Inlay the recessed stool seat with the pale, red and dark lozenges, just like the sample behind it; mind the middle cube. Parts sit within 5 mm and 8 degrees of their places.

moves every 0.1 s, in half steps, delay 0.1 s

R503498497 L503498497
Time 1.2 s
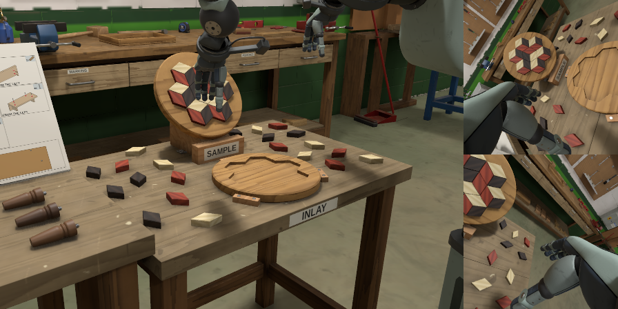C520 R555542562500600499476500597081t513490603i518589604m503590605r489590602e620466522 L492560491499600500524501403081t513510603i518411604m503411605r489410602e509452480

hold
Li501500500r500509501
Lm501500500r500536496
Li502500500m502500500r502553473
Lr502543457
Lr502519463
hold
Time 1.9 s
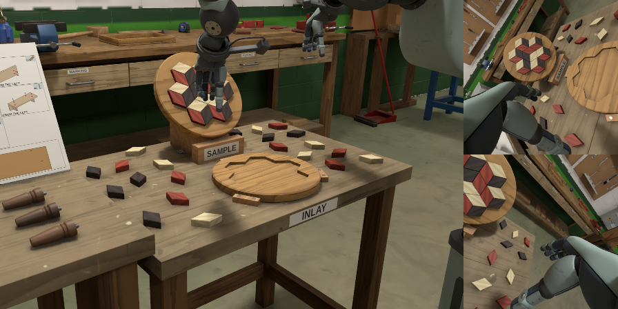C520 R555542562500600499476501597081t513490603i518589604m503590605r489590602e620466522 L492560491500600500524500403081t513510603i519411604m505411605r490458586e509452480

Lr500501494
Lr500499496
hold
Ri501500500r500491501
Rm501500500r500464495
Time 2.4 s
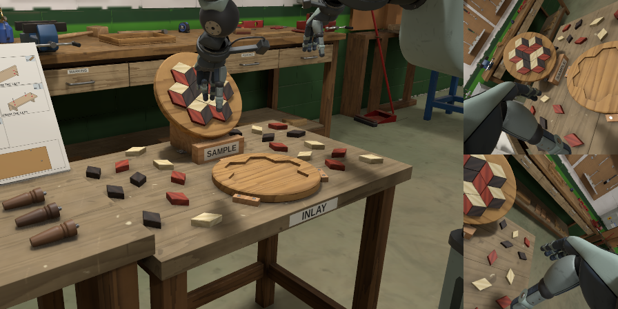C520 R555542562500600499476500597081t513490603i518589604m503590605r489590602e620466522 L492560491500600500524500403081t513511603i520411604m505411605r491466556e509452480

Ri502500500m502500500r502447472
Rr502458456
Rr502482465
Rr501497483
Rr500499494
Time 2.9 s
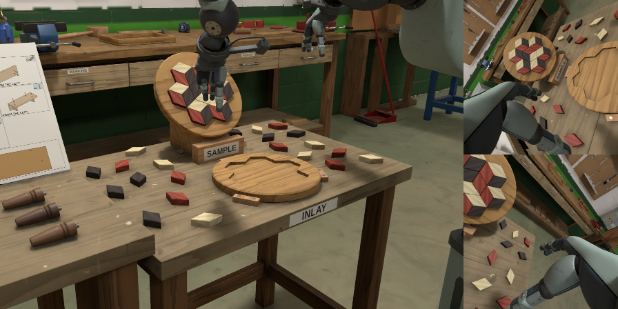C520 R555542562500600499476500597081t513490603i520589604m505590605r491533563e620466522 L492560491500600500524500403081t513511603i520411604m505411605r491466556e509452480

Rr500500495
B503501504
B511505515
R501500501 B521510529
B531514543
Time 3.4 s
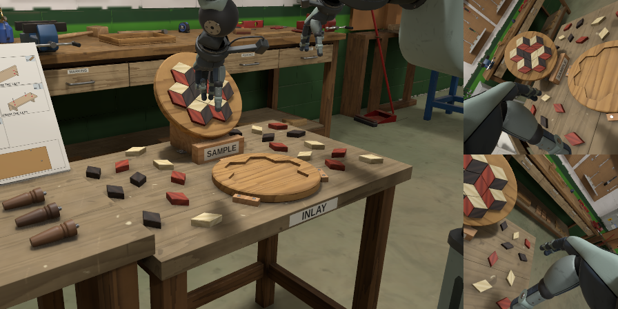C520 R554541562500600500475500597081t513489603i520589604m505590605r491533556e617466524 L492559491499600500525501403081t513511603i520411604m505411605r491466556e507452480

L493504505 B539518554
B544520560
B547522564
B547523565
B544522562
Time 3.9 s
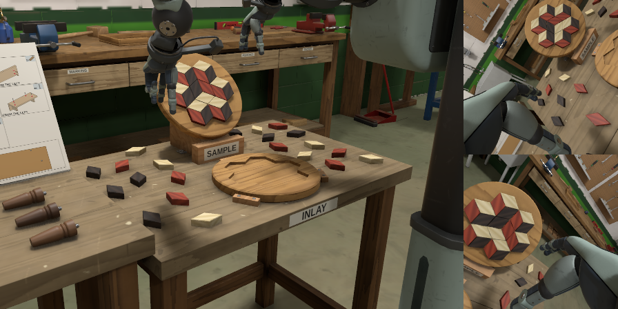C520 R510542567500600499455501589081t513489603i520589604m505590605r492533555e582467541 L465560484499600500545500411081t513511603i520411604m505411605r491466556e484452476

L504498496 B538518554
B531514544
B523510532
B512506518
hold
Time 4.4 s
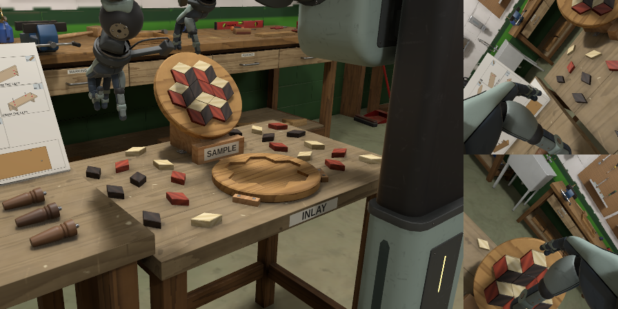C520 R472542562500600499439501579081t513489603i520589604m505590605r492533555e548466551 L443560471500600500561500421081t513511603i520411604m505411605r491466556e463452467

hold
hold
hold
hold
hold
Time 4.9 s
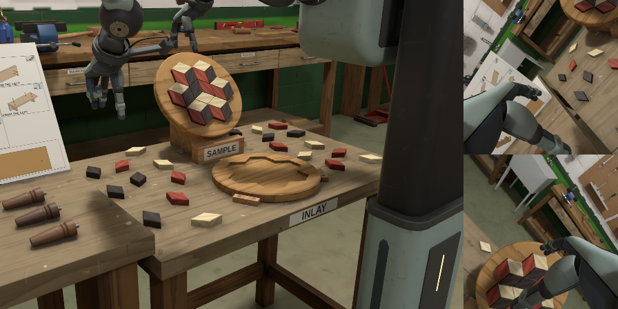C520 R471541560500600500438500578081t513489603i520589604m505590605r492533555e546466551 L443559470499600500562501422081t513511603i520411604m505411605r491466556e462452466

hold
hold
hold
hold
R510500504500502500500t500503501i500494501m500497500 L503500506500504500500t500497501i500506501m500503500
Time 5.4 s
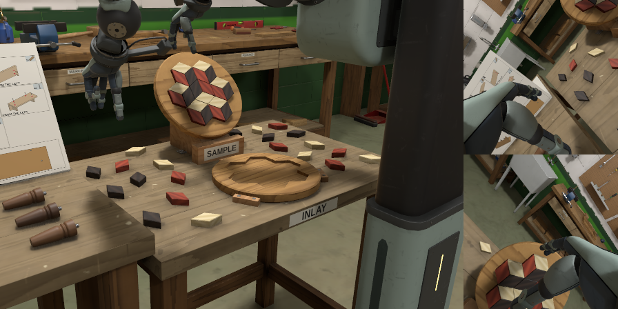C520 R470542561500600499438501578081t513489603i520589604m505590605r492533555e546466551 L443560470499600500562500422081t513511603i520411604m505411605r491466556e462452466

R517502511500504500500t500506501i500491501m500493500 L505502513500510500500t500494501i500509501m500507500
R533506520500510500500t500509501i500489500m500491500 L509504525500518500500t500491501i500511500m500509500
R549510529500514500500t500510500i500490500m500490500 L513506536500526500500t500490500i500510500m500510500
R568520541501518501500t500511500i500490500m500489500 L515512552501534501500t500489500i500510500m500511500
R581530551501522501500t500511500i500494500m500489500 L518520563503542500500t500489500i500506500m500511500
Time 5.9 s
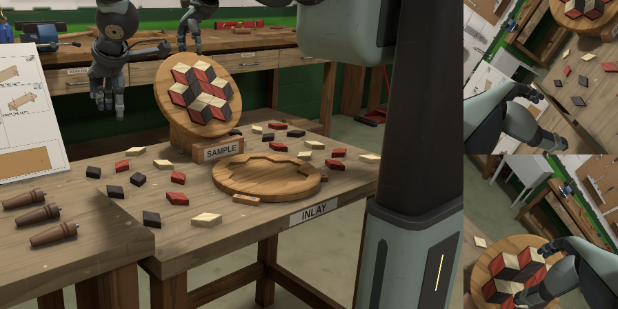C520 R477543565500600499443501582066t513499605i520576605m505580605r492533555e549466554 L444561475500600500552500414067t513501605i520424605m505420605r491466556e462453469

R591542557500526500500t500506500i500495500m500495500 L520530573501550499500t500494500i500505500m500505500
R596550561500528500500t500505500i500497500m500495500 L520538576500554500500t500495500i500503500m500505500
R599560561500528500500m500498500e543530551 L520542578501554501500m500502500r500500499
R599564561501528501500t500504500i500498500m500498500r500501498e542540549 L521546577503554500500t500496500i500502500m500502500r500500497
R602570564501530501500t500501500i500499500m500499500r500501500e544542546 L523550578503556500500t500499500i500501500m500501500r501500500
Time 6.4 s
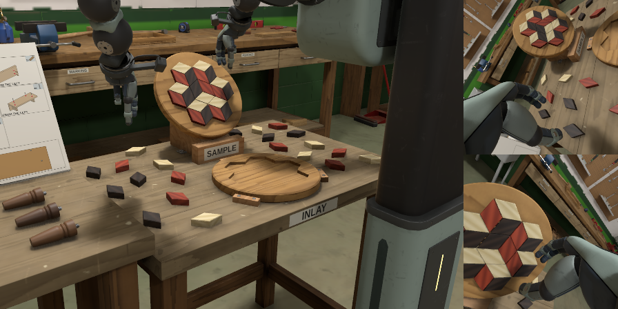C520 R501556580499600500465500594046t513510605i520568605m505569605r492533555e560469567 L448570495500600501508501400046t513490604i520432605m505431605r491466556e462462479

R600574563500530500500t500504500i500498500m500497500e541546541 L520554578503554500500t500496500i500502500m500503500r501500500
R599580561500528500500t499500500i500501500m500499500r500500501e538550535 L520558578503554500500t499500500i500499500m500501500r500500501
R599584561503528500500t500499500i500501500e541554532 L521560577501554501500t500501500i500499500
R599586561503528500500e545562531 L520562576501554501500
R599590561501528501500t500499500 L519566577501554501500t500501500
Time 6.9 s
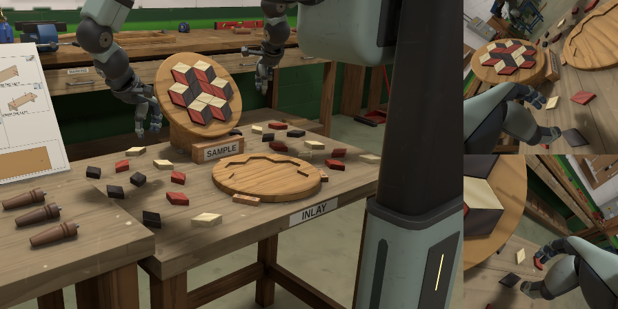C520 R525575596499600501489499599042t512512605i520567605m505567605r491534555e573482578 L453584515501600502461502408042t512488605i520433605m505433605r492466555e463480491

R594590557500526500500 L517566573501550501500
R583582552500524500500 L515558566501546501500
R570570543501520501500 L515550555503540500500
R554554530501516501500 L510540542503530500500
R536536520501510501500 L505526527501520501500
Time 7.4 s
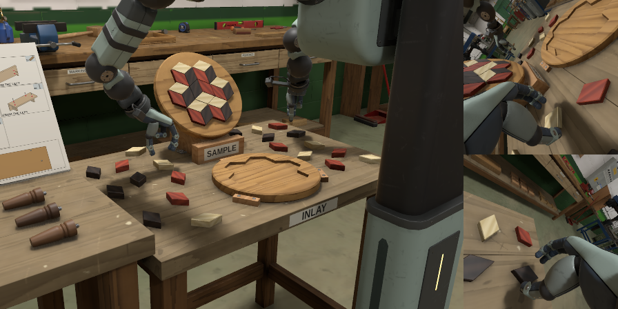C520 R551601613499600501516499599044t513511605i520568605m505568605r491534555e583497583 L459603537502600502421503439044t513489605i520432605m505433605r492466555e465506494

R520520511500506500500 L501512514501510501500
R510508504 L502504504501504501500
L501500499
hold
hold
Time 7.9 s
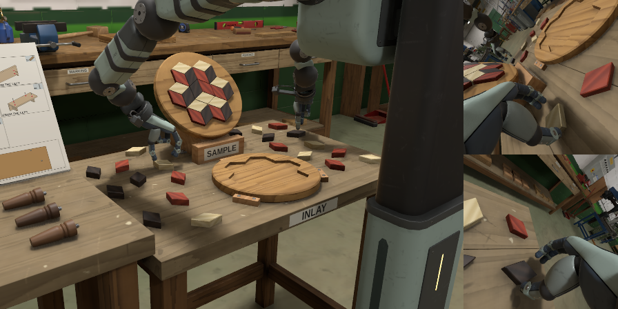C520 R557607616499600502521499598044t513511605i520568605m505568605r491534555e585502584 L459607541502600502415503447044t513489605i520432605m505433605r492466555e465518490

hold
hold
R500496497 L504496496
R501496496 L505494494
hold
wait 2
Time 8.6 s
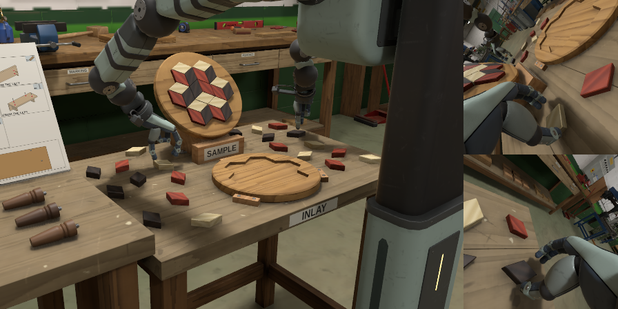C520 R557606616499600502521499598044t513511605i520568605m505568605r491534555e585501584 L459607541502600502415503447044t513489605i520432605m505433605r492466555e465517491

R499506499500502500500
R496514499499502501500
R496518499
R500520497
R501518499
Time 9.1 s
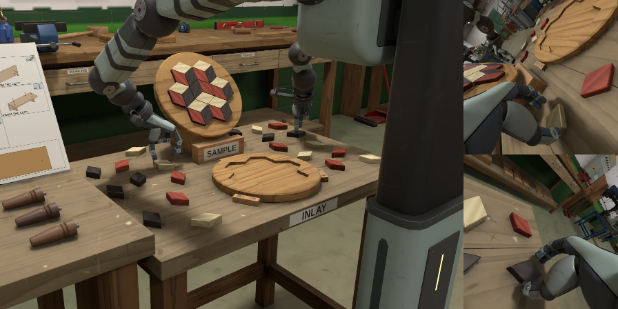C520 R556610616498600501522500597044t513511605i520568605m505568605r491534555e584503583 L459607541502600502415503447044t513489605i520432605m505433605r492466555e465517491

R501514499
R500508497
Rt500502500i500498500m500498500
R501500499t500505500i500495500m500495500
Rm500495500
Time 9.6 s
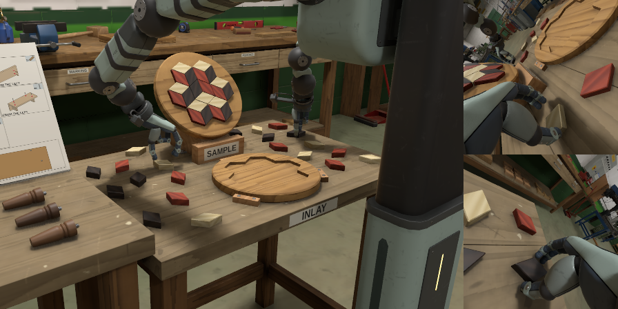C520 R556613616498600501522500597042t513512605i520567605m505566605r491534555e583506582 L459607541502600502415503447044t513489605i520432605m505433605r492466555e465517491

Rt500505500i500495500m500495500
Rt500504500i500495500m500495500
Rt500504500i500495500m500495500
Rt500502500i500499500m500499500
Rt500505499m500499499r500500498
R501496499t500507499i500498500m500497499
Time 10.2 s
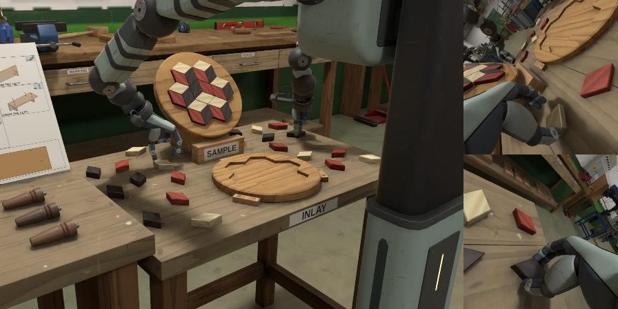C520 R556613616498600501522500597032t513516605i520561606m505560606r492534555e583506582 L459607541502600502415503447044t513489605i520432605m505433605r492466555e465517491

R501484499i500497499r500500498
R501472496t500505499i500496499r500500498
R499464486500494500500
R496460472500486500500
R492460447501474499500e516466509
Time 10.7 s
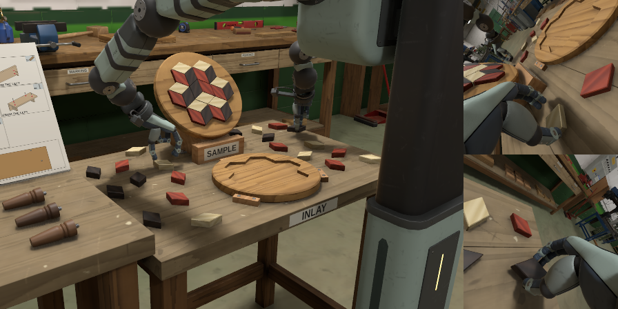C520 R556607614498600501519500598031t512517604i520560605m505560605r492534552e584502583 L459607541502600502415503447044t513489605i520432605m505433605r492466555e465517491

R488464421500460497500
R485478399499448499500
R481492382500440500500
R481498376500438500500
R481498376499438499500
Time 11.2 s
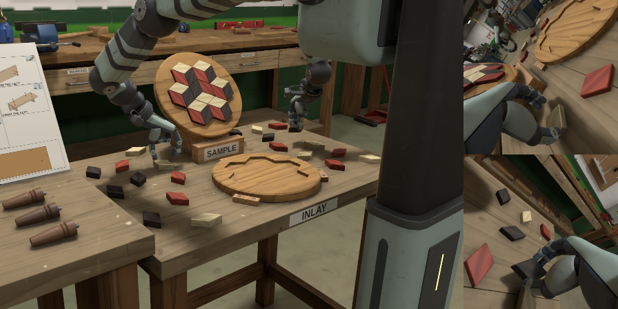C520 R551601589499600501474499597031t512517604i520560605m505560605r492534552e586494584 L459607541502600502415503447044t513489605i520432605m505433605r492466555e465517491

R479498375499436499500e460494487
R479498375499436499500e440496483
R481500373499436499500e412496465
R481500376499438499500e389500446
R480504389497444500500t501506499i499498500r500500499e390512434
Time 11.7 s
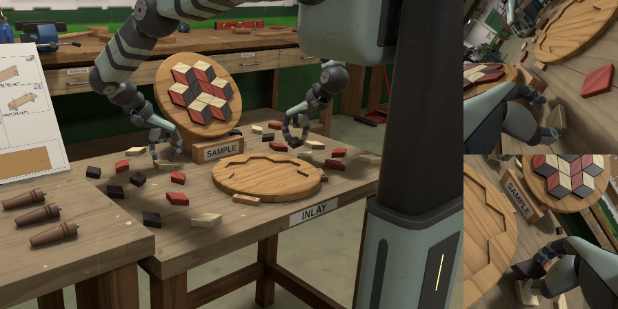C520 R546601555501600500424501565031t512517604i520560605m505560605r492534552e571493579 L460607541502600502415503447044t513489605i520432605m505433605r492466555e465517491

R482508407497454500500
R489506435499468501500
R494502462499482501500
R498500482499490501500
hold
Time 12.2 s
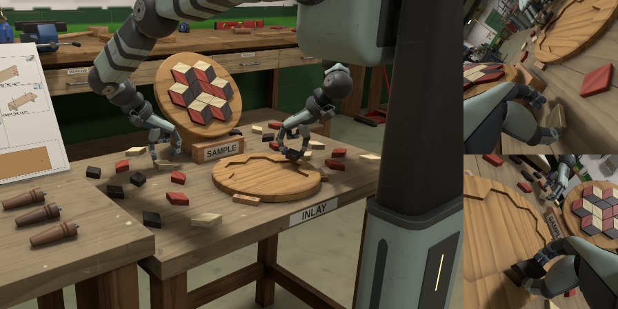C520 R542602537501600499407501537031t513517604i520561606m505560606r492534551e550497564 L459607541502600502415503447044t513489605i520432605m505433605r492466555e465517491

hold
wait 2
R504500498
R506506497499500501500e500510500 L503500500
R507512498499498504500e497532492 L499506501499500501500
R507516501499496504500e497534492 L497512503497500503500
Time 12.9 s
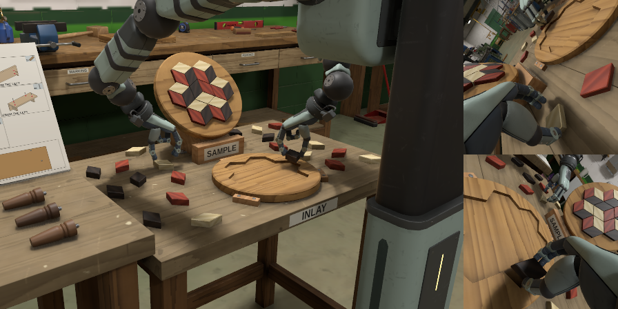C520 R542603536501600499407501536031t513517604i520561606m505560606r492534551e548499563 L459607541502600502415503447044t513489605i520432605m505433605r492466555e465518491

R504518501e509526502 L500516500
R503520500e516522509 L503514497
R503518500e514518508 L503512497
R504510498 L504508498
R506504500 L504504498
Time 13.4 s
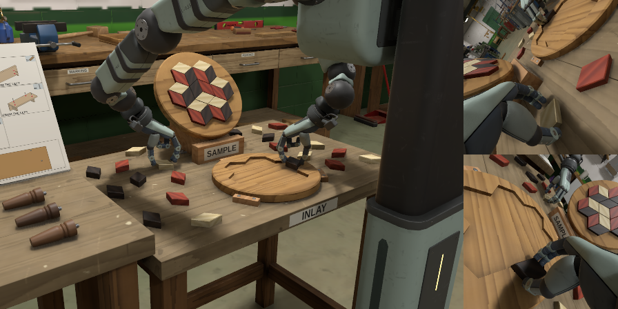C520 R543608537499600498406499535031t513517604i520561606m505560606r492534551e550506563 L458612542501600501415501447044t513489605i520432605m505433605r492466555e466525488

R507500501t500503500i500498500m500498500 Lt500496500i500503500m500504500
Rt499500500i500499500m500499500 Lt500495500i500507500m500505500
Rt500499500i500501500m500501500 Lt500495500i500505500m500505500
Lt500496500i500505500m500505500
Rt500499500i500501500m500501500 Lt500496500i500505500m500505500
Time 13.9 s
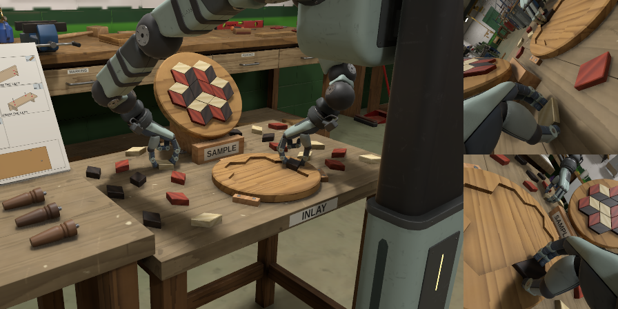C520 R543608537499600498406500535032t513516604i520561606m505561606r492534551e550506563 L458613542501600501415501447035t513485605i520438605m505437605r492466555e467527487

Rt500498500i500501500m500501500 Lt500499500
Rt500494500i500505500m500505500 Lt500496499i500501499m500501499
Rt499492500i500506500m500506500r500500502 L504498496t500495499r500500498
Rt499492500i500504500r500500503 Lt500493499i500502500m500502499
Rt499494500r500500503 Lr500500498
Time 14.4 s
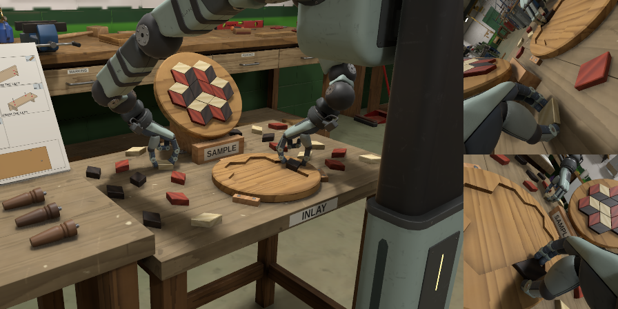C520 R543609537499600498406500535041t513512604i520566606m505566606r492534551e550506563 L458613542501600501415501447032t513484604i520440605m505440605r492466555e467527487

Rr500500502 Lr500500498
Rm500500499r500500502
R503494500 L504490498
R503482500t500501500 L504478498e498484509
R503478503501502501500t500503500 L508468497500498500500
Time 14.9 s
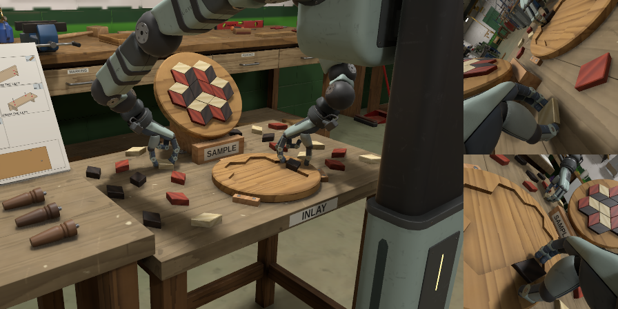C520 R543608537499600498406500535048t512507604i520568606m505568605r492534555e550506563 L458611542501600501415501447031t512483604i520440606m505440605r492466552e467526487

R500482511501508501500t500504500 L515464492500496500500
R500488527500516503500 L524464486500492500500
R498490544500528503500 L532466480499486499500
R495494561502540504500 L546470477499478499500
R495496579503550506500e629496584 L561478475500472500500
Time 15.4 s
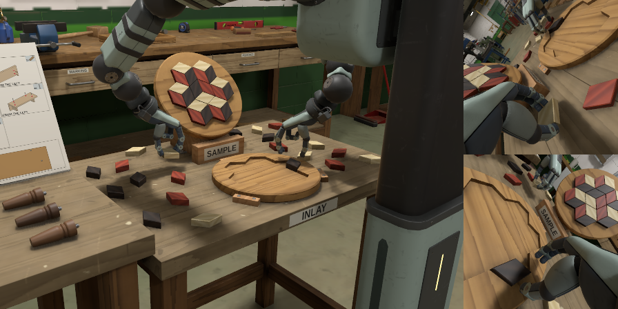C520 R542604542497600498411498546045t512510604i520568606m505568605r492534556e554500568 L462604539501600501418502442031t512483604i520440606m505440605r492466552e469508498

R496498589502556504500e659524579 L571486476499470501500t501495499r500499499
R500498595502560504500 L574494481497468500500
R502498598502560504500e627566522 L574498487499468499500
R501498605503564506500e585568499 L580500493500466500500e533470517
R497498606502566507500e551566489 L583500498500466500500e517466508
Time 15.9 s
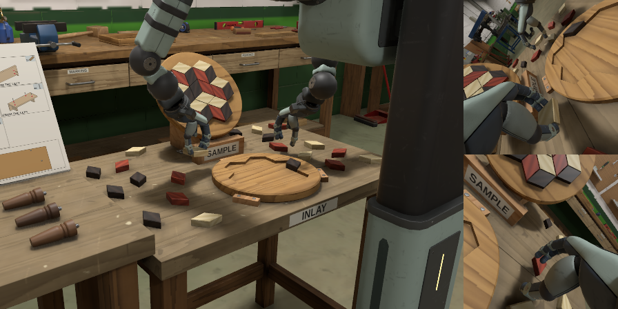C520 R541604570492600503452494588045t512510604i520568606m505568605r492534556e591509584 L483601534500600501441501419031t513483604i520440606m505440605r492465551e481493508

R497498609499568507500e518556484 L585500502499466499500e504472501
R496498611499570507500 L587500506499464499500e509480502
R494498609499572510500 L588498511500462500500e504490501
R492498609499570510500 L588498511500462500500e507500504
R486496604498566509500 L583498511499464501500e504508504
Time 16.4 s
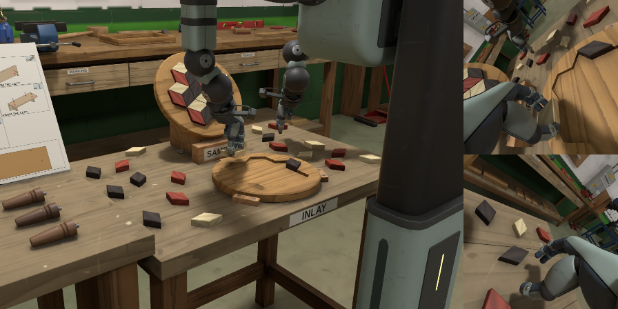C520 R540604601488599508517494598045t512510604i520568606m505568605r492534556e595522580 L507601536501600501472501404031t513483604i520440606m505440605r492465551e484487510

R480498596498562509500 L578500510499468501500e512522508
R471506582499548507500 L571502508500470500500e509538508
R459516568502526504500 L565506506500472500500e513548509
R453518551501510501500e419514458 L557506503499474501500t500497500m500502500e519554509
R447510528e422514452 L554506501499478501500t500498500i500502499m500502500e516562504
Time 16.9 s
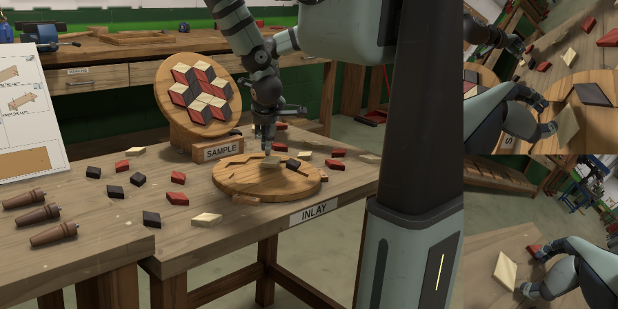C520 R531606625485598511557499582045t512510604i520568606m505568605r492534556e576524575 L527602539501600501501501400024t513479604i520442605m505442605r492465551e486494512

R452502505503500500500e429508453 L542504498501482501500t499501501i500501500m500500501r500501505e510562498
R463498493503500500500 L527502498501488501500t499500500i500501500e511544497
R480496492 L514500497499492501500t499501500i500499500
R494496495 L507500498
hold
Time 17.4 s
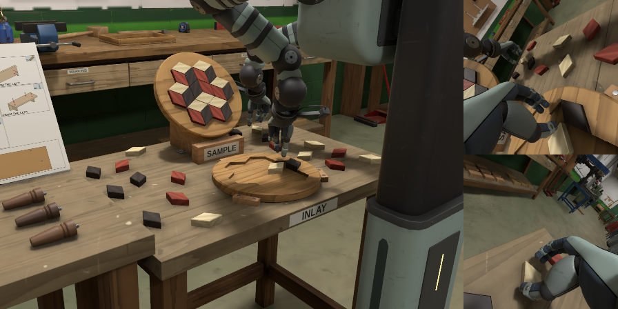C520 R521608627485598512557499582045t512510604i520568606m505568605r492534556e560526565 L535603539500600501514501401023t513479604i520443605m505442606r492466555e490507512

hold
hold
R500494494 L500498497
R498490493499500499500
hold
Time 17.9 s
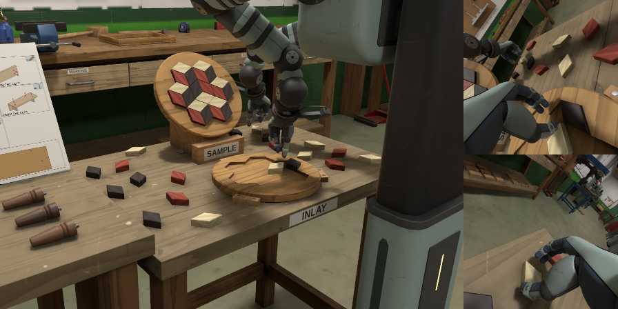C520 R521607626485598512557499582045t512510604i520568606m505568605r492534556e560526565 L536603540500600500515500401024t512479604i520442605m505442606r492466556e490507512

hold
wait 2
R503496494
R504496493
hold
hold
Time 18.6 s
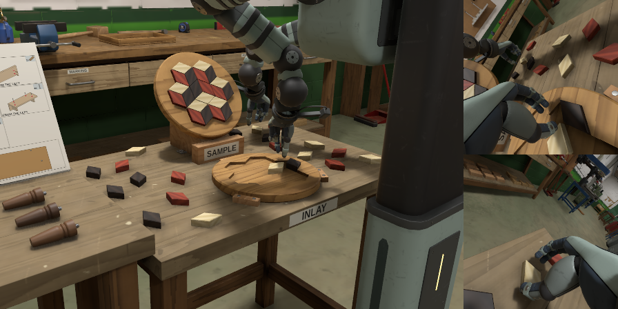C520 R521607626486598511557499582045t512510604i520568606m505568605r492534556e560525565 L536603540500600500514500401024t512479604i520442605m505442606r492466556e490507512

hold
L497498489500494500500t500504501i500496501m500496500
L492498476501488501500t500508501i500492501m500492500
L489498468501484501500t500509500i500491500m500491499
L487498464503482500500m500494500
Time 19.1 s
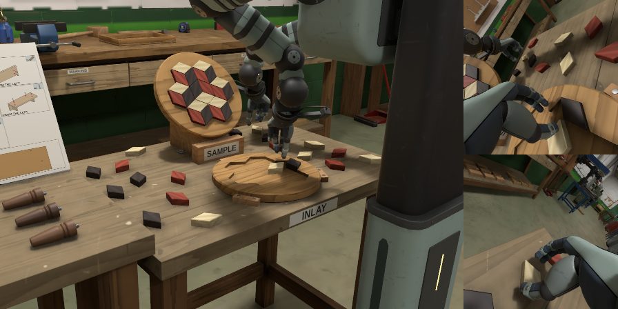C520 R521607626486598511557499582045t512510604i520568606m505568605r492534556e560525565 L535603537500600501519501402032t512483605i520438606m505438606r492466556e490509512

L487498467503484500500m500497500
L491498475501486501500
L495498485
hold
hold
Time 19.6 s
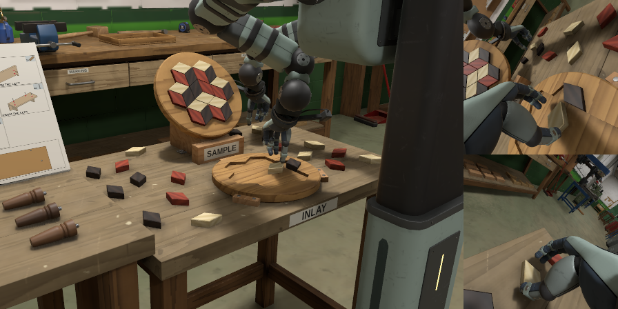C520 R521607626486598511557499582045t512510604i520568606m505568605r492534556e560525565 L532603531500600502531502405044t512489604i520432605m505432605r492466556e490517510

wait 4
L500498497
hold
hold
hold
L503508497
L503516497503498500500
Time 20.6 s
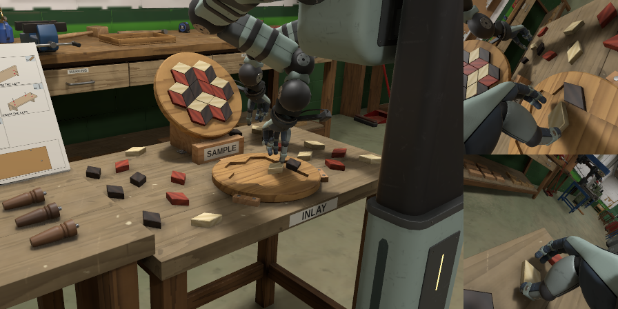C520 R521607626486598511557499582045t512510604i520568606m505568605r492534556e560525565 L531603531499600502531502405044t512489604i520432605m505432605r492466556e490517510

L501518499
L501518499
L503516497
L501512496e496502499
L501508496e494502497
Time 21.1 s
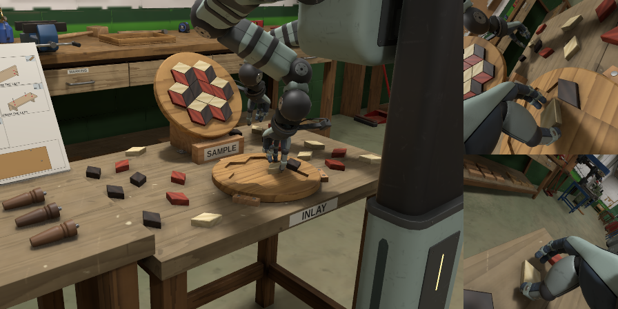C520 R521607626486598511557499582045t512510604i520568606m505568605r492534556e560525565 L532608531499600503532503405044t512489604i520432605m505432605r492466556e491519509

L500504497t500497500i500502500m500502500
Lt500494500i500505500m500505500
Li500505500m500505500
Lt500496500i500505500m500505500
Lt500496500i500505500m500505500
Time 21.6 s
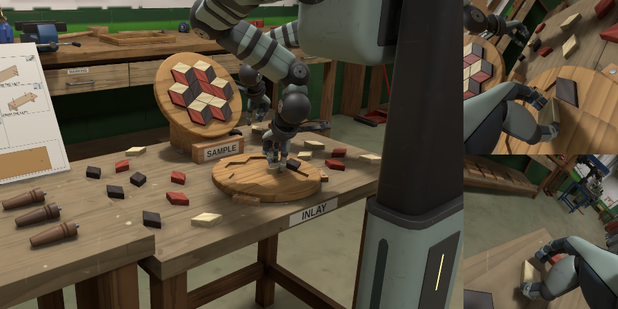C520 R521607626486598511557499582045t512510604i520568606m505568605r492534556e560525565 L532609531499600503532503405034t512484604i520437605m505437605r492466556e491520509

Li500505500m500505500
Li500501500m500501500r500500499
Lt501496499m500500499r500500498
Lr500500497
L501486496t501494499i500503499m500503499
L503474497m500504499r500500498
L501472499
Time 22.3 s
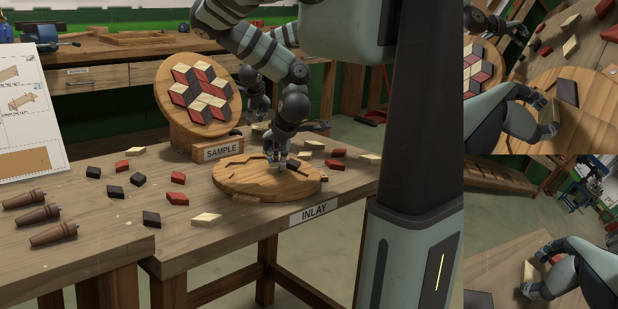C520 R521607626486598511557499582045t512510604i520568606m505568605r492534556e560525565 L532609531499600503532503405032t513482604i520438606m505438605r492466553e490520509

L497474497
L484478499500504500500
L470484503500508500500
R501496496 L446490505499510499500
L430496508499514499500
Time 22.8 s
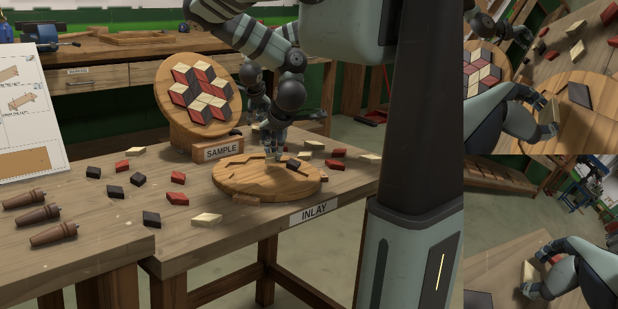C520 R521607626486598511557499582045t512510604i520568606m505568605r492534556e560525565 L528602532499600503529503404031t513483604i520439605m505439605r492466552e486514508

L424500512500516500500
L427504511500514500500
L441504511500512497500
L461502507501508499500
L480500504501504499500
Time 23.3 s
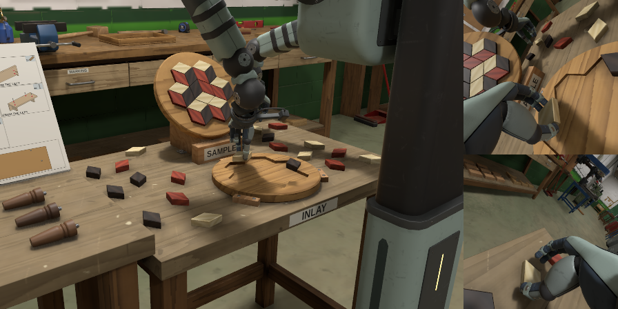C520 R521607626486598511557499582045t512510604i520568606m505568605r492534556e560525565 L510603534499600502518502402031t513483604i520439605m505439605r492466552e476494506

L496500502
hold
hold
hold
hold
L503500497t500495500i499503500r500499499
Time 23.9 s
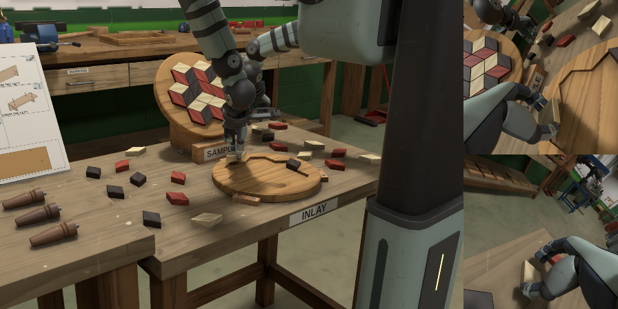C520 R521607626486598511557499582045t512510604i520568606m505568605r492534556e560525565 L506603535500600502515502401031t513483604i520439605m505439605r492466552e476493505

L503502497
L501500499
hold
hold
L518496501
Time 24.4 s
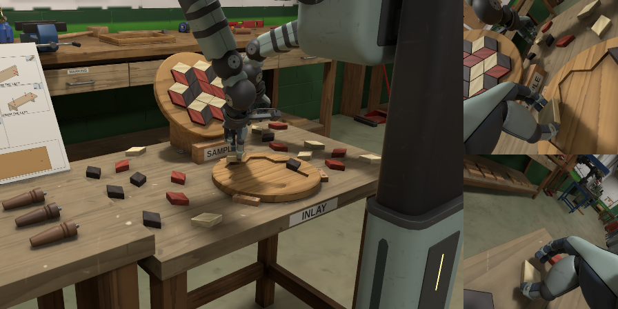C520 R521607626486598511557499582045t512510604i520568606m505568605r492534556e560525565 L506603535500600502515502401031t513483605i520440605m505440605r492465551e476494505

L538492506
L563490509499500499500
L581490512
L585498514499502499500e536534523
L587506512497502497500e543544518
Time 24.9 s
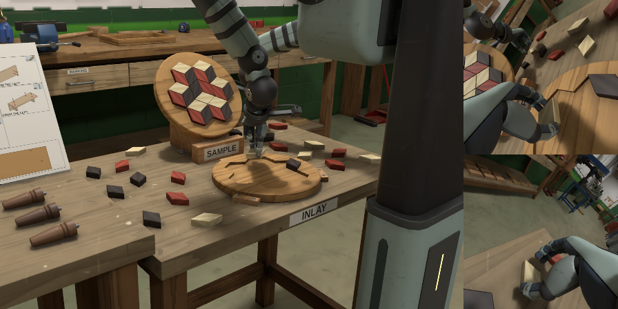C520 R521607626486598511557499582045t512510604i520568606m505568605r492534556e560525565 L519602537501600502515502401031t513483605i520440605m505440605r492465551e481497509

L568506509
L547504505
L523502502
hold
L500498497
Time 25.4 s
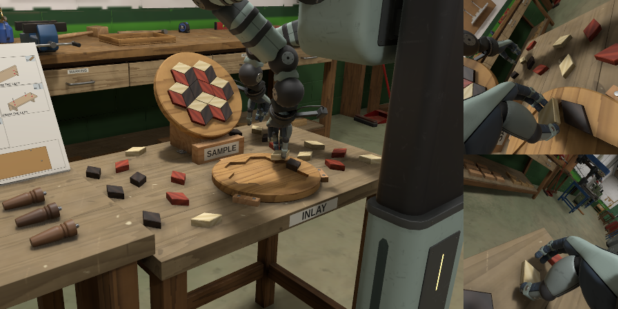C520 R521607626486598511557499582045t512510604i520568606m505568605r492534556e560525565 L535603540503600500514500401031t513483605i520440605m505440605r492465551e490505513

Lt499495499m500502500
R503498497
R501504499500498500500 L500502497501500499500
R501510501 L500506497500500497500
R506512497500498500500 L500512497
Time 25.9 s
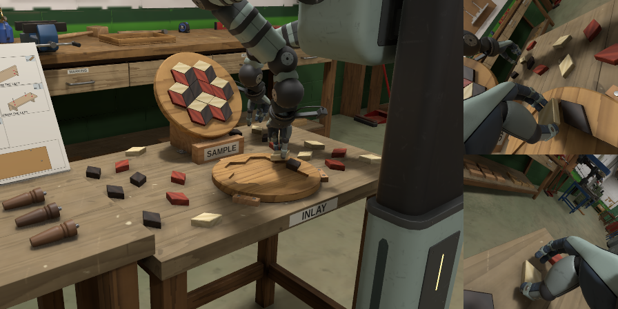C520 R521608626486598511557499582045t512510604i520568606m505568605r492534556e560525564 L535604540503600501514500401031t512483605i520440605m505439606r492465551e490505512

R509514490 L500518497
R512514490 L500520497
R511510491 L501516499
R510504493 L504508501e500512497
R505502494t500502500i500498499m500499500 L506500503t501496500i500502500m500502500e494512495
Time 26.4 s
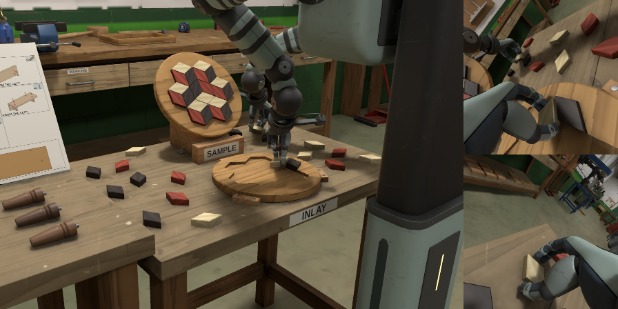C520 R523612625486598511556499583045t512510604i520568606m505568605r492534556e561528564 L535608540504600500514500401031t511483605i520440605m505439606r492465551e491507512

Rt500505500i500495499m500495500 Lt500499500i500501500m500501500e494508495
Rt500508500i500495500m500492500 Lt500501500i500499500m500499500
Rt500505500i500495500m500495500
R504496496t500504500i500496500m500495500 Li500499500m500498500
Rt500499500i500498500m500500501 Lt500501500i500498500m500498500
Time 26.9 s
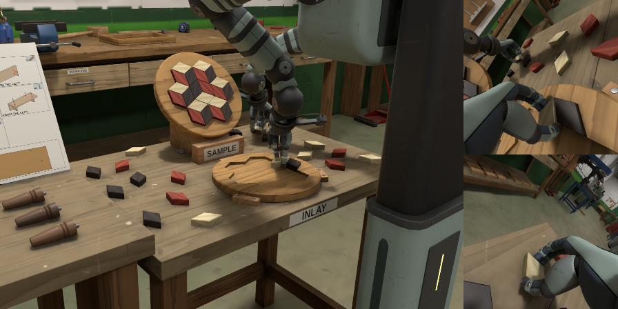C520 R523612625486598511556499583033t512516605i520562605m505562605r492534556e561528564 L535608541504600500514500401033t512485605i520439606m505439606r492465551e490509512

R503496497t500504500m500499500r500500499 L501500499t500503500i500497500m500496500
Rt501505499m500499499r500500497 Lt500505500i500494500m500494500r500500501
Rt501506499i500498500m500497499 Lt501504500m500494500r500501503
Rr500500498 Lm500495500r500501503
Rt500504499r500500498 Lm500496500r500501503
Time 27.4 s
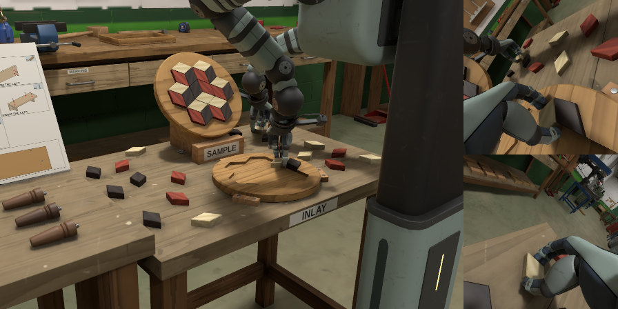C520 R523612625486598511556499583031t513517604i520561606m505561605r492534553e561528564 L535608541504600500514500401043t512489605i520433606m505433605r492466553e490509512

Ri500497499
R500494497 L500496497
R494484500 L500486497m500499500
R489472506 L500478497m500501500
R493462510500496500500 L494480495501498499500m500502500
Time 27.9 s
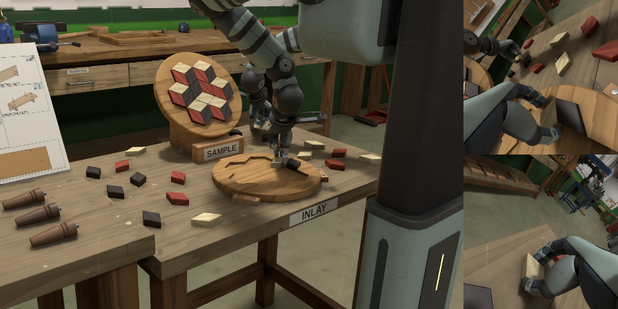C520 R522611626486598511556499583031t513517604i520560605m505560605r492534551e561528564 L535607541504600500514500401046t512489605i520432606m505430605r492466555e490508512

R503458511500490500500 L484484491500496500500
R524462509501484499500 L473488486501494501500
R544466502500480497500e574470558 L462492482501492501500
R552476482500476497500e584470553 L454496479500490500500
R546488453498468496500e587478542 L441496478499490501500
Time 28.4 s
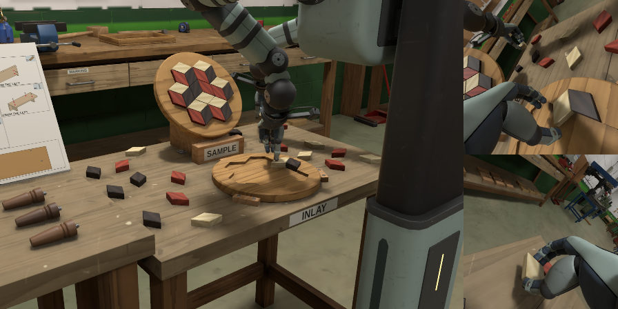C520 R528601628486599509545498589031t513517604i520560605m505560605r492534551e572521574 L528604538504600501520500402045t512489605i520432606m505432605r492466555e485505510

R540494430498462496500e583486531 L428496475499488501500
R522496406497456497500e572490520 L413498474500484500500
R505498379497446497500 L394500476501482501500
R489498370496442496500 L386498482500480503500
R478498368496442496500 L382498486500480503500
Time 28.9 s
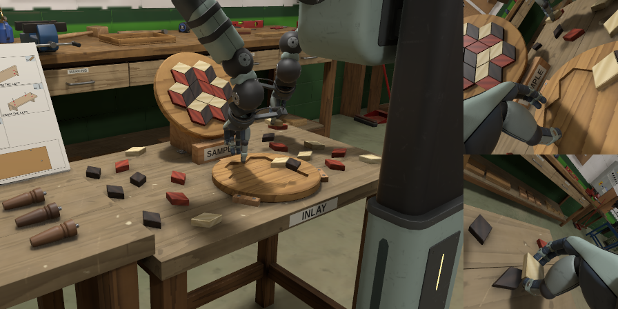C520 R535601603487599502504498600031t513517604i520560605m505560605r492534551e593516582 L504603532502600501533500406045t512489605i520432606m505432605r492466555e472499502

R469498368497442497500 L381500493501480501500
R465498373496442499500e487500499 L382500498500480500500
R461498374494442500500e481502496 L383500503499480501500
R460500376496442502500e469498496 L384500507500480503500
R455500377494442503500e456496492 L386500512500480503500
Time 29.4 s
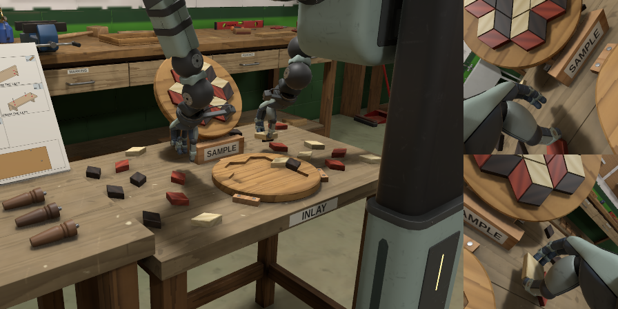C520 R525601568491599493450502587031t513517604i520560605m505560605r492534551e592515582 L471603532501600501551501414045t512489605i520432606m505432605r492466555e461491491

R451500379493442502500e447498489 L386498514501480501500
R449498390494446503500e444500484 L390502516501482501500
R449500396494448503500e443502480 L397506517500482503500
R453506421494458503500 L418512515500486503500
R455510445496466504500 L437516515501488501500
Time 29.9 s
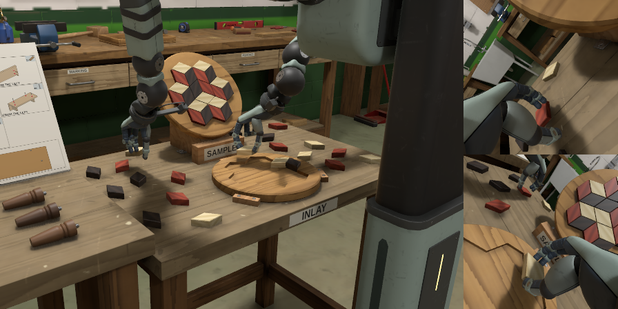C520 R513601540494599485416504554031t513517604i520560605m505560605r492534551e577515578 L443604536499600502564502423045t512489605i520432606m505432605r492466555e457493485

R469508477497476503500 L457514512500492500500
R485502505497486503500 L476508505499496501500
L490502502
R503498506 L499498501501498501500
hold
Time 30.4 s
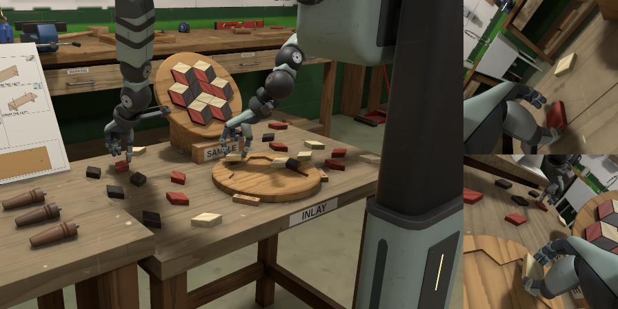C520 R506603534495598481407503536031t513517604i520560605m505560605r492534551e572515576 L432607538499600501569502428045t512489605i520432606m505432605r492466555e457498485

hold
hold
hold
R501500501
R500502503 L503496500
hold
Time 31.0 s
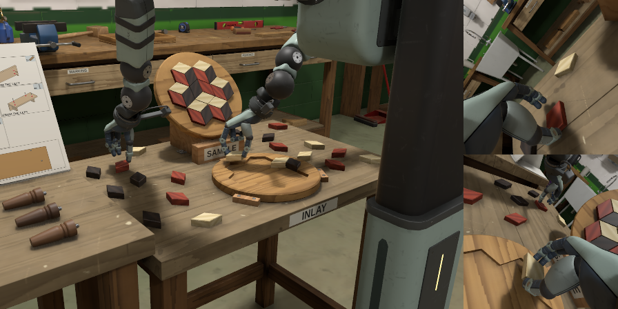C520 R506603534495598481407503537031t513517604i520560605m505560605r492534551e572515577 L432607538499600502570502428045t512489605i520432606m505432605r492466555e457498485

L503498500
hold
R503498500
R503500500501498501500 L503500500
R504504498506496503500 L503504500
R504508496510496504500 L501510499501500501500
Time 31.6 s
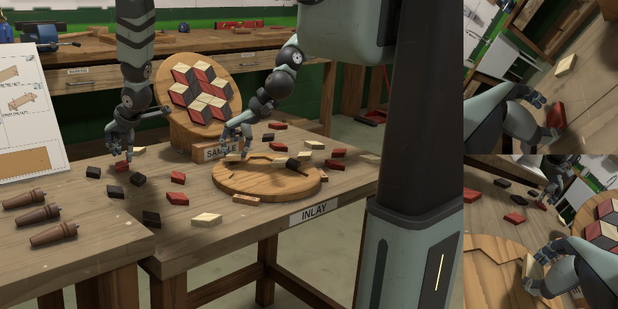C520 R506603535495598481407502536031t513517604i520560605m505560605r492534551e572515577 L432607539499600502570502428045t512489605i520432606m505432605r492466555e457498486

R503514497 L501514499
R501518499 L501516499
R503518500 L501514499
R500514500 L503512497
R499506501 L501506499
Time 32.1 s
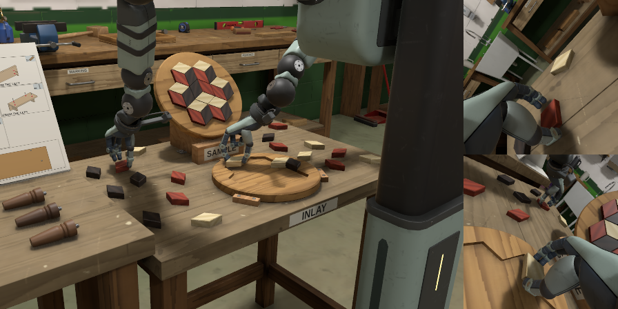C520 R506607535494599486406499535031t513517604i520560605m505560605r492534551e571517575 L432611539498600503570503428045t512489605i520432606m505432605r492466555e458502486

R499500501t500503500i500499500m500499500 L501502499t500498500i500503500m500502500
Rt500501500 Lt500494500i500505500m500506500
R500500500t500499500i500501500m500501500 Lt500491500i500505500m500509500
Rm500502500 Lt500495500i500506500m500505500
Ri500502500 Lt500496500i500506500m500505500
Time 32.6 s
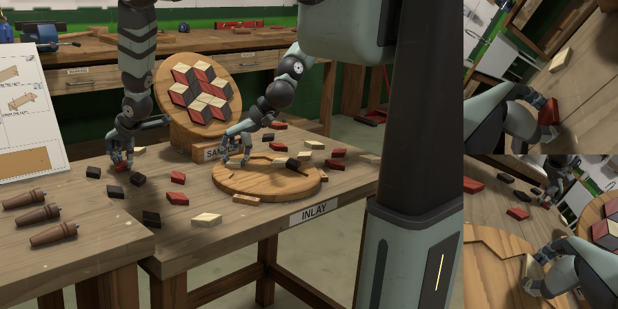C520 R505608535494599486406499535032t513515604i520561605m505560605r492534551e570518575 L432612539498600503570503428035t512484605i520437606m505437605r492466555e458503486

Rt500499500i500502500m500503501 Lt500497499i500502499m500501499
Rt500496500i500504500m500506501 Lt500495499m500502499r500500498
Ri500505500m500509500r500500502
Rm500509500r500500503 Lt501494499i500503500m500503500r500500498
Rm500507500 Lr500499498
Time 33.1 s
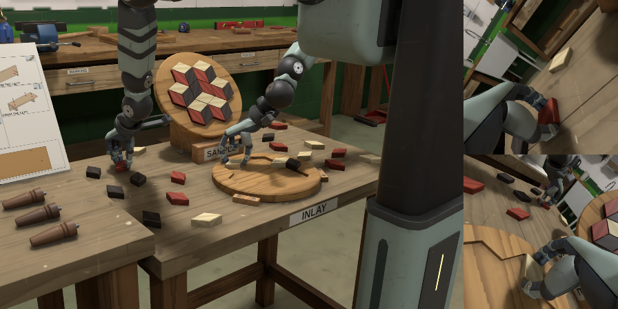C520 R505608535494599486406499535040t512512604i520565605m505565605r492534552e570518575 L432612539498600503570503428031t512483605i520439605m505439605r492466554e458503486

R501496499m500504500r500500502 L503494500
R501486499e507498504 L503482500
R504478501500502500500m500499500 L504470498500504500500
R513480509500506500500m500497500r500500501 L515462498500510500500
R526484522501514499500 L532460494500518500500e490462488
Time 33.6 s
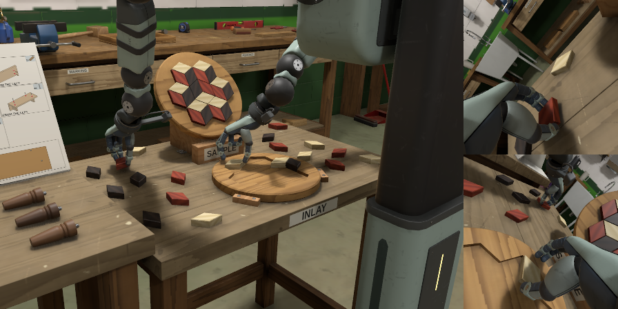C520 R505606535494599485406499535045t512511604i520567605m505571605r492534555e572517576 L432609539498600503569503427031t513483605i520439606m505439606r492465552e457500486

R547488538501526496500m500498500 L558460491500534500500
R563492556503536494500 L580466487500550500500
R581496572505546494500 L601480485500564500500
R592498580505550494500e576504518 L614494483500570497500
R595500583505554494500e581510515 L620498482500574497500
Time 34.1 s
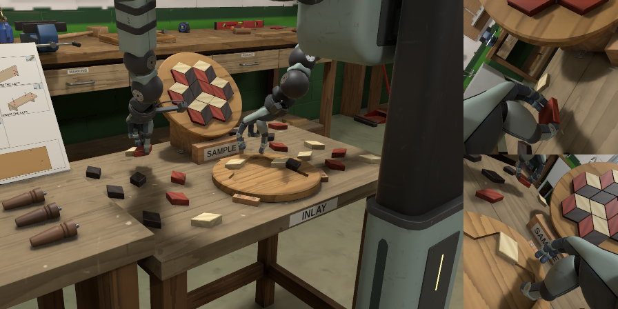C520 R519603547494599489419501559044t512511604i520567605m505568605r492534556e583515580 L450601536499600503537503407031t513483605i520439606m505439606r492465552e456489484

R594500581505554494500e577510508 L617498483501574499500
R594500581505554494500e575512504 L617498480501576499500
R594500581504554496500 L617500480499576499500
R591500581506554497500 L617500483499574499500
R590504580507552495500 L614502483500572497500
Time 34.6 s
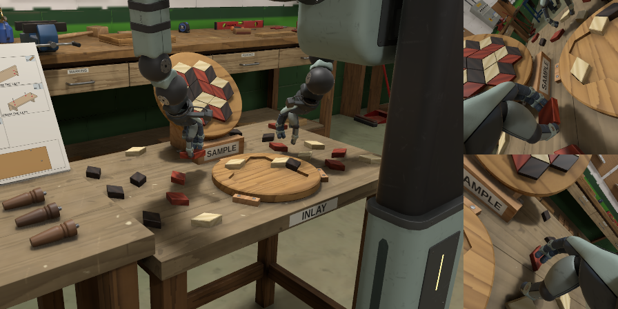C520 R545603570495600496459502591044t512511604i520567605m505568605r492534556e605517582 L482601531502600502468502405031t513483605i520439606m506439606r492465552e461488491

R579516568506544497500 L598506482500562497500
R564522554504536498500 L579510486501550499500
R544518535503526497500 L553508489501534499500
R523508519501514499500 L529502492500520500500
R509502508 L513500495
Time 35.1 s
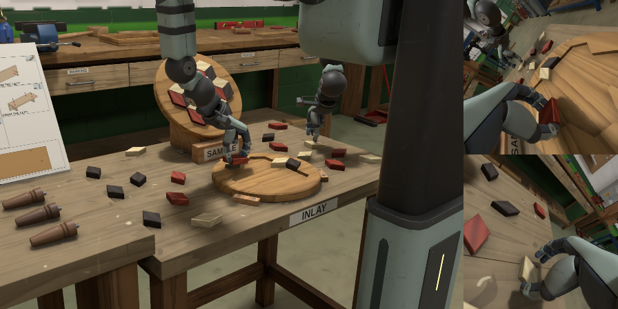C520 R564607587497600501496499600044t512511604i520567605m505568605r492534556e615518581 L506603527503600500424502435031t513483605i520439606m506439606r492465552e471490502

R501498501501502499500
hold
hold
hold
hold
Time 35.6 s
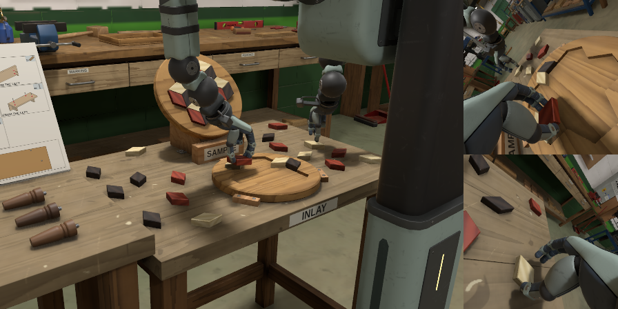C520 R565607589498600502499498600044t512511604i520567605m505568605r492534556e615518581 L508603527503600500422502438031t513483605i520439606m506439606r492465552e472490503

hold
R498498496 L498498496
R497498494 L497498497
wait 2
R500504500 L501504496503502503500
R499510501 L501512493507504507500
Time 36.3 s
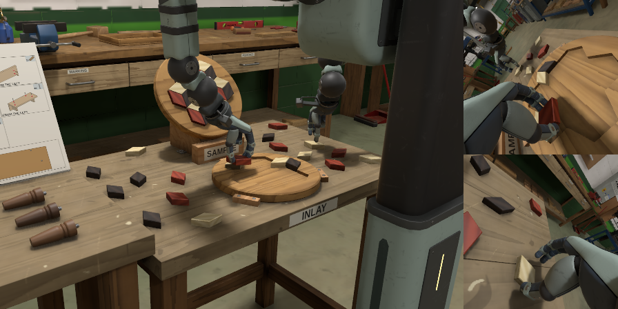C520 R565607589498600502499498600044t512511604i520567605m505568605r492534556e615519581 L507603527503600500422502438031t513483605i520439606m505439606r492465552e472490502

R499514499 L500516494
R500516497e499506499 L500520497
R500514497e501506499 L500520497
R500510497e499504499 L500516497
R500506497 L496508499
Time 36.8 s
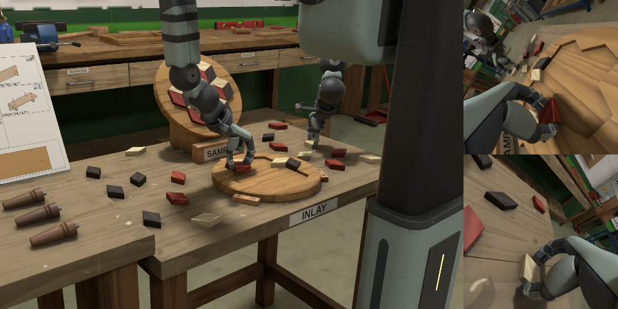C520 R565611589498600502499498600044t512511604i520567605m505568605r492534556e614520580 L507608526500600503421502439031t513483605i520439606m505439606r492465552e473495503

R500504497t500502500i500499500m500499500 L493502502t500496500i499502500m500503499r500500499
Rt500505500i500495500m500495500 Lt500499500i500501500m500501500r500500499
Rt500509500m500492500 Lt499500500i501500500m500499500r500500501
Rt500505500i500495500m500496500 Lt499501500i500499500r500500501
Rt500504500i500495500m500496500 Lt499501500m500499500
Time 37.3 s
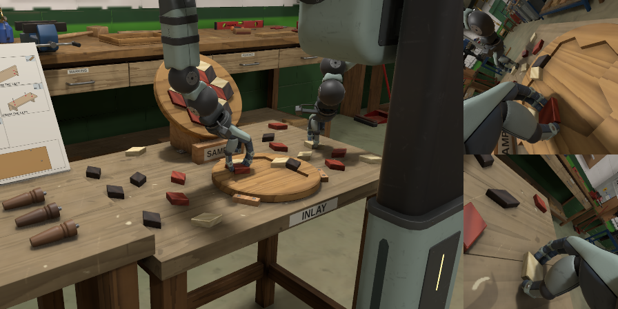C520 R565613589498600502499498600035t513515604i520563605m505563605r492534556e614520580 L507609527500600503421502439032t514483605i521438606m506439606r492465551e472496503

Rt500498500m500501500 Lt499502500i500499500m500499500
Rt500503500i499500500m500499500r500500499 Lt499505500i500497500m500497500
Rt501505499r500500498 Lt498508500i500494500m500494500r500500501
Rt501506499i499500500m500498500r500500497 Lt498509500i500496500r500501502
Ri500498500m500497500 Lt498508500r500501503
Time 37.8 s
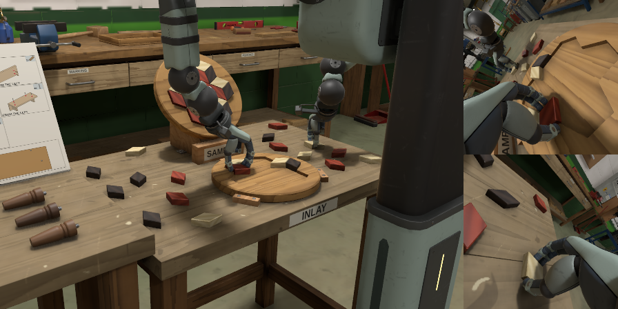C520 R565613589498600502499498600032t512517605i520562605m505562605r492534555e614520580 L507609527500600503421502439038t514485604i520434606m506435606r492465552e472496503

Ri500497500r500500498 Lt498507500
Rm500497499
R500496497r500501499 L498498496m500501500
R500486497 L498488496
R497474497 L497478497t500499500
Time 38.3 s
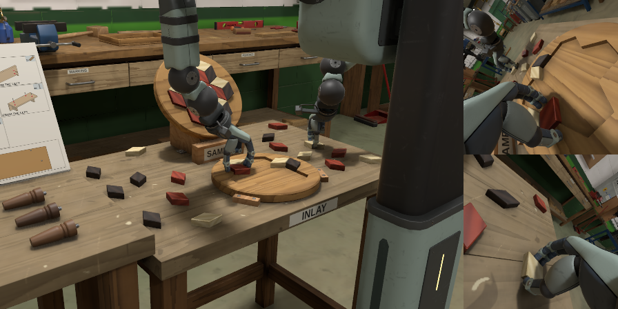C520 R565612589498600502499498600031t513518604i520561606m505561605r492534552e614520580 L507609527500600503421501439048t512493604i520432606m506432606r492466555e472496503

R493464490500496500500 L493480496t501496500
R485460478499490499500 L486486495m500500499
R470460459499482499500 L467490494500498500500t501497500
R454464441500474500500 L452492491
R439478422500464500500t499504500m500498500r500500499 L436494487500498500500
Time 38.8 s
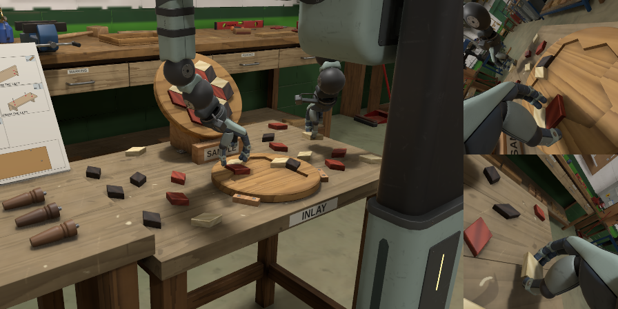C520 R561604584498600501492499600031t513518604i520561606m505561605r492535551e613520581 L503604526500600503421501438045t512490604i520432606m506433605r492466555e471491501

R427492405500456500500 L423496486500496500500e463500463
R422498398499454499500e389506496 L417498486500496500500
R422498398497454500500e367478491 L419498485499496499500
R421496400500452500500e359464482 L417498483499496499500
R422496398500452500500e373466470 L416498485500496500500
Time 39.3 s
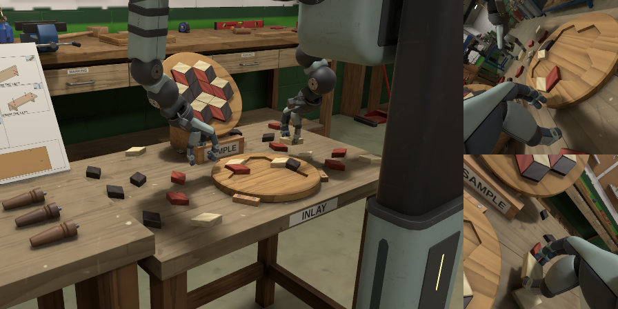C520 R542601560498600499454500589031t512517605i520561606m505561606r492535550e588522579 L482604523500600502423501436045t513490604i520432606m506433605r492466555e462491492

R424496397500454500500e400478464 L419498485500496500500
R427498397499454499500e422486463 L420500486500496500500
R428498401497454500500 L422504488499496499500
R428498404499454501500 L422508488499496499500
R437502418499462501500 L434514488499496501500
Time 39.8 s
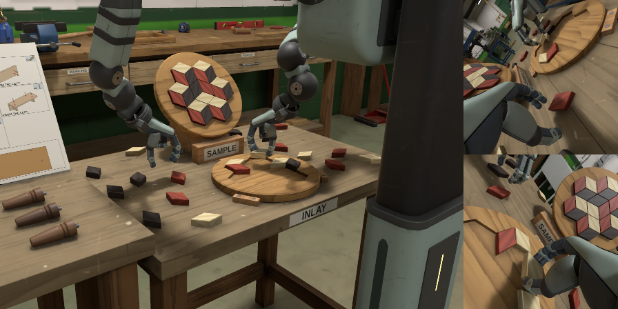C520 R522601536499600498422500563031t512517605i520561606m505561606r492535550e560516569 L461604520501600502425502433045t513490604i520432606m506433605r492466555e455495482

R452508434499470501500e459486468 L450518489
R468506455499478501500e474490478 L467512494500498500500
R485502475499488501500e484492485 L481504496
R494498489499494501500e496496496 L493500499
Re501498501
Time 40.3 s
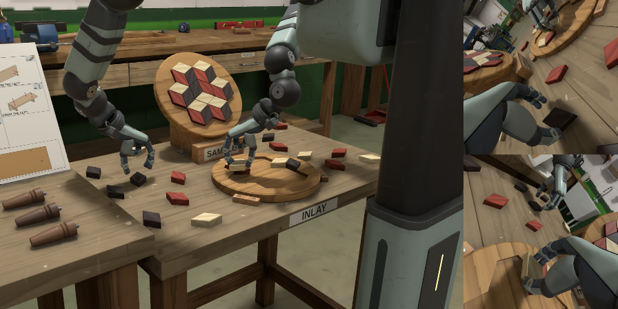C520 R508603518499600497407500537031t512517605i520561606m505561606r492535550e549513561 L445607517502600501427502431045t513490604i520432606m506433605r492466555e452504476

hold
hold
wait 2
R506500500 L504496501
Rt501504499 L506496503
R504498501
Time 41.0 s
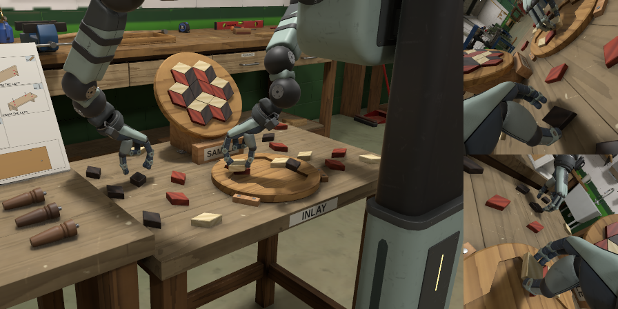C520 R508603517499600497407500536031t512517605i520561606m505561606r492535550e550513561 L445607518501600501427502431045t513490604i520432606m506433605r492466555e452504476

hold
hold
hold
R504504498503500500500 L503504497
R506510497506500503500 L503510497500498503500
R504516498 L503514497
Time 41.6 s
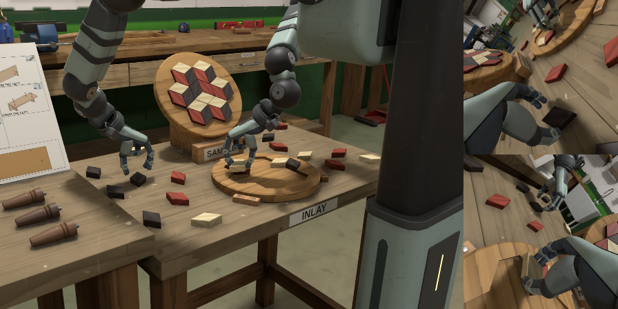C520 R508603518499600498407500536031t512517604i520561606m505561606r492535550e550513561 L445608518501600501427502431045t513490604i520432606m506433605r492466555e452505476

R503520500 L504516498
R503520500 L503516500
R501516499 L501512501
R500508500 L503506500
R499502504t500503500i500499500 L504502498t500498500i499503499m500501500
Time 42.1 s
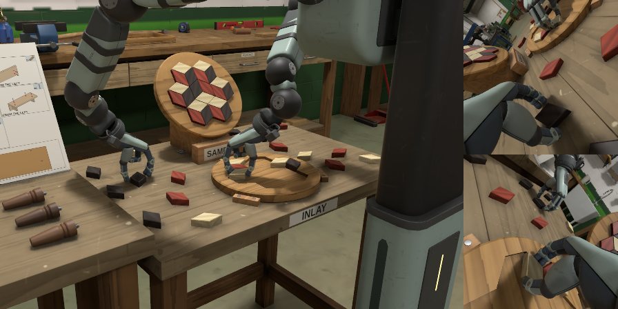C520 R508609517498600500407498536031t513517604i520561606m505561605r492535550e548515558 L445612518500600501428501431045t513490604i520432606m506433605r492466555e453509476

Rt500501500m500499500 L504500498t500495500i499506499m500505500
Rt500500499i500501500m500501500 Lt500492500m500508500
Rt500500499m500502500 Lt500495500i500504500m500504500
Rt500499500i500502500 Lt500496500i500504500m500504500
Ri500503500m500502500 Lt500501500m499500500
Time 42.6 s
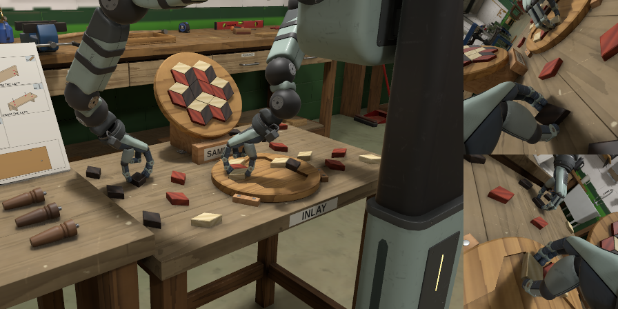C520 R508609518498600499407498536033t512516604i520561605m505561605r492535550e548515558 L445613517500600501428501431033t513484605i520439605m506438605r492466555e453510476

Rt500497500i500505500m500504500 Lt500498500i500499500
Rt500496500i500508500m500508500r500500501 Lt500495499i500499500m500501500r500500499
Ri500507500m500508500r500499503 Lr500500498
R501500499i500506499r500499504 Li500503500m500503500
R501498499 L503496500r500500498
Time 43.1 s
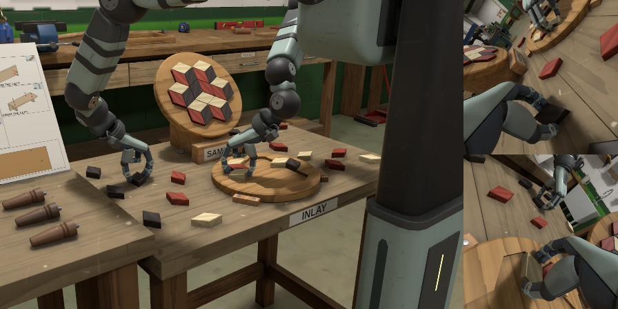C520 R508609518498600500407498536045t512512604i520569605m505569605r492534552e548515559 L445613517500600501428501431032t513482604i520438605m505438605r492466554e453510476

R501488499i500501500r500500502 L503486500m500503499
R503478503i500497500m500499500 L506472500r500499498
R507478510500498500500m500498500 L517462502
R512482519500494500500i500497500m500497500 L534458507500502500500
R520488540500486500500 L563458512
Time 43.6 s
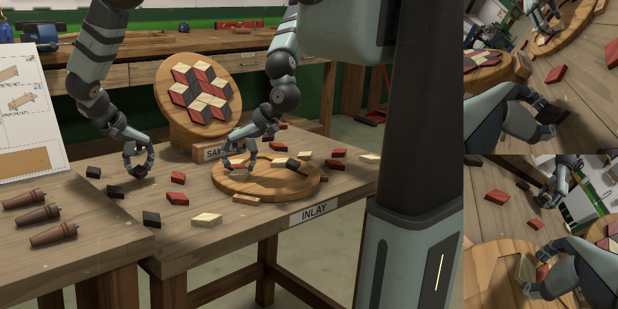C520 R508605519498600500406498535045t512511604i520568605m505569605r492534555e549512560 L448607518500600501428501431031t512483604i520439605m505439605r492465551e453503477

R527492563501480499500e520434537 L588464513500502500500
R536494582501474499500e533434541 L614478518500504500500
R540498592499470499500e541442541 L632492522e518482530
R539496596499468499500e548456539 L640498523499504499500e543484556
R539496596500466500500 L641496521499506499500e558492573
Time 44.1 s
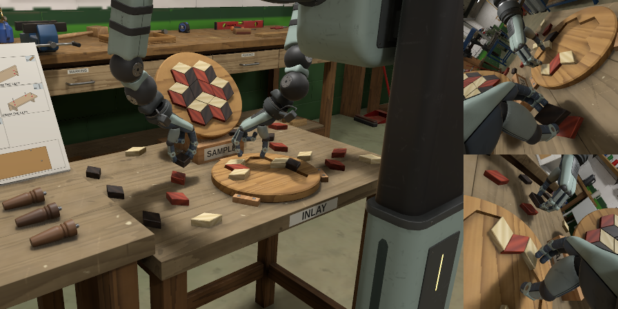C520 R517604540500600499401500513044t512511604i520567605m505568605r492534555e555497569 L476601523501600501426501433031t512483604i520439605m505439605r492465551e458490487

R542498599500466500500 L642498523500506500500e558498564
R542500599500468500500 L642500523500504500500
R539500593500468500500 L637498520500504500500t501496500
R539500593499468499500 L637500520501504499500
R534506581499472499500 L621504516501504499500
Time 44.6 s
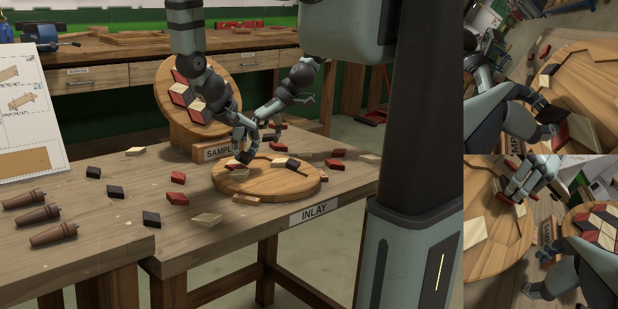C520 R528604566500600499402500482044t512511604i520567605m505568605r492534555e569491578 L514601529500600501423501437031t513483604i520439605m505439605r492465551e474488504

R528512564500476500500 L600508513500504500500
R520510546500484500500 L570508510e526518516
R512504525501490499500 L540504504e501518501
R505500510 L517500499e494510497
hold
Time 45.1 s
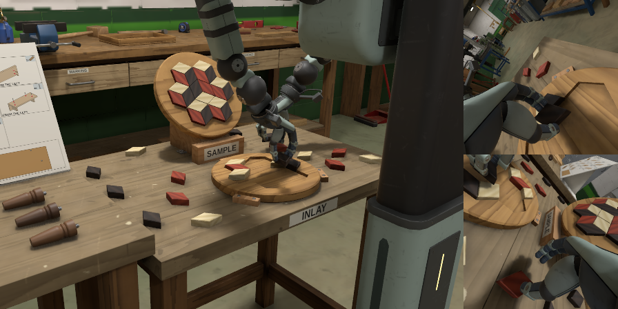C520 R534606581501600499406500466044t512511604i520567605m505568605r492534555e575494581 L535603532501600501421501438031t513483605i520439605m505440605r492465551e485493511

hold
hold
hold
hold
R497498494 L497500497
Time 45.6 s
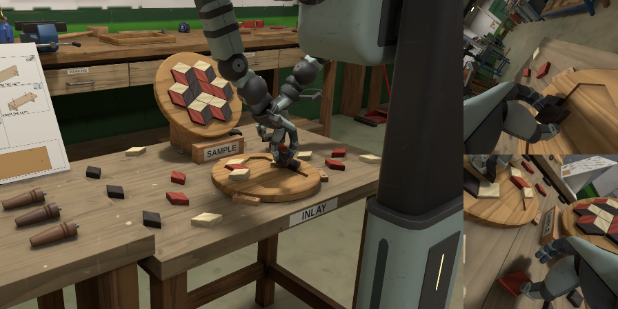C520 R534606581501600500406500466044t512511604i520567605m505568605r492534555e575494581 L535603532501600501421501438031t513483605i520439605m505440605r492465551e485493511

L496500496
R496498496
hold
R500500497
hold
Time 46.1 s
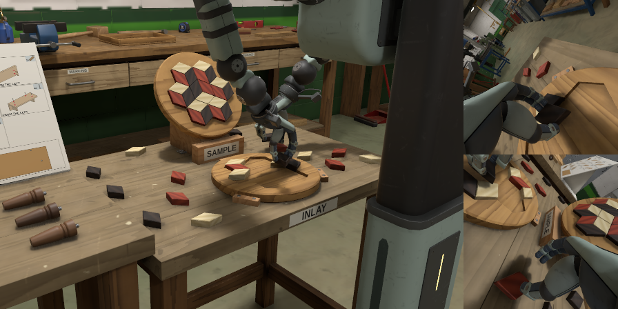C520 R533606580501600500406501466044t512511604i520567605m505568605r492534555e574494580 L534603532501600501421501438031t513483605i520439605m505440605r492465551e485493511

B503500500
B512500500
L499500499 B524500500
R497502503499500499500 B532500500
B533500500
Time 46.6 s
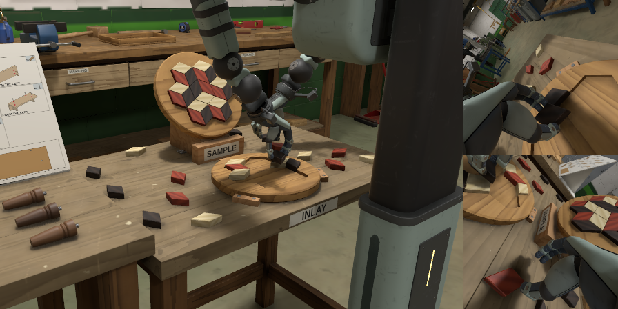C520 R531605583500600500406500466044t512511604i520567605m505568605r492534555e571494585 L532603535500600501421501438031t513483605i520439605m505440605r492465551e481493515

B527500500
R504494493 B516500500
hold
hold
hold
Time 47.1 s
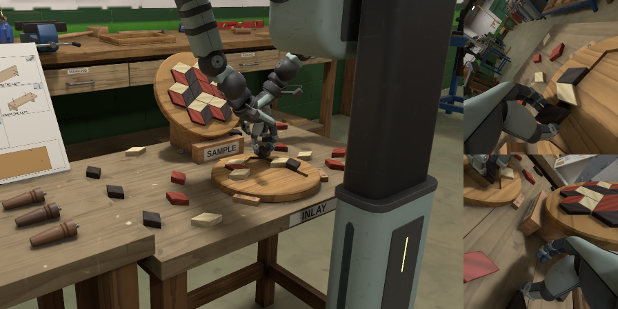C520 R523606593501600499406501466044t512511604i520567605m505568605r492534555e564493594 L524603545501600501421501438031t513483605i520439605m505440605r492465551e474493524

hold
hold
hold
hold
hold
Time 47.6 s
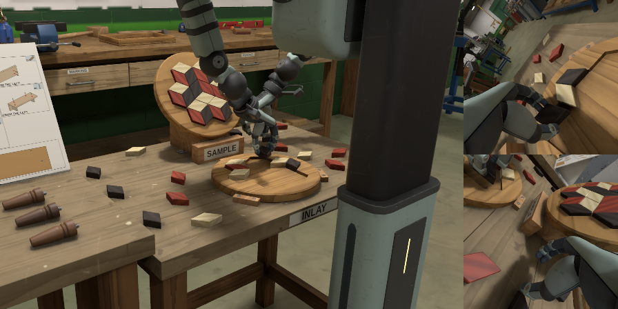C520 R523606593501600499406501466044t512511604i520567605m505568605r492534555e564494593 L524604545501600501422501438031t513483605i520439605m505440605r492465551e474493523

hold
hold
L504502496499502499500
L508508491496504499500
L507514490
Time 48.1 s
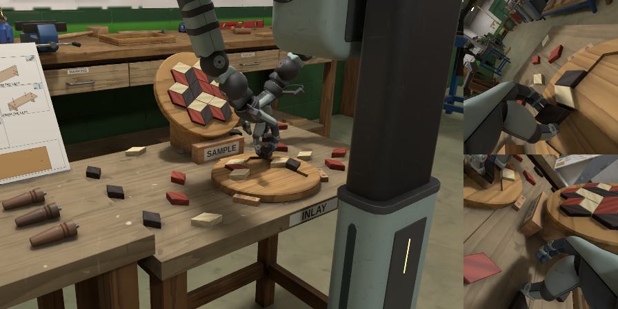C520 R523606593501600499406501466044t512511604i520567605m505568605r492534555e564494593 L525604544501600500421501439031t513483605i520439605m505440605r492465551e474493524

L503518494
L500520497
L501516499
L504508498
L508502500t500497500i500501500m500501500
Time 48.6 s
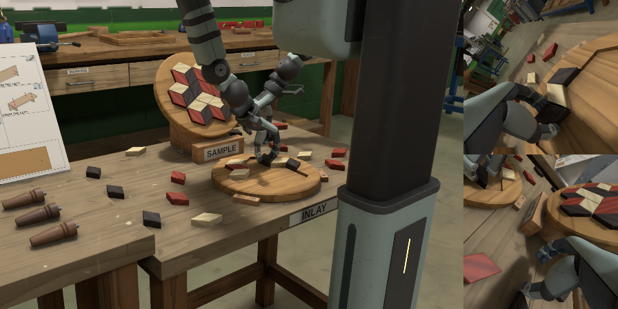C520 R523606593501600499406501466044t512511604i520567605m505568605r492534555e564494593 L525609543501600499420500439031t513483605i520439605m505440605r492465551e475498524

Lt500499500
Lt500501500i500499500m500499500
hold
Lt500501500i500499500m500498500
Lt500501500i500498500
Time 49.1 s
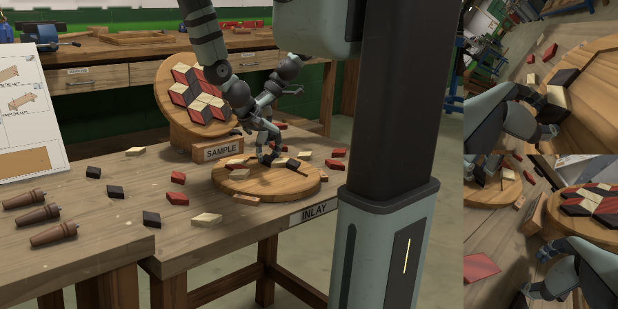C520 R523606593501600499406501466044t512511604i520567605m505568605r492534555e564494593 L526609544501600499420500439034t513485605i520438605m505439605r492465551e476498524

Lt500503500i500497500m500496500
Lt500505500i500494500m500494500r500500501
Lt500504500r500501503
Li500497500r500501503
L500496497r500500503
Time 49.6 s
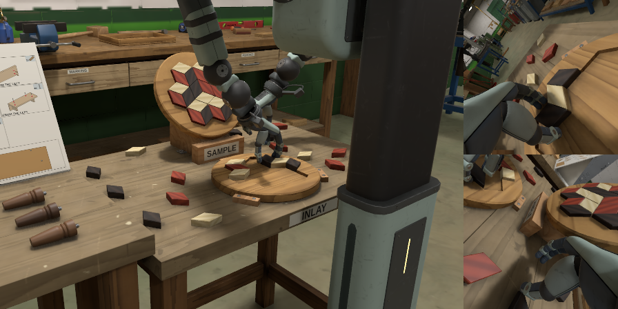C520 R523606593501600499406501466044t512511604i520567605m505568605r492534555e564494593 L526609544501600499420500439044t513489605i520433606m505433605r492466553e476498524

R501498501 L500488497r500500502
R505496507 L499478499
R506494517 L493478493500496500500
R502490527 L484482485500492500500
R491486533 L466488474500488500500
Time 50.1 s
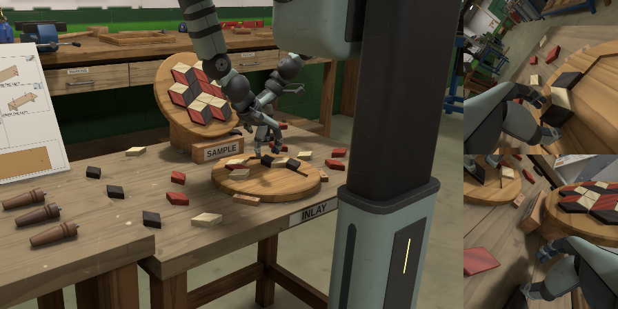C520 R524605595501600499406501466044t512511604i520567605m505568605r492534555e565494594 L526605543501600499421500438045t513490605i520432606m505432605r492466555e475495524

R479484535499500501500 L449492464500480500500
R469490534 L430494455500472500500
R464496530 L412498448501468501500
R460498526 L393500448501462501500
R460500523 L386498455501460501500
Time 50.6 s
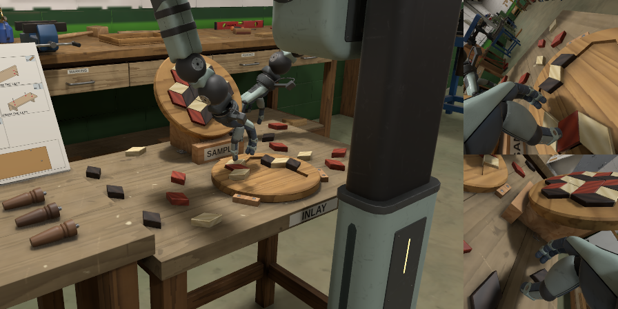C520 R517603606501600498406500466044t512511604i520567605m505568605r492534555e565496594 L507603532501600500438500421045t513490605i520432606m505432605r492466555e462494516

R461508524500500503500 L377498468501458501500
R464516524 L375500485500458500500
R470516524 L376500508500458500500
R475512521 L379500527501458501500e474484460
R484506515 L387500546500458503500e486490476
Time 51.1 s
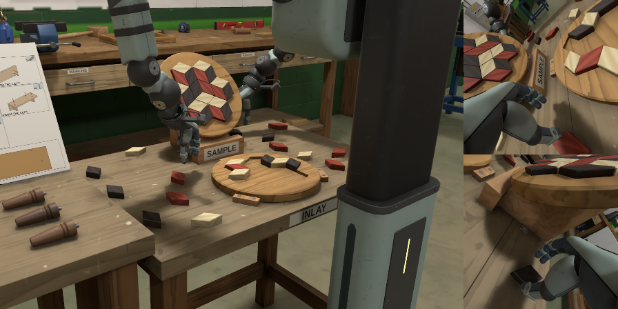C520 R507606613500600498406499466044t512511604i520567605m505568605r492534555e562507591 L473603529501600501474501403045t513490605i520432606m505432605r492466555e446491498

R492502509 L391498560501458501500
R499498501499500501500 L395498569501458501500
L400500576500460500500
L411512573500472500500
L418522566500484503500
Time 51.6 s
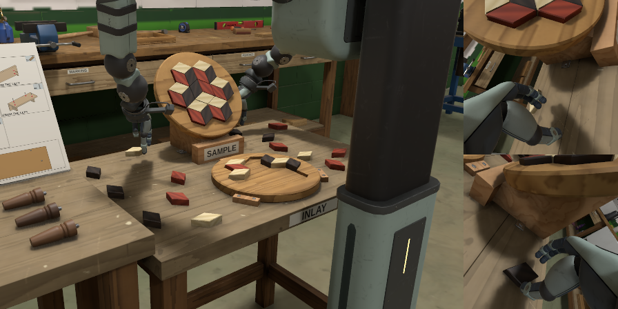C520 R505607615499600498406498466044t512511604i520567605m505568605r492534555e562512590 L443603547500600502512502401045t513490605i520432606m505432605r492466555e445491496

R501498499 L428520551500492503500
L443508535
L460502520
L476498511
L490498505
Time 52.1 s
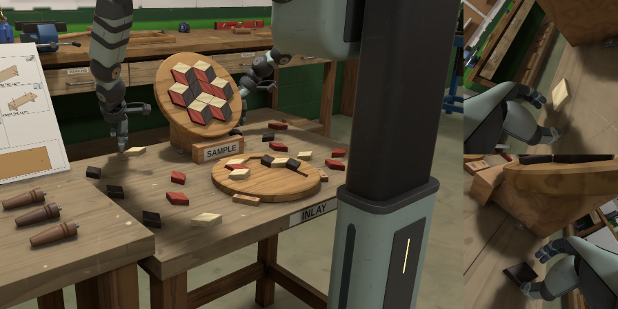C520 R505607615499600498406498466044t512511604i520567605m505568605r492534555e562512590 L427607558500600501517501402045t513490605i520432606m505432605r492466555e447500499

R503498497
hold
L503498497
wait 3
R503496497
hold
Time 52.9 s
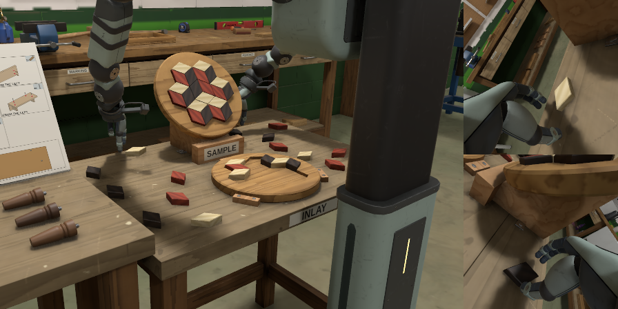C520 R505607615499600498406498466044t512511604i520567605m505568605r492534555e562512590 L426607559499600502517502402045t513490605i520432606m505432605r492466555e447501499

hold
R503498497
hold
R504502498
R504508501501502501500
R503514500
R503516497
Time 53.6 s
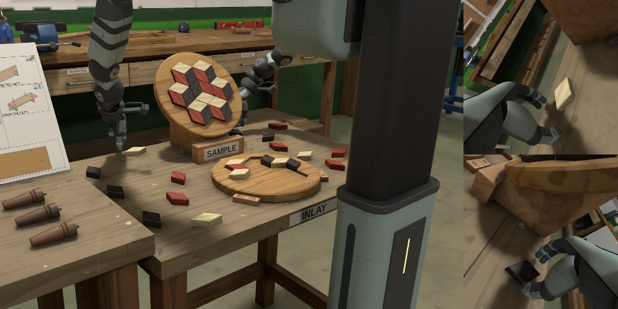C520 R506608616499600498406498466044t512511604i520567605m505568605r492534555e562513590 L426607559499600502517502402045t513490605i520432606m505432605r492466555e447501499

R501516496
R503514497
R503510497
hold
R501500496t500503500i500497500m500497500
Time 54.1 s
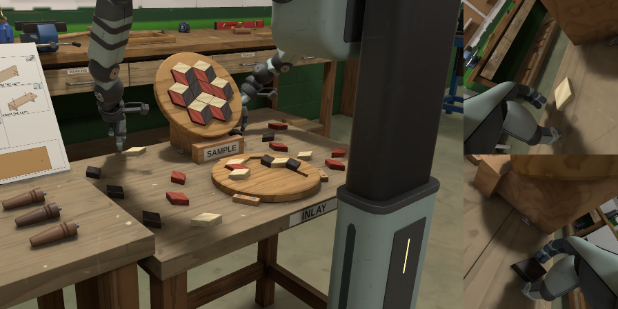C520 R506613616499600498406498466044t512511604i520567605m505568605r492534555e563519588 L426607559499600502517502402045t513490605i520432606m505432605r492466555e447501499

Rt500507500i500493500m500493500
Ri500496500m500495500
Ri500496500m500495500
Rt500503500i500496500m500495500
Rt500499500m500501500
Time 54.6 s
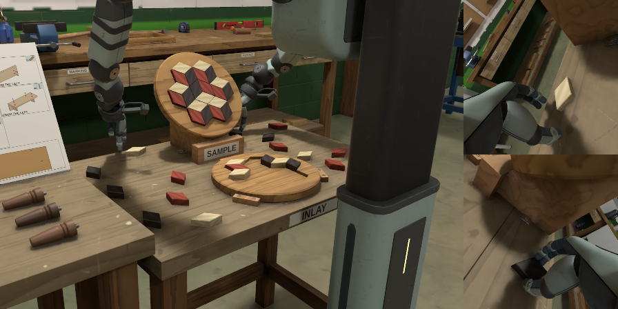C520 R506613616499600498406498466033t512517604i520562605m505562605r492534555e563520588 L426607559499600502517502402045t513490605i520432606m505432605r492466555e447501499

Rt500501500i500501500m500499500
Rt501505499i500501500r500500499
Rm500498499r500500498
Ri500498500m500497499e495518490
Rr500500498e492526485
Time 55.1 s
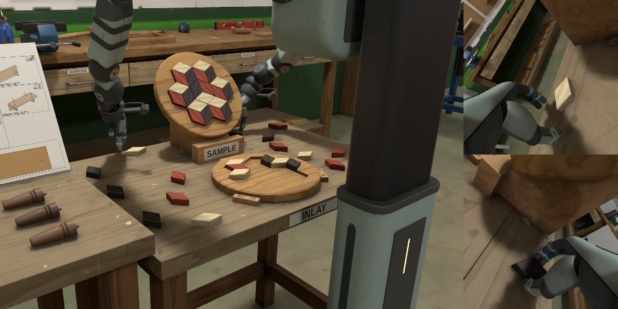C520 R506613616499600498406498466031t513517604i520562605m505561605r492534554e563520588 L426607559499600502517502402045t513490605i520432606m505432605r492466555e447501499

Rt500503500r500500498e495528485 L504498498
R500496494e499530486
R500488494e497512494 L503496500
R503476494 L506496503
R508464497 L512494505
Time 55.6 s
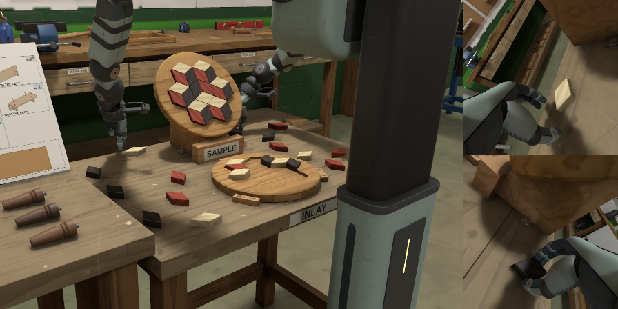C520 R506612616499600498406499467031t513517604i520561605m506560605r492534552e561524586 L427607559499600502517502402045t513490605i520432606m505432605r492466555e447501499

R517460499500502500500 L516492509501500499500
R538460500501506501500 L519490512
R559462498503510503500 L520488513
R574472473503516503500e482426502 L522492515
R581488439503520503500e470438488 L522502515501500501500
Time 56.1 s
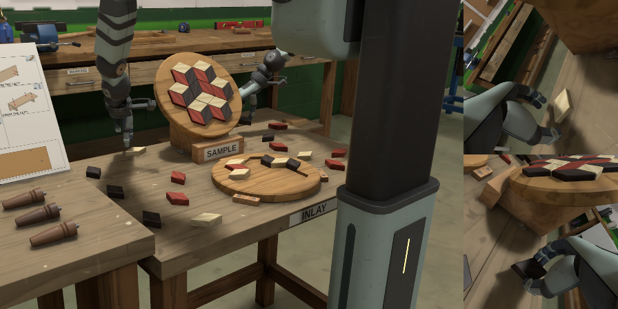C520 R515602616497600500404497473031t513517605i520561605m505560605r492534552e558505590 L431605562500600502517502402045t513490605i520432606m505432605r492466555e448499501

R567496407504524504500 L520508513
R545498384504526504500 L519508512
R527500370503526506500 L515504511
R514500366503526506500t499504499m500498500r500501499 L512500508
R502500365503526506500e458518469
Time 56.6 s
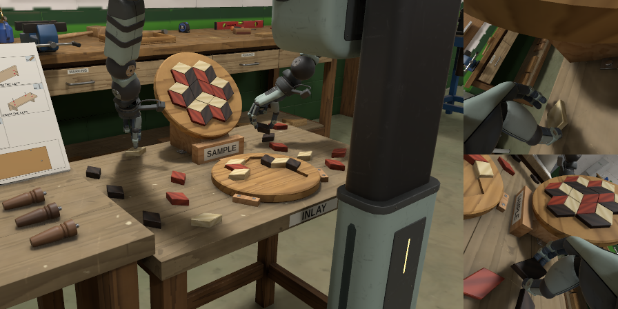C520 R527601587493600505400493496031t513517605i520561605m506560605r492534552e549492586 L436607566500600503517503402045t513490605i520432606m505432605r492466555e451500504

R493500366503524506500e453534465 L504500498
R488500366503526508500e463550466
R483498368503526508500
R479500372503526508500
R477502381502524507500
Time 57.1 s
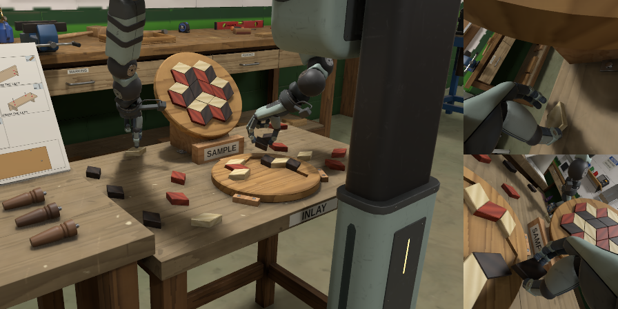C520 R523601551489599511403487519031t512517604i520561605m506561606r492535551e539503576 L436607566500600503517503402045t513490605i520432606m505432605r492466555e451500504

R475500398502522507500
R473502420502518507500e492542471
R479500458502512504500e516530509
R487498499502508504500e522514526
R496500513
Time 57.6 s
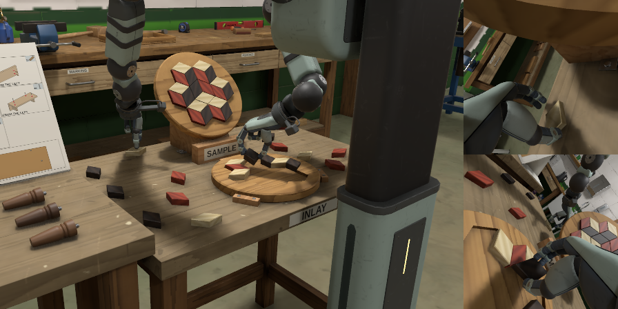C520 R515602531486598514408482534031t512517604i520561605m506561606r492535551e533517564 L436607566500600503517503402045t513490605i520432606m505432605r492466555e451501504

R500500508 L503498500
hold
hold
hold
R504498501500502500500
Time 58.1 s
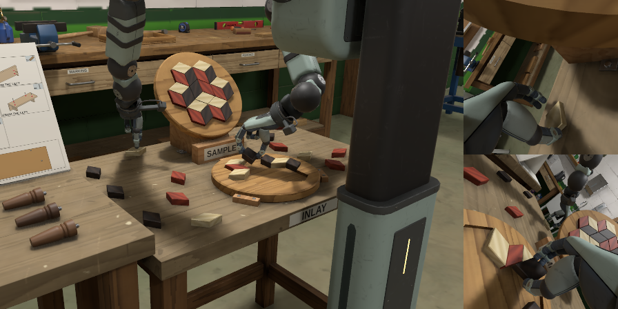C520 R515602532485598515408481535031t512517604i520561605m506561606r492535551e534517566 L436607566500600503517503402045t513490605i520432606m505432605r492466555e451501504

Rt501504500
R504500498 L504498501
hold
hold
L501498499
R503502500500498500500 L500504500
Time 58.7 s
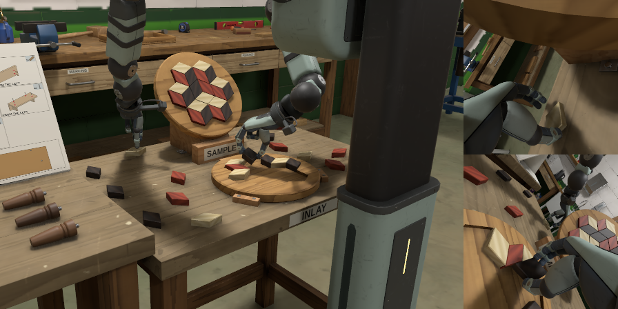C520 R515602532485598515409481536031t512517605i520561605m506561606r492535551e534517566 L436607566500600503517503402045t513490605i520432606m505432605r492466555e451501504

R503508500 L499510499
R503516500 L501514499
R503522500 L500514500500500500500
R503520500 L503514500
R503516500 L503512500
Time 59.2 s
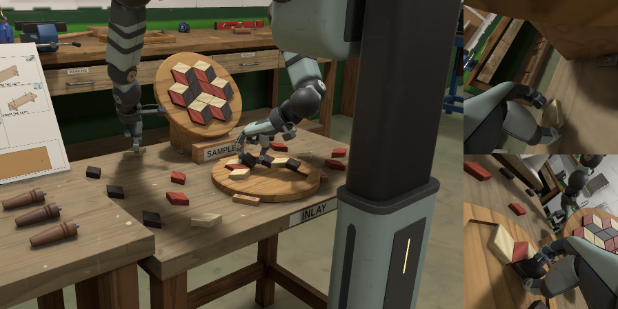C520 R515606533485598515408481535031t512517605i520561605m506561606r492535551e536520567 L436610566500600502517502402045t513490605i520432606m505432605r492466555e452504504

R500508497 L503506500
R496502496t500503500 L503504500t500498500i500502500m500501501
Rt500501500i500499500m500499500 Lt500495500i500505500m500505501
R501500499t500499500i500501500m500501500 Lt500492500i500505500m500508500
Lt500495500i500506500
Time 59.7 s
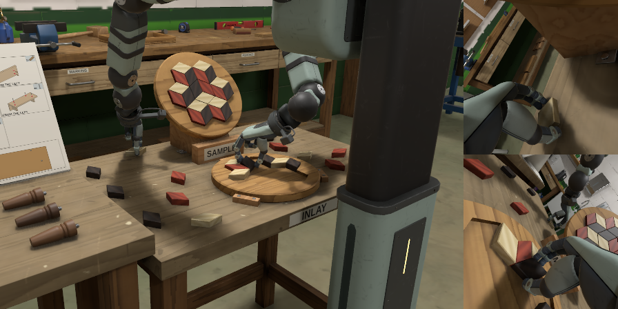C520 R514608532485598514408481535032t512516605i520561605m506561606r492535551e539523568 L436612567500600502517502402039t513487605i520435606m505435606r492466555e452507505

Rt500499500i500502500m500502500 Lt500495500i500506500m500506500
Ri500502500 Lt500498499i500501499m500501499
Rt500497500i500504500m500503500 Lt500495499i500501499m500502499r500500499
Rt500495500i500507500m500506500r500500501 Lm500501499r500500498
Ri500505500m500505500r500499503 Lt500494499i500502500m500503499r500500497
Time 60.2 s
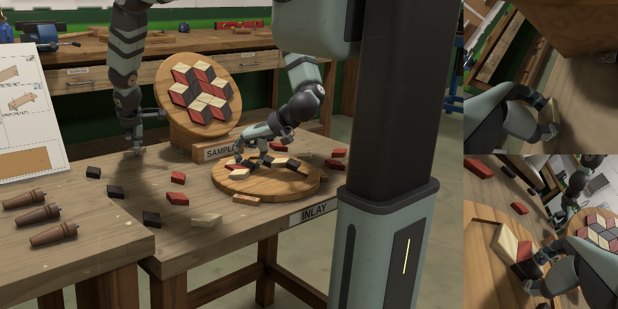C520 R514608532485598514408481535038t512514605i520564605m506564606r492535551e539523568 L436612567500600502517502402032t513483605i520439605m505439605r492466555e452507505

Ri500502500r500499504
R503498497503500500500 L501494499
R501500490506500503500 L501484499r500499498
R497500486509500508500r500500501 L503474497
R493500493 L497470492
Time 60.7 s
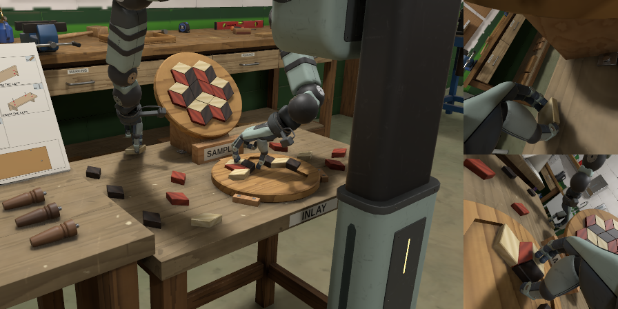C520 R514608532485597516408480535045t512511605i520568605m506568606r492534555e537523566 L436611567500600502517502402031t513483604i520439605m505439605r492466552e452505505

R493498502503500503500 L491472486
R502494504 L485480475
R506488500t500501500 L480486463e478488471
R506482497 L476478443
R504476498 L486468424
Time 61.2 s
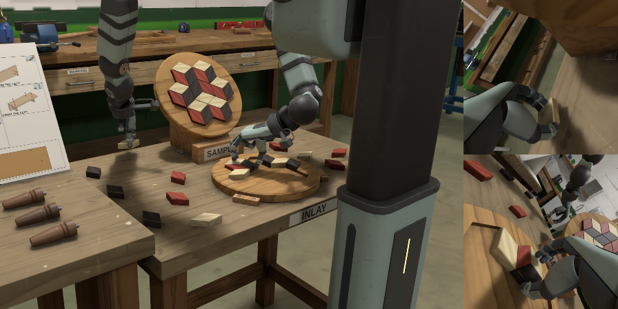C520 R512606531482596519409476534045t512511605i520568605m506568606r492534555e533522561 L432605560500600502517502402031t513483604i520439605m505439605r492465551e448499501

R507478507500502500500 L514474415
R514486521497506500500 L546488412
R523496543496510502500e514478535 L579496426
R531500567493516502500e520476543 L600498442
R540502589492522500500 L609498459499502499500
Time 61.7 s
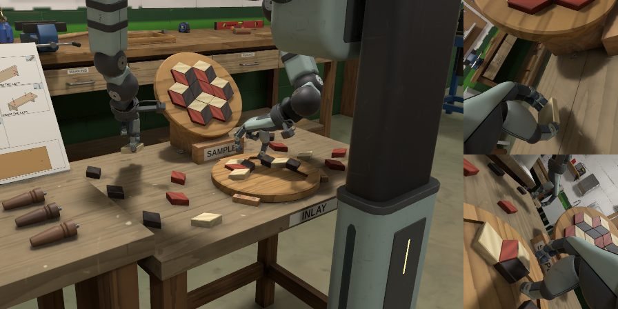C520 R515603536482597519411476538044t512511605i520568605m506568606r492534555e532516564 L439601539500600503517503402031t513483604i520439605m505439605r492465551e442488490

R547504609490526499500 L612498467
R549502618490528499500 L614498477
R546500621490530499500e626478611 L613498484
R543500619492528500500e662472614 L610498490500502500500
R537498616493528499500e662462587 L605500496
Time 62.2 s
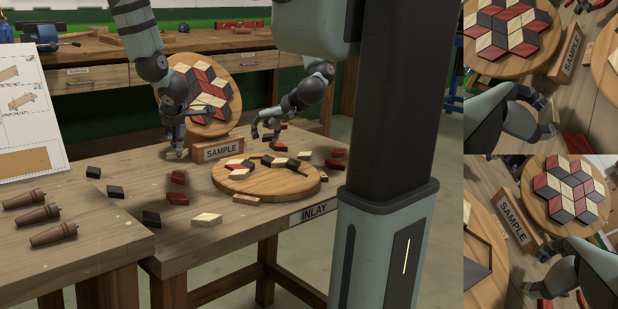C520 R527603568487598513425482563044t512511605i520568605m506568606r492534555e550509584 L472601531500600502516502401031t513483604i520439605m505439605r492465551e444491495

R536498617491528498500e651462558 L605500499
R536498626491530498500e642470535 L611500504
R535498627491532498500 L611500510500502500500
R531498626493532496500 L607500517
R528498623491530495500 L596500526
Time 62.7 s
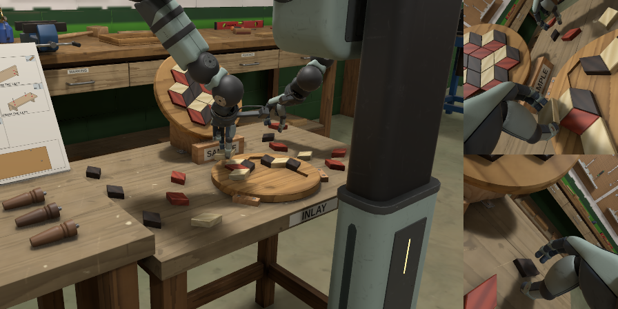C520 R535603598490599508442488581044t512511605i520568605m506568606r492534555e588501598 L499601532500600502515502401031t513483604i520439605m505439605r492465551e453501506

R522498621491528495500 L576504535500502500500
R517502614494528495500 L560506541
R514514591496522496500 L536506544e526548502
R510520569497516497500 L517506540
R505514545499512499500 L505502527
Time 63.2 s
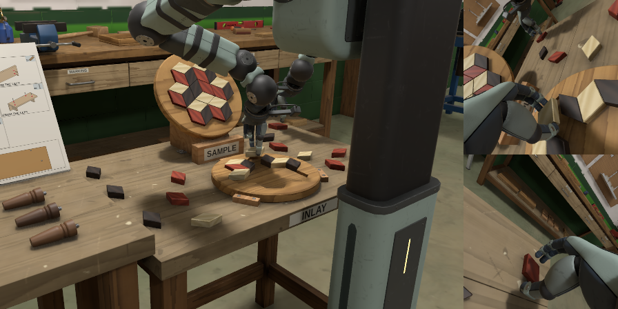C520 R541605631495600502466497594044t512511605i520568605m506568606r492534555e593500599 L519603543500600502514502401031t513483604i520439605m505439605r492465551e459523505

R504506522 L501500514
R500500506501502499500 L499498504
Lt501495500i499503500
hold
R500498497500500500500
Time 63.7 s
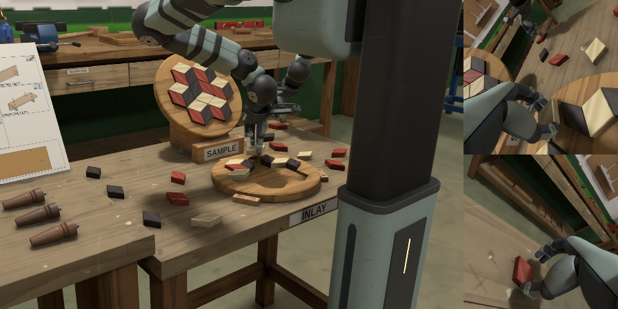C520 R542607636497600502471497596044t512511605i520568605m506568606r492534555e590502598 L519603546500600502514502401031t513483605i520439605m505439605r492465551e460523506

hold
hold
R499498499 L498500496
L497500494
hold
hold
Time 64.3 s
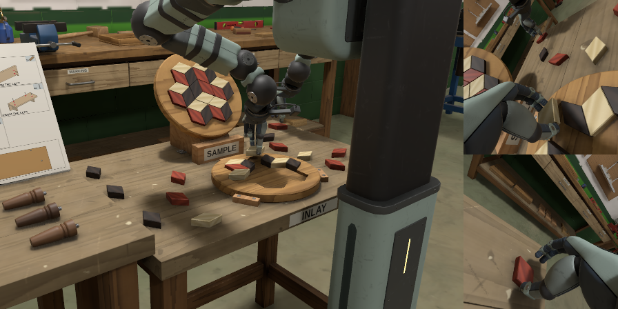C520 R542607636496600502471498596044t512511605i520568605m506568606r492534555e590502598 L519603546500600502514502401031t513483605i520439606m505440605r492465551e460523506

hold
R498504496499500499500 L501504501500502497500
R497510494498498496500 L503508503497502494500
R497514494 L501514501
R498516496 L499518499
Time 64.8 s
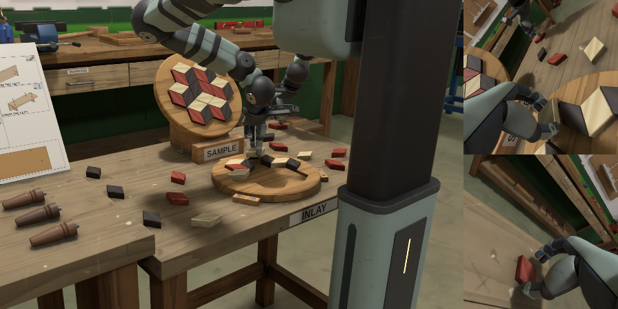C520 R542609636498600501470499595044t512511605i520568605m506568606r492534555e589503598 L519605547503600501513500401031t513483605i520439606m505440605r492465551e460522507

R498514496 L500516497
R500510497 L501514499
R500506497
R500504497t500501500i500498500m500497500 L499502499t500496499i500502500m500502500
Rt500505500i500495500m500494500 Lt500499500i500501500m500501500
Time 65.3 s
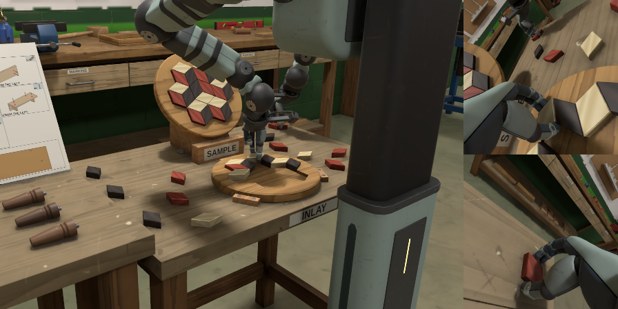C520 R541612636498600501470499595044t512511605i520568605m506568606r492534555e587506598 L519608547503600501513500401031t513483605i520439606m505440605r492465551e462522508

R500498497i500492500 Lt500501500i500499500m500499500
Rt500505500i500495500m500494500
Rt500505500i500495500m500494500 Lt500501500i500499500m500499500
Rt500505500i500496500 Li500498500m500498500
Rt500504499i500499500m500498499 Lt500503500i500497500m500496500
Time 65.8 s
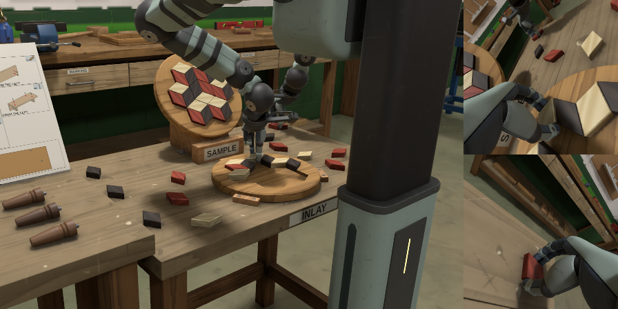C520 R541613636498600501470499595031t512516605i520560605m506560606r492534555e587506598 L519609547503600501513500401034t513485605i520438606m505439605r492465551e462522508

Rt501505499r500500498 Lt500506500i500494500m500493500r500500501
Lt500505500i500496500r500501503
Ri500498499r500500498 Lt500502499m500496500r500501504
Rt500504499r500500498
Lm500498500r500500502
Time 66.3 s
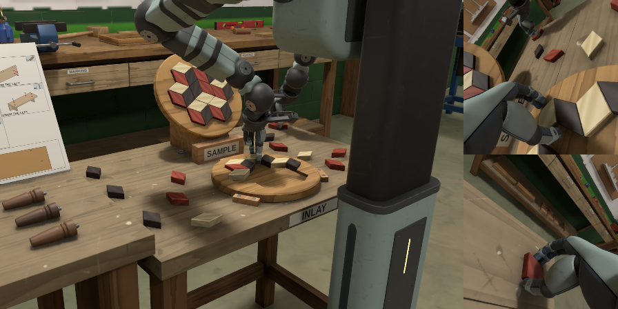C520 R541613636498600501470499595031t513517605i520560605m506561606r492534553e587506598 L519609547503600501513500401045t513489605i520433606m506432605r492466554e462522508

hold
R500498497e518516498
Re539528496
R504500498e538530494 Lm500501500
R503500497e534530493
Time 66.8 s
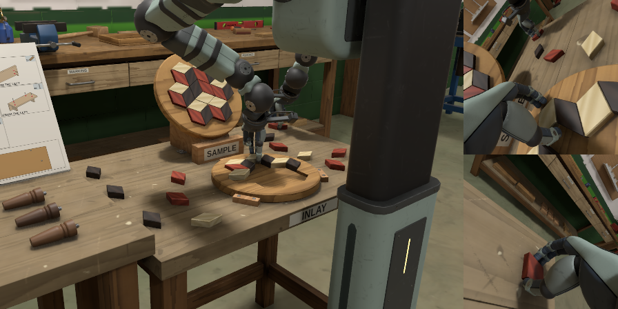C520 R541613636498600501470499595031t513517604i520560605m506560605r492534552e591509597 L519609547503600501513500401045t513489604i520433606m505430605r492466555e462522509

Re529528492
R501498496e528530490
Re528532488
R501500496499502501500e524534486 Lm500501500
Re521532486
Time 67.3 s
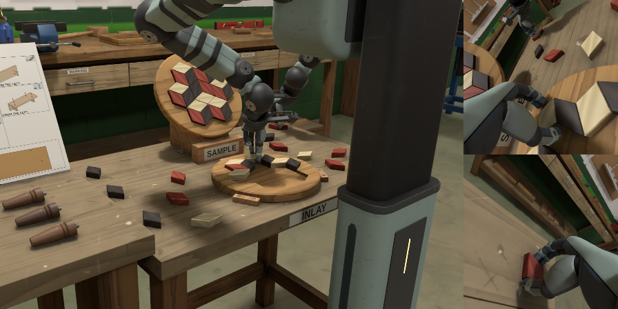C520 R541613636498600501470498595031t513517604i520560605m506560605r492534552e600517595 L519609547503600501513500401045t513489604i520433606m506431605r492466555e462522508

R498500496500500500500e519532485
Re516534482
R501500496e513534482
R501500496499500499500e513532482
Re512532481
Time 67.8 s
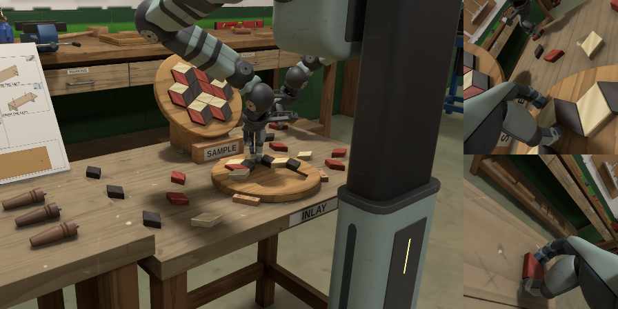C520 R541612636498600501470498595031t513517604i520560605m506561605r492534552e606526590 L519609547503600501513500401044t513489604i520433606m506432605r492466555e462522509

R500500497e511532480
Re509532478
R501492496 L501492499
R501480496e507504495 L501480499
R497466492 L494478495
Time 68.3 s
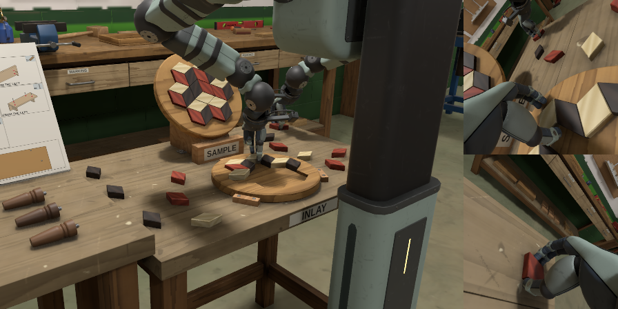C520 R542612635499600501470499595031t513517604i520560605m506561605r492534552e610533586 L519608547503600501513500401044t513489604i520433606m506432605r492466555e461522508

R494460480501502501500 L483482489500502500500
R488458459503502503500 L461486480500506500500
R482460434503502503500 L439490468500508500500e455446475
R481472406504504504500 L416494458500508500500e445438460
R484486385506506505500 L395496449503510500500e441436443
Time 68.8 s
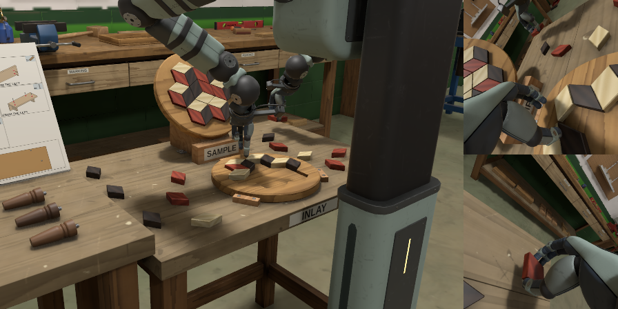C520 R539602625497600503471496596031t513517604i520560605m506561605r492534552e614531585 L509604542502600500509500400044t513489604i520433606m506432605r492466555e454514505

R486496368506506505500 L380496444503512500500e439442422
R487498363507506504500 L377496444503514500500e444452407
R487498360506506505500 L379498443501514501500e455458404
R486498365506506505500 L379498443501514501500e467462409
R482498366506506505500e422522507 L377500444501514501500e475464415
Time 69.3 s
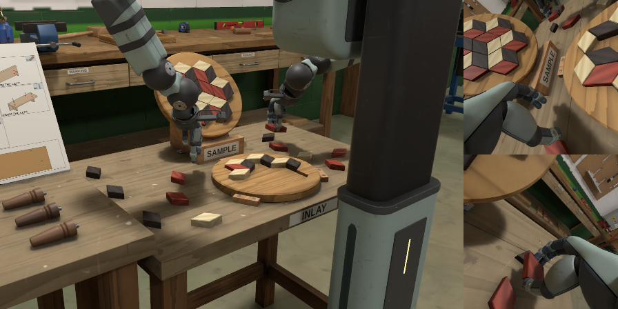C520 R535601589492599508478490597031t513517604i520560605m506561605r492534552e613534584 L476603527502600501497501400044t513489604i520433606m506432605r492466555e439499483

R472500365506506505500e408542488 L376500443501514501500
R455500374506506505500 L379500443501514501500
R436500387506506505500 L382500442501512501500
R424500414504506504500 L395504449499512501500
R424502444503504503500 L413510458499510501500
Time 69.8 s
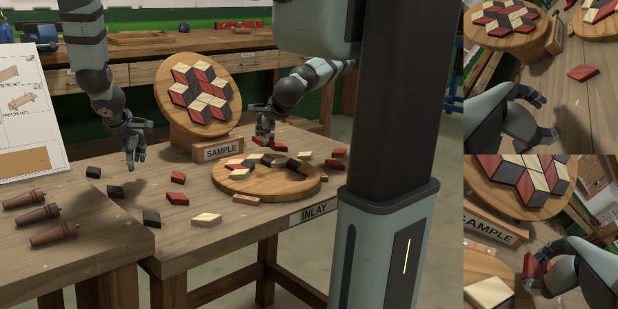C520 R521601556487598514484484597031t513517604i520560605m506561605r492534552e587545578 L442603512501600502484502401044t513489604i520433606m506432605r492466555e435492463

R438502470503502503500 L437512471499508501500
R461500489503502503500 L462508482
R481500496 L484502491501502501500
R496500499 L498498496
R501498499
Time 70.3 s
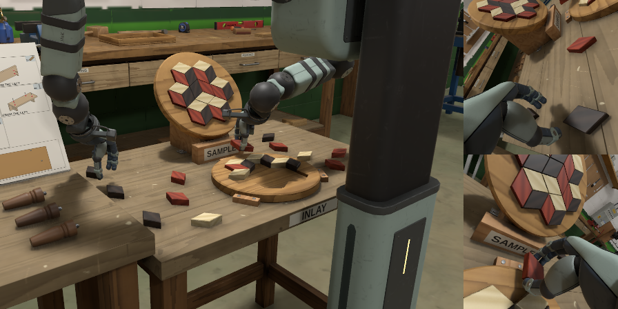C520 R509602550486598517487481597031t513517604i520560605m506561605r492534552e573550570 L429606506500600502479502402044t513489604i520433606m506432605r492466555e435494460

hold
hold
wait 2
R504500501 L506498503
hold
R504500501
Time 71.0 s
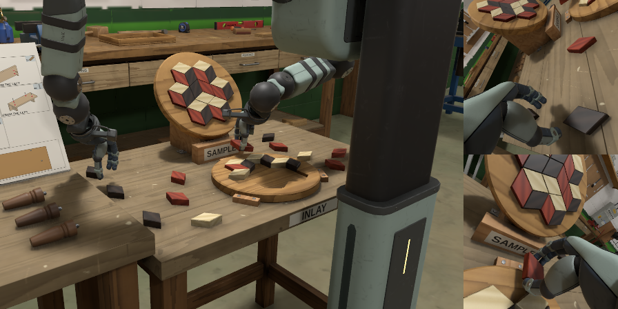C520 R509602550486598517486481597031t513517604i520560605m506561605r492534552e573550570 L430605506500600502479502402044t513489604i520433606m506432605r492466555e435494460

hold
hold
B499500500
B491500500
B476500500
B461500500
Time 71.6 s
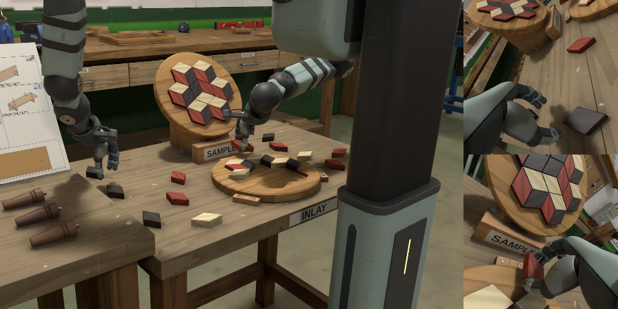C520 R510602550486598517486482597031t513517604i520560605m506561605r492534552e574550569 L430606506500600502479502402044t513489604i520433606m506432605r492466555e435494459

B450500501
B445500501
B444500500
B449500500
B460500500
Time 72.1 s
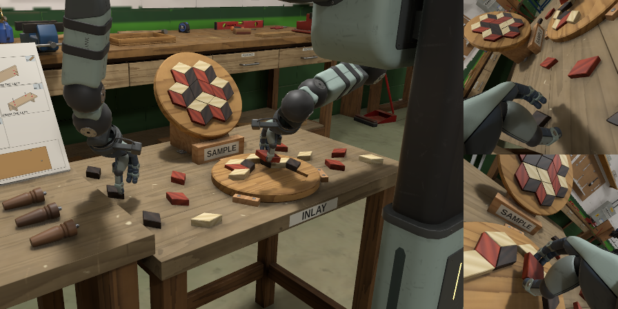C520 R527601528486597517486481597031t513517604i520560605m506561605r492534552e590550549 L447605484500600503479502402044t513489604i520433606m506432605r492466555e452494438

B474500501
B489500500
R497502506
hold
hold
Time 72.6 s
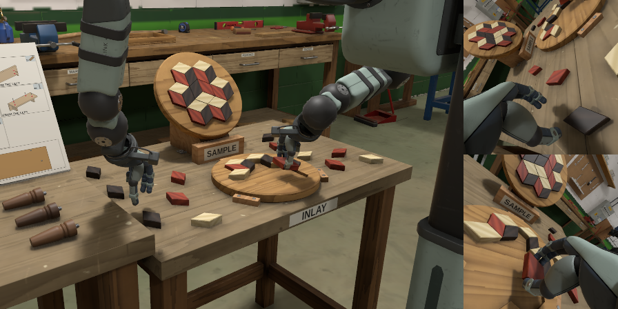C520 R534601519486597517486481597031t513517604i520560605m506561605r492534552e598550539 L455605475500600502479502402044t513489604i520433606m506432605r492466555e460494429

hold
hold
hold
hold
hold
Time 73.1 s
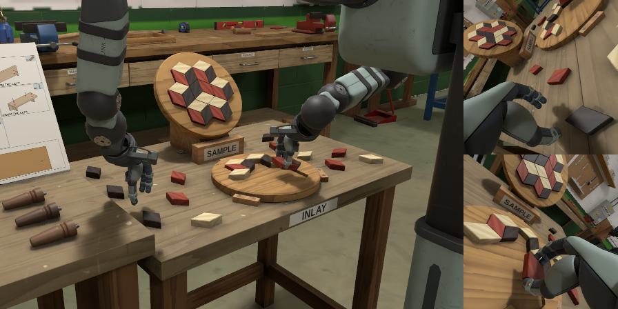C520 R534601519486598517486481597031t513517604i520560605m506561605r492534552e598550539 L455605475500600502479502402044t513489604i520433606m506432605r492466555e460494428

hold
R493498510 L491494513
R485498522 L477490531
R472500539 L461488551
R462500550497502500500 L449490564
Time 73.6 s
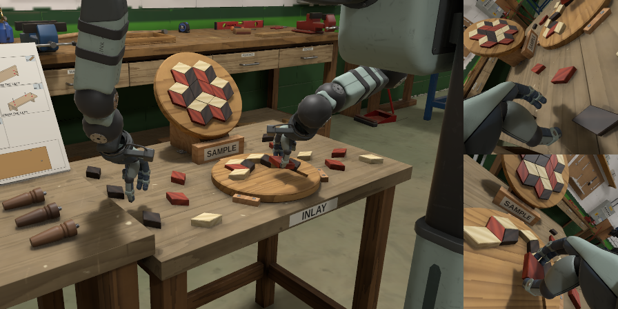C520 R532601522486598517486481597031t513517604i520560605m506561605r492534552e598550539 L452605478500600502479502402044t513489604i520433606m506432605r492466555e460494430

R457500556 L442502572
R460502553499500501500 L445514569499500501500
R468500541 L458516554
R478500526 L472512537500500500500
R492498512 L487506518
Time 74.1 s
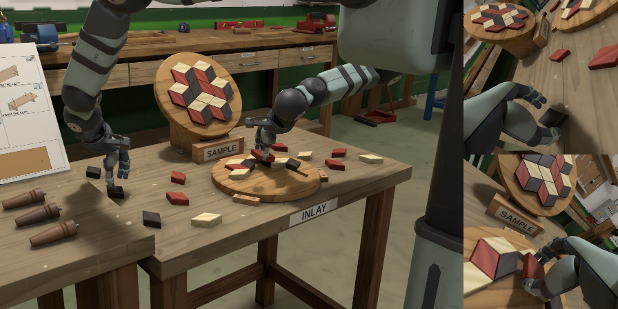C520 R521602535486598516487482598031t513517604i520560605m506561605r492534552e596548541 L438606496500600501479501402044t513489604i520433606m506432605r492466555e462504442

R500498503
L501496499
hold
L503498500
R501502501 L503504500
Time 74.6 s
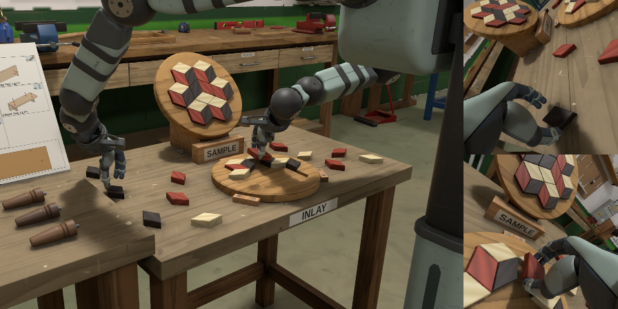C520 R520602537485598516487482598031t513517604i520560605m506561605r492534552e595548541 L436607498500600502479502402044t513489604i520433606m506432605r492466555e463508444

R501506501499502501500 L503508497
R503512500 L503512497
R504518498 L503514500
R503518500 L503512500
R503516500 L504512498
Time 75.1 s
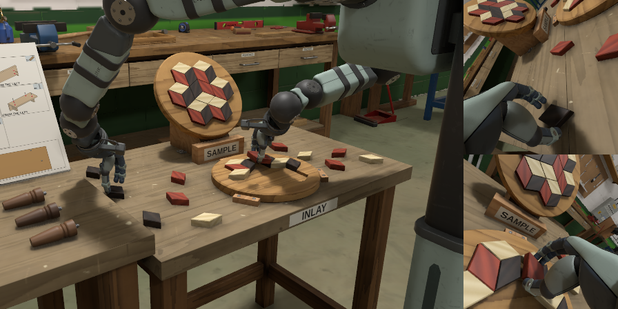C520 R520604537485598515488483598031t513517604i520560605m506561605r492534552e595548540 L435610498500600502479502402044t513489604i520433606m506432605r492466555e464511444

R501508501 L503506500
R500502503t501503500i499498500r500500499 L503502500t500498500i500502499m500501500
R500500503t500501500i500499500m500499500 Lt500495500i500505499m500505500
Rt499500500i500501500m500501500r500500501 Lt500492500i500505500m500508500
Rt499500500m500502501r500500501 Lt500496500i500504500m500505500
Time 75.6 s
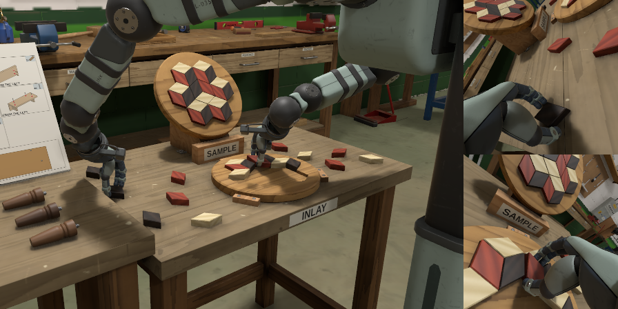C520 R519607537485598515488483598031t513516605i520560605m506559605r492534551e594548540 L435612498500600502479502402040t513487604i520435605m505434605r492466555e464514444

Ri500502500m500503501 Lt500497500i500504500m500505500
Rt500499500i500502500 Lt500502500i500505500m499500500
Rt500497500i500504500m500506501 Lt500497500i500501500m500501500
Rt500495499i500505500m500510500r500500501 Lt500495500r500500498
Rm500512500r500500502 Lt500494500m500502500
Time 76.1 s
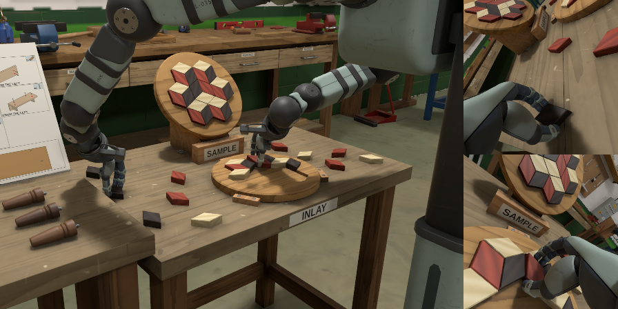C520 R519607537485598515488483598035t512514605i520563605m505560605r492534552e594548540 L435612498500600502479502402033t513485604i520440605m505439605r492466555e464514444

Rt500499500m500511500r500500502 Lt500495499i500502499m500503499r500500497
Ri500501500m500501500r500500502 L503496500i500503500
R510498501506500505500m500497500 L503486500r500499498
R519500504512498508500 L506472500
R513500507 L511464502
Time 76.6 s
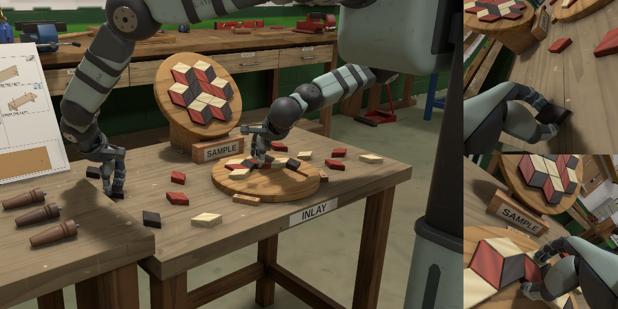C520 R520607538484597517488481597045t512511604i520567605m505570605r492534555e594547541 L435611498500600502479502402031t513483604i520439605m505439605r492466552e464512444

R503498508501500501500 L520462502499502501500
R500494503 L534464504499506501500
R504488498 L550466511500510500500
R506480497 L569476514501512499500e499466507
R504476498 L586486516500516500500
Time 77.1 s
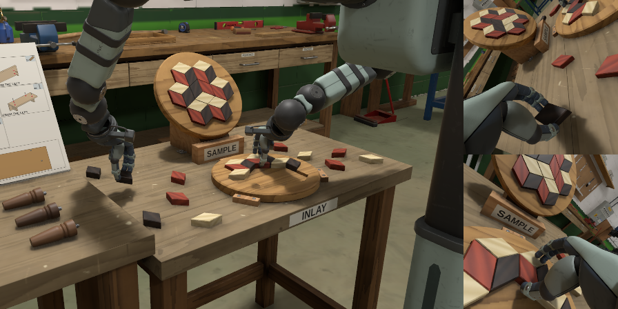C520 R521606539482596520488478597044t512511604i520567605m505568605r492534555e594545543 L442602500500600501475501403031t513483604i520439606m505439605r492465551e462499445

R504480504500494500500 L601492520500518500500
R508486512500486497500 L610496522500520500500
R509496525501474493500 L614498524500520500500
R513502536501462490500 L614498524500522500500
R518504549501448487500 L614498524500522500500
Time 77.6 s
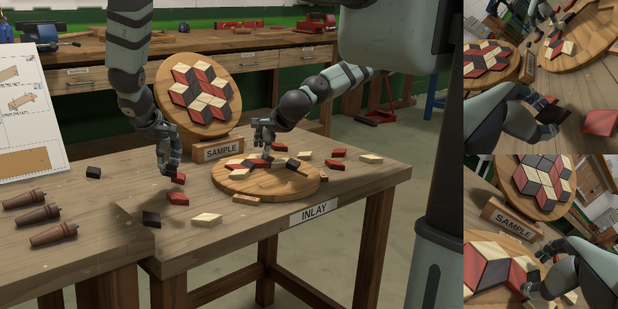C520 R522602541482597518477478595044t512511604i520567605m505568605r492534555e598542547 L469601505500600502459501409031t513483604i520439606m505439605r492465551e464492452

R521502557501438484500 L613498522500520500500e519500542
R522500561499432483500 L613498522501520499500e523502546
R524500563498430482500 L613498522500520497500t501495500m500502500e531504555
R524500563495430485500 L613500522500522500500e535504557
R524500563494428486500 L616498522500522500500e541508559
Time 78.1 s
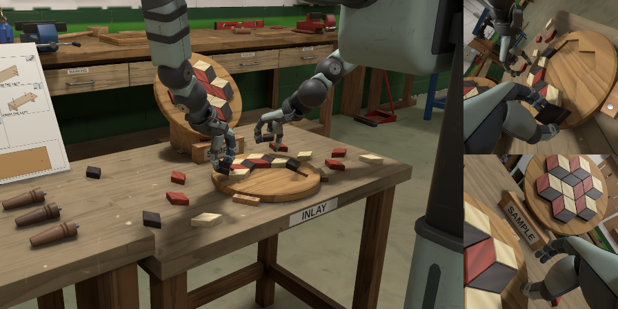C520 R527603555488599511431483570044t512511604i520567605m505568605r492534555e606520562 L497601511500600502443502418031t513483604i520439606m505439605r492465551e471491465

R524500560494428486500 L613498522500520500500e543510556
R521500560494428489500 L611500521500520500500
R521506557491430489500 L601502517500518500500
R518510554490434491500 L587502518501516499500
R516514545493442493500 L570506513501514499500
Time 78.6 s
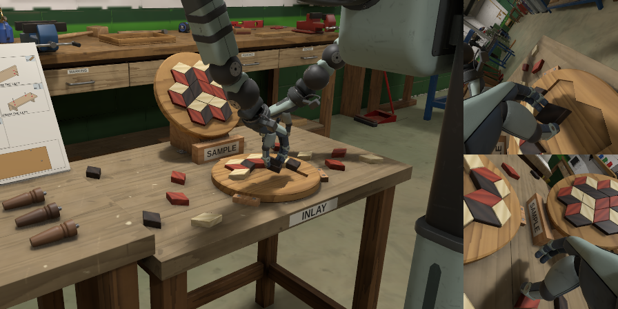C520 R535604574498600500400497505044t512511604i520567605m505568605r492534555e610508566 L530601518500600501427501431031t513483605i520439606m505439605r492465551e483493481

R513514533494452495500 L554508509500510500500
R508508521494468497500 L537504504500506500500
R503502511496482499500 L523500502500504500500
R503500503499492499500
hold
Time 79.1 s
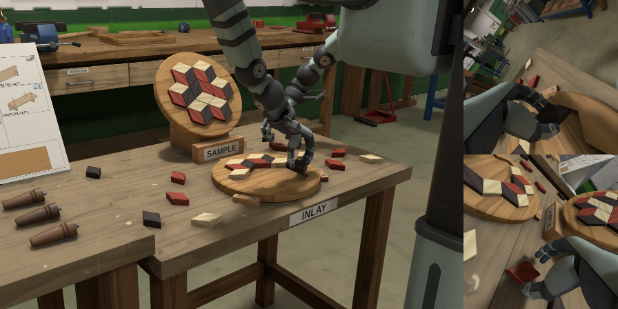C520 R538607583502600495406500467044t512511604i520567605m505568605r492534555e600512564 L544603521501600501422501438031t513483605i520439606m505439605r492465551e491496487

L500500497
hold
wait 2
R500496494 L498498496
R498496493 L497498494
hold
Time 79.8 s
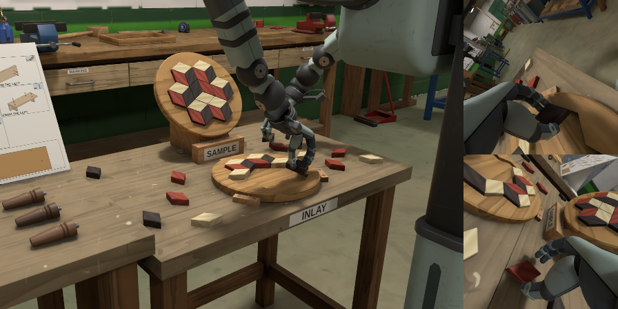C520 R538607583503600495406501466044t512511604i520567605m505568605r492534555e600512564 L544603520501600501421501438031t513483605i520439606m505439605r492465551e492496488

hold
hold
R501502499504498504500 L500504500499502499500
R501508501506496508500 L499508501499504499500
R503514500505496507500 L500514500
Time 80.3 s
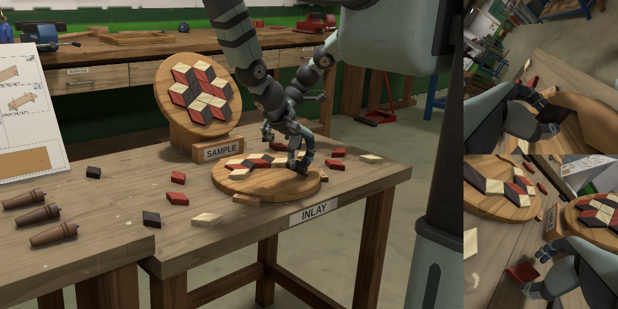C520 R538608583501600497406500465044t512511604i520567605m505568605r492534555e600512564 L544604520501600500421501439031t513483605i520439606m505439605r492465551e491496488

R501516499 L501520499
R501514496 L500520497
R500510497 L500518497500500500500
R498506496 L503510497
R500504497t500502500i500499500m500499500 L504502498t501496499
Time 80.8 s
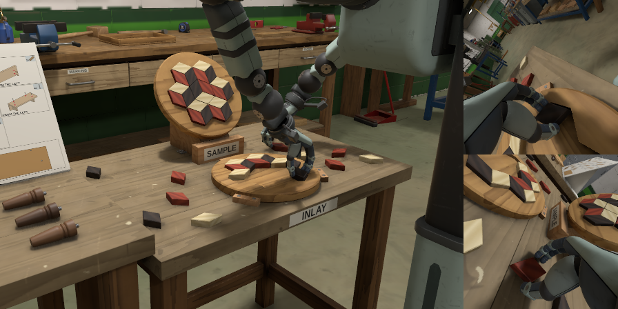C520 R538612583499600498407498464044t512511604i520567605m505568605r492534555e600516563 L544609521501600500420501440031t513483605i520439606m505439605r492465551e492501488

Rt500505500i500495500m500495500 Lt500499500i500501500m500500501
Rm500492500 L503500497t499500500i500499500m500499500
Rt500505500i500495500m500495500 Lt499500500m500498500
Rt500504500i500496500m500495500 Lt500500499i500498500m500497500
Rt500504500i500496500m500496500 Lt500501500i500498500
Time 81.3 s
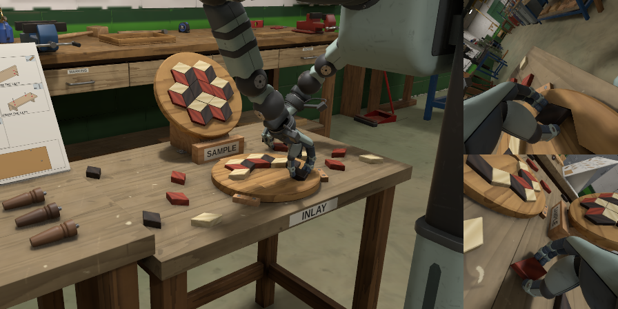C520 R538612583499600498407498464033t512516605i520562605m505561605r492534555e600516563 L544609521501600500420501440033t513485605i520439605m505439605r492465551e493501488

Rt501502500i499500500m500499500 Lt500503500i500495500m500495500
Rt501504499i499500500r500500498 Lt500505500i500491500m500492500r500500501
Rt501506499i500498500m500498499 Lm500492501r500501503
Rt500505499r500500498 Lt500502500i500494500m500494501r500501503
R500496497r500500498 L500498497i500499500r500501503
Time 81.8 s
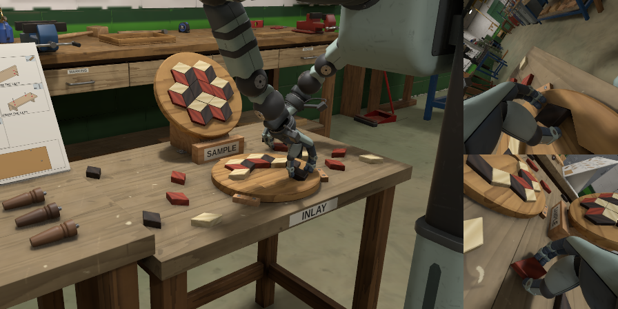C520 R538612583499600498407498464031t513517604i520561605m505561605r492534553e600516563 L545609521501600500420501440045t513489605i520430605m505432605r492466553e493501488

R500484497 L500488497i500502500m500496500
R500472494 L497478497i500503500
R499462486 L488478495m500502500
R497460470500498500500 L477484487500502500500m500503500
R492460447500494500500 L454488476500504500500m500503500
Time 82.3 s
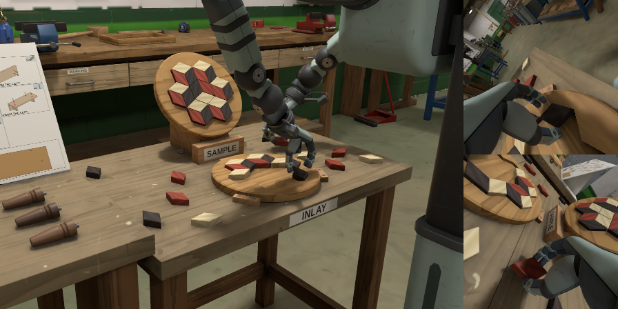C520 R538608582499600498407498464031t513517604i520561606m505561605r492534552e602511564 L544606520501600500420501440046t513489605i520432606m505429605r492466555e492498488

R487466420501490499500 L429490467500506500500m500502500e456484468
R483478397500488497500 L406494460500508500500e447488457
R480492383499488499500e486488498 L395498452500510500500
R481498376500486500500e481500496 L390500451501510499500
R482500375500486500500e476504494 L390500451503508500500
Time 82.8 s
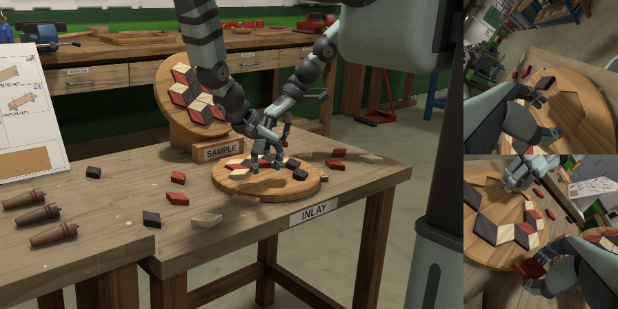C520 R533601556500600498411499455031t513517604i520561606m505561605r492534552e602502566 L520604510501600500416501446045t513489605i520432606m505432605r492466555e480493478

R481500376500486500500 L392498452501508501500
R481500376500486500500 L390500451500510500500
R481498373500486500500 L388500451500510500500
R481500379500486500500 L393502453500510500500
R484506393500488500500 L406512460500508500500
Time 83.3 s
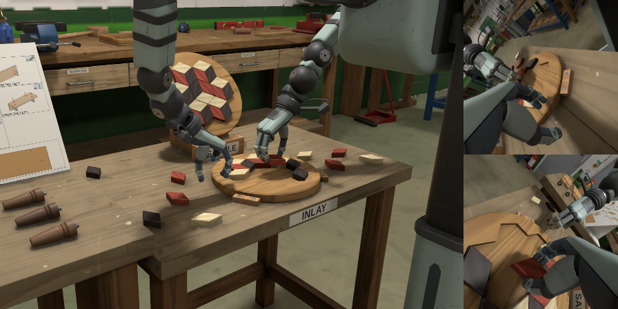C520 R528601522500600498418499443031t513517604i520561606m505561605r492534552e591503563 L489604497501600501412502453044t513489605i520432606m505432605r492466555e470492464

R488510410500490500500e454526474 L421522465499506501500
R492508438500494500500e469524480 L447520475500504503500
R499504463499496501500 L473510486501504501500
R501500482499498501500 L488502492
hold
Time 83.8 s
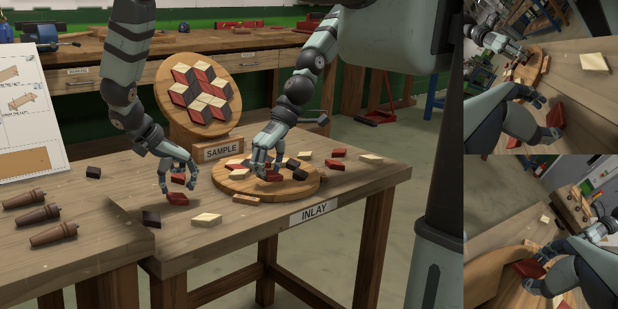C520 R525603504501600498422499438031t513517604i520561606m505561605r492534552e581508557 L472608490501600501409501458044t513489605i520432606m505432605r492466555e466498458

hold
hold
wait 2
R504498501 L504498501
R504498504 L506498503
hold
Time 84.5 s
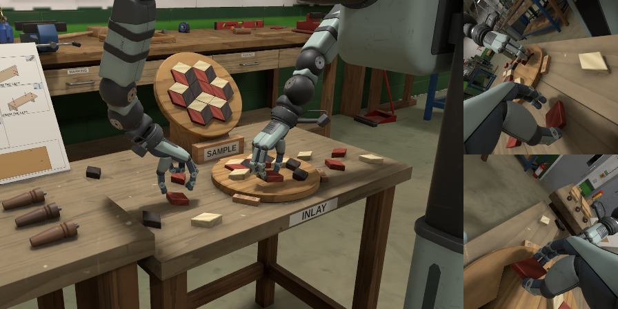C520 R525603504501600498422499438031t513517604i520561606m505561605r492534552e581509557 L472608490501600501409501458044t513489605i520432606m505432605r492466555e466498457

hold
R503500500 L503498500
hold
R501500499499498499500 L503500500
R500502497496496499500 L503504500499498501500
R500508497 L501510499
R501516499497498500500 L501514499499498501500
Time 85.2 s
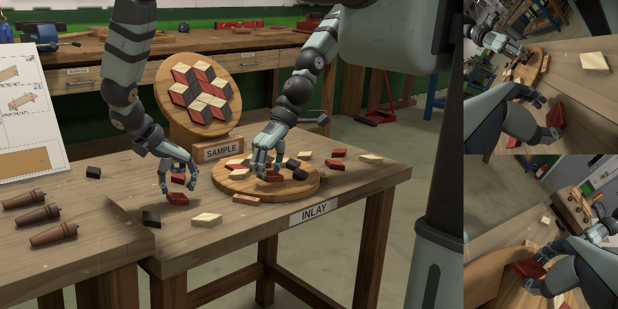C520 R525604504501600497423499437031t513517604i520561606m505561605r492534552e581509557 L473608491501600500410501457044t513489605i520432606m505432605r492466555e467499458

R501520499 L504516498
R503518500500500500500 L503514500
R504512498 L503510500
R501506496
R503500494t500502500i500498500m500499500 L501502499t500497500i500503500m500503500
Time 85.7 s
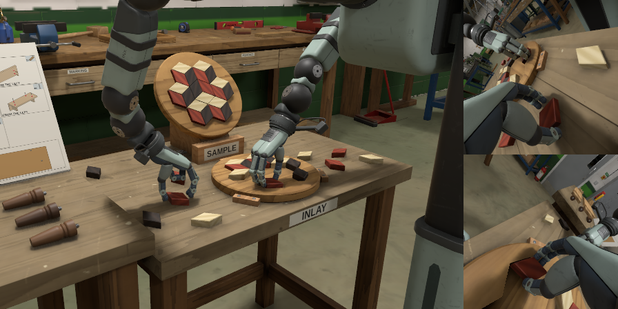C520 R525608504502600496423498436031t513517604i520561606m505561605r492534552e580512556 L473612490500600500410500457044t513489605i520432606m505432605r492466555e467503458

Rt500501500i500501500m500501500 L501500499t500494500i500507500m500505500
Rt501500500m500501500 Lt500491500i500505500m500505500
Rt500499500i500502500m500502500 Lt500496500i500506500m500505500
Lt500496500i500505500m500505500
Rt500499500i500502500m500502500 Lt500498500i500502500m500501500
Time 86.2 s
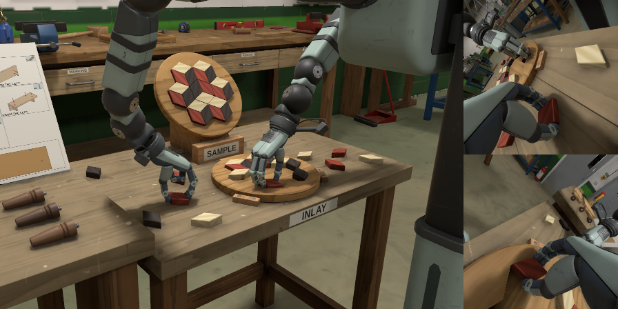C520 R525608503501600496423498436033t513515605i520561605m505561605r492534552e580512555 L473613490500600500410500457032t513483605i520438606m505438605r492466555e467503458

Rt500496500i500506500m500506501 Lt500495499m500500499r500500498
Ri500508500m500508501r500500502
Ri500506500m500508501r500500503 Lt500493498i499504499m500503499r500500497
Ri500501500 Lt501494499
R501496499m500504500r500500502 L503492500
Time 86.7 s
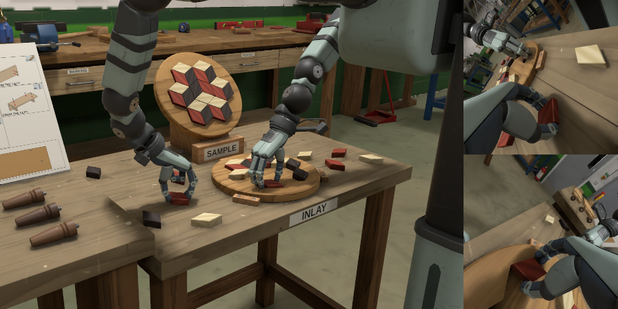C520 R525608503501600496423498436044t513512605i520569605m505567605r492534553e580512555 L473613490500600500410500457031t512482604i520439606m505438605r492466553e467503458

R501484499m500503500 L503480500r500499499
R507478507500502500500m500499500 L506470503
R521480519500506500500 L516462506500498500500
R543486537500512500500m500497500 L533460517500494500500
R568490562501518501500e579488538 L553460528500492500500
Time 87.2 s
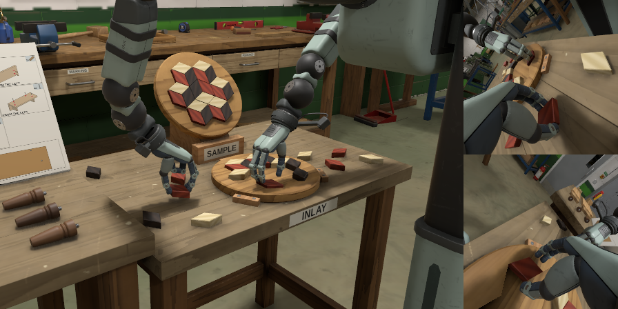C520 R526605505502600496422498438045t513511605i520568606m505570605r492534555e582509557 L474607491500600500410500456031t513482604i520439605m505439605r492465551e467497458

R590494583501524501500e608486542 L569468534500490500500
R600496592503528500500e620484535 L575484539500488500500
R603498595503530500500 L577496538500486500500e512498522
R601500594500530500500 L577500538501486499500e515502525
R600506592500528500500 L575504537501488499500e518510530
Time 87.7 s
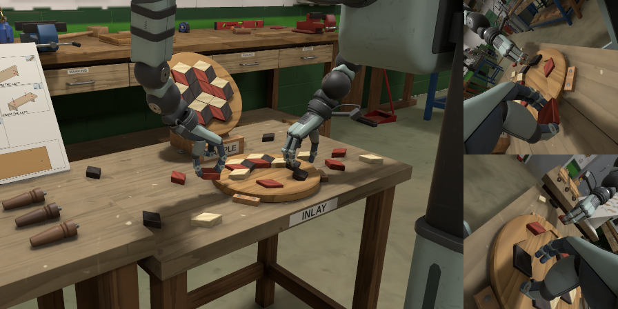C520 R549603527500600497410499457044t513511605i520568606m505568605r492534555e611505567 L491601500500600500415500447031t513482604i520439605m505439605r492465551e470489464

R593514585501526501500 L569508534500488500500e520516532
R579518573501524501500 L559510530499490499500e518518528
R554516547501516499500 L539506520500494500500e512510517
R531512526501508499500 L523500510501496499500
R510504509 L508500500501498499500
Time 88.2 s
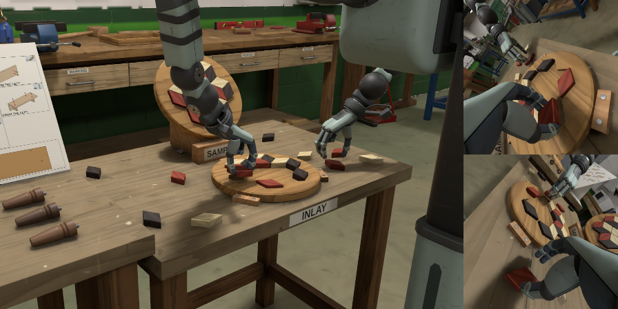C520 R571606547498600497402498478044t513511605i520568606m505568605r492534555e636503564 L508603509501600500421501439031t513482604i520439605m505439605r492465551e475492471

R501500499 L500500497
hold
hold
hold
hold
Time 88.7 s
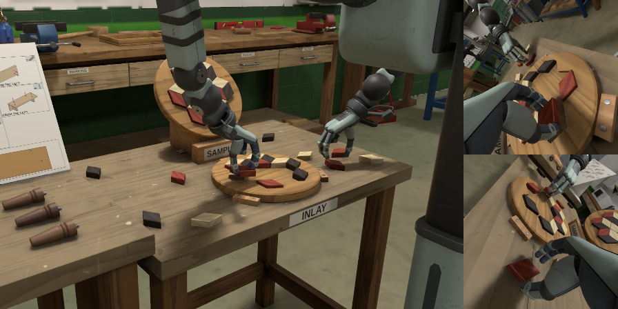C520 R573607549498600498402498480044t513511605i520568606m505568605r492534555e637503564 L510603510501600500421501438031t513482604i520439605m505439605r492465551e475493472

R498498496 L497498497
R497498494 L496500496
hold
hold
hold
R499504499500502500500 L503500497499498501500
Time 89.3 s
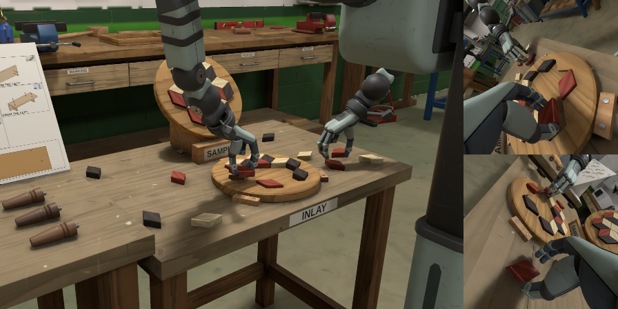C520 R573607549498600498402498480044t513511605i520568606m505568605r492534555e637503564 L509604510501600500421501438031t513482604i520439605m505439605r492465551e475493471

R496510499500502503500 L503504497497498503500
R496514499 L501512499
R499514499 L501520499499500501500
R500514497 L501520499
R500512497 L500516497
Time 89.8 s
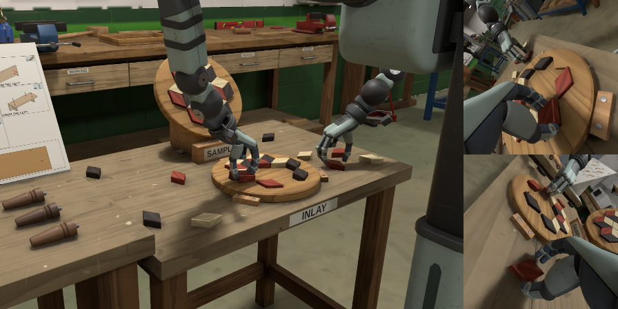C520 R572611549497600498402497481044t513511605i520568606m505568605r492534555e635506564 L509607509500600499422499438031t513482604i520439605m505439605r492465551e475495472

R500508497 L497508497
Rt500502500i500498500m500498500 Lt500496500i500503500m500502500
Rt500505500i500495500m500495500 L497500497t500499500i500501500m500501500
Ri500495500m500495500 Lt500501500i500499500m500499500
Rt500504500i500495500m500495500
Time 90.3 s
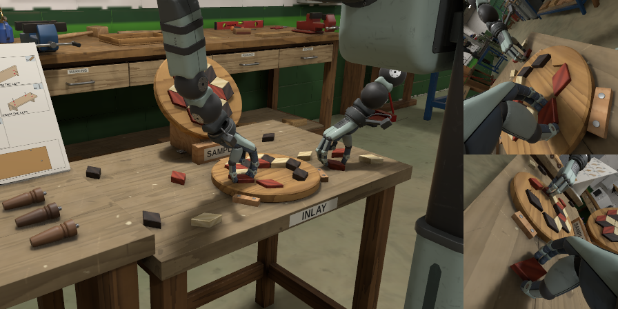C520 R572612549497600498402497481038t513514605i520565606m505565605r492534555e634507564 L509609509500600499422499438032t513483605i520439606m505439605r492465551e476497473

Rt500504500i500494500m500495500 Lt500501500i500499500m500499500
Rt500504500i500495500m500495500 Lt500501500i500499500m500499500
Rt500501500i500499500m500499500 Lt500504500i500497500m500497500
Rt500504499i499499499m500499499r500500499 Lt500507500i500494500m500495500r500500501
Rt500505499r500500498 Lt500508500i500495500r500501503
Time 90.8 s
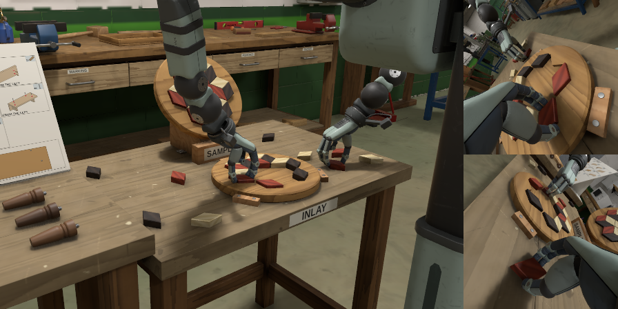C520 R572612549497600498402497481032t513516605i520560606m505560606r492534555e634507564 L509609509499600499422499438035t513484605i520437606m505436605r492465551e476497473

Rt500506499i500496499m500497499
Ri500496500r500500498 L500496497t500504500r500500502
R500486497r500500498 L500486497r500500501
R496472496 L497478500500498500500t500499500r500500501
R477454487501492496500 L476478505500492500500t500497500
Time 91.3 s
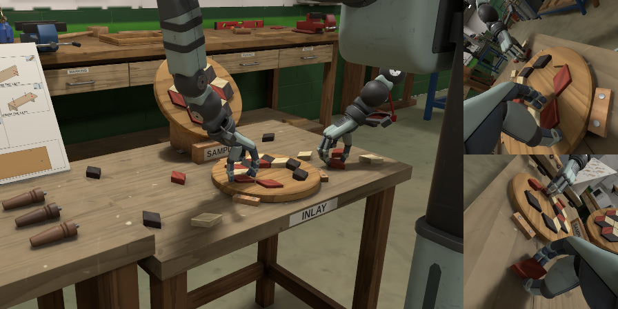C520 R572611549497600498402497481031t512517604i520560606m505560605r492534552e635506564 L509607509500600499422499437048t513492605i520432606m505432605r492466555e476496473

R449444475501482490500 L450480513503486500500
R415458460501472487500 L416488523503478500500
R389478446499462483500e356482511 L388496530501470499500
R379494440499458480500e334496494 L377506533501468499500
R382502440499460480500 L381512532503468500500
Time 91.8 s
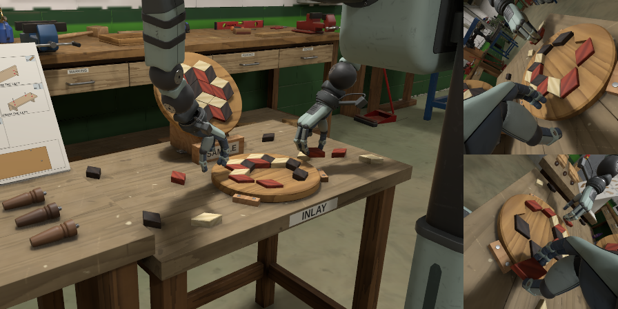C520 R552601540509600499410508457031t512517604i520560606m505560605r492534552e616498568 L488604516500600500436500423045t513490605i520432606m505432605r492466555e471494467

R407502450498468485500 L408516524501474501500
R436498463495478490500 L438516514501482501500
R469498480498488496500 L471508508
R494498495500496500500
L504498501
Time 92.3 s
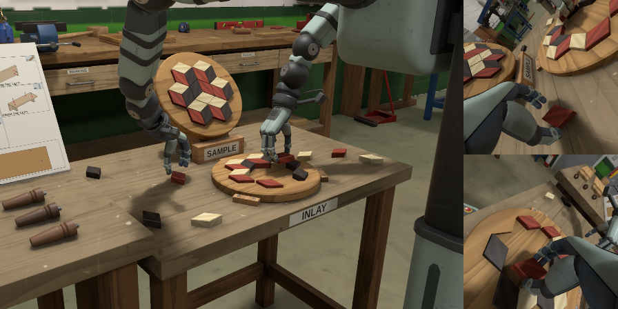C520 R534602530520598501423516438031t512517604i520560606m505560605r492534552e586499561 L469607521501600501450501413045t513489605i520432606m505432605r492466555e469503462

hold
hold
hold
R503500500 L504498498
L506498500
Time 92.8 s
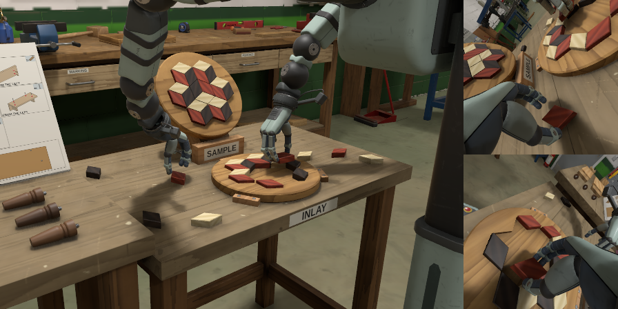C520 R534602530520598500423516438031t512517604i520560606m505560605r492534552e586499561 L469607521500600501450501413045t513489605i520432606m505432605r492466555e469503462

hold
R501500501
hold
hold
R503502497499500499500t502505499r500501499 L501504499500498500500
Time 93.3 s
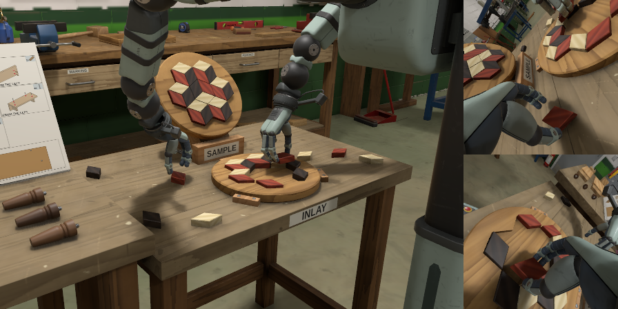C520 R534602531520598500423516439031t512517604i520560606m505560605r492534552e586499561 L469607521500600501450501413045t513489605i520432606m505432605r492466555e469503463

R503506497497500497500 L500510497
R504514498 L501514499
R503520500 L501514499
R501520499 L504514498
R501514499 L501512499
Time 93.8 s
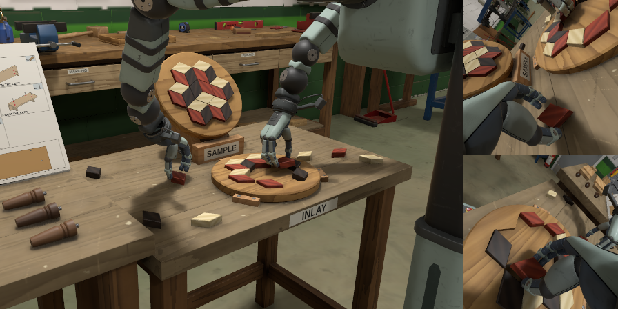C520 R534605531521598499423516438031t514517604i520560606m505560605r492535551e585501560 L469610521500600501451501413045t513489605i520432606m505432605r492466555e470506463

R506508503t499506499 L501506499
R507502504t499504500i500498500m500498500 L503502497t500499500i500502500m500502500
R507500504t500501500i500499500m500499500 L501500499t500495500i500505500m500505500
Rt501500500i500500499m500500499 Lt500492500i500506500m500505500
Rt501499500i500501500m500501500 Lt500495500i500506500m500505500
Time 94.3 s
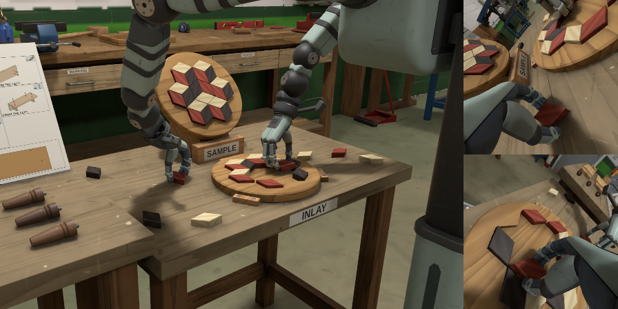C520 R535607531521598499423516438031t513516604i520560606m506560605r492535551e585503560 L469613521500600501451501413039t513487605i520435606m505436605r492466555e470508463

Rt500499500m500501500 L503498500t500496500i500506500m500505500
Rt500499500i500501500m500501500 Lt500496500m500505500
Rt500496500i500503500m500503500 Lt500496499i500502499m500501499
Rt500493500i500507500m500506500r500500501 Lt500495499r500500498
Rt499493500r500499503
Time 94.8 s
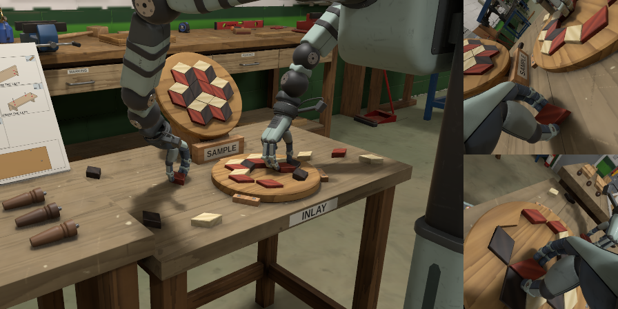C520 R535607531521598499423516438035t514515604i520562606m506562605r492535551e585503560 L469613521500600501451501413031t513484605i520440606m505440605r492466555e471508463

Rt499496500i500503500r500499504 Lr500500497
Rt499500500 L501496499
R503500503500500494500t500502500 L501484499
R505500507502500489500t500502500r500500501 L504472498
R506500505502500491500 L513466498500496500500
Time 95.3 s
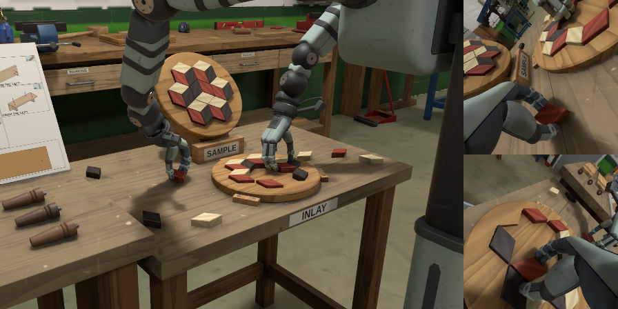C520 R535608532524597499423519438045t513510604i520568606m506567605r492534555e584503560 L469611521500600501451501413031t513483604i520439605m505439605r492466552e470507463

R509498502 L525462496500492500500
R507494498 L548460495504488501500
R501488499 L572462493506482503500t501497500i499503500r500499499e493458490
R499480499e503494503 L590476488506476503500
R500476503500502500500 L603490486507472504500
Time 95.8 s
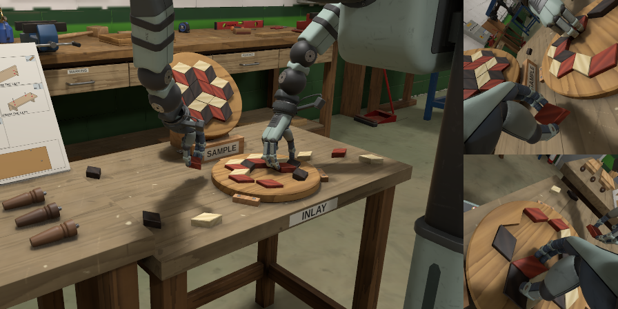C520 R536606533527596500424521438045t513510604i520568606m506567605r492534555e583501559 L481601520499600504461503408032t513483605i520439605m505439605r492466551e468495461

R505480521502510504500 L608498486507472504500t501495499m500502500
R510488548505520507500 L609498489507472504500
R518496587508534512500 L610500487507470504500
R522500618509548519500 L610500487510470504500
R525502632508556521500 L607500487510470504500
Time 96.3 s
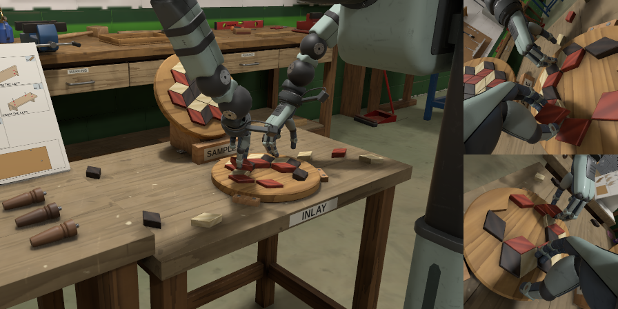C520 R537603543521598499414518452045t513510604i520568606m506567605r492534555e592499563 L508601516494599510485509402031t513483604i520439606m505439605r492465551e471498466

R528502635506558520500 L603500486510470504500e541572538
R527504633505558521500 L591502486509474502500e545570534
R523508625504554520500 L576504488507480501500e546562529
R517510594501540514500 L551502492507486501500e538542521
R509508560500528508500 L530500495504490501500e523528510
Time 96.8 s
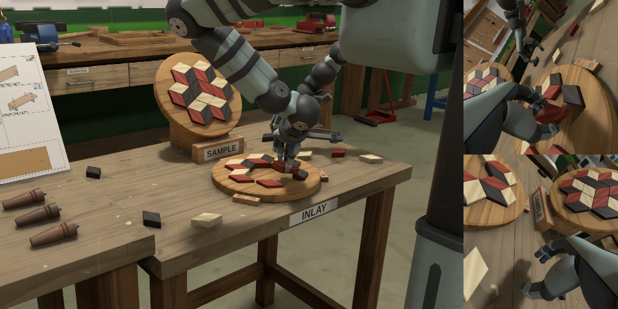C520 R543604580501600498400502503045t513510604i520568606m506567605r492534555e613504567 L534602514489598516509517402031t513483604i520439606m505439605r492465551e482516476

R504504528502514504500 L513498495e509512502
Le501504501
L498500496
hold
hold
hold
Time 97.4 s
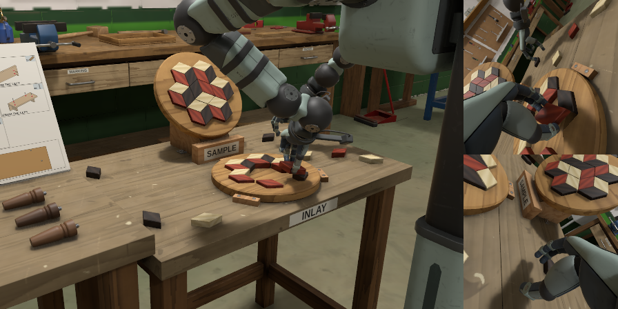C520 R545606589497600498401497516045t513510604i520568606m506567605r492534555e615507566 L538602513488598517513519403031t513483604i520439606m505439605r492465551e486519478

R498496496 L497500497
R497496494 Lt499495499i500504499
hold
hold
hold
B503500500
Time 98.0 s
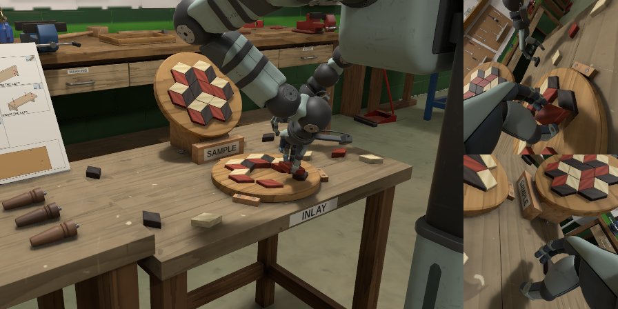C520 R544605588497600498401497516045t513510604i520568606m506567605r492534555e614507566 L538602513488598517513519403031t512483604i520440605m505439605r492465551e486519478

B513500500
B526500500
B536500500
Lt502495500i500502500m500502500 B538500500
B533500500
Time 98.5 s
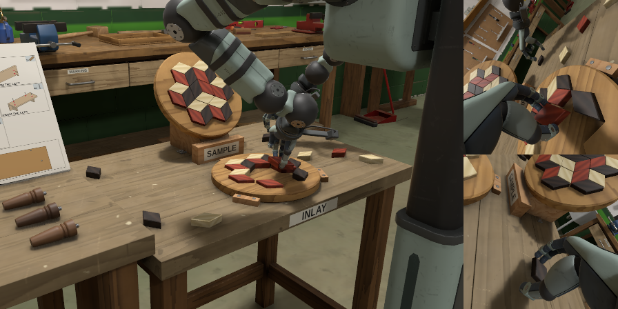C520 R537605598497600498401497516045t513510604i520568606m506567605r492534555e608508574 L531602522488598517513519403031t512483604i520440605m505439605r492465551e479519485

R504494493 B523500501
B510500500
hold
hold
hold
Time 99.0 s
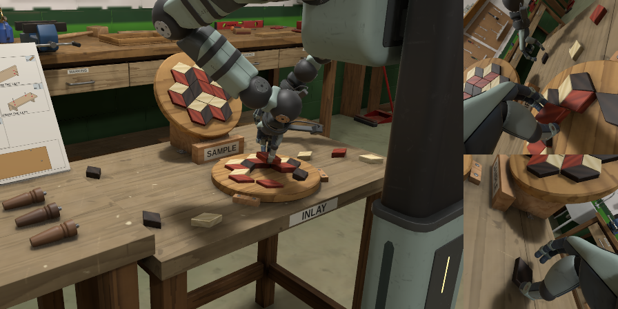C520 R532605604497600499401497516045t513510604i520568606m506567605r492534555e602507583 L526602529488598518513519403031t513483605i520439606m505439605r492465551e474518494

hold
hold
hold
hold
hold
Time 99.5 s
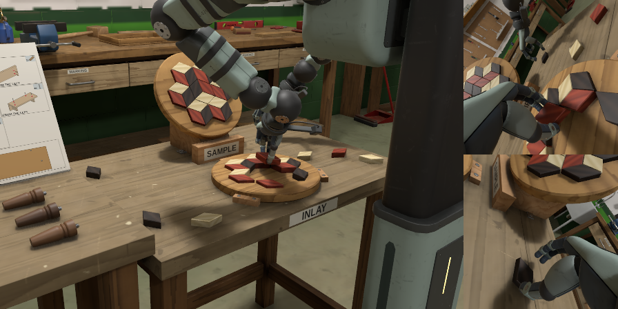C520 R532606604497600498401498516045t513510604i520568606m506567605r492534555e602507582 L525602529488598517513519403031t513483605i520439606m505439605r492465551e473519493

R501506499 L504502496499502501500
R501516499 L504508496
R500522497 L501514496499502501500
R500522497 L500518497
R500518497 L501520496
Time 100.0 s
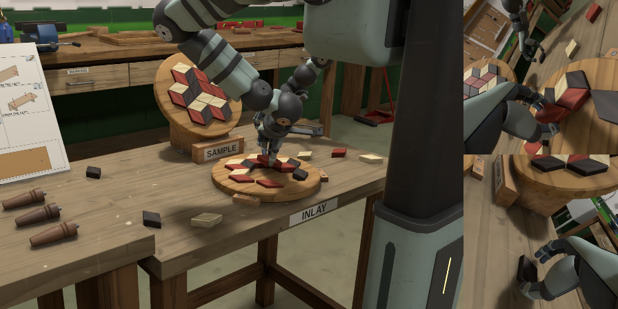C520 R532609604497600498401498516045t513510604i520568606m506567605r492534555e601510582 L526604529487598516512518402031t513483605i520439606m505439605r492465551e474520493

R500512497 L501518499
R501508496 L500510500t499495499i500504499
Rt500502500i499498500m500498500 L499502501t499497499i500503499
R500500497t500505500i499494500m500495500 Lt500499500i500501500m500501500
Rt500509500 Lt501500500i500499500m500499500
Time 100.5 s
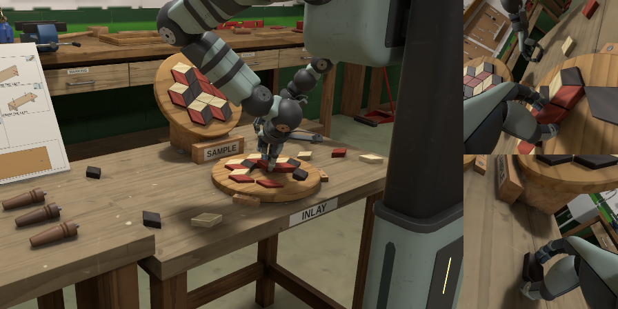C520 R532612604497600498401497516044t513511604i520567606m506567605r492534555e599512581 L526607529487598516512518402031t512483605i520440605m505439605r492465551e476522494

Rt500505500i500494499m500495500 Lt501500500i500498500
Rt500504500i500494499m500495500 Lt501500500m500498500
Rt500499500i500498500m500498500 Lt500501500i500498500
Rt500504499i500499500r500500499 Lt500503500i500496500m500497500
Rt500505499r500500498 Lt500506500i500493500m500494500r500500501
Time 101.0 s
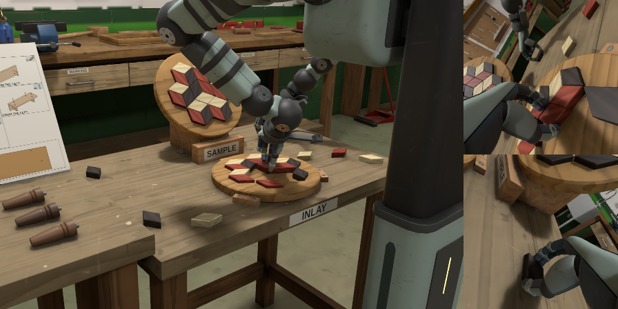C520 R532612604497600498401497516032t513516605i520560605m506561605r492534555e599513581 L526607529487598516512518402035t513484605i520437605m506437606r492465551e475522494

Rt500506499i500498499m500499499r500500497 Lt500505500i500495500m500496500r500501503
Lt500503500r500501504
R500496497i500497500r500500498 L501500499501500501500i499500500
R499484499r500501498 L508502500506500505500
R500472497 L514502502510500507500
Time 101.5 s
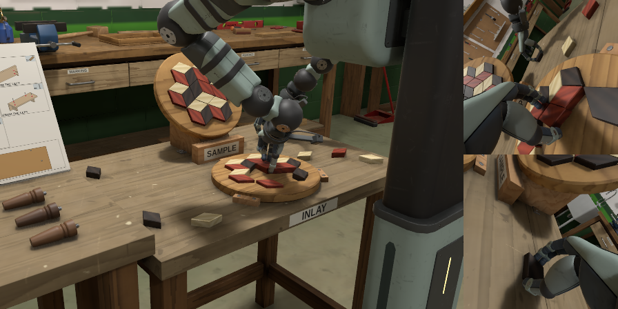C520 R532612604497600498401498516031t513517604i520561605m506561605r492534552e599512581 L526608529486598517511519402045t513490605i520432605m506433606r492466555e476522494

R503466494500498500500 L509500505507500504500t500499500
R501466487500496500500 L500498506503500503500
R495470476500494500500 L499494499
R494474465500492500500 L500488494
R495478452497488500500 L501480493
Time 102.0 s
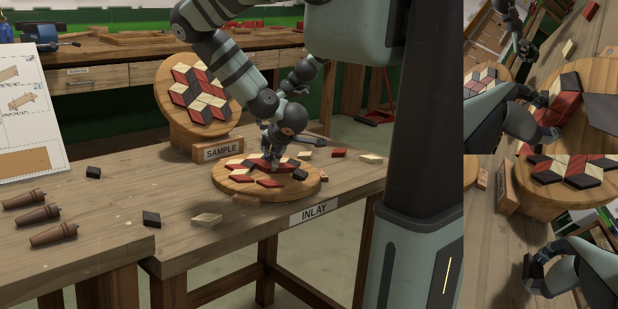C520 R532604600497600498401497513031t513517604i520561606m506561605r492535551e602506582 L528607531483596521511523403044t513489605i520432605m506433606r492466555e481521499

R495480441496484502500 L498476496
R492486430496480502500e501498501 L489480498501496499500
R490494420496480502500 L476486497501490496500
R487498414494478503500 L453494495500480494500
R485498413494476503500 L428500496501470493500
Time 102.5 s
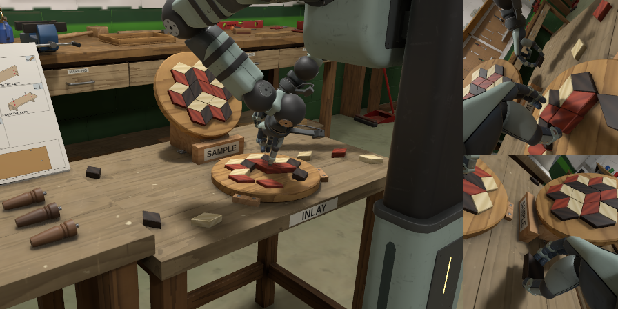C520 R529601582496600494400496496031t513517604i520561606m506561605r492535551e604503583 L524602530484597521516523404044t513489605i520432605m506433606r492466555e477518498

R485500413494478503500t502504500 L402504494501462490500
R487500411494478503500 L385504495501454487500
R488500413496478502500 L372502494502448486500
R487498414497476503500 L367500494502446489500
R487498420496478504500 L370500494501446490500e476548364
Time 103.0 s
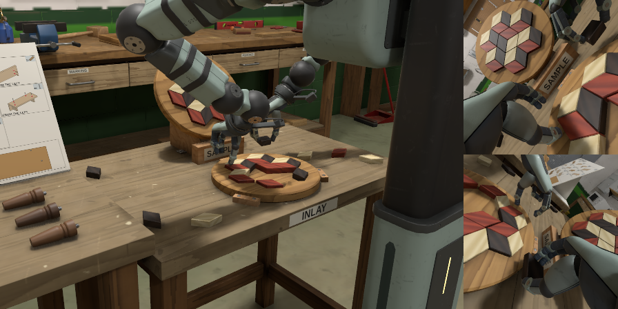C520 R525601559495599489404493475031t514517605i520561606m506561605r492535551e598504583 L494603530488598516557520420044t513489605i520432605m506433606r492466555e460523474

R487500426494480503500e476516494 L378500494500450492500e499544392
R487500428494482503500 L381496496500452492500e511542420
R490500431496482504500 L384496499501454493500e517538453
R489498430496482504500t499505499 L381494499500452494500e523538478
R488498424496480504500 L373494499498448493500
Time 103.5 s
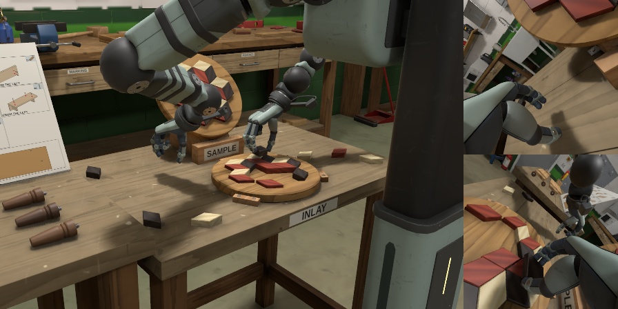C520 R522601538495599484410488457031t514517605i520561606m506561605r492535551e590507581 L461603528491599510588513454044t513489605i520432605m506433606r492466555e459535447

R488500421496480504500 L367496497497446492500
R489502430497482506500 L368496495497446494500
R491502440497484506500 L377498498497448494500
R494500451497486503500 L401508498497458494500
R496498463499490501500 L425516499497468497500
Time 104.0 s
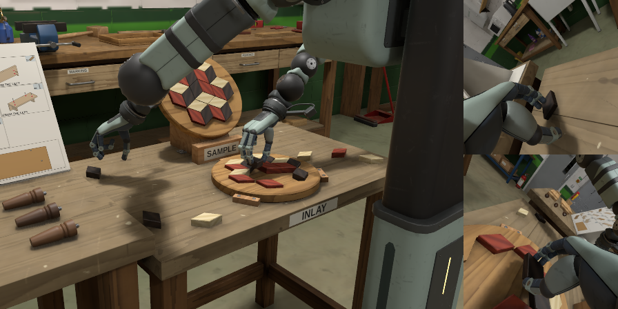C520 R518601520494598480419483443031t513518604i520561606m506561605r492535551e580511577 L426604527496600503600504502044t513489605i520432605m506433606r492466555e465542453

R498500476499494501500 L450512498499480501500
R501500484 L472504498499488501500
L489500498
hold
Rt501504499i499497499 L503496500501500501500
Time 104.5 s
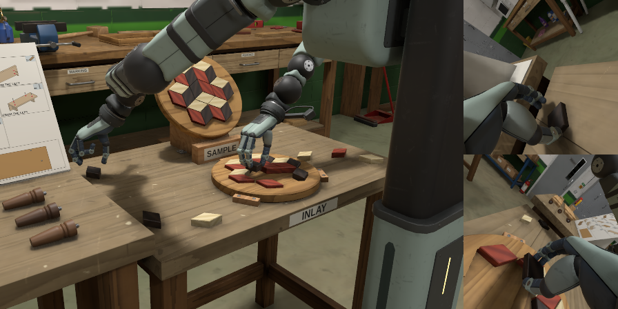C520 R517601515494598479422482440031t513518604i520561606m506561605r492535551e577513576 L416607526497600500599503516044t513489605i520432605m506433606r492466555e465539463

hold
hold
hold
hold
R504498501 L504498498
L507496498
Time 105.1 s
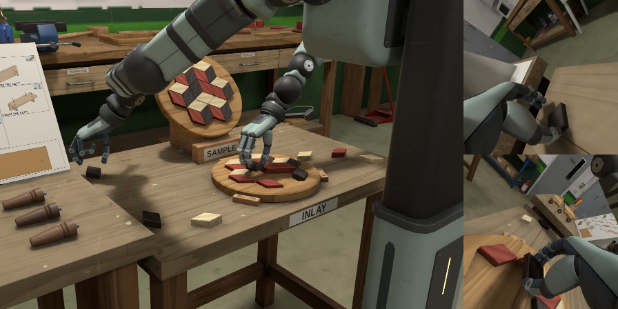C520 R517602515494598479422482440031t513517604i519561605m506561605r492535551e577513576 L416607527496600501599504516044t513489605i520432605m506433606r492466555e465539463

hold
R503500500
hold
hold
R501502499500498503500 L500502500
R500506497 L501508501500502497500
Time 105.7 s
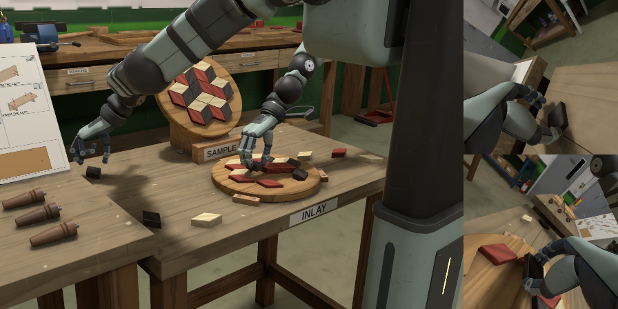C520 R518602515494598479422482440031t513517604i519561605m506561605r492535551e577513576 L417607527496600501599504516044t513489605i520432605m506433606r492466555e465539462

R500512497500500503500 L501514501
R501518499 L501518499501500499500
R501522499 L501516499
R503520497 L503514497
R500512497 L504508498
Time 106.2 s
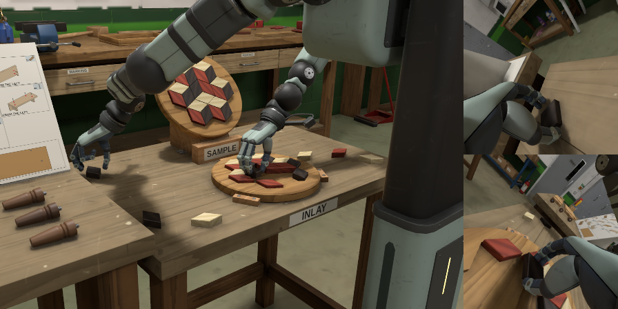C520 R517606515492597479422481440031t513517604i519561605m506561605r492535551e577516575 L417611527498600502599502515044t513489605i520432605m506433606r492466555e466539464

R497504497 L504504498m500501500
R497500497t500502500i500499500m500500501 Lt499497500i500504500m500504500
Rt500501500i500501500m500501501 L501500499t499493500i500507500m500506500
Rt499500500m500502501 Lt500495500i500505500m500506500
Rt500500499i500501500m500503501 Lt500495500i500505500m500506500
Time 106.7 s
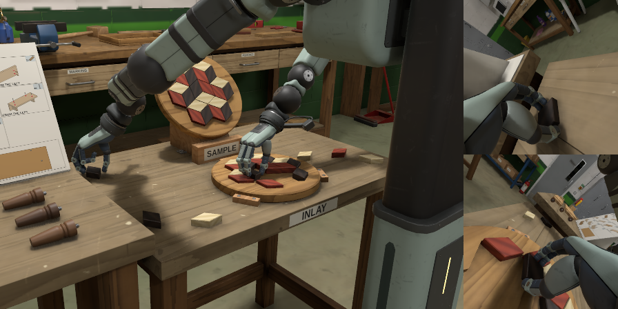C520 R517607515492597479423481440032t513516604i519561605m506560604r492535551e576517574 L417613527498600502599502515035t512485605i520437605m506437606r492466555e467540465

Rt500499500i500502500m500504501 Lt500495500i500505500
Rt500499500i500502500m500505500 Lt500497499i500501500m500502499
Rt500496500i500505500m500509500 Lt500495499r500500499
Rm500510501 Lr500500498
Rt500498500 Lt500494499i500503499m500504499r500500497
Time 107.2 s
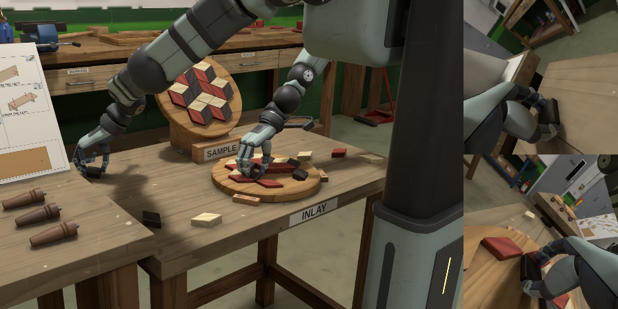C520 R516607515492597479422481440040t513513604i519565605m506566604r492535551e576517574 L417613527498600502599502515032t512483605i520439606m506439605r492466554e466540465

Rm500501500 Li500504499
R497500503496500502500m500499500 L503488500
R491502510490500505500m500498500 L503476500
R492502509490500505500i500501500r500499502 L506468500t501494499r500499499
R494500500 L510466498500502500500e498504487
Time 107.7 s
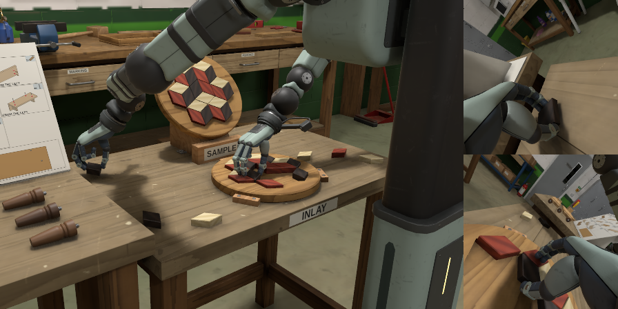C520 R515608515491596475423477441043t513511604i519567605m506568605r492535551e576518574 L417611527498600502599502515031t512483605i520440605m506440605r492466552e466539464

R498496496 L518468501500504500500
R501492499 L531472504501506501500
R504484501 L544476505501506501500
R504476501r500500501 L557478506503508503500
R506478505500502500500r500500502e513488509 L571484506503512503500
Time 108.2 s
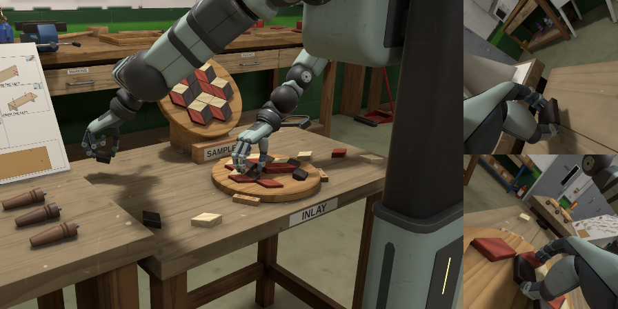C520 R514606516490596474423476441043t513511604i519567605m506567605r492534553e577518574 L423603528497600503599502512031t513483605i520440605m506440605r492465551e466542459

R510482512500508497500r500500502 L581492504503514503500
R520490529500520494500 L585496505503514503500
R532498545501530493500r500500501 L588498505503514503500
R545502566502544489500 L592500503504514504500
R556502584502556486500 L591500502504514504500
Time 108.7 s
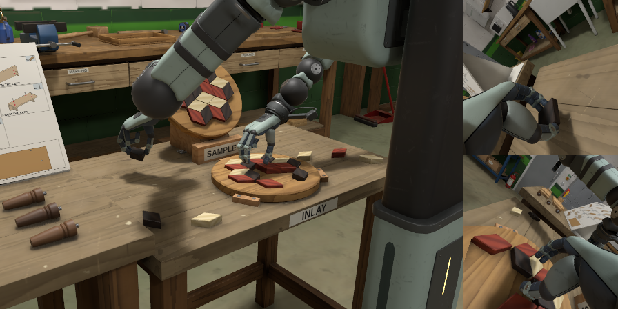C520 R520603524490597476413480456043t513511604i519567605m506567605r492534555e584515578 L447601530494600507600506498031t513483605i520440605m506440605r492465551e471548453

R565502595504564484500e597490516 L589498501504514504500
R568504598505566486500 L589498504503516503500
R568502601505570486500 L588500505502516504500
R568500603505570486500 L587500506503514506500
R568500603505570488500 L587498509504514504500
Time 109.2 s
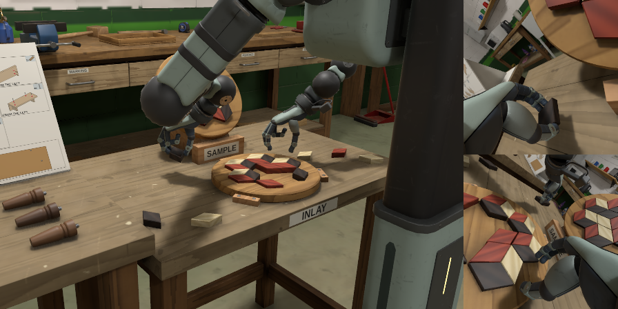C520 R537603551491598485402494517043t513511604i519567605m506567605r492534555e609511581 L471601531491599511598511484031t513483605i520440605m506440605r492465551e474551452

R566500602507570490500e563490490 L585500514503514503500
R568498603507572490500e556490489 L586500519502514504500
R568498601507572490500e541490491 L580498525503514506500
R563498599507570493500 L569500531502514504500
R559500595508566494500 L555504535502512504500
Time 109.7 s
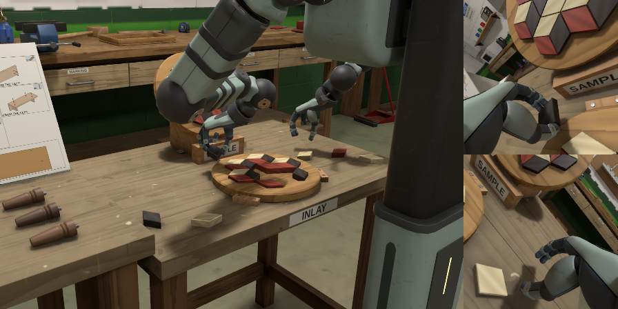C520 R556603580494600494433500575043t513511604i519567605m506567605r492534555e626508579 L494601537488598515594516471031t513483605i520440605m506440605r492465551e479553462

R553504581507558495500 L542502534503510503500
R542508566506548497500 L530500530501508501500
R532510545504534498500 L518500522
R518506528504522498500 L512498514501502501500
R510502512503512500500 L506498505
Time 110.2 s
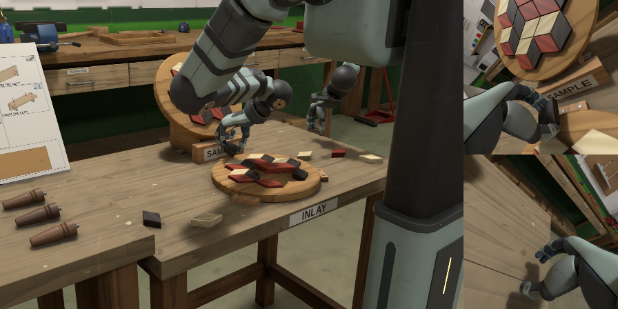C520 R568606599496600501473498596043t513511604i519567605m506567605r492534555e627507578 L503602545487598517592518465031t513483605i520440605m506440605r492465551e484551472

R503498503
hold
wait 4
R498498496 L497500497
R497498494
hold
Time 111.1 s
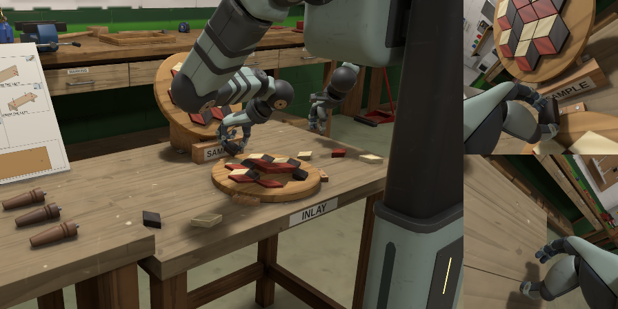C520 R569606600496600502476497597043t513511604i519567605m506567605r492534555e627508578 L503602546487598517592519465031t513483605i520440605m506440605r492465551e484551474

hold
hold
B496500500
B485500500
B471500500
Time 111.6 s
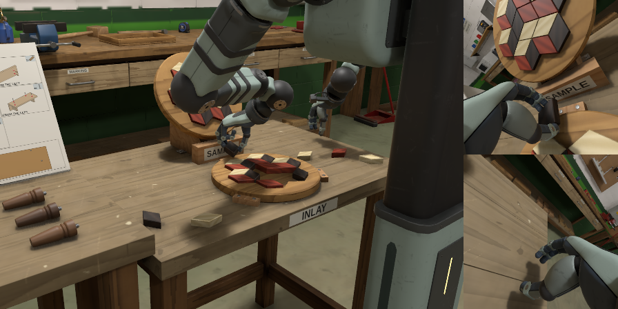C520 R569606599496600502476497597043t513511604i519567605m506567605r492534555e627508578 L503602545487598517592519465031t513483605i520440605m506440605r492465551e484551473

B458500500
B448500501
B443500501
B441500500
B443500500
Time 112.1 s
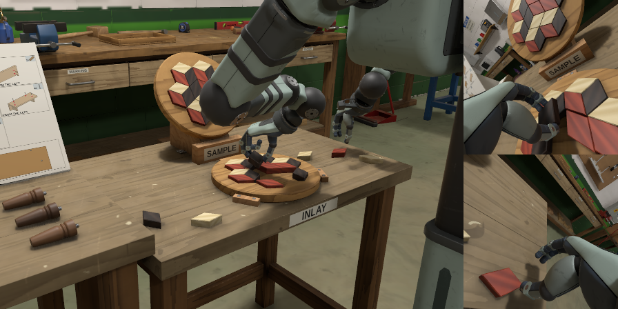C520 R586605578495600502476497597043t513511604i519567605m506567605r492534555e642507560 L520601524487598518592519465031t513483605i520440605m506440605r492465551e499551455

B449500500
B458500500
B470500500
B484500500
hold
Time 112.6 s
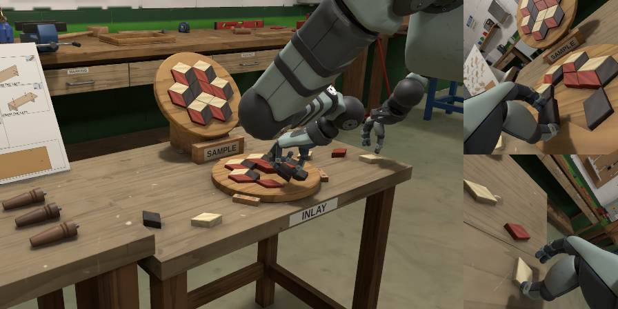C520 R600605560495600502475497597043t513511604i519567605m506567605r492534555e657508540 L535601506486597518592519465031t513483605i520440605m506440605r492465551e515551435

R496502504
hold
hold
hold
hold
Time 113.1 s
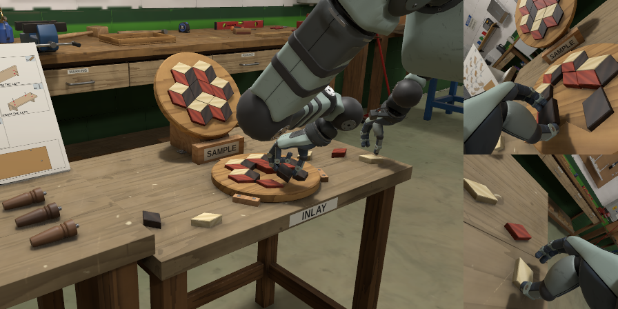C520 R600606561496600502475497597043t513511604i519567605m506567605r492534555e658508539 L534602507487598517592519465031t513483605i520440605m506440605r492465551e516551434

hold
hold
hold
hold
L485496516
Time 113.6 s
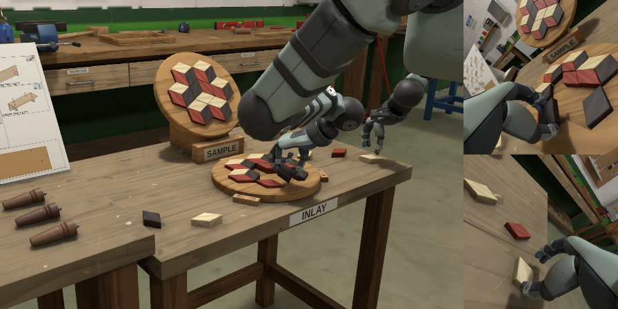C520 R600606561496600502475497597043t513511604i519567605m506567605r492534555e658508539 L534602506487598517592519465031t513483605i520440605m506440605r492465551e516551434

L469496537
L451498556500502500500
L445500566499502499500
L450500560499502499500
L462500544
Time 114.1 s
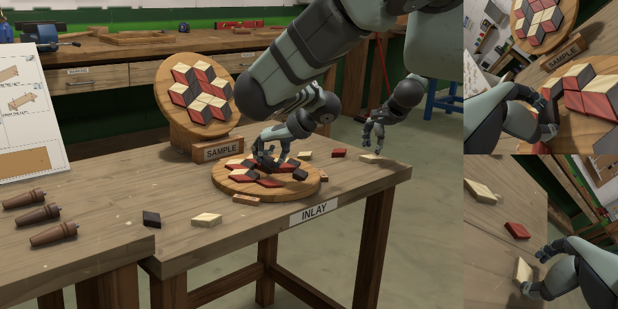C520 R600606561496600502476497597043t513511604i519567605m506567605r492534555e658508539 L524602520487598517591518464031t513483605i520440605m506440605r492465551e514545442

L480498522
hold
hold
hold
R499506499500500497500 L498502496501500501500
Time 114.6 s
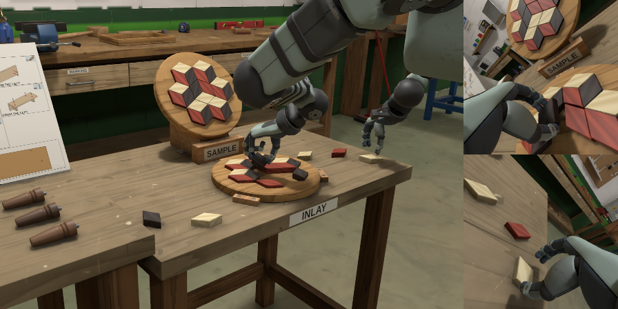C520 R600606560496600502475497597043t513511604i519567605m506567605r492534555e658508539 L520602524488598517591518463031t513483605i520440605m506440605r492465551e514541446

R496514499498502496500 L500508494500502503500
R497520497 L500514494
R498524496 L500518497
R500520497 L500520497
R500514497 L500516497
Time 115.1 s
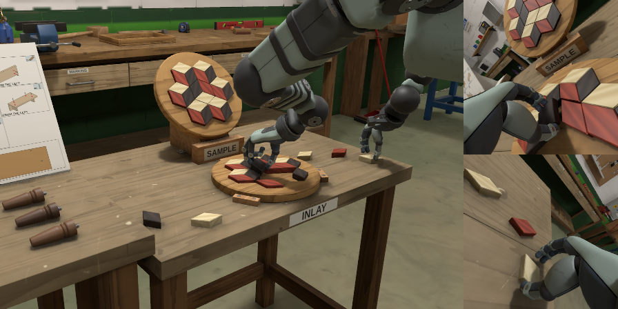C520 R599611561498600501476498597043t513511604i519567605m506567605r492534555e655510540 L520605524486598516591519462031t513483605i520440605m506440605r492465551e514540447

R501508499 L497508500
Rt500502500i500498500m500499500 L497502503t500496500i500502500m500502500
R500500497t500505500i500495500m500495500 Lt500498500i500501500m500501500
Rm500492500 Lt500500499i500499500m500499500
Rt499505500i500495500m500496500 Lt500500499
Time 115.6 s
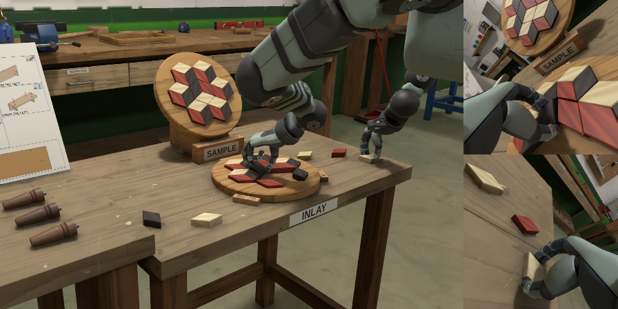C520 R600613561497600501476498597037t513514604i519564605m506564605r492534555e653511540 L520607525486598517591519462032t513484605i520440605m506441605r492465551e515540448

Rt499504500i500495500m500496500 Lt500501500i500498500m500498500
Rt500501500i500495500m500496500 Lm500497500
Rt501502500i500499500m500498500 Lt500503500i500497500m500495500
Rt501504500r500500498 Lt500504500i500495500m500490501r500500501
Rt501507499i500499499m500498499 Lt500503500m500490501r500501503
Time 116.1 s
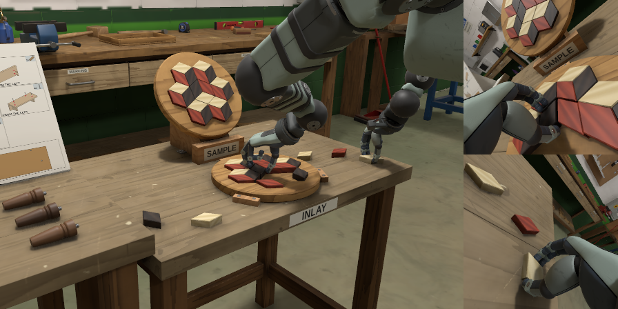C520 R600613561497600501476498597032t513516605i520560605m506560605r492534555e653511540 L520607525486598517591519463037t513487604i520437605m506438605r492465551e515540448

Rt500506499r500500497 Li500497500r500501503
R500496497 L498498496501500501500r500501503
R499484499 L497500492507500504500m499500500r500500502
R499472499 L494500486510500507500m500502500
R495466493500498500500 L493500490506500505500m500503500
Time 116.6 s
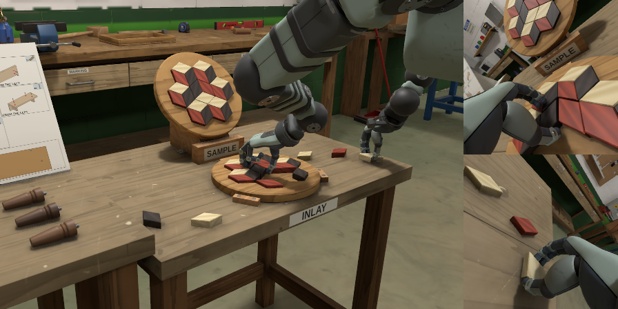C520 R599611561497600501476498597031t513517604i520561605m506560605r492534552e654511540 L519608524484597520590522463045t513489605i520433605m505430605r492466555e514539448

R488464489500494500500 L493498499
R475466485501490501500 L500494500
R462468479500486503500 L503488497
R448478468499480504500 L503482494
R436486460499476504500e472504507 L498476493
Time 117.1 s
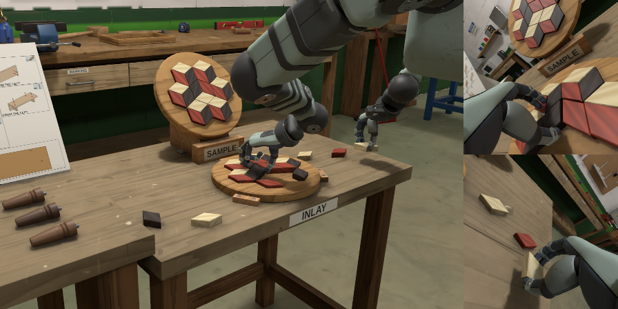C520 R593602557496600501468498595031t513517604i520561605m506560605r492534552e655506540 L518606524483596521590524464044t513489605i520433605m505432605r492466555e513539447

R426494453500472506500e463510507 L490478488501496499500
R422498452500470506500e452510508 L481486480500494497500
R419498452500468506500e448510506 L463496460498488496500
R417498451500468508500 L445502441498484493500
R419498449500470508500 L428502425497478492500
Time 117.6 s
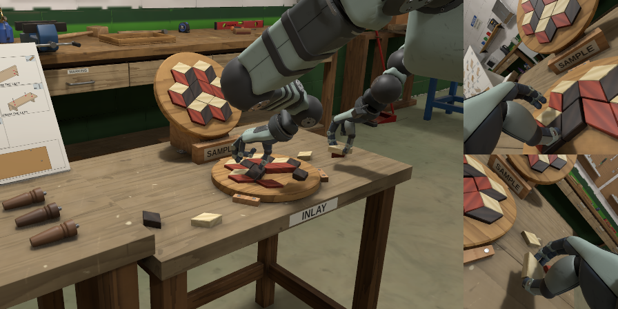C520 R572601545490600499443495582031t513517604i520561605m506560605r492534552e644508542 L512603517484597519593521470044t513489605i520433605m505432605r492466555e509540441

R420498451502470507500 L417500416494474489500
R422500452502470507500e443512497 L413500411494474489500
R422500452502468507500e446514494 L413498411494474492500
R422500452502468507500e442516490 L414498410494474492500
R422498452502470507500 L414498410493472490500
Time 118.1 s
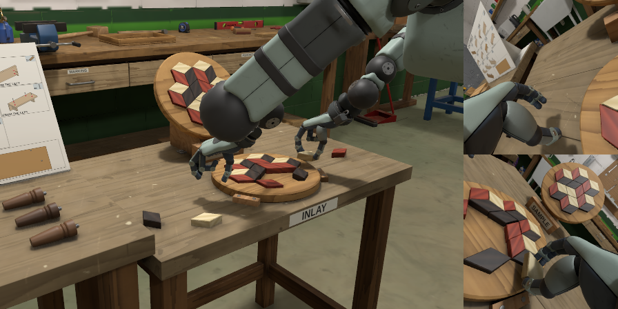C520 R549601532485599497422490562031t513517604i520561605m506560605r492534552e629511542 L489603494490599511599511492044t513489605i520433605m505432605r492466555e502546419

R425500455503472508500 L411498410491472492500
R433500460503476508500 L416500414493474493500
R446502467503480506500 L423510424494476495500
R461500475502484504500 L438520437493480496500
R472500483500488503500 L457516455494486497500
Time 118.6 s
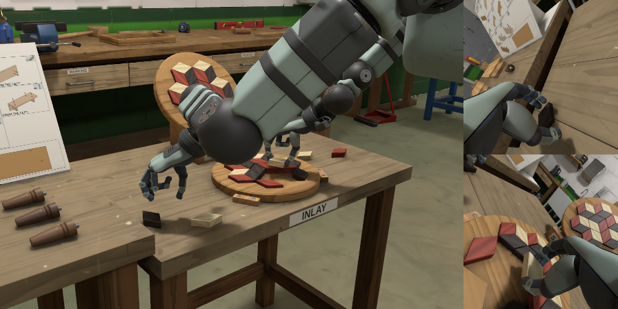C520 R531602522480598495410484542031t513517604i520561605m506560605r492534552e614514538 L467605471496600503599504515044t513489605i520433605m505432605r492466555e503549404

R485500489500492503500 L476508475499492499500
L491502489500496500500
R501498499
L503496500
hold
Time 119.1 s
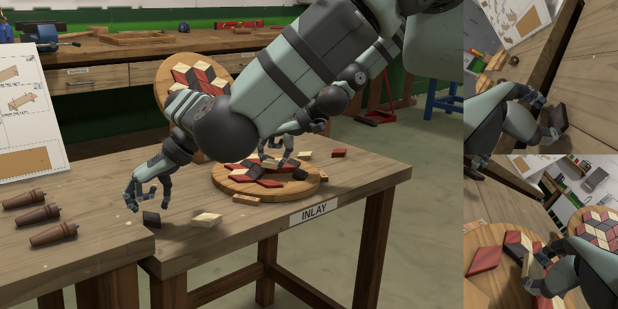C520 R528602520479598494409482537031t513517604i520561605m506560605r492534552e610514537 L462607466497600501598503521044t513489605i520433605m505432605r492466555e501548401

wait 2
R504498501
R506498503 L504496501
hold
L506498500
hold
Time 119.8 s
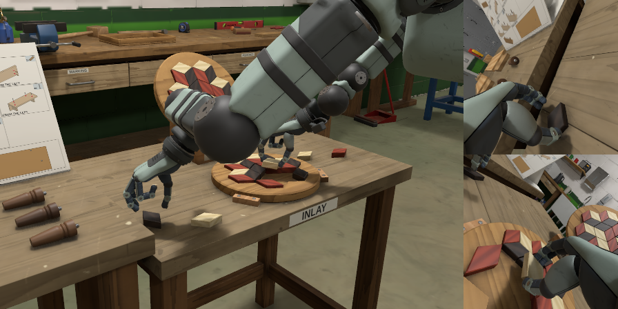C520 R528602520479598494409482537031t513517604i520561605m506560605r492534552e610514537 L462607466497600501598503520044t513489605i520433605m505432605r492466555e501548402

hold
R503502497504500498500 L503504500499500499500
R504506496507500498500e496510496 L503512500
R504514496e497516494 L503516500
R503518497e495516493 L501518499500498500500
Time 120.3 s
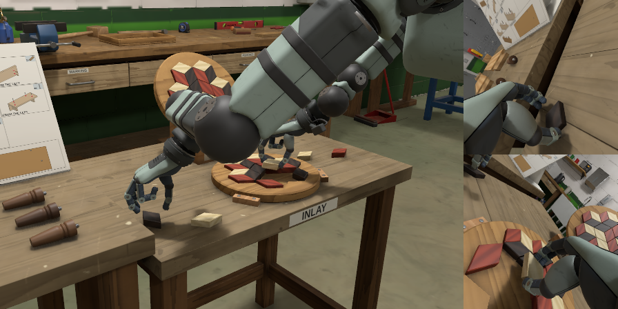C520 R528603520480598497409482537031t513517604i520561605m506560605r492534552e610515536 L463609467498600500598502520044t513489605i520433605m505432605r492466555e501548402

R501518499e495514493 L501514499
R503516500 L501510499
R500510503 L503506500
R499502504t501504499i500498500r500501499 L503504500t500498500i500502500m500502500
Rt500501500i500499500m500499500r500500499 Lt500495500i500505500m500505500
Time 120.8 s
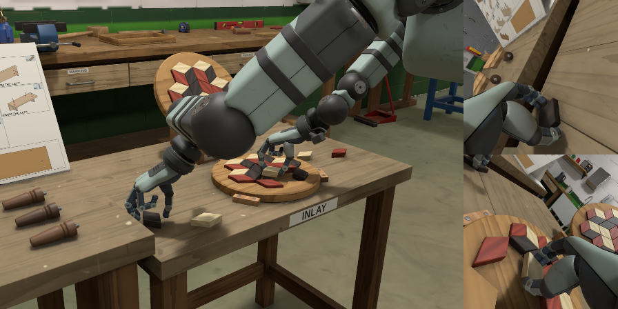C520 R528607520480598497409482536031t513517604i520561605m506560605r492534552e609518535 L463613467498600500598502521044t513489605i520433605m505432605r492466555e500547403

Rt499500500i500501500m500501500r500499500 Lt500492500m500505500
Rt499500500r500499501 Lt500495500i500505500m500505500
R501498501t500499500i500502500m500502500r500500501 Lt500496500i500505500m500506500
Ri500502500m500503501 Lt500501500i500502500m500502500
Rt500497500i500504500m500505501 Lt500495499m500501499r500500499
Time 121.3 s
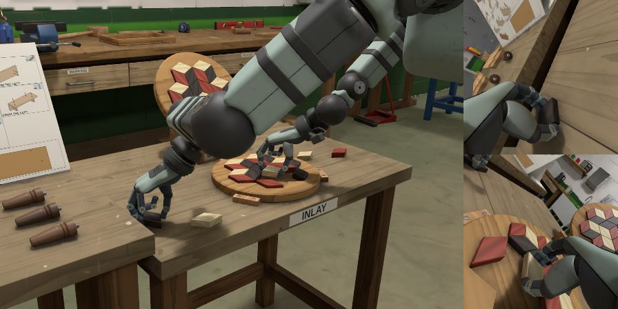C520 R528607520480598497409482537033t513515605i520562605m506560604r492534552e609518535 L463613467498600500598502521032t513483605i520439605m505439606r492466555e500547403

Rt500496500i500504500m500508501r500500501 Lr500500498
Ri500504500m500509501r500500502 Lt500494499i500501500m500502499r500500497
Rm499508500r500500502
R501500499m499501500r500500502 Li500503500r500500498
Lr500499498
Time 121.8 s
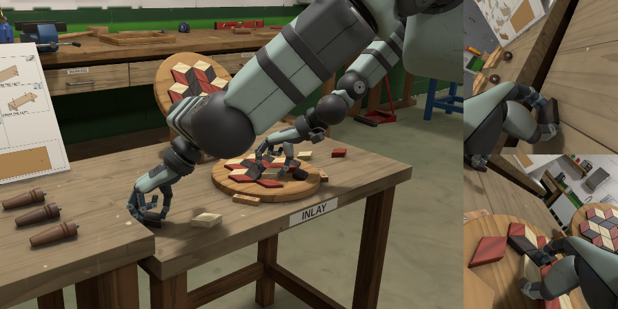C520 R528607521480598497409482537044t513511605i520567605m506569605r492534553e609518535 L463613467498600500598502521031t512482604i520439606m505439605r492466553e500547403

Rm500498500r500500501
Rm500498500 Le492490509
Le484482518
Le478478524
Le480476525
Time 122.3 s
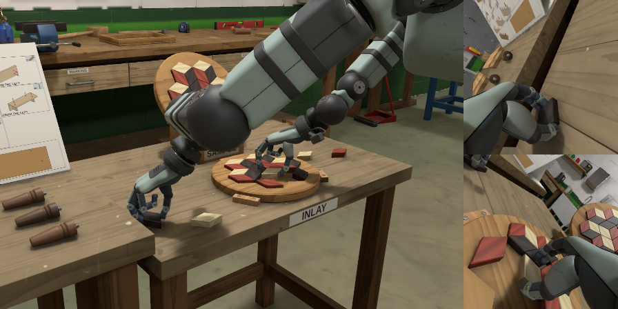C520 R528607521480598497409482537044t513511605i520567605m505568605r492534555e609518535 L463613467498600500598502521031t512482604i520439606m505439605r492465551e499545404

Le480474525
L503498500e478472526
Le480470528
Rm501500500 Le480468528
Le483468525
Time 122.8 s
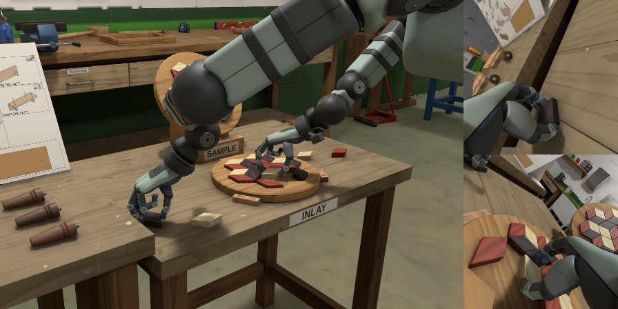C520 R528607520480598497409482537044t513511605i520567605m505568605r492534555e609518535 L463613467497600500598502521031t512482604i520439606m505439605r492465551e493538411

Le484470526
L504500498500500497500t502496500i499502499e480458533
Le486464530
Le490468529
Rm499500500 Le491468530
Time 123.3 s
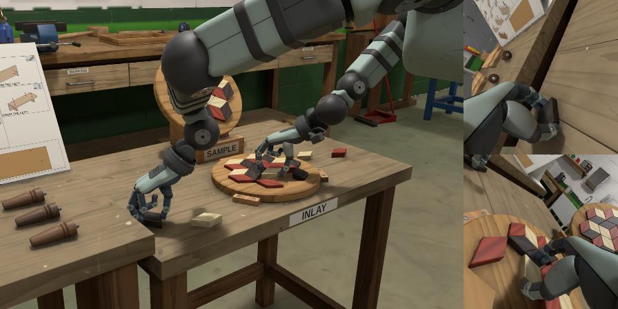C520 R528607520480598497409482537044t513511605i520567605m506568605r492534555e609518535 L463613467498600500598501521031t513483605i520439605m505439605r492465551e489529417

Le494468533
Lt500495499e496468534
L504500498e497466535
Le500468535
Le503470535
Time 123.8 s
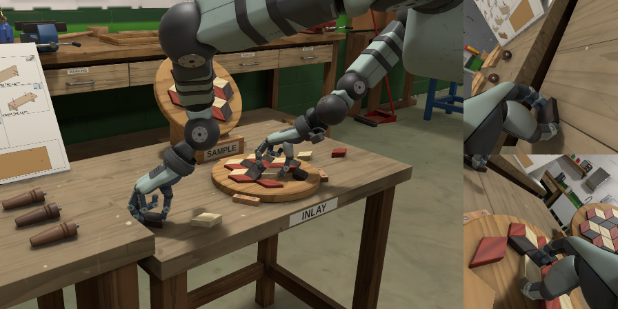C520 R528607520480598497409482537044t513511605i520567605m505568605r492534555e609518535 L463613467498600501598502521031t514482605i520439605m505439605r492465551e487520426

Le506470538
Le509470541
Le513470545
Lt499496499m500502500e516472545
Le517474540
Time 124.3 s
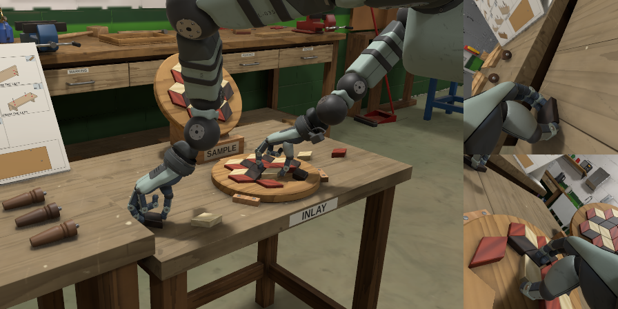C520 R528607520480598497409482537044t513511605i520567605m505568605r492534555e609518535 L463613467498600500598502521031t514482604i520439605m505439605r492465551e489511436

R503500506500500506500 L503490497e516472536
R505502513499500510500 L503478497e506470520
R503500511499500510500 L506468503500502500500e499474504
R497500503 L513462507500504500500
R497496497 L525462515500506500500
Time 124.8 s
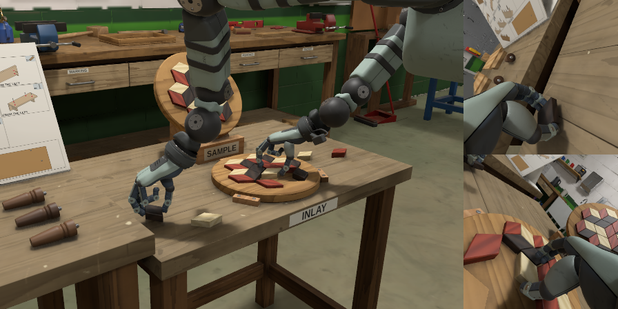C520 R528607523474596497410477537044t513511605i520567605m505568605r492534555e611519535 L463608467498600501598502520031t513482604i520439605m505439606r492465551e491503442

R501490499 L539466522500508500500
R504482501 L558474534500514500500
R504476501 L573484545500518500500
R512478508 L583492549500520500500
R520484516500500497500 L586496552500520500500
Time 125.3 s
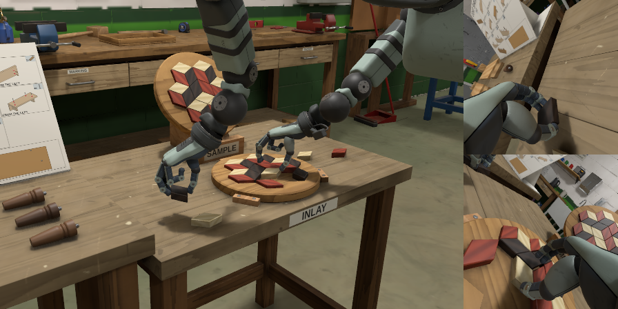C520 R528604523474596497410477537044t513511605i520567605m505568605r492534555e611517536 L478601476498600501600502508031t513482604i520439605m505439606r492465551e494497448

R540494534500500494500 L589498554500520500500
R560500556501500493500e550482519 L587500553500522500500
R578504572501500490500e560480520 L587500553500522500500
R590502583501500487500e562472519 L589498554500522500500
R593498585501500487500e563470514 L587498553500520500500
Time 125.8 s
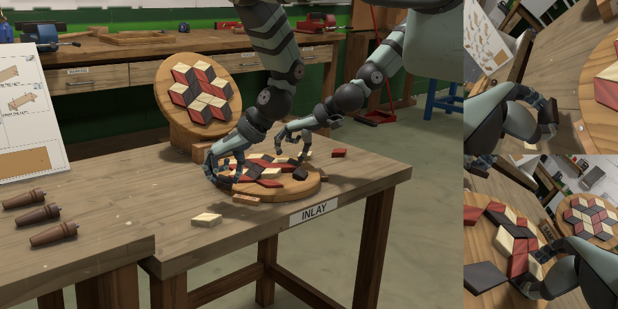C520 R543603537480598497409483537044t513511605i520567605m505568605r492534555e622512541 L502601491498600501599502488031t513482604i520439605m505439606r492465551e507500461

R591498584501500487500e558472510 L584498550501520499500
R593498585502500486500e554474506 L583500549501520499500
R590498586502500486500 L578504548501520501500
R584506580502500489500 L570506543501518501500e547520519
R575518569501500490500 L555508532501514499500e530526509
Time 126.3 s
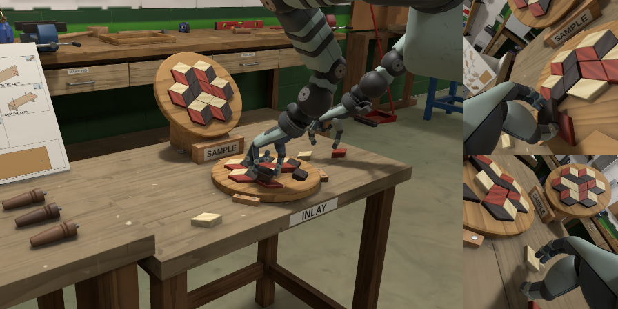C520 R569603561492600498407493537044t513511605i520567605m505568605r492534555e639504543 L525602505498600502595502469031t513482604i520439605m505439606r492465551e524503471

R557518553500500492500 L536506523501510499500
R537512534501500493500 L522502512
R518506513 L511500502500504500500
R506500503
hold
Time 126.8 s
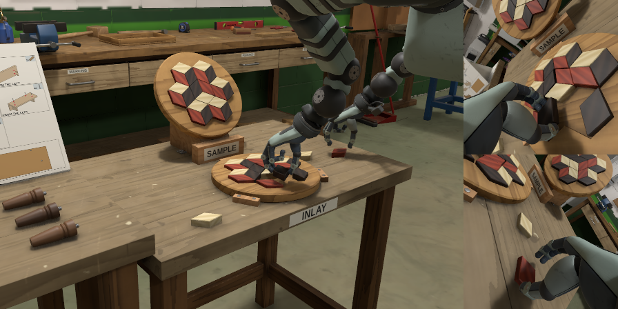C520 R580607571498600499407498536044t513511605i520567605m505568605r492534555e642504543 L532603510499600502593502462031t513482604i520439605m505439606r492465551e530506472

R500498497
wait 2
R498498496
R497496494 L497500497
L496500496
L498498496
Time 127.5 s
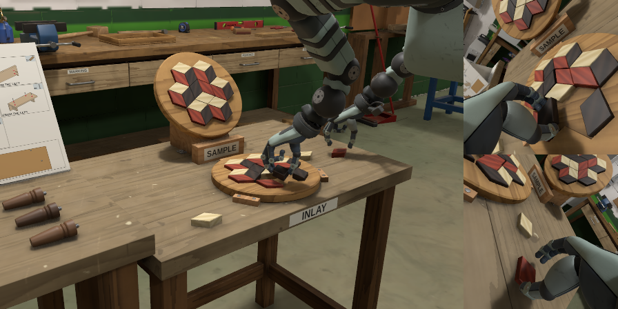C520 R580607571498600499407498537044t513511605i520567605m505568605r492534555e642504543 L532603510499600502593502462031t513482604i520439605m505439606r492465551e529506472

hold
hold
R501504499501500501500 L503502497499498501500
R501512499 L503508497497498503500
R501516499501500501500 L503514497
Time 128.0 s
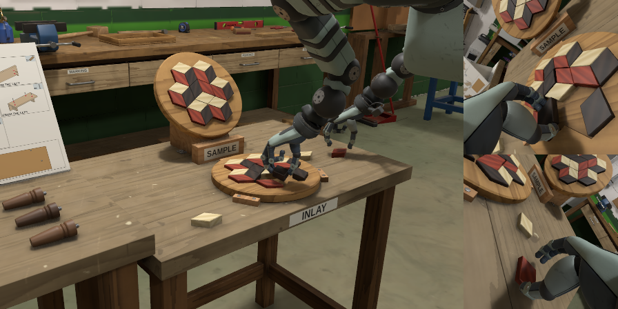C520 R580608571497600499407498537044t513511605i520567605m505568605r492534555e642505543 L532604510498600501593502463031t513482604i520439605m505439606r492465551e530506472

R500514497 L500516497499500501500
R498512496 L500516497
R500512497 L500512497
R500508497 L500506494
Rt500502500i500499500m500498500 L500502492t500497500i500502500
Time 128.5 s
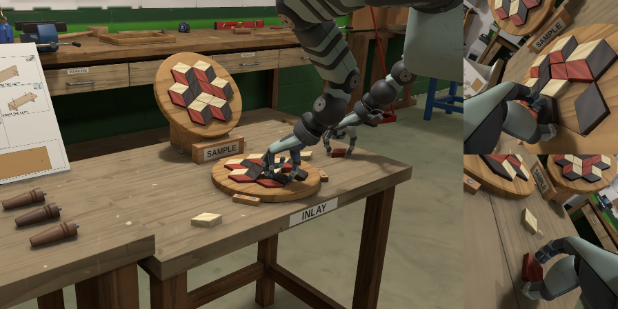C520 R580612571497600500407497537044t513511605i520567605m505568605r492534555e641508543 L532608510497600500593503463031t513482604i520439605m505439606r492465551e532510472

Rt500505500i500495500m500495500 Lt500499500i500501500m500501500
Ri500492500m500492500 Lt500501500i500499500m500499500
Rt500505500i500495500m500495500
Rt500504500i500496500m500495500 Lt500501500i500499500m500499500
Rt500499500i500499500m500499500 Lt500502500i500499500m500499500
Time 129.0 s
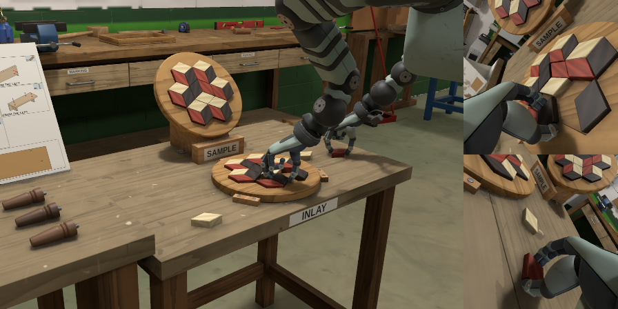C520 R580612571497600500407497537033t513516605i520561605m505561605r492534555e640509542 L532608509497600500593503463033t513483604i520437605m506437606r492465551e532510472

Rt500503499m500498499r500500499 Lt500504500i500497500m500497500
Rt500504499m500499499r500500498 Lt500507500i500496500m500495500r500500501
Rt500505499i500498500m500498500r500500497 Lt500507500r500501503
Li500498500r500501504
Rr500501498 L498496496t500501500
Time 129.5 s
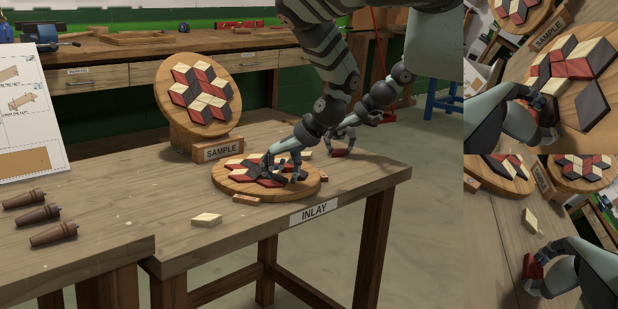C520 R580612571497600500407497537031t513516604i520560605m505560605r492534553e640509542 L532608509497600500593502463045t512490604i520433605m506432606r492466553e532510472

R500486497 L498486496t500499500
R498472496 L498478496t500498500r500500501
R492462488500506500500 L491478489500508500500
R482458472500514500500 L481484480500518500500
R462458446500526500500 L463490460501534499500
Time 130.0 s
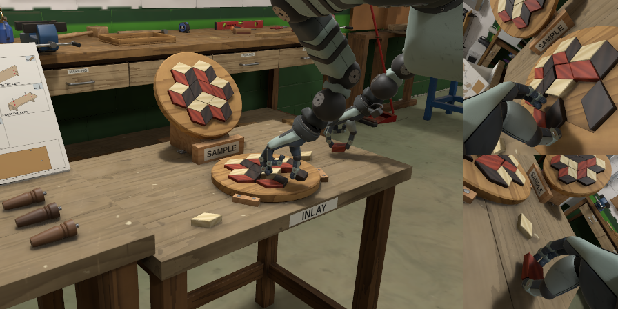C520 R579607570497600499408497540031t513516604i520560605m505560606r492535551e642505543 L531604508497600500591503459044t513489604i520433605m506432606r492466555e530507472

R446466426501536501500e487490502 L448492444500548497500
R439480416501542501500 L441494434500556497500
R439492413500544500500 L442498433501558496500e407448444
R442498419500542500500 L447500437501554496500e412456433
R446500426503538500500 L450498443500550497500e422464428
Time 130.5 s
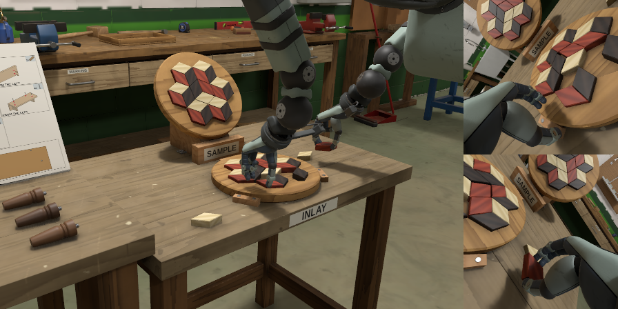C520 R564601550497600500428497569031t513516604i520560605m505560606r492535551e635503544 L516604493499600500562501422044t513489604i520433605m506432606r492466555e509495462

R449500428501536501500 L453498448500548497500e435476432
R447498424500538500500 L451498447501550496500e443490431
R444498422500540500500 L447498446503554497500
R441500416500542500500 L444500443504558498500
R443506417500542500500e368546410 L445508444504556498500
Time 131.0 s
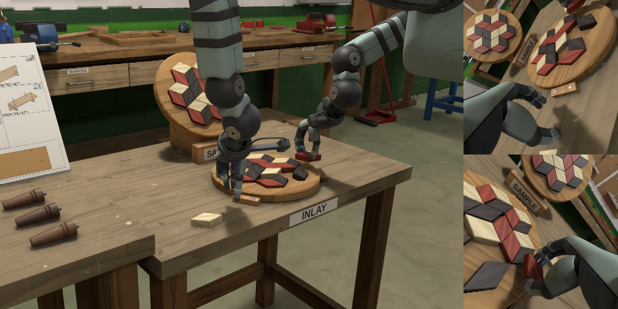C520 R549601530497600502457497590031t513516604i520560605m505560606r492535551e612517536 L502604478501600500520500402044t513489604i520433605m506432606r492466555e492489445

R446512420500540500500e350490397 L448520444503554497500
R458506442503532500500e377464409 L461520456501542499500
R473500464503522500500e425468436 L476512470501528499500
R492498482500512500500e465484465 L491502486500514500500
R501498496
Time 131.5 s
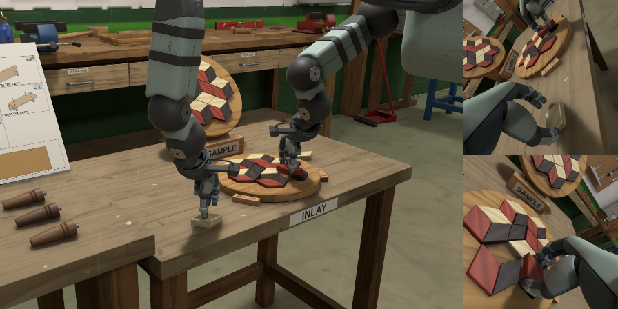C520 R537603515498600504483496598031t513516604i520560605m505560606r492535551e581518514 L491608466503600501483501402044t513489604i520433605m506432606r492466555e486494436

L504498504500500500500
R503500500
hold
hold
hold
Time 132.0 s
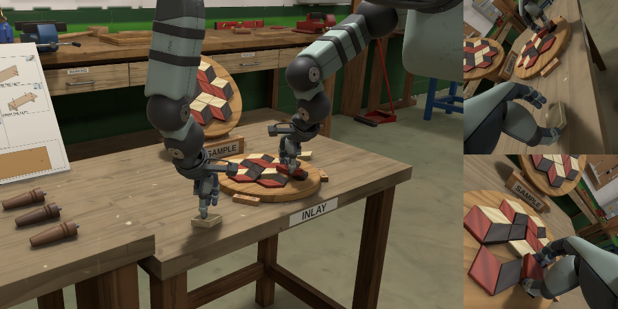C520 R537603514498600503485496599031t513516604i520560605m505560606r492535551e579517512 L491608466503600501481501402044t513489604i520433605m506432606r492466555e486495435

R506498500 L506498500
hold
hold
hold
R504502501500502500500 L501504501500500503500
R509506502e496496496 L503510503502500507500
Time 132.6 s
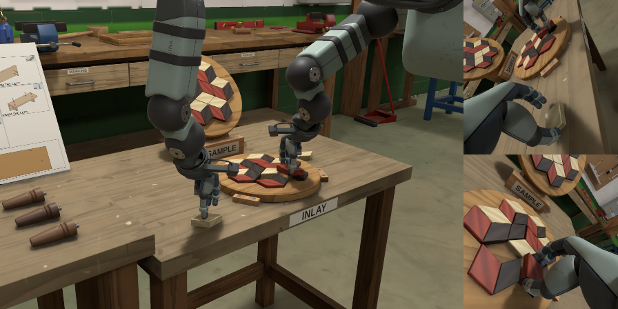C520 R537603514498600503485496599031t513516604i520560605m505560606r492535551e579517512 L491608466503600500481501402044t513489604i520433605m506432606r492466555e486495435

R507514501e493496493 L504514501
R503516500e493500490 L503516500
R503516500e494504489 L503514500
R503514500e494504489 L503510500
Re494500492 L503506500
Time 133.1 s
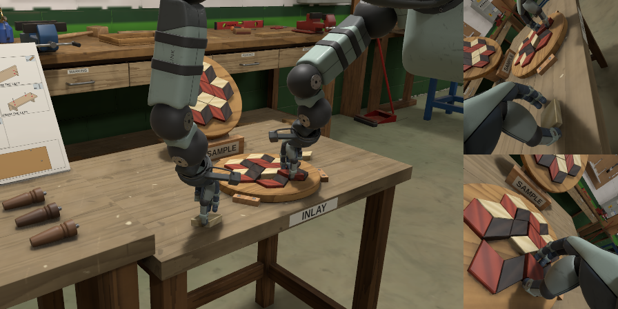C520 R538607515498600504486496599031t513516604i520560605m505560606r492535551e578517511 L491612467500600501481501402044t513489604i520433605m506432606r492466555e487498436

R501500499t500503500m500498499 L503504500t500498500i500502500m500503499
R501498499t500501500i500499500m500499500 Lt500495500i500505500m500506499
Rt500499500i500501500m500501500 Lt500492500i500505500
Lt500495500i500505500m500505500
Rt500499500i500501500m500501500 Lt500496500i500505500m500504500
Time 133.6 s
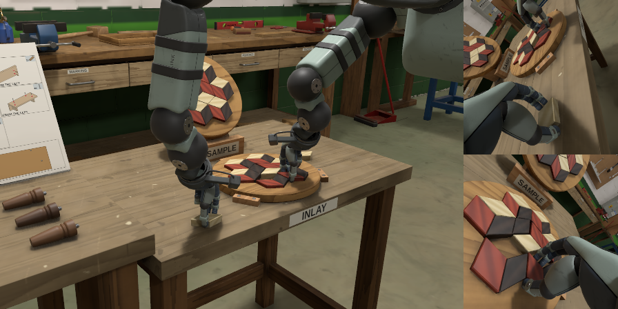C520 R538608514498600503486496599032t513515604i520560605m505560606r492535551e577517510 L491613467500600501481501402035t513485604i520437605m506437605r492466555e487500436

Rt500499500i500502500m500502500 Lt500501500i500505500m500504500
Rt500497500i500504500m500504500 Lt500497500i500501500m500501500
Rt500496500i500506500m500506500r500499502 Lt500495499r500500498
Rt500497500r500499503 Lt501493499i500501499m500501499
Lr500500497
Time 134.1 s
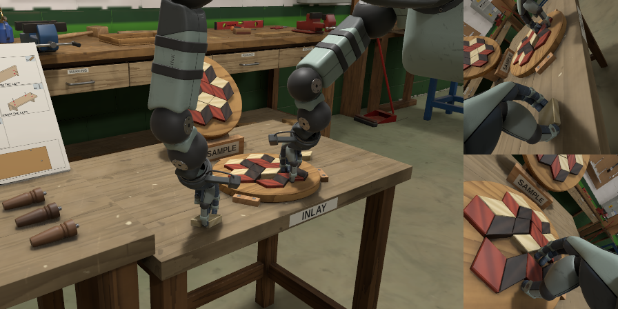C520 R538608514498600503486496599040t513513604i520565605m505565606r492535552e577517510 L491613467500600501481501402032t512484605i520439606m506439605r492466555e487500436

R503496500r500500502 L503496500i500503499
R503486500e493482499 L503486500
R503478503500498500500r500500501e492474500 L504472501r500499499
R508480512500492500500e499468513 L512462511500498500500
R514486529500482500500 L522456526500494500500
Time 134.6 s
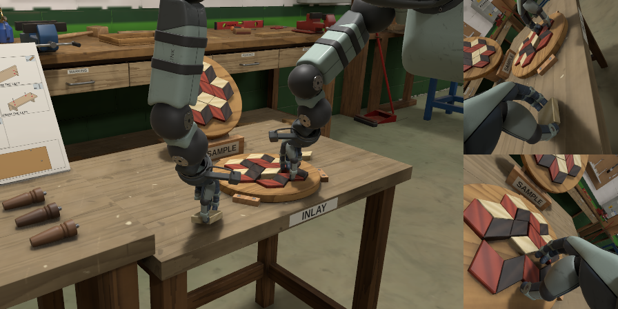C520 R538606515498600504485496599044t512511604i520567605m505568606r492534555e576513510 L491610467500600501481501402031t513483604i520439605m506439605r492466552e487497436

R521490557499464499500 L539460552500490500500
R527494582497448497500 L555468576500486500500
R533496593499442499500 L563482585500482500500
R535496595497440500500 L564494587500482500500
R533496593497438500500 L564498584500482500500
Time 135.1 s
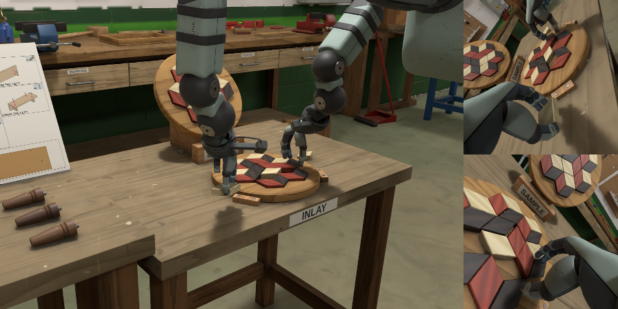C520 R543604531499600502451498587044t513511604i520567605m505568606r492534555e588500527 L502601483500600502492502400031t513483604i520439605m506439605r492465551e493487446

R532496595497436500500 L566500585500482500500
R531504596497436500500e557502533 L564504584500482500500
R531516594499438501500 L561508584500482500500
R526518573499450501500 L549508567500486500500
R516512545499466501500 L531504543500490500500
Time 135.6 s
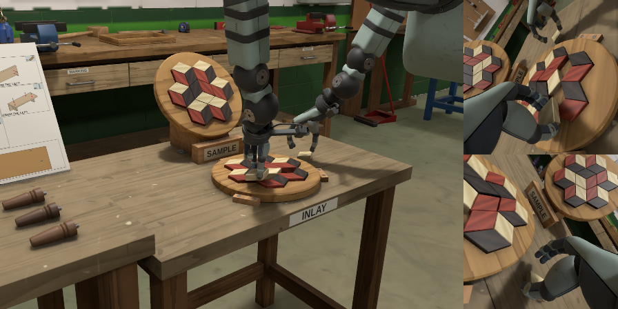C520 R552605557499600498411500545044t513511604i520567605m505568606r492534555e604495537 L520603506500600502509502400031t513483604i520439605m506439605r492465551e507489461

R506504520499482501500 L513502518
L503500503501498501500
R500498497 L500498497
hold
hold
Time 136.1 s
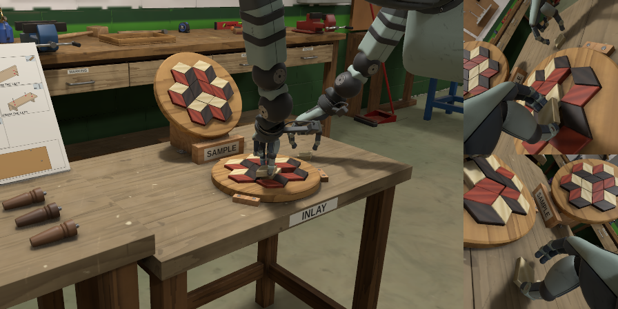C520 R555607563498600497405499530044t513511604i520567605m505568606r492534555e607500538 L524603513500600502514502401031t513483604i520439605m506439605r492465551e511491464

hold
hold
R497498497 L498498496
hold
hold
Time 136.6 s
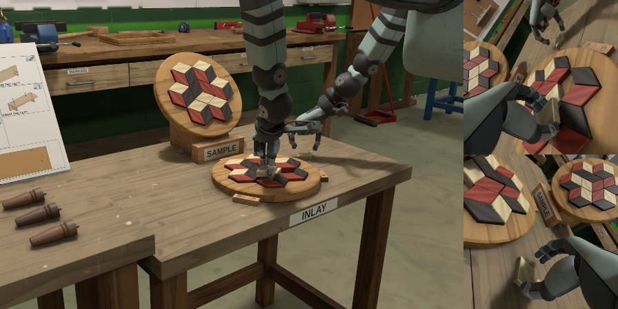C520 R554607564498600497405499530044t513511604i520567605m505568606r492534555e607500538 L524603513500600502514502401031t513483604i520439605m506439605r492465551e511491464

hold
R504504496503500500500 L499502499
R507512495504498501500 L499504499497498500500
R504516496 L500508497
R501516499 L503510497e494518497
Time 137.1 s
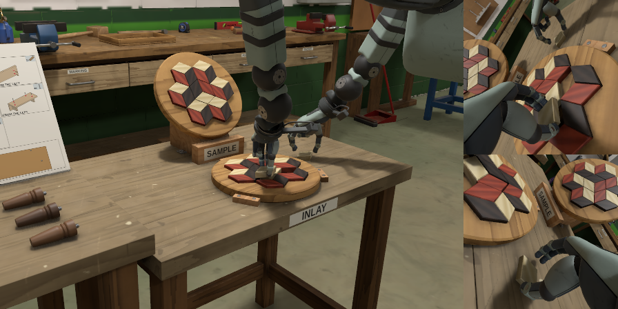C520 R555609563498600499404499529044t513511604i520567605m505568606r492534555e607501538 L524604513500600501515501401031t513483604i520439605m506439605r492465551e511491464

R500514497 L501510496e494518497
R500510497 L499506499
R500506497 L501504499
R500502497t500502500i500498500m500498500 Lt500496500i499502500m500502500
Rt500505500i500495500m500494500 Lt500499500i500501500m500501500
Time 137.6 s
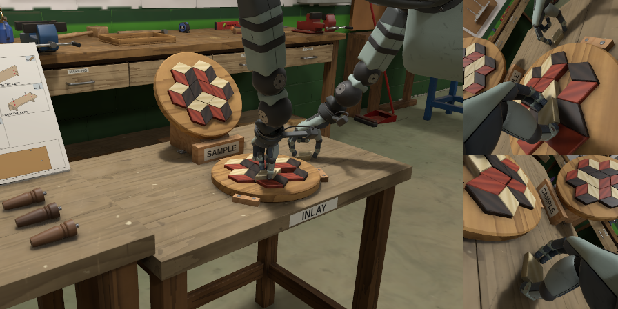C520 R555613563498600499404498529044t513511604i520567605m505568606r492534555e607505537 L524606512500600500515501401031t513483604i520439605m506439605r492465551e511494464

Ri500495500 Lt500501500i500499500m500499500
Rt500505500i500495500m500494500
Rt500504500i500495500m500495500 Lt500501500i500499500m500499500
Rt500504500i500495500 Lt500501500i500499500m500499500
Rt500502500i500499500m500498499 Lt500504500i500497500m500496500
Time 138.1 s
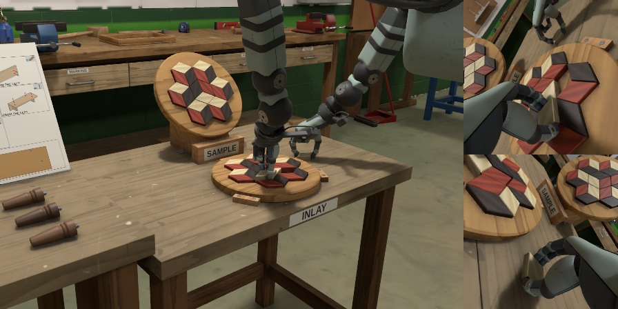C520 R555613563498600499404498529032t513516605i520560606m505560606r492534555e607505537 L524606512500600500515501401033t512484604i520438605m506438605r492465551e511494464

Rt500504499r500500498 Lt500506500i500495500m500494500r500500501
Rt500506499i499498499m500497499 Lt500507500r500501503
Rr500500497 Li500496500
R501496499i500497499m500496499 L500496497t500501500r500501502
R501486499 L500486497m499499500r500500502
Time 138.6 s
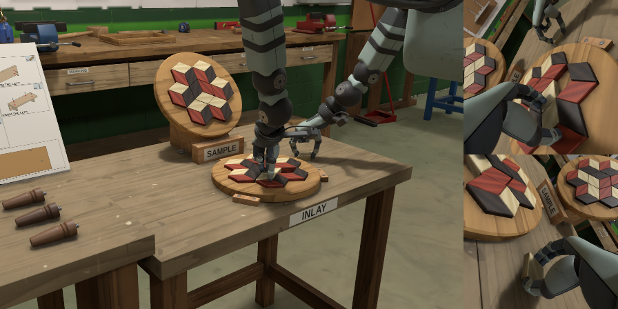C520 R555613563498600499404498529031t512517604i520560605m505560606r492534553e607505537 L524606512500600500515501401045t512490604i520433605m506433605r492466554e511494464

R500472497 L498476496t500498500
R495462487 L491474486t500499500i500501500
R490460472501502499500r500501499 L479476473500498500500m500501500
R481460450 L460472449
R470464429500504500500 L443470426500496500500
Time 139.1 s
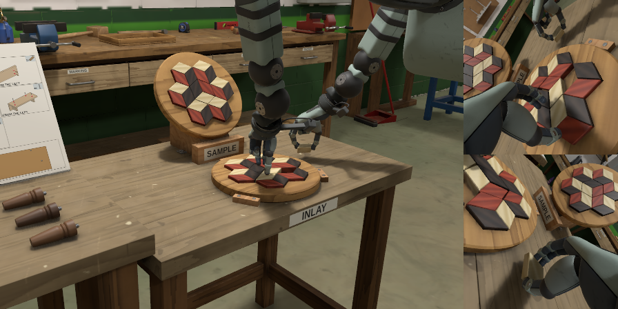C520 R554605560498600499405499530031t512516604i520560605m505560605r492534551e606497538 L521601508500600500515501401045t512489604i520432605m505432605r492466556e509488462

R464478418 L433466414501494499500
R464492412500504500500 L428464407501494499500
R462498411500504500500 L428462407501496499500
R465500411500504500500 L430462408501496499500
R468506416500504500500 L434466415501496501500
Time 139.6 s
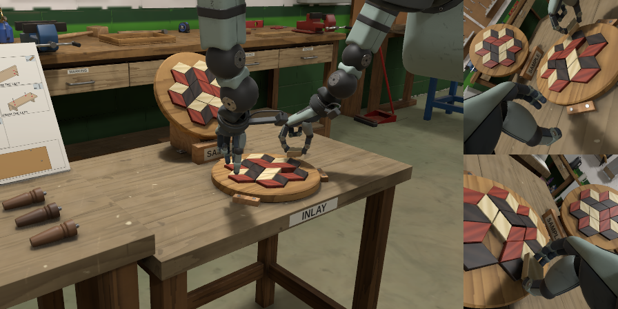C520 R544601539498600499406499533031t512516604i520560605m505560605r492535551e597490533 L503592487500600501519501402044t512489604i520433605m505433605r492466556e495478446

R470510423500504500500e465520476 L442468422500496500500
R479508443 L457476441500496500500
R489504465500502503500 L473484464
R495500485 L489492485
hold
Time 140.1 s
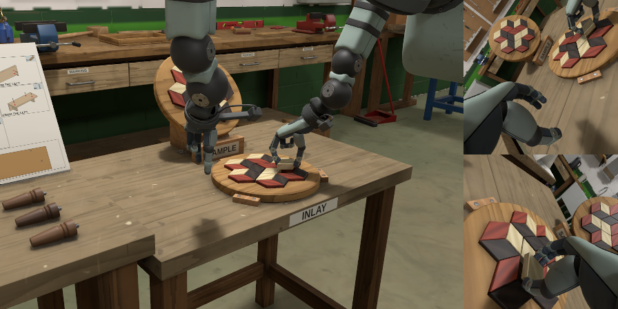C520 R537603522498600500407498536031t512516604i520560605m505560605r492535551e589493527 L489585469500600502523502403044t512489604i520433605m505433605r492466556e488471430

hold
hold
hold
hold
hold
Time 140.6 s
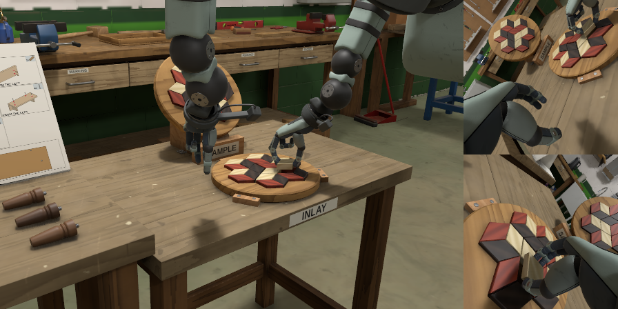C520 R537603522497600499407498536031t512516604i520560605m505560605r492535551e589493527 L489585469500600502523502403044t512489604i520433605m505433605r492466556e488471429

R506498500
L506498500
hold
R503500500
Rt501505499i499498500
R501502499500500497500
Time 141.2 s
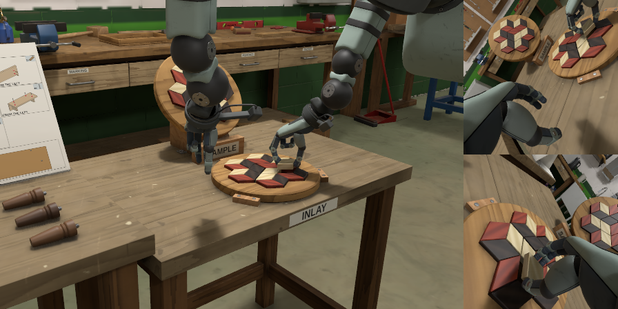C520 R537603522497600499407498536031t512516604i520560605m505560605r492535551e589492527 L489585469500600502523502403044t512489604i520433605m505433605r492466556e488471429

R501504499500502494500
R501508499500502494500
R501510499500500497500
R501510499
R503508500
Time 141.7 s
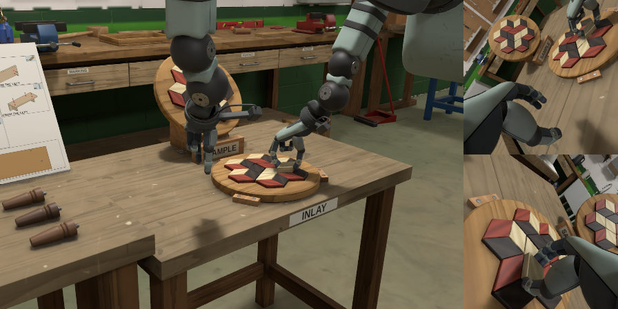C520 R537605521501600499407501537031t513516604i520560605m505559605r492535551e588494526 L489585469500600502523502403044t512489604i520433605m505433605r492466556e488471429

R503506500
R503502500
Rt500503500i500499500m500499500
R504500501t500501500i500501500m500501500
Rt500499500
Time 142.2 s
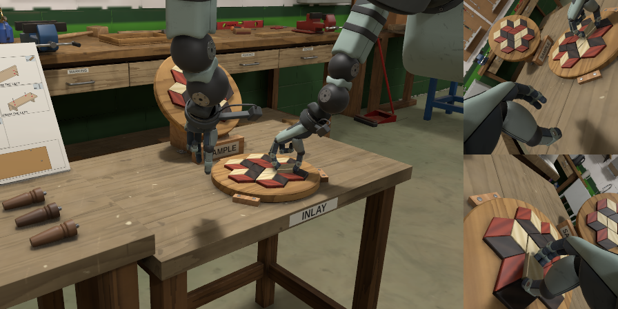C520 R537606522501600499407501537031t513516604i520560605m505559605r492535551e588495526 L489585469500600502523502403044t512489604i520433605m505433605r492466556e488471429

Ri500501500m500501500
Rt500499500i500501500m500501500
Rt500499500i500502500m500502500
Rt500495500i500507500m500506500
Ri500508500m500509500r500499502
Rt500498500i500508500m500509500r500499503
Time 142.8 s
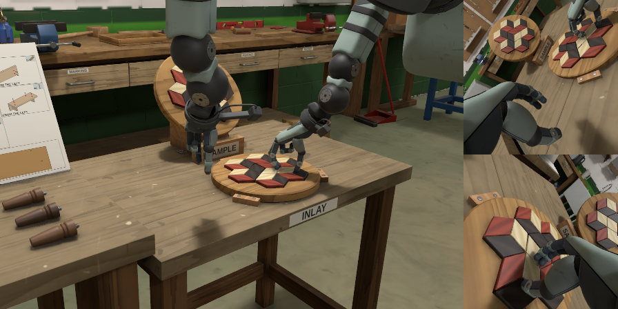C520 R537606522501600499407501537035t513514604i520562605m505561605r492535551e588495526 L489585468500600502523502403044t512489604i520433605m505433605r492466556e488471429

Ri500506500r500499503
R501494499m500504500r500500502
R501482499i500501500
R503478500i500498500m500498500r500500501 L501498499
R503482500i500497500m500497500
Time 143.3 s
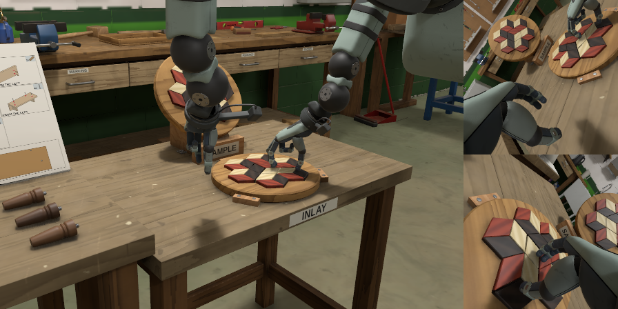C520 R537606522501600499407501537047t513511604i520571605m505571605r492534554e588493526 L489585469500600502523502403044t512489604i520433605m505433605r492466556e488471429

Ri500497500m500497500
R501496499m500498500
hold
hold
R516494506
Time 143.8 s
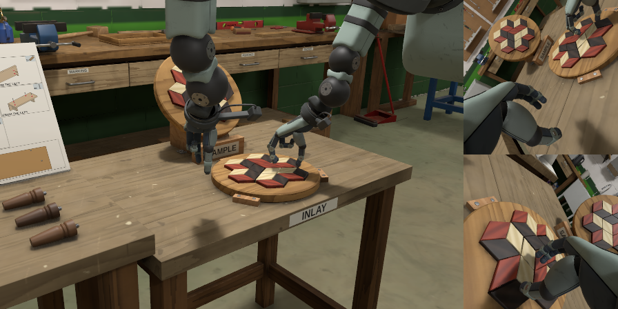C520 R537603522501600499407501537044t513511604i520568605m505568605r492534555e588491527 L489585468500600502523502403044t512489604i520433605m505433605r492466556e488471429

R535486516
R561478529500502503500
R585470543500506503500
R598464550e577460541
R604462552500504500500
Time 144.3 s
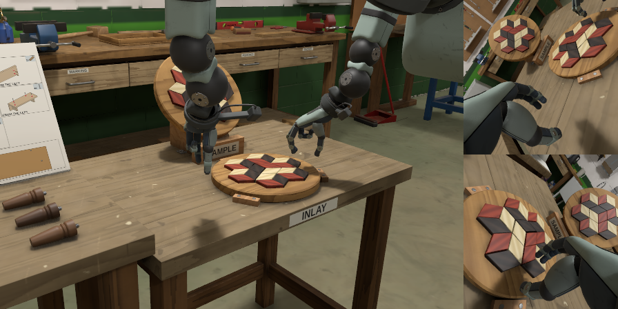C520 R552597529500600499408500539044t513511604i520568605m505568605r492534555e596485532 L489585468500600502523502403044t512489604i520433605m505433605r492466556e488471429

R607462552499506501500
R605462551500506503500
R600464548501504501500
R592468544500504500500
R569476531
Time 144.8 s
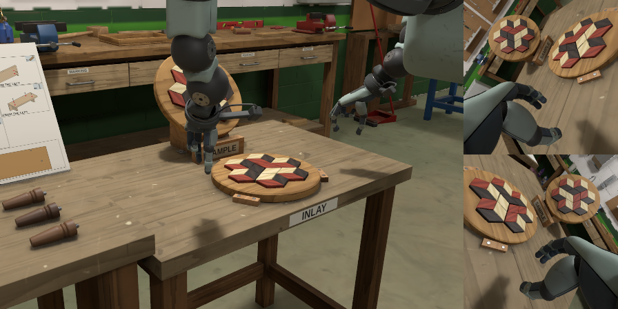C520 R579587542498600499410498543044t513511604i520568605m505568605r492534555e621475540 L489585469500600502523502403044t512489604i520433605m505433605r492466556e488471429

R543484518500502500500
R519492509
hold
R501500499
hold
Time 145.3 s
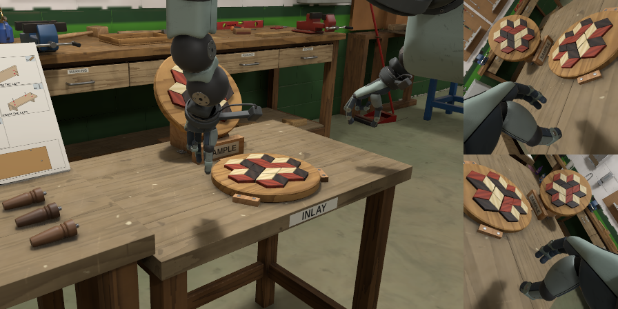C520 R587584546497600499410498544044t513511604i520568605m505568605r492534555e631471540 L489585469500600502523502403044t512489604i520433605m505433605r492466556e488471429

hold
hold
hold
hold
hold
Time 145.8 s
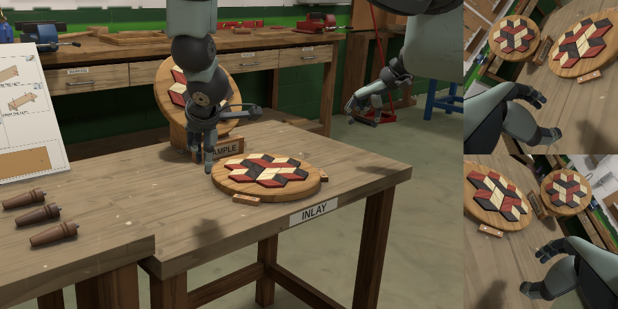C520 R587584546497600499410498544044t513511604i520568605m505568605r492534555e631471540 L489585469500600502523502403044t512489604i520433605m505433605r492466556e488471429

hold
hold
hold
hold
hold
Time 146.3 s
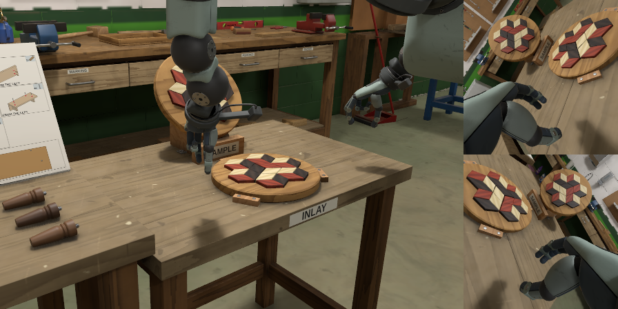C520 R587584546497600499410498544044t513511604i520568605m505568605r492534555e631471540 L489585469500600502523502403044t512489604i520433605m505433605r492466556e488471429

done
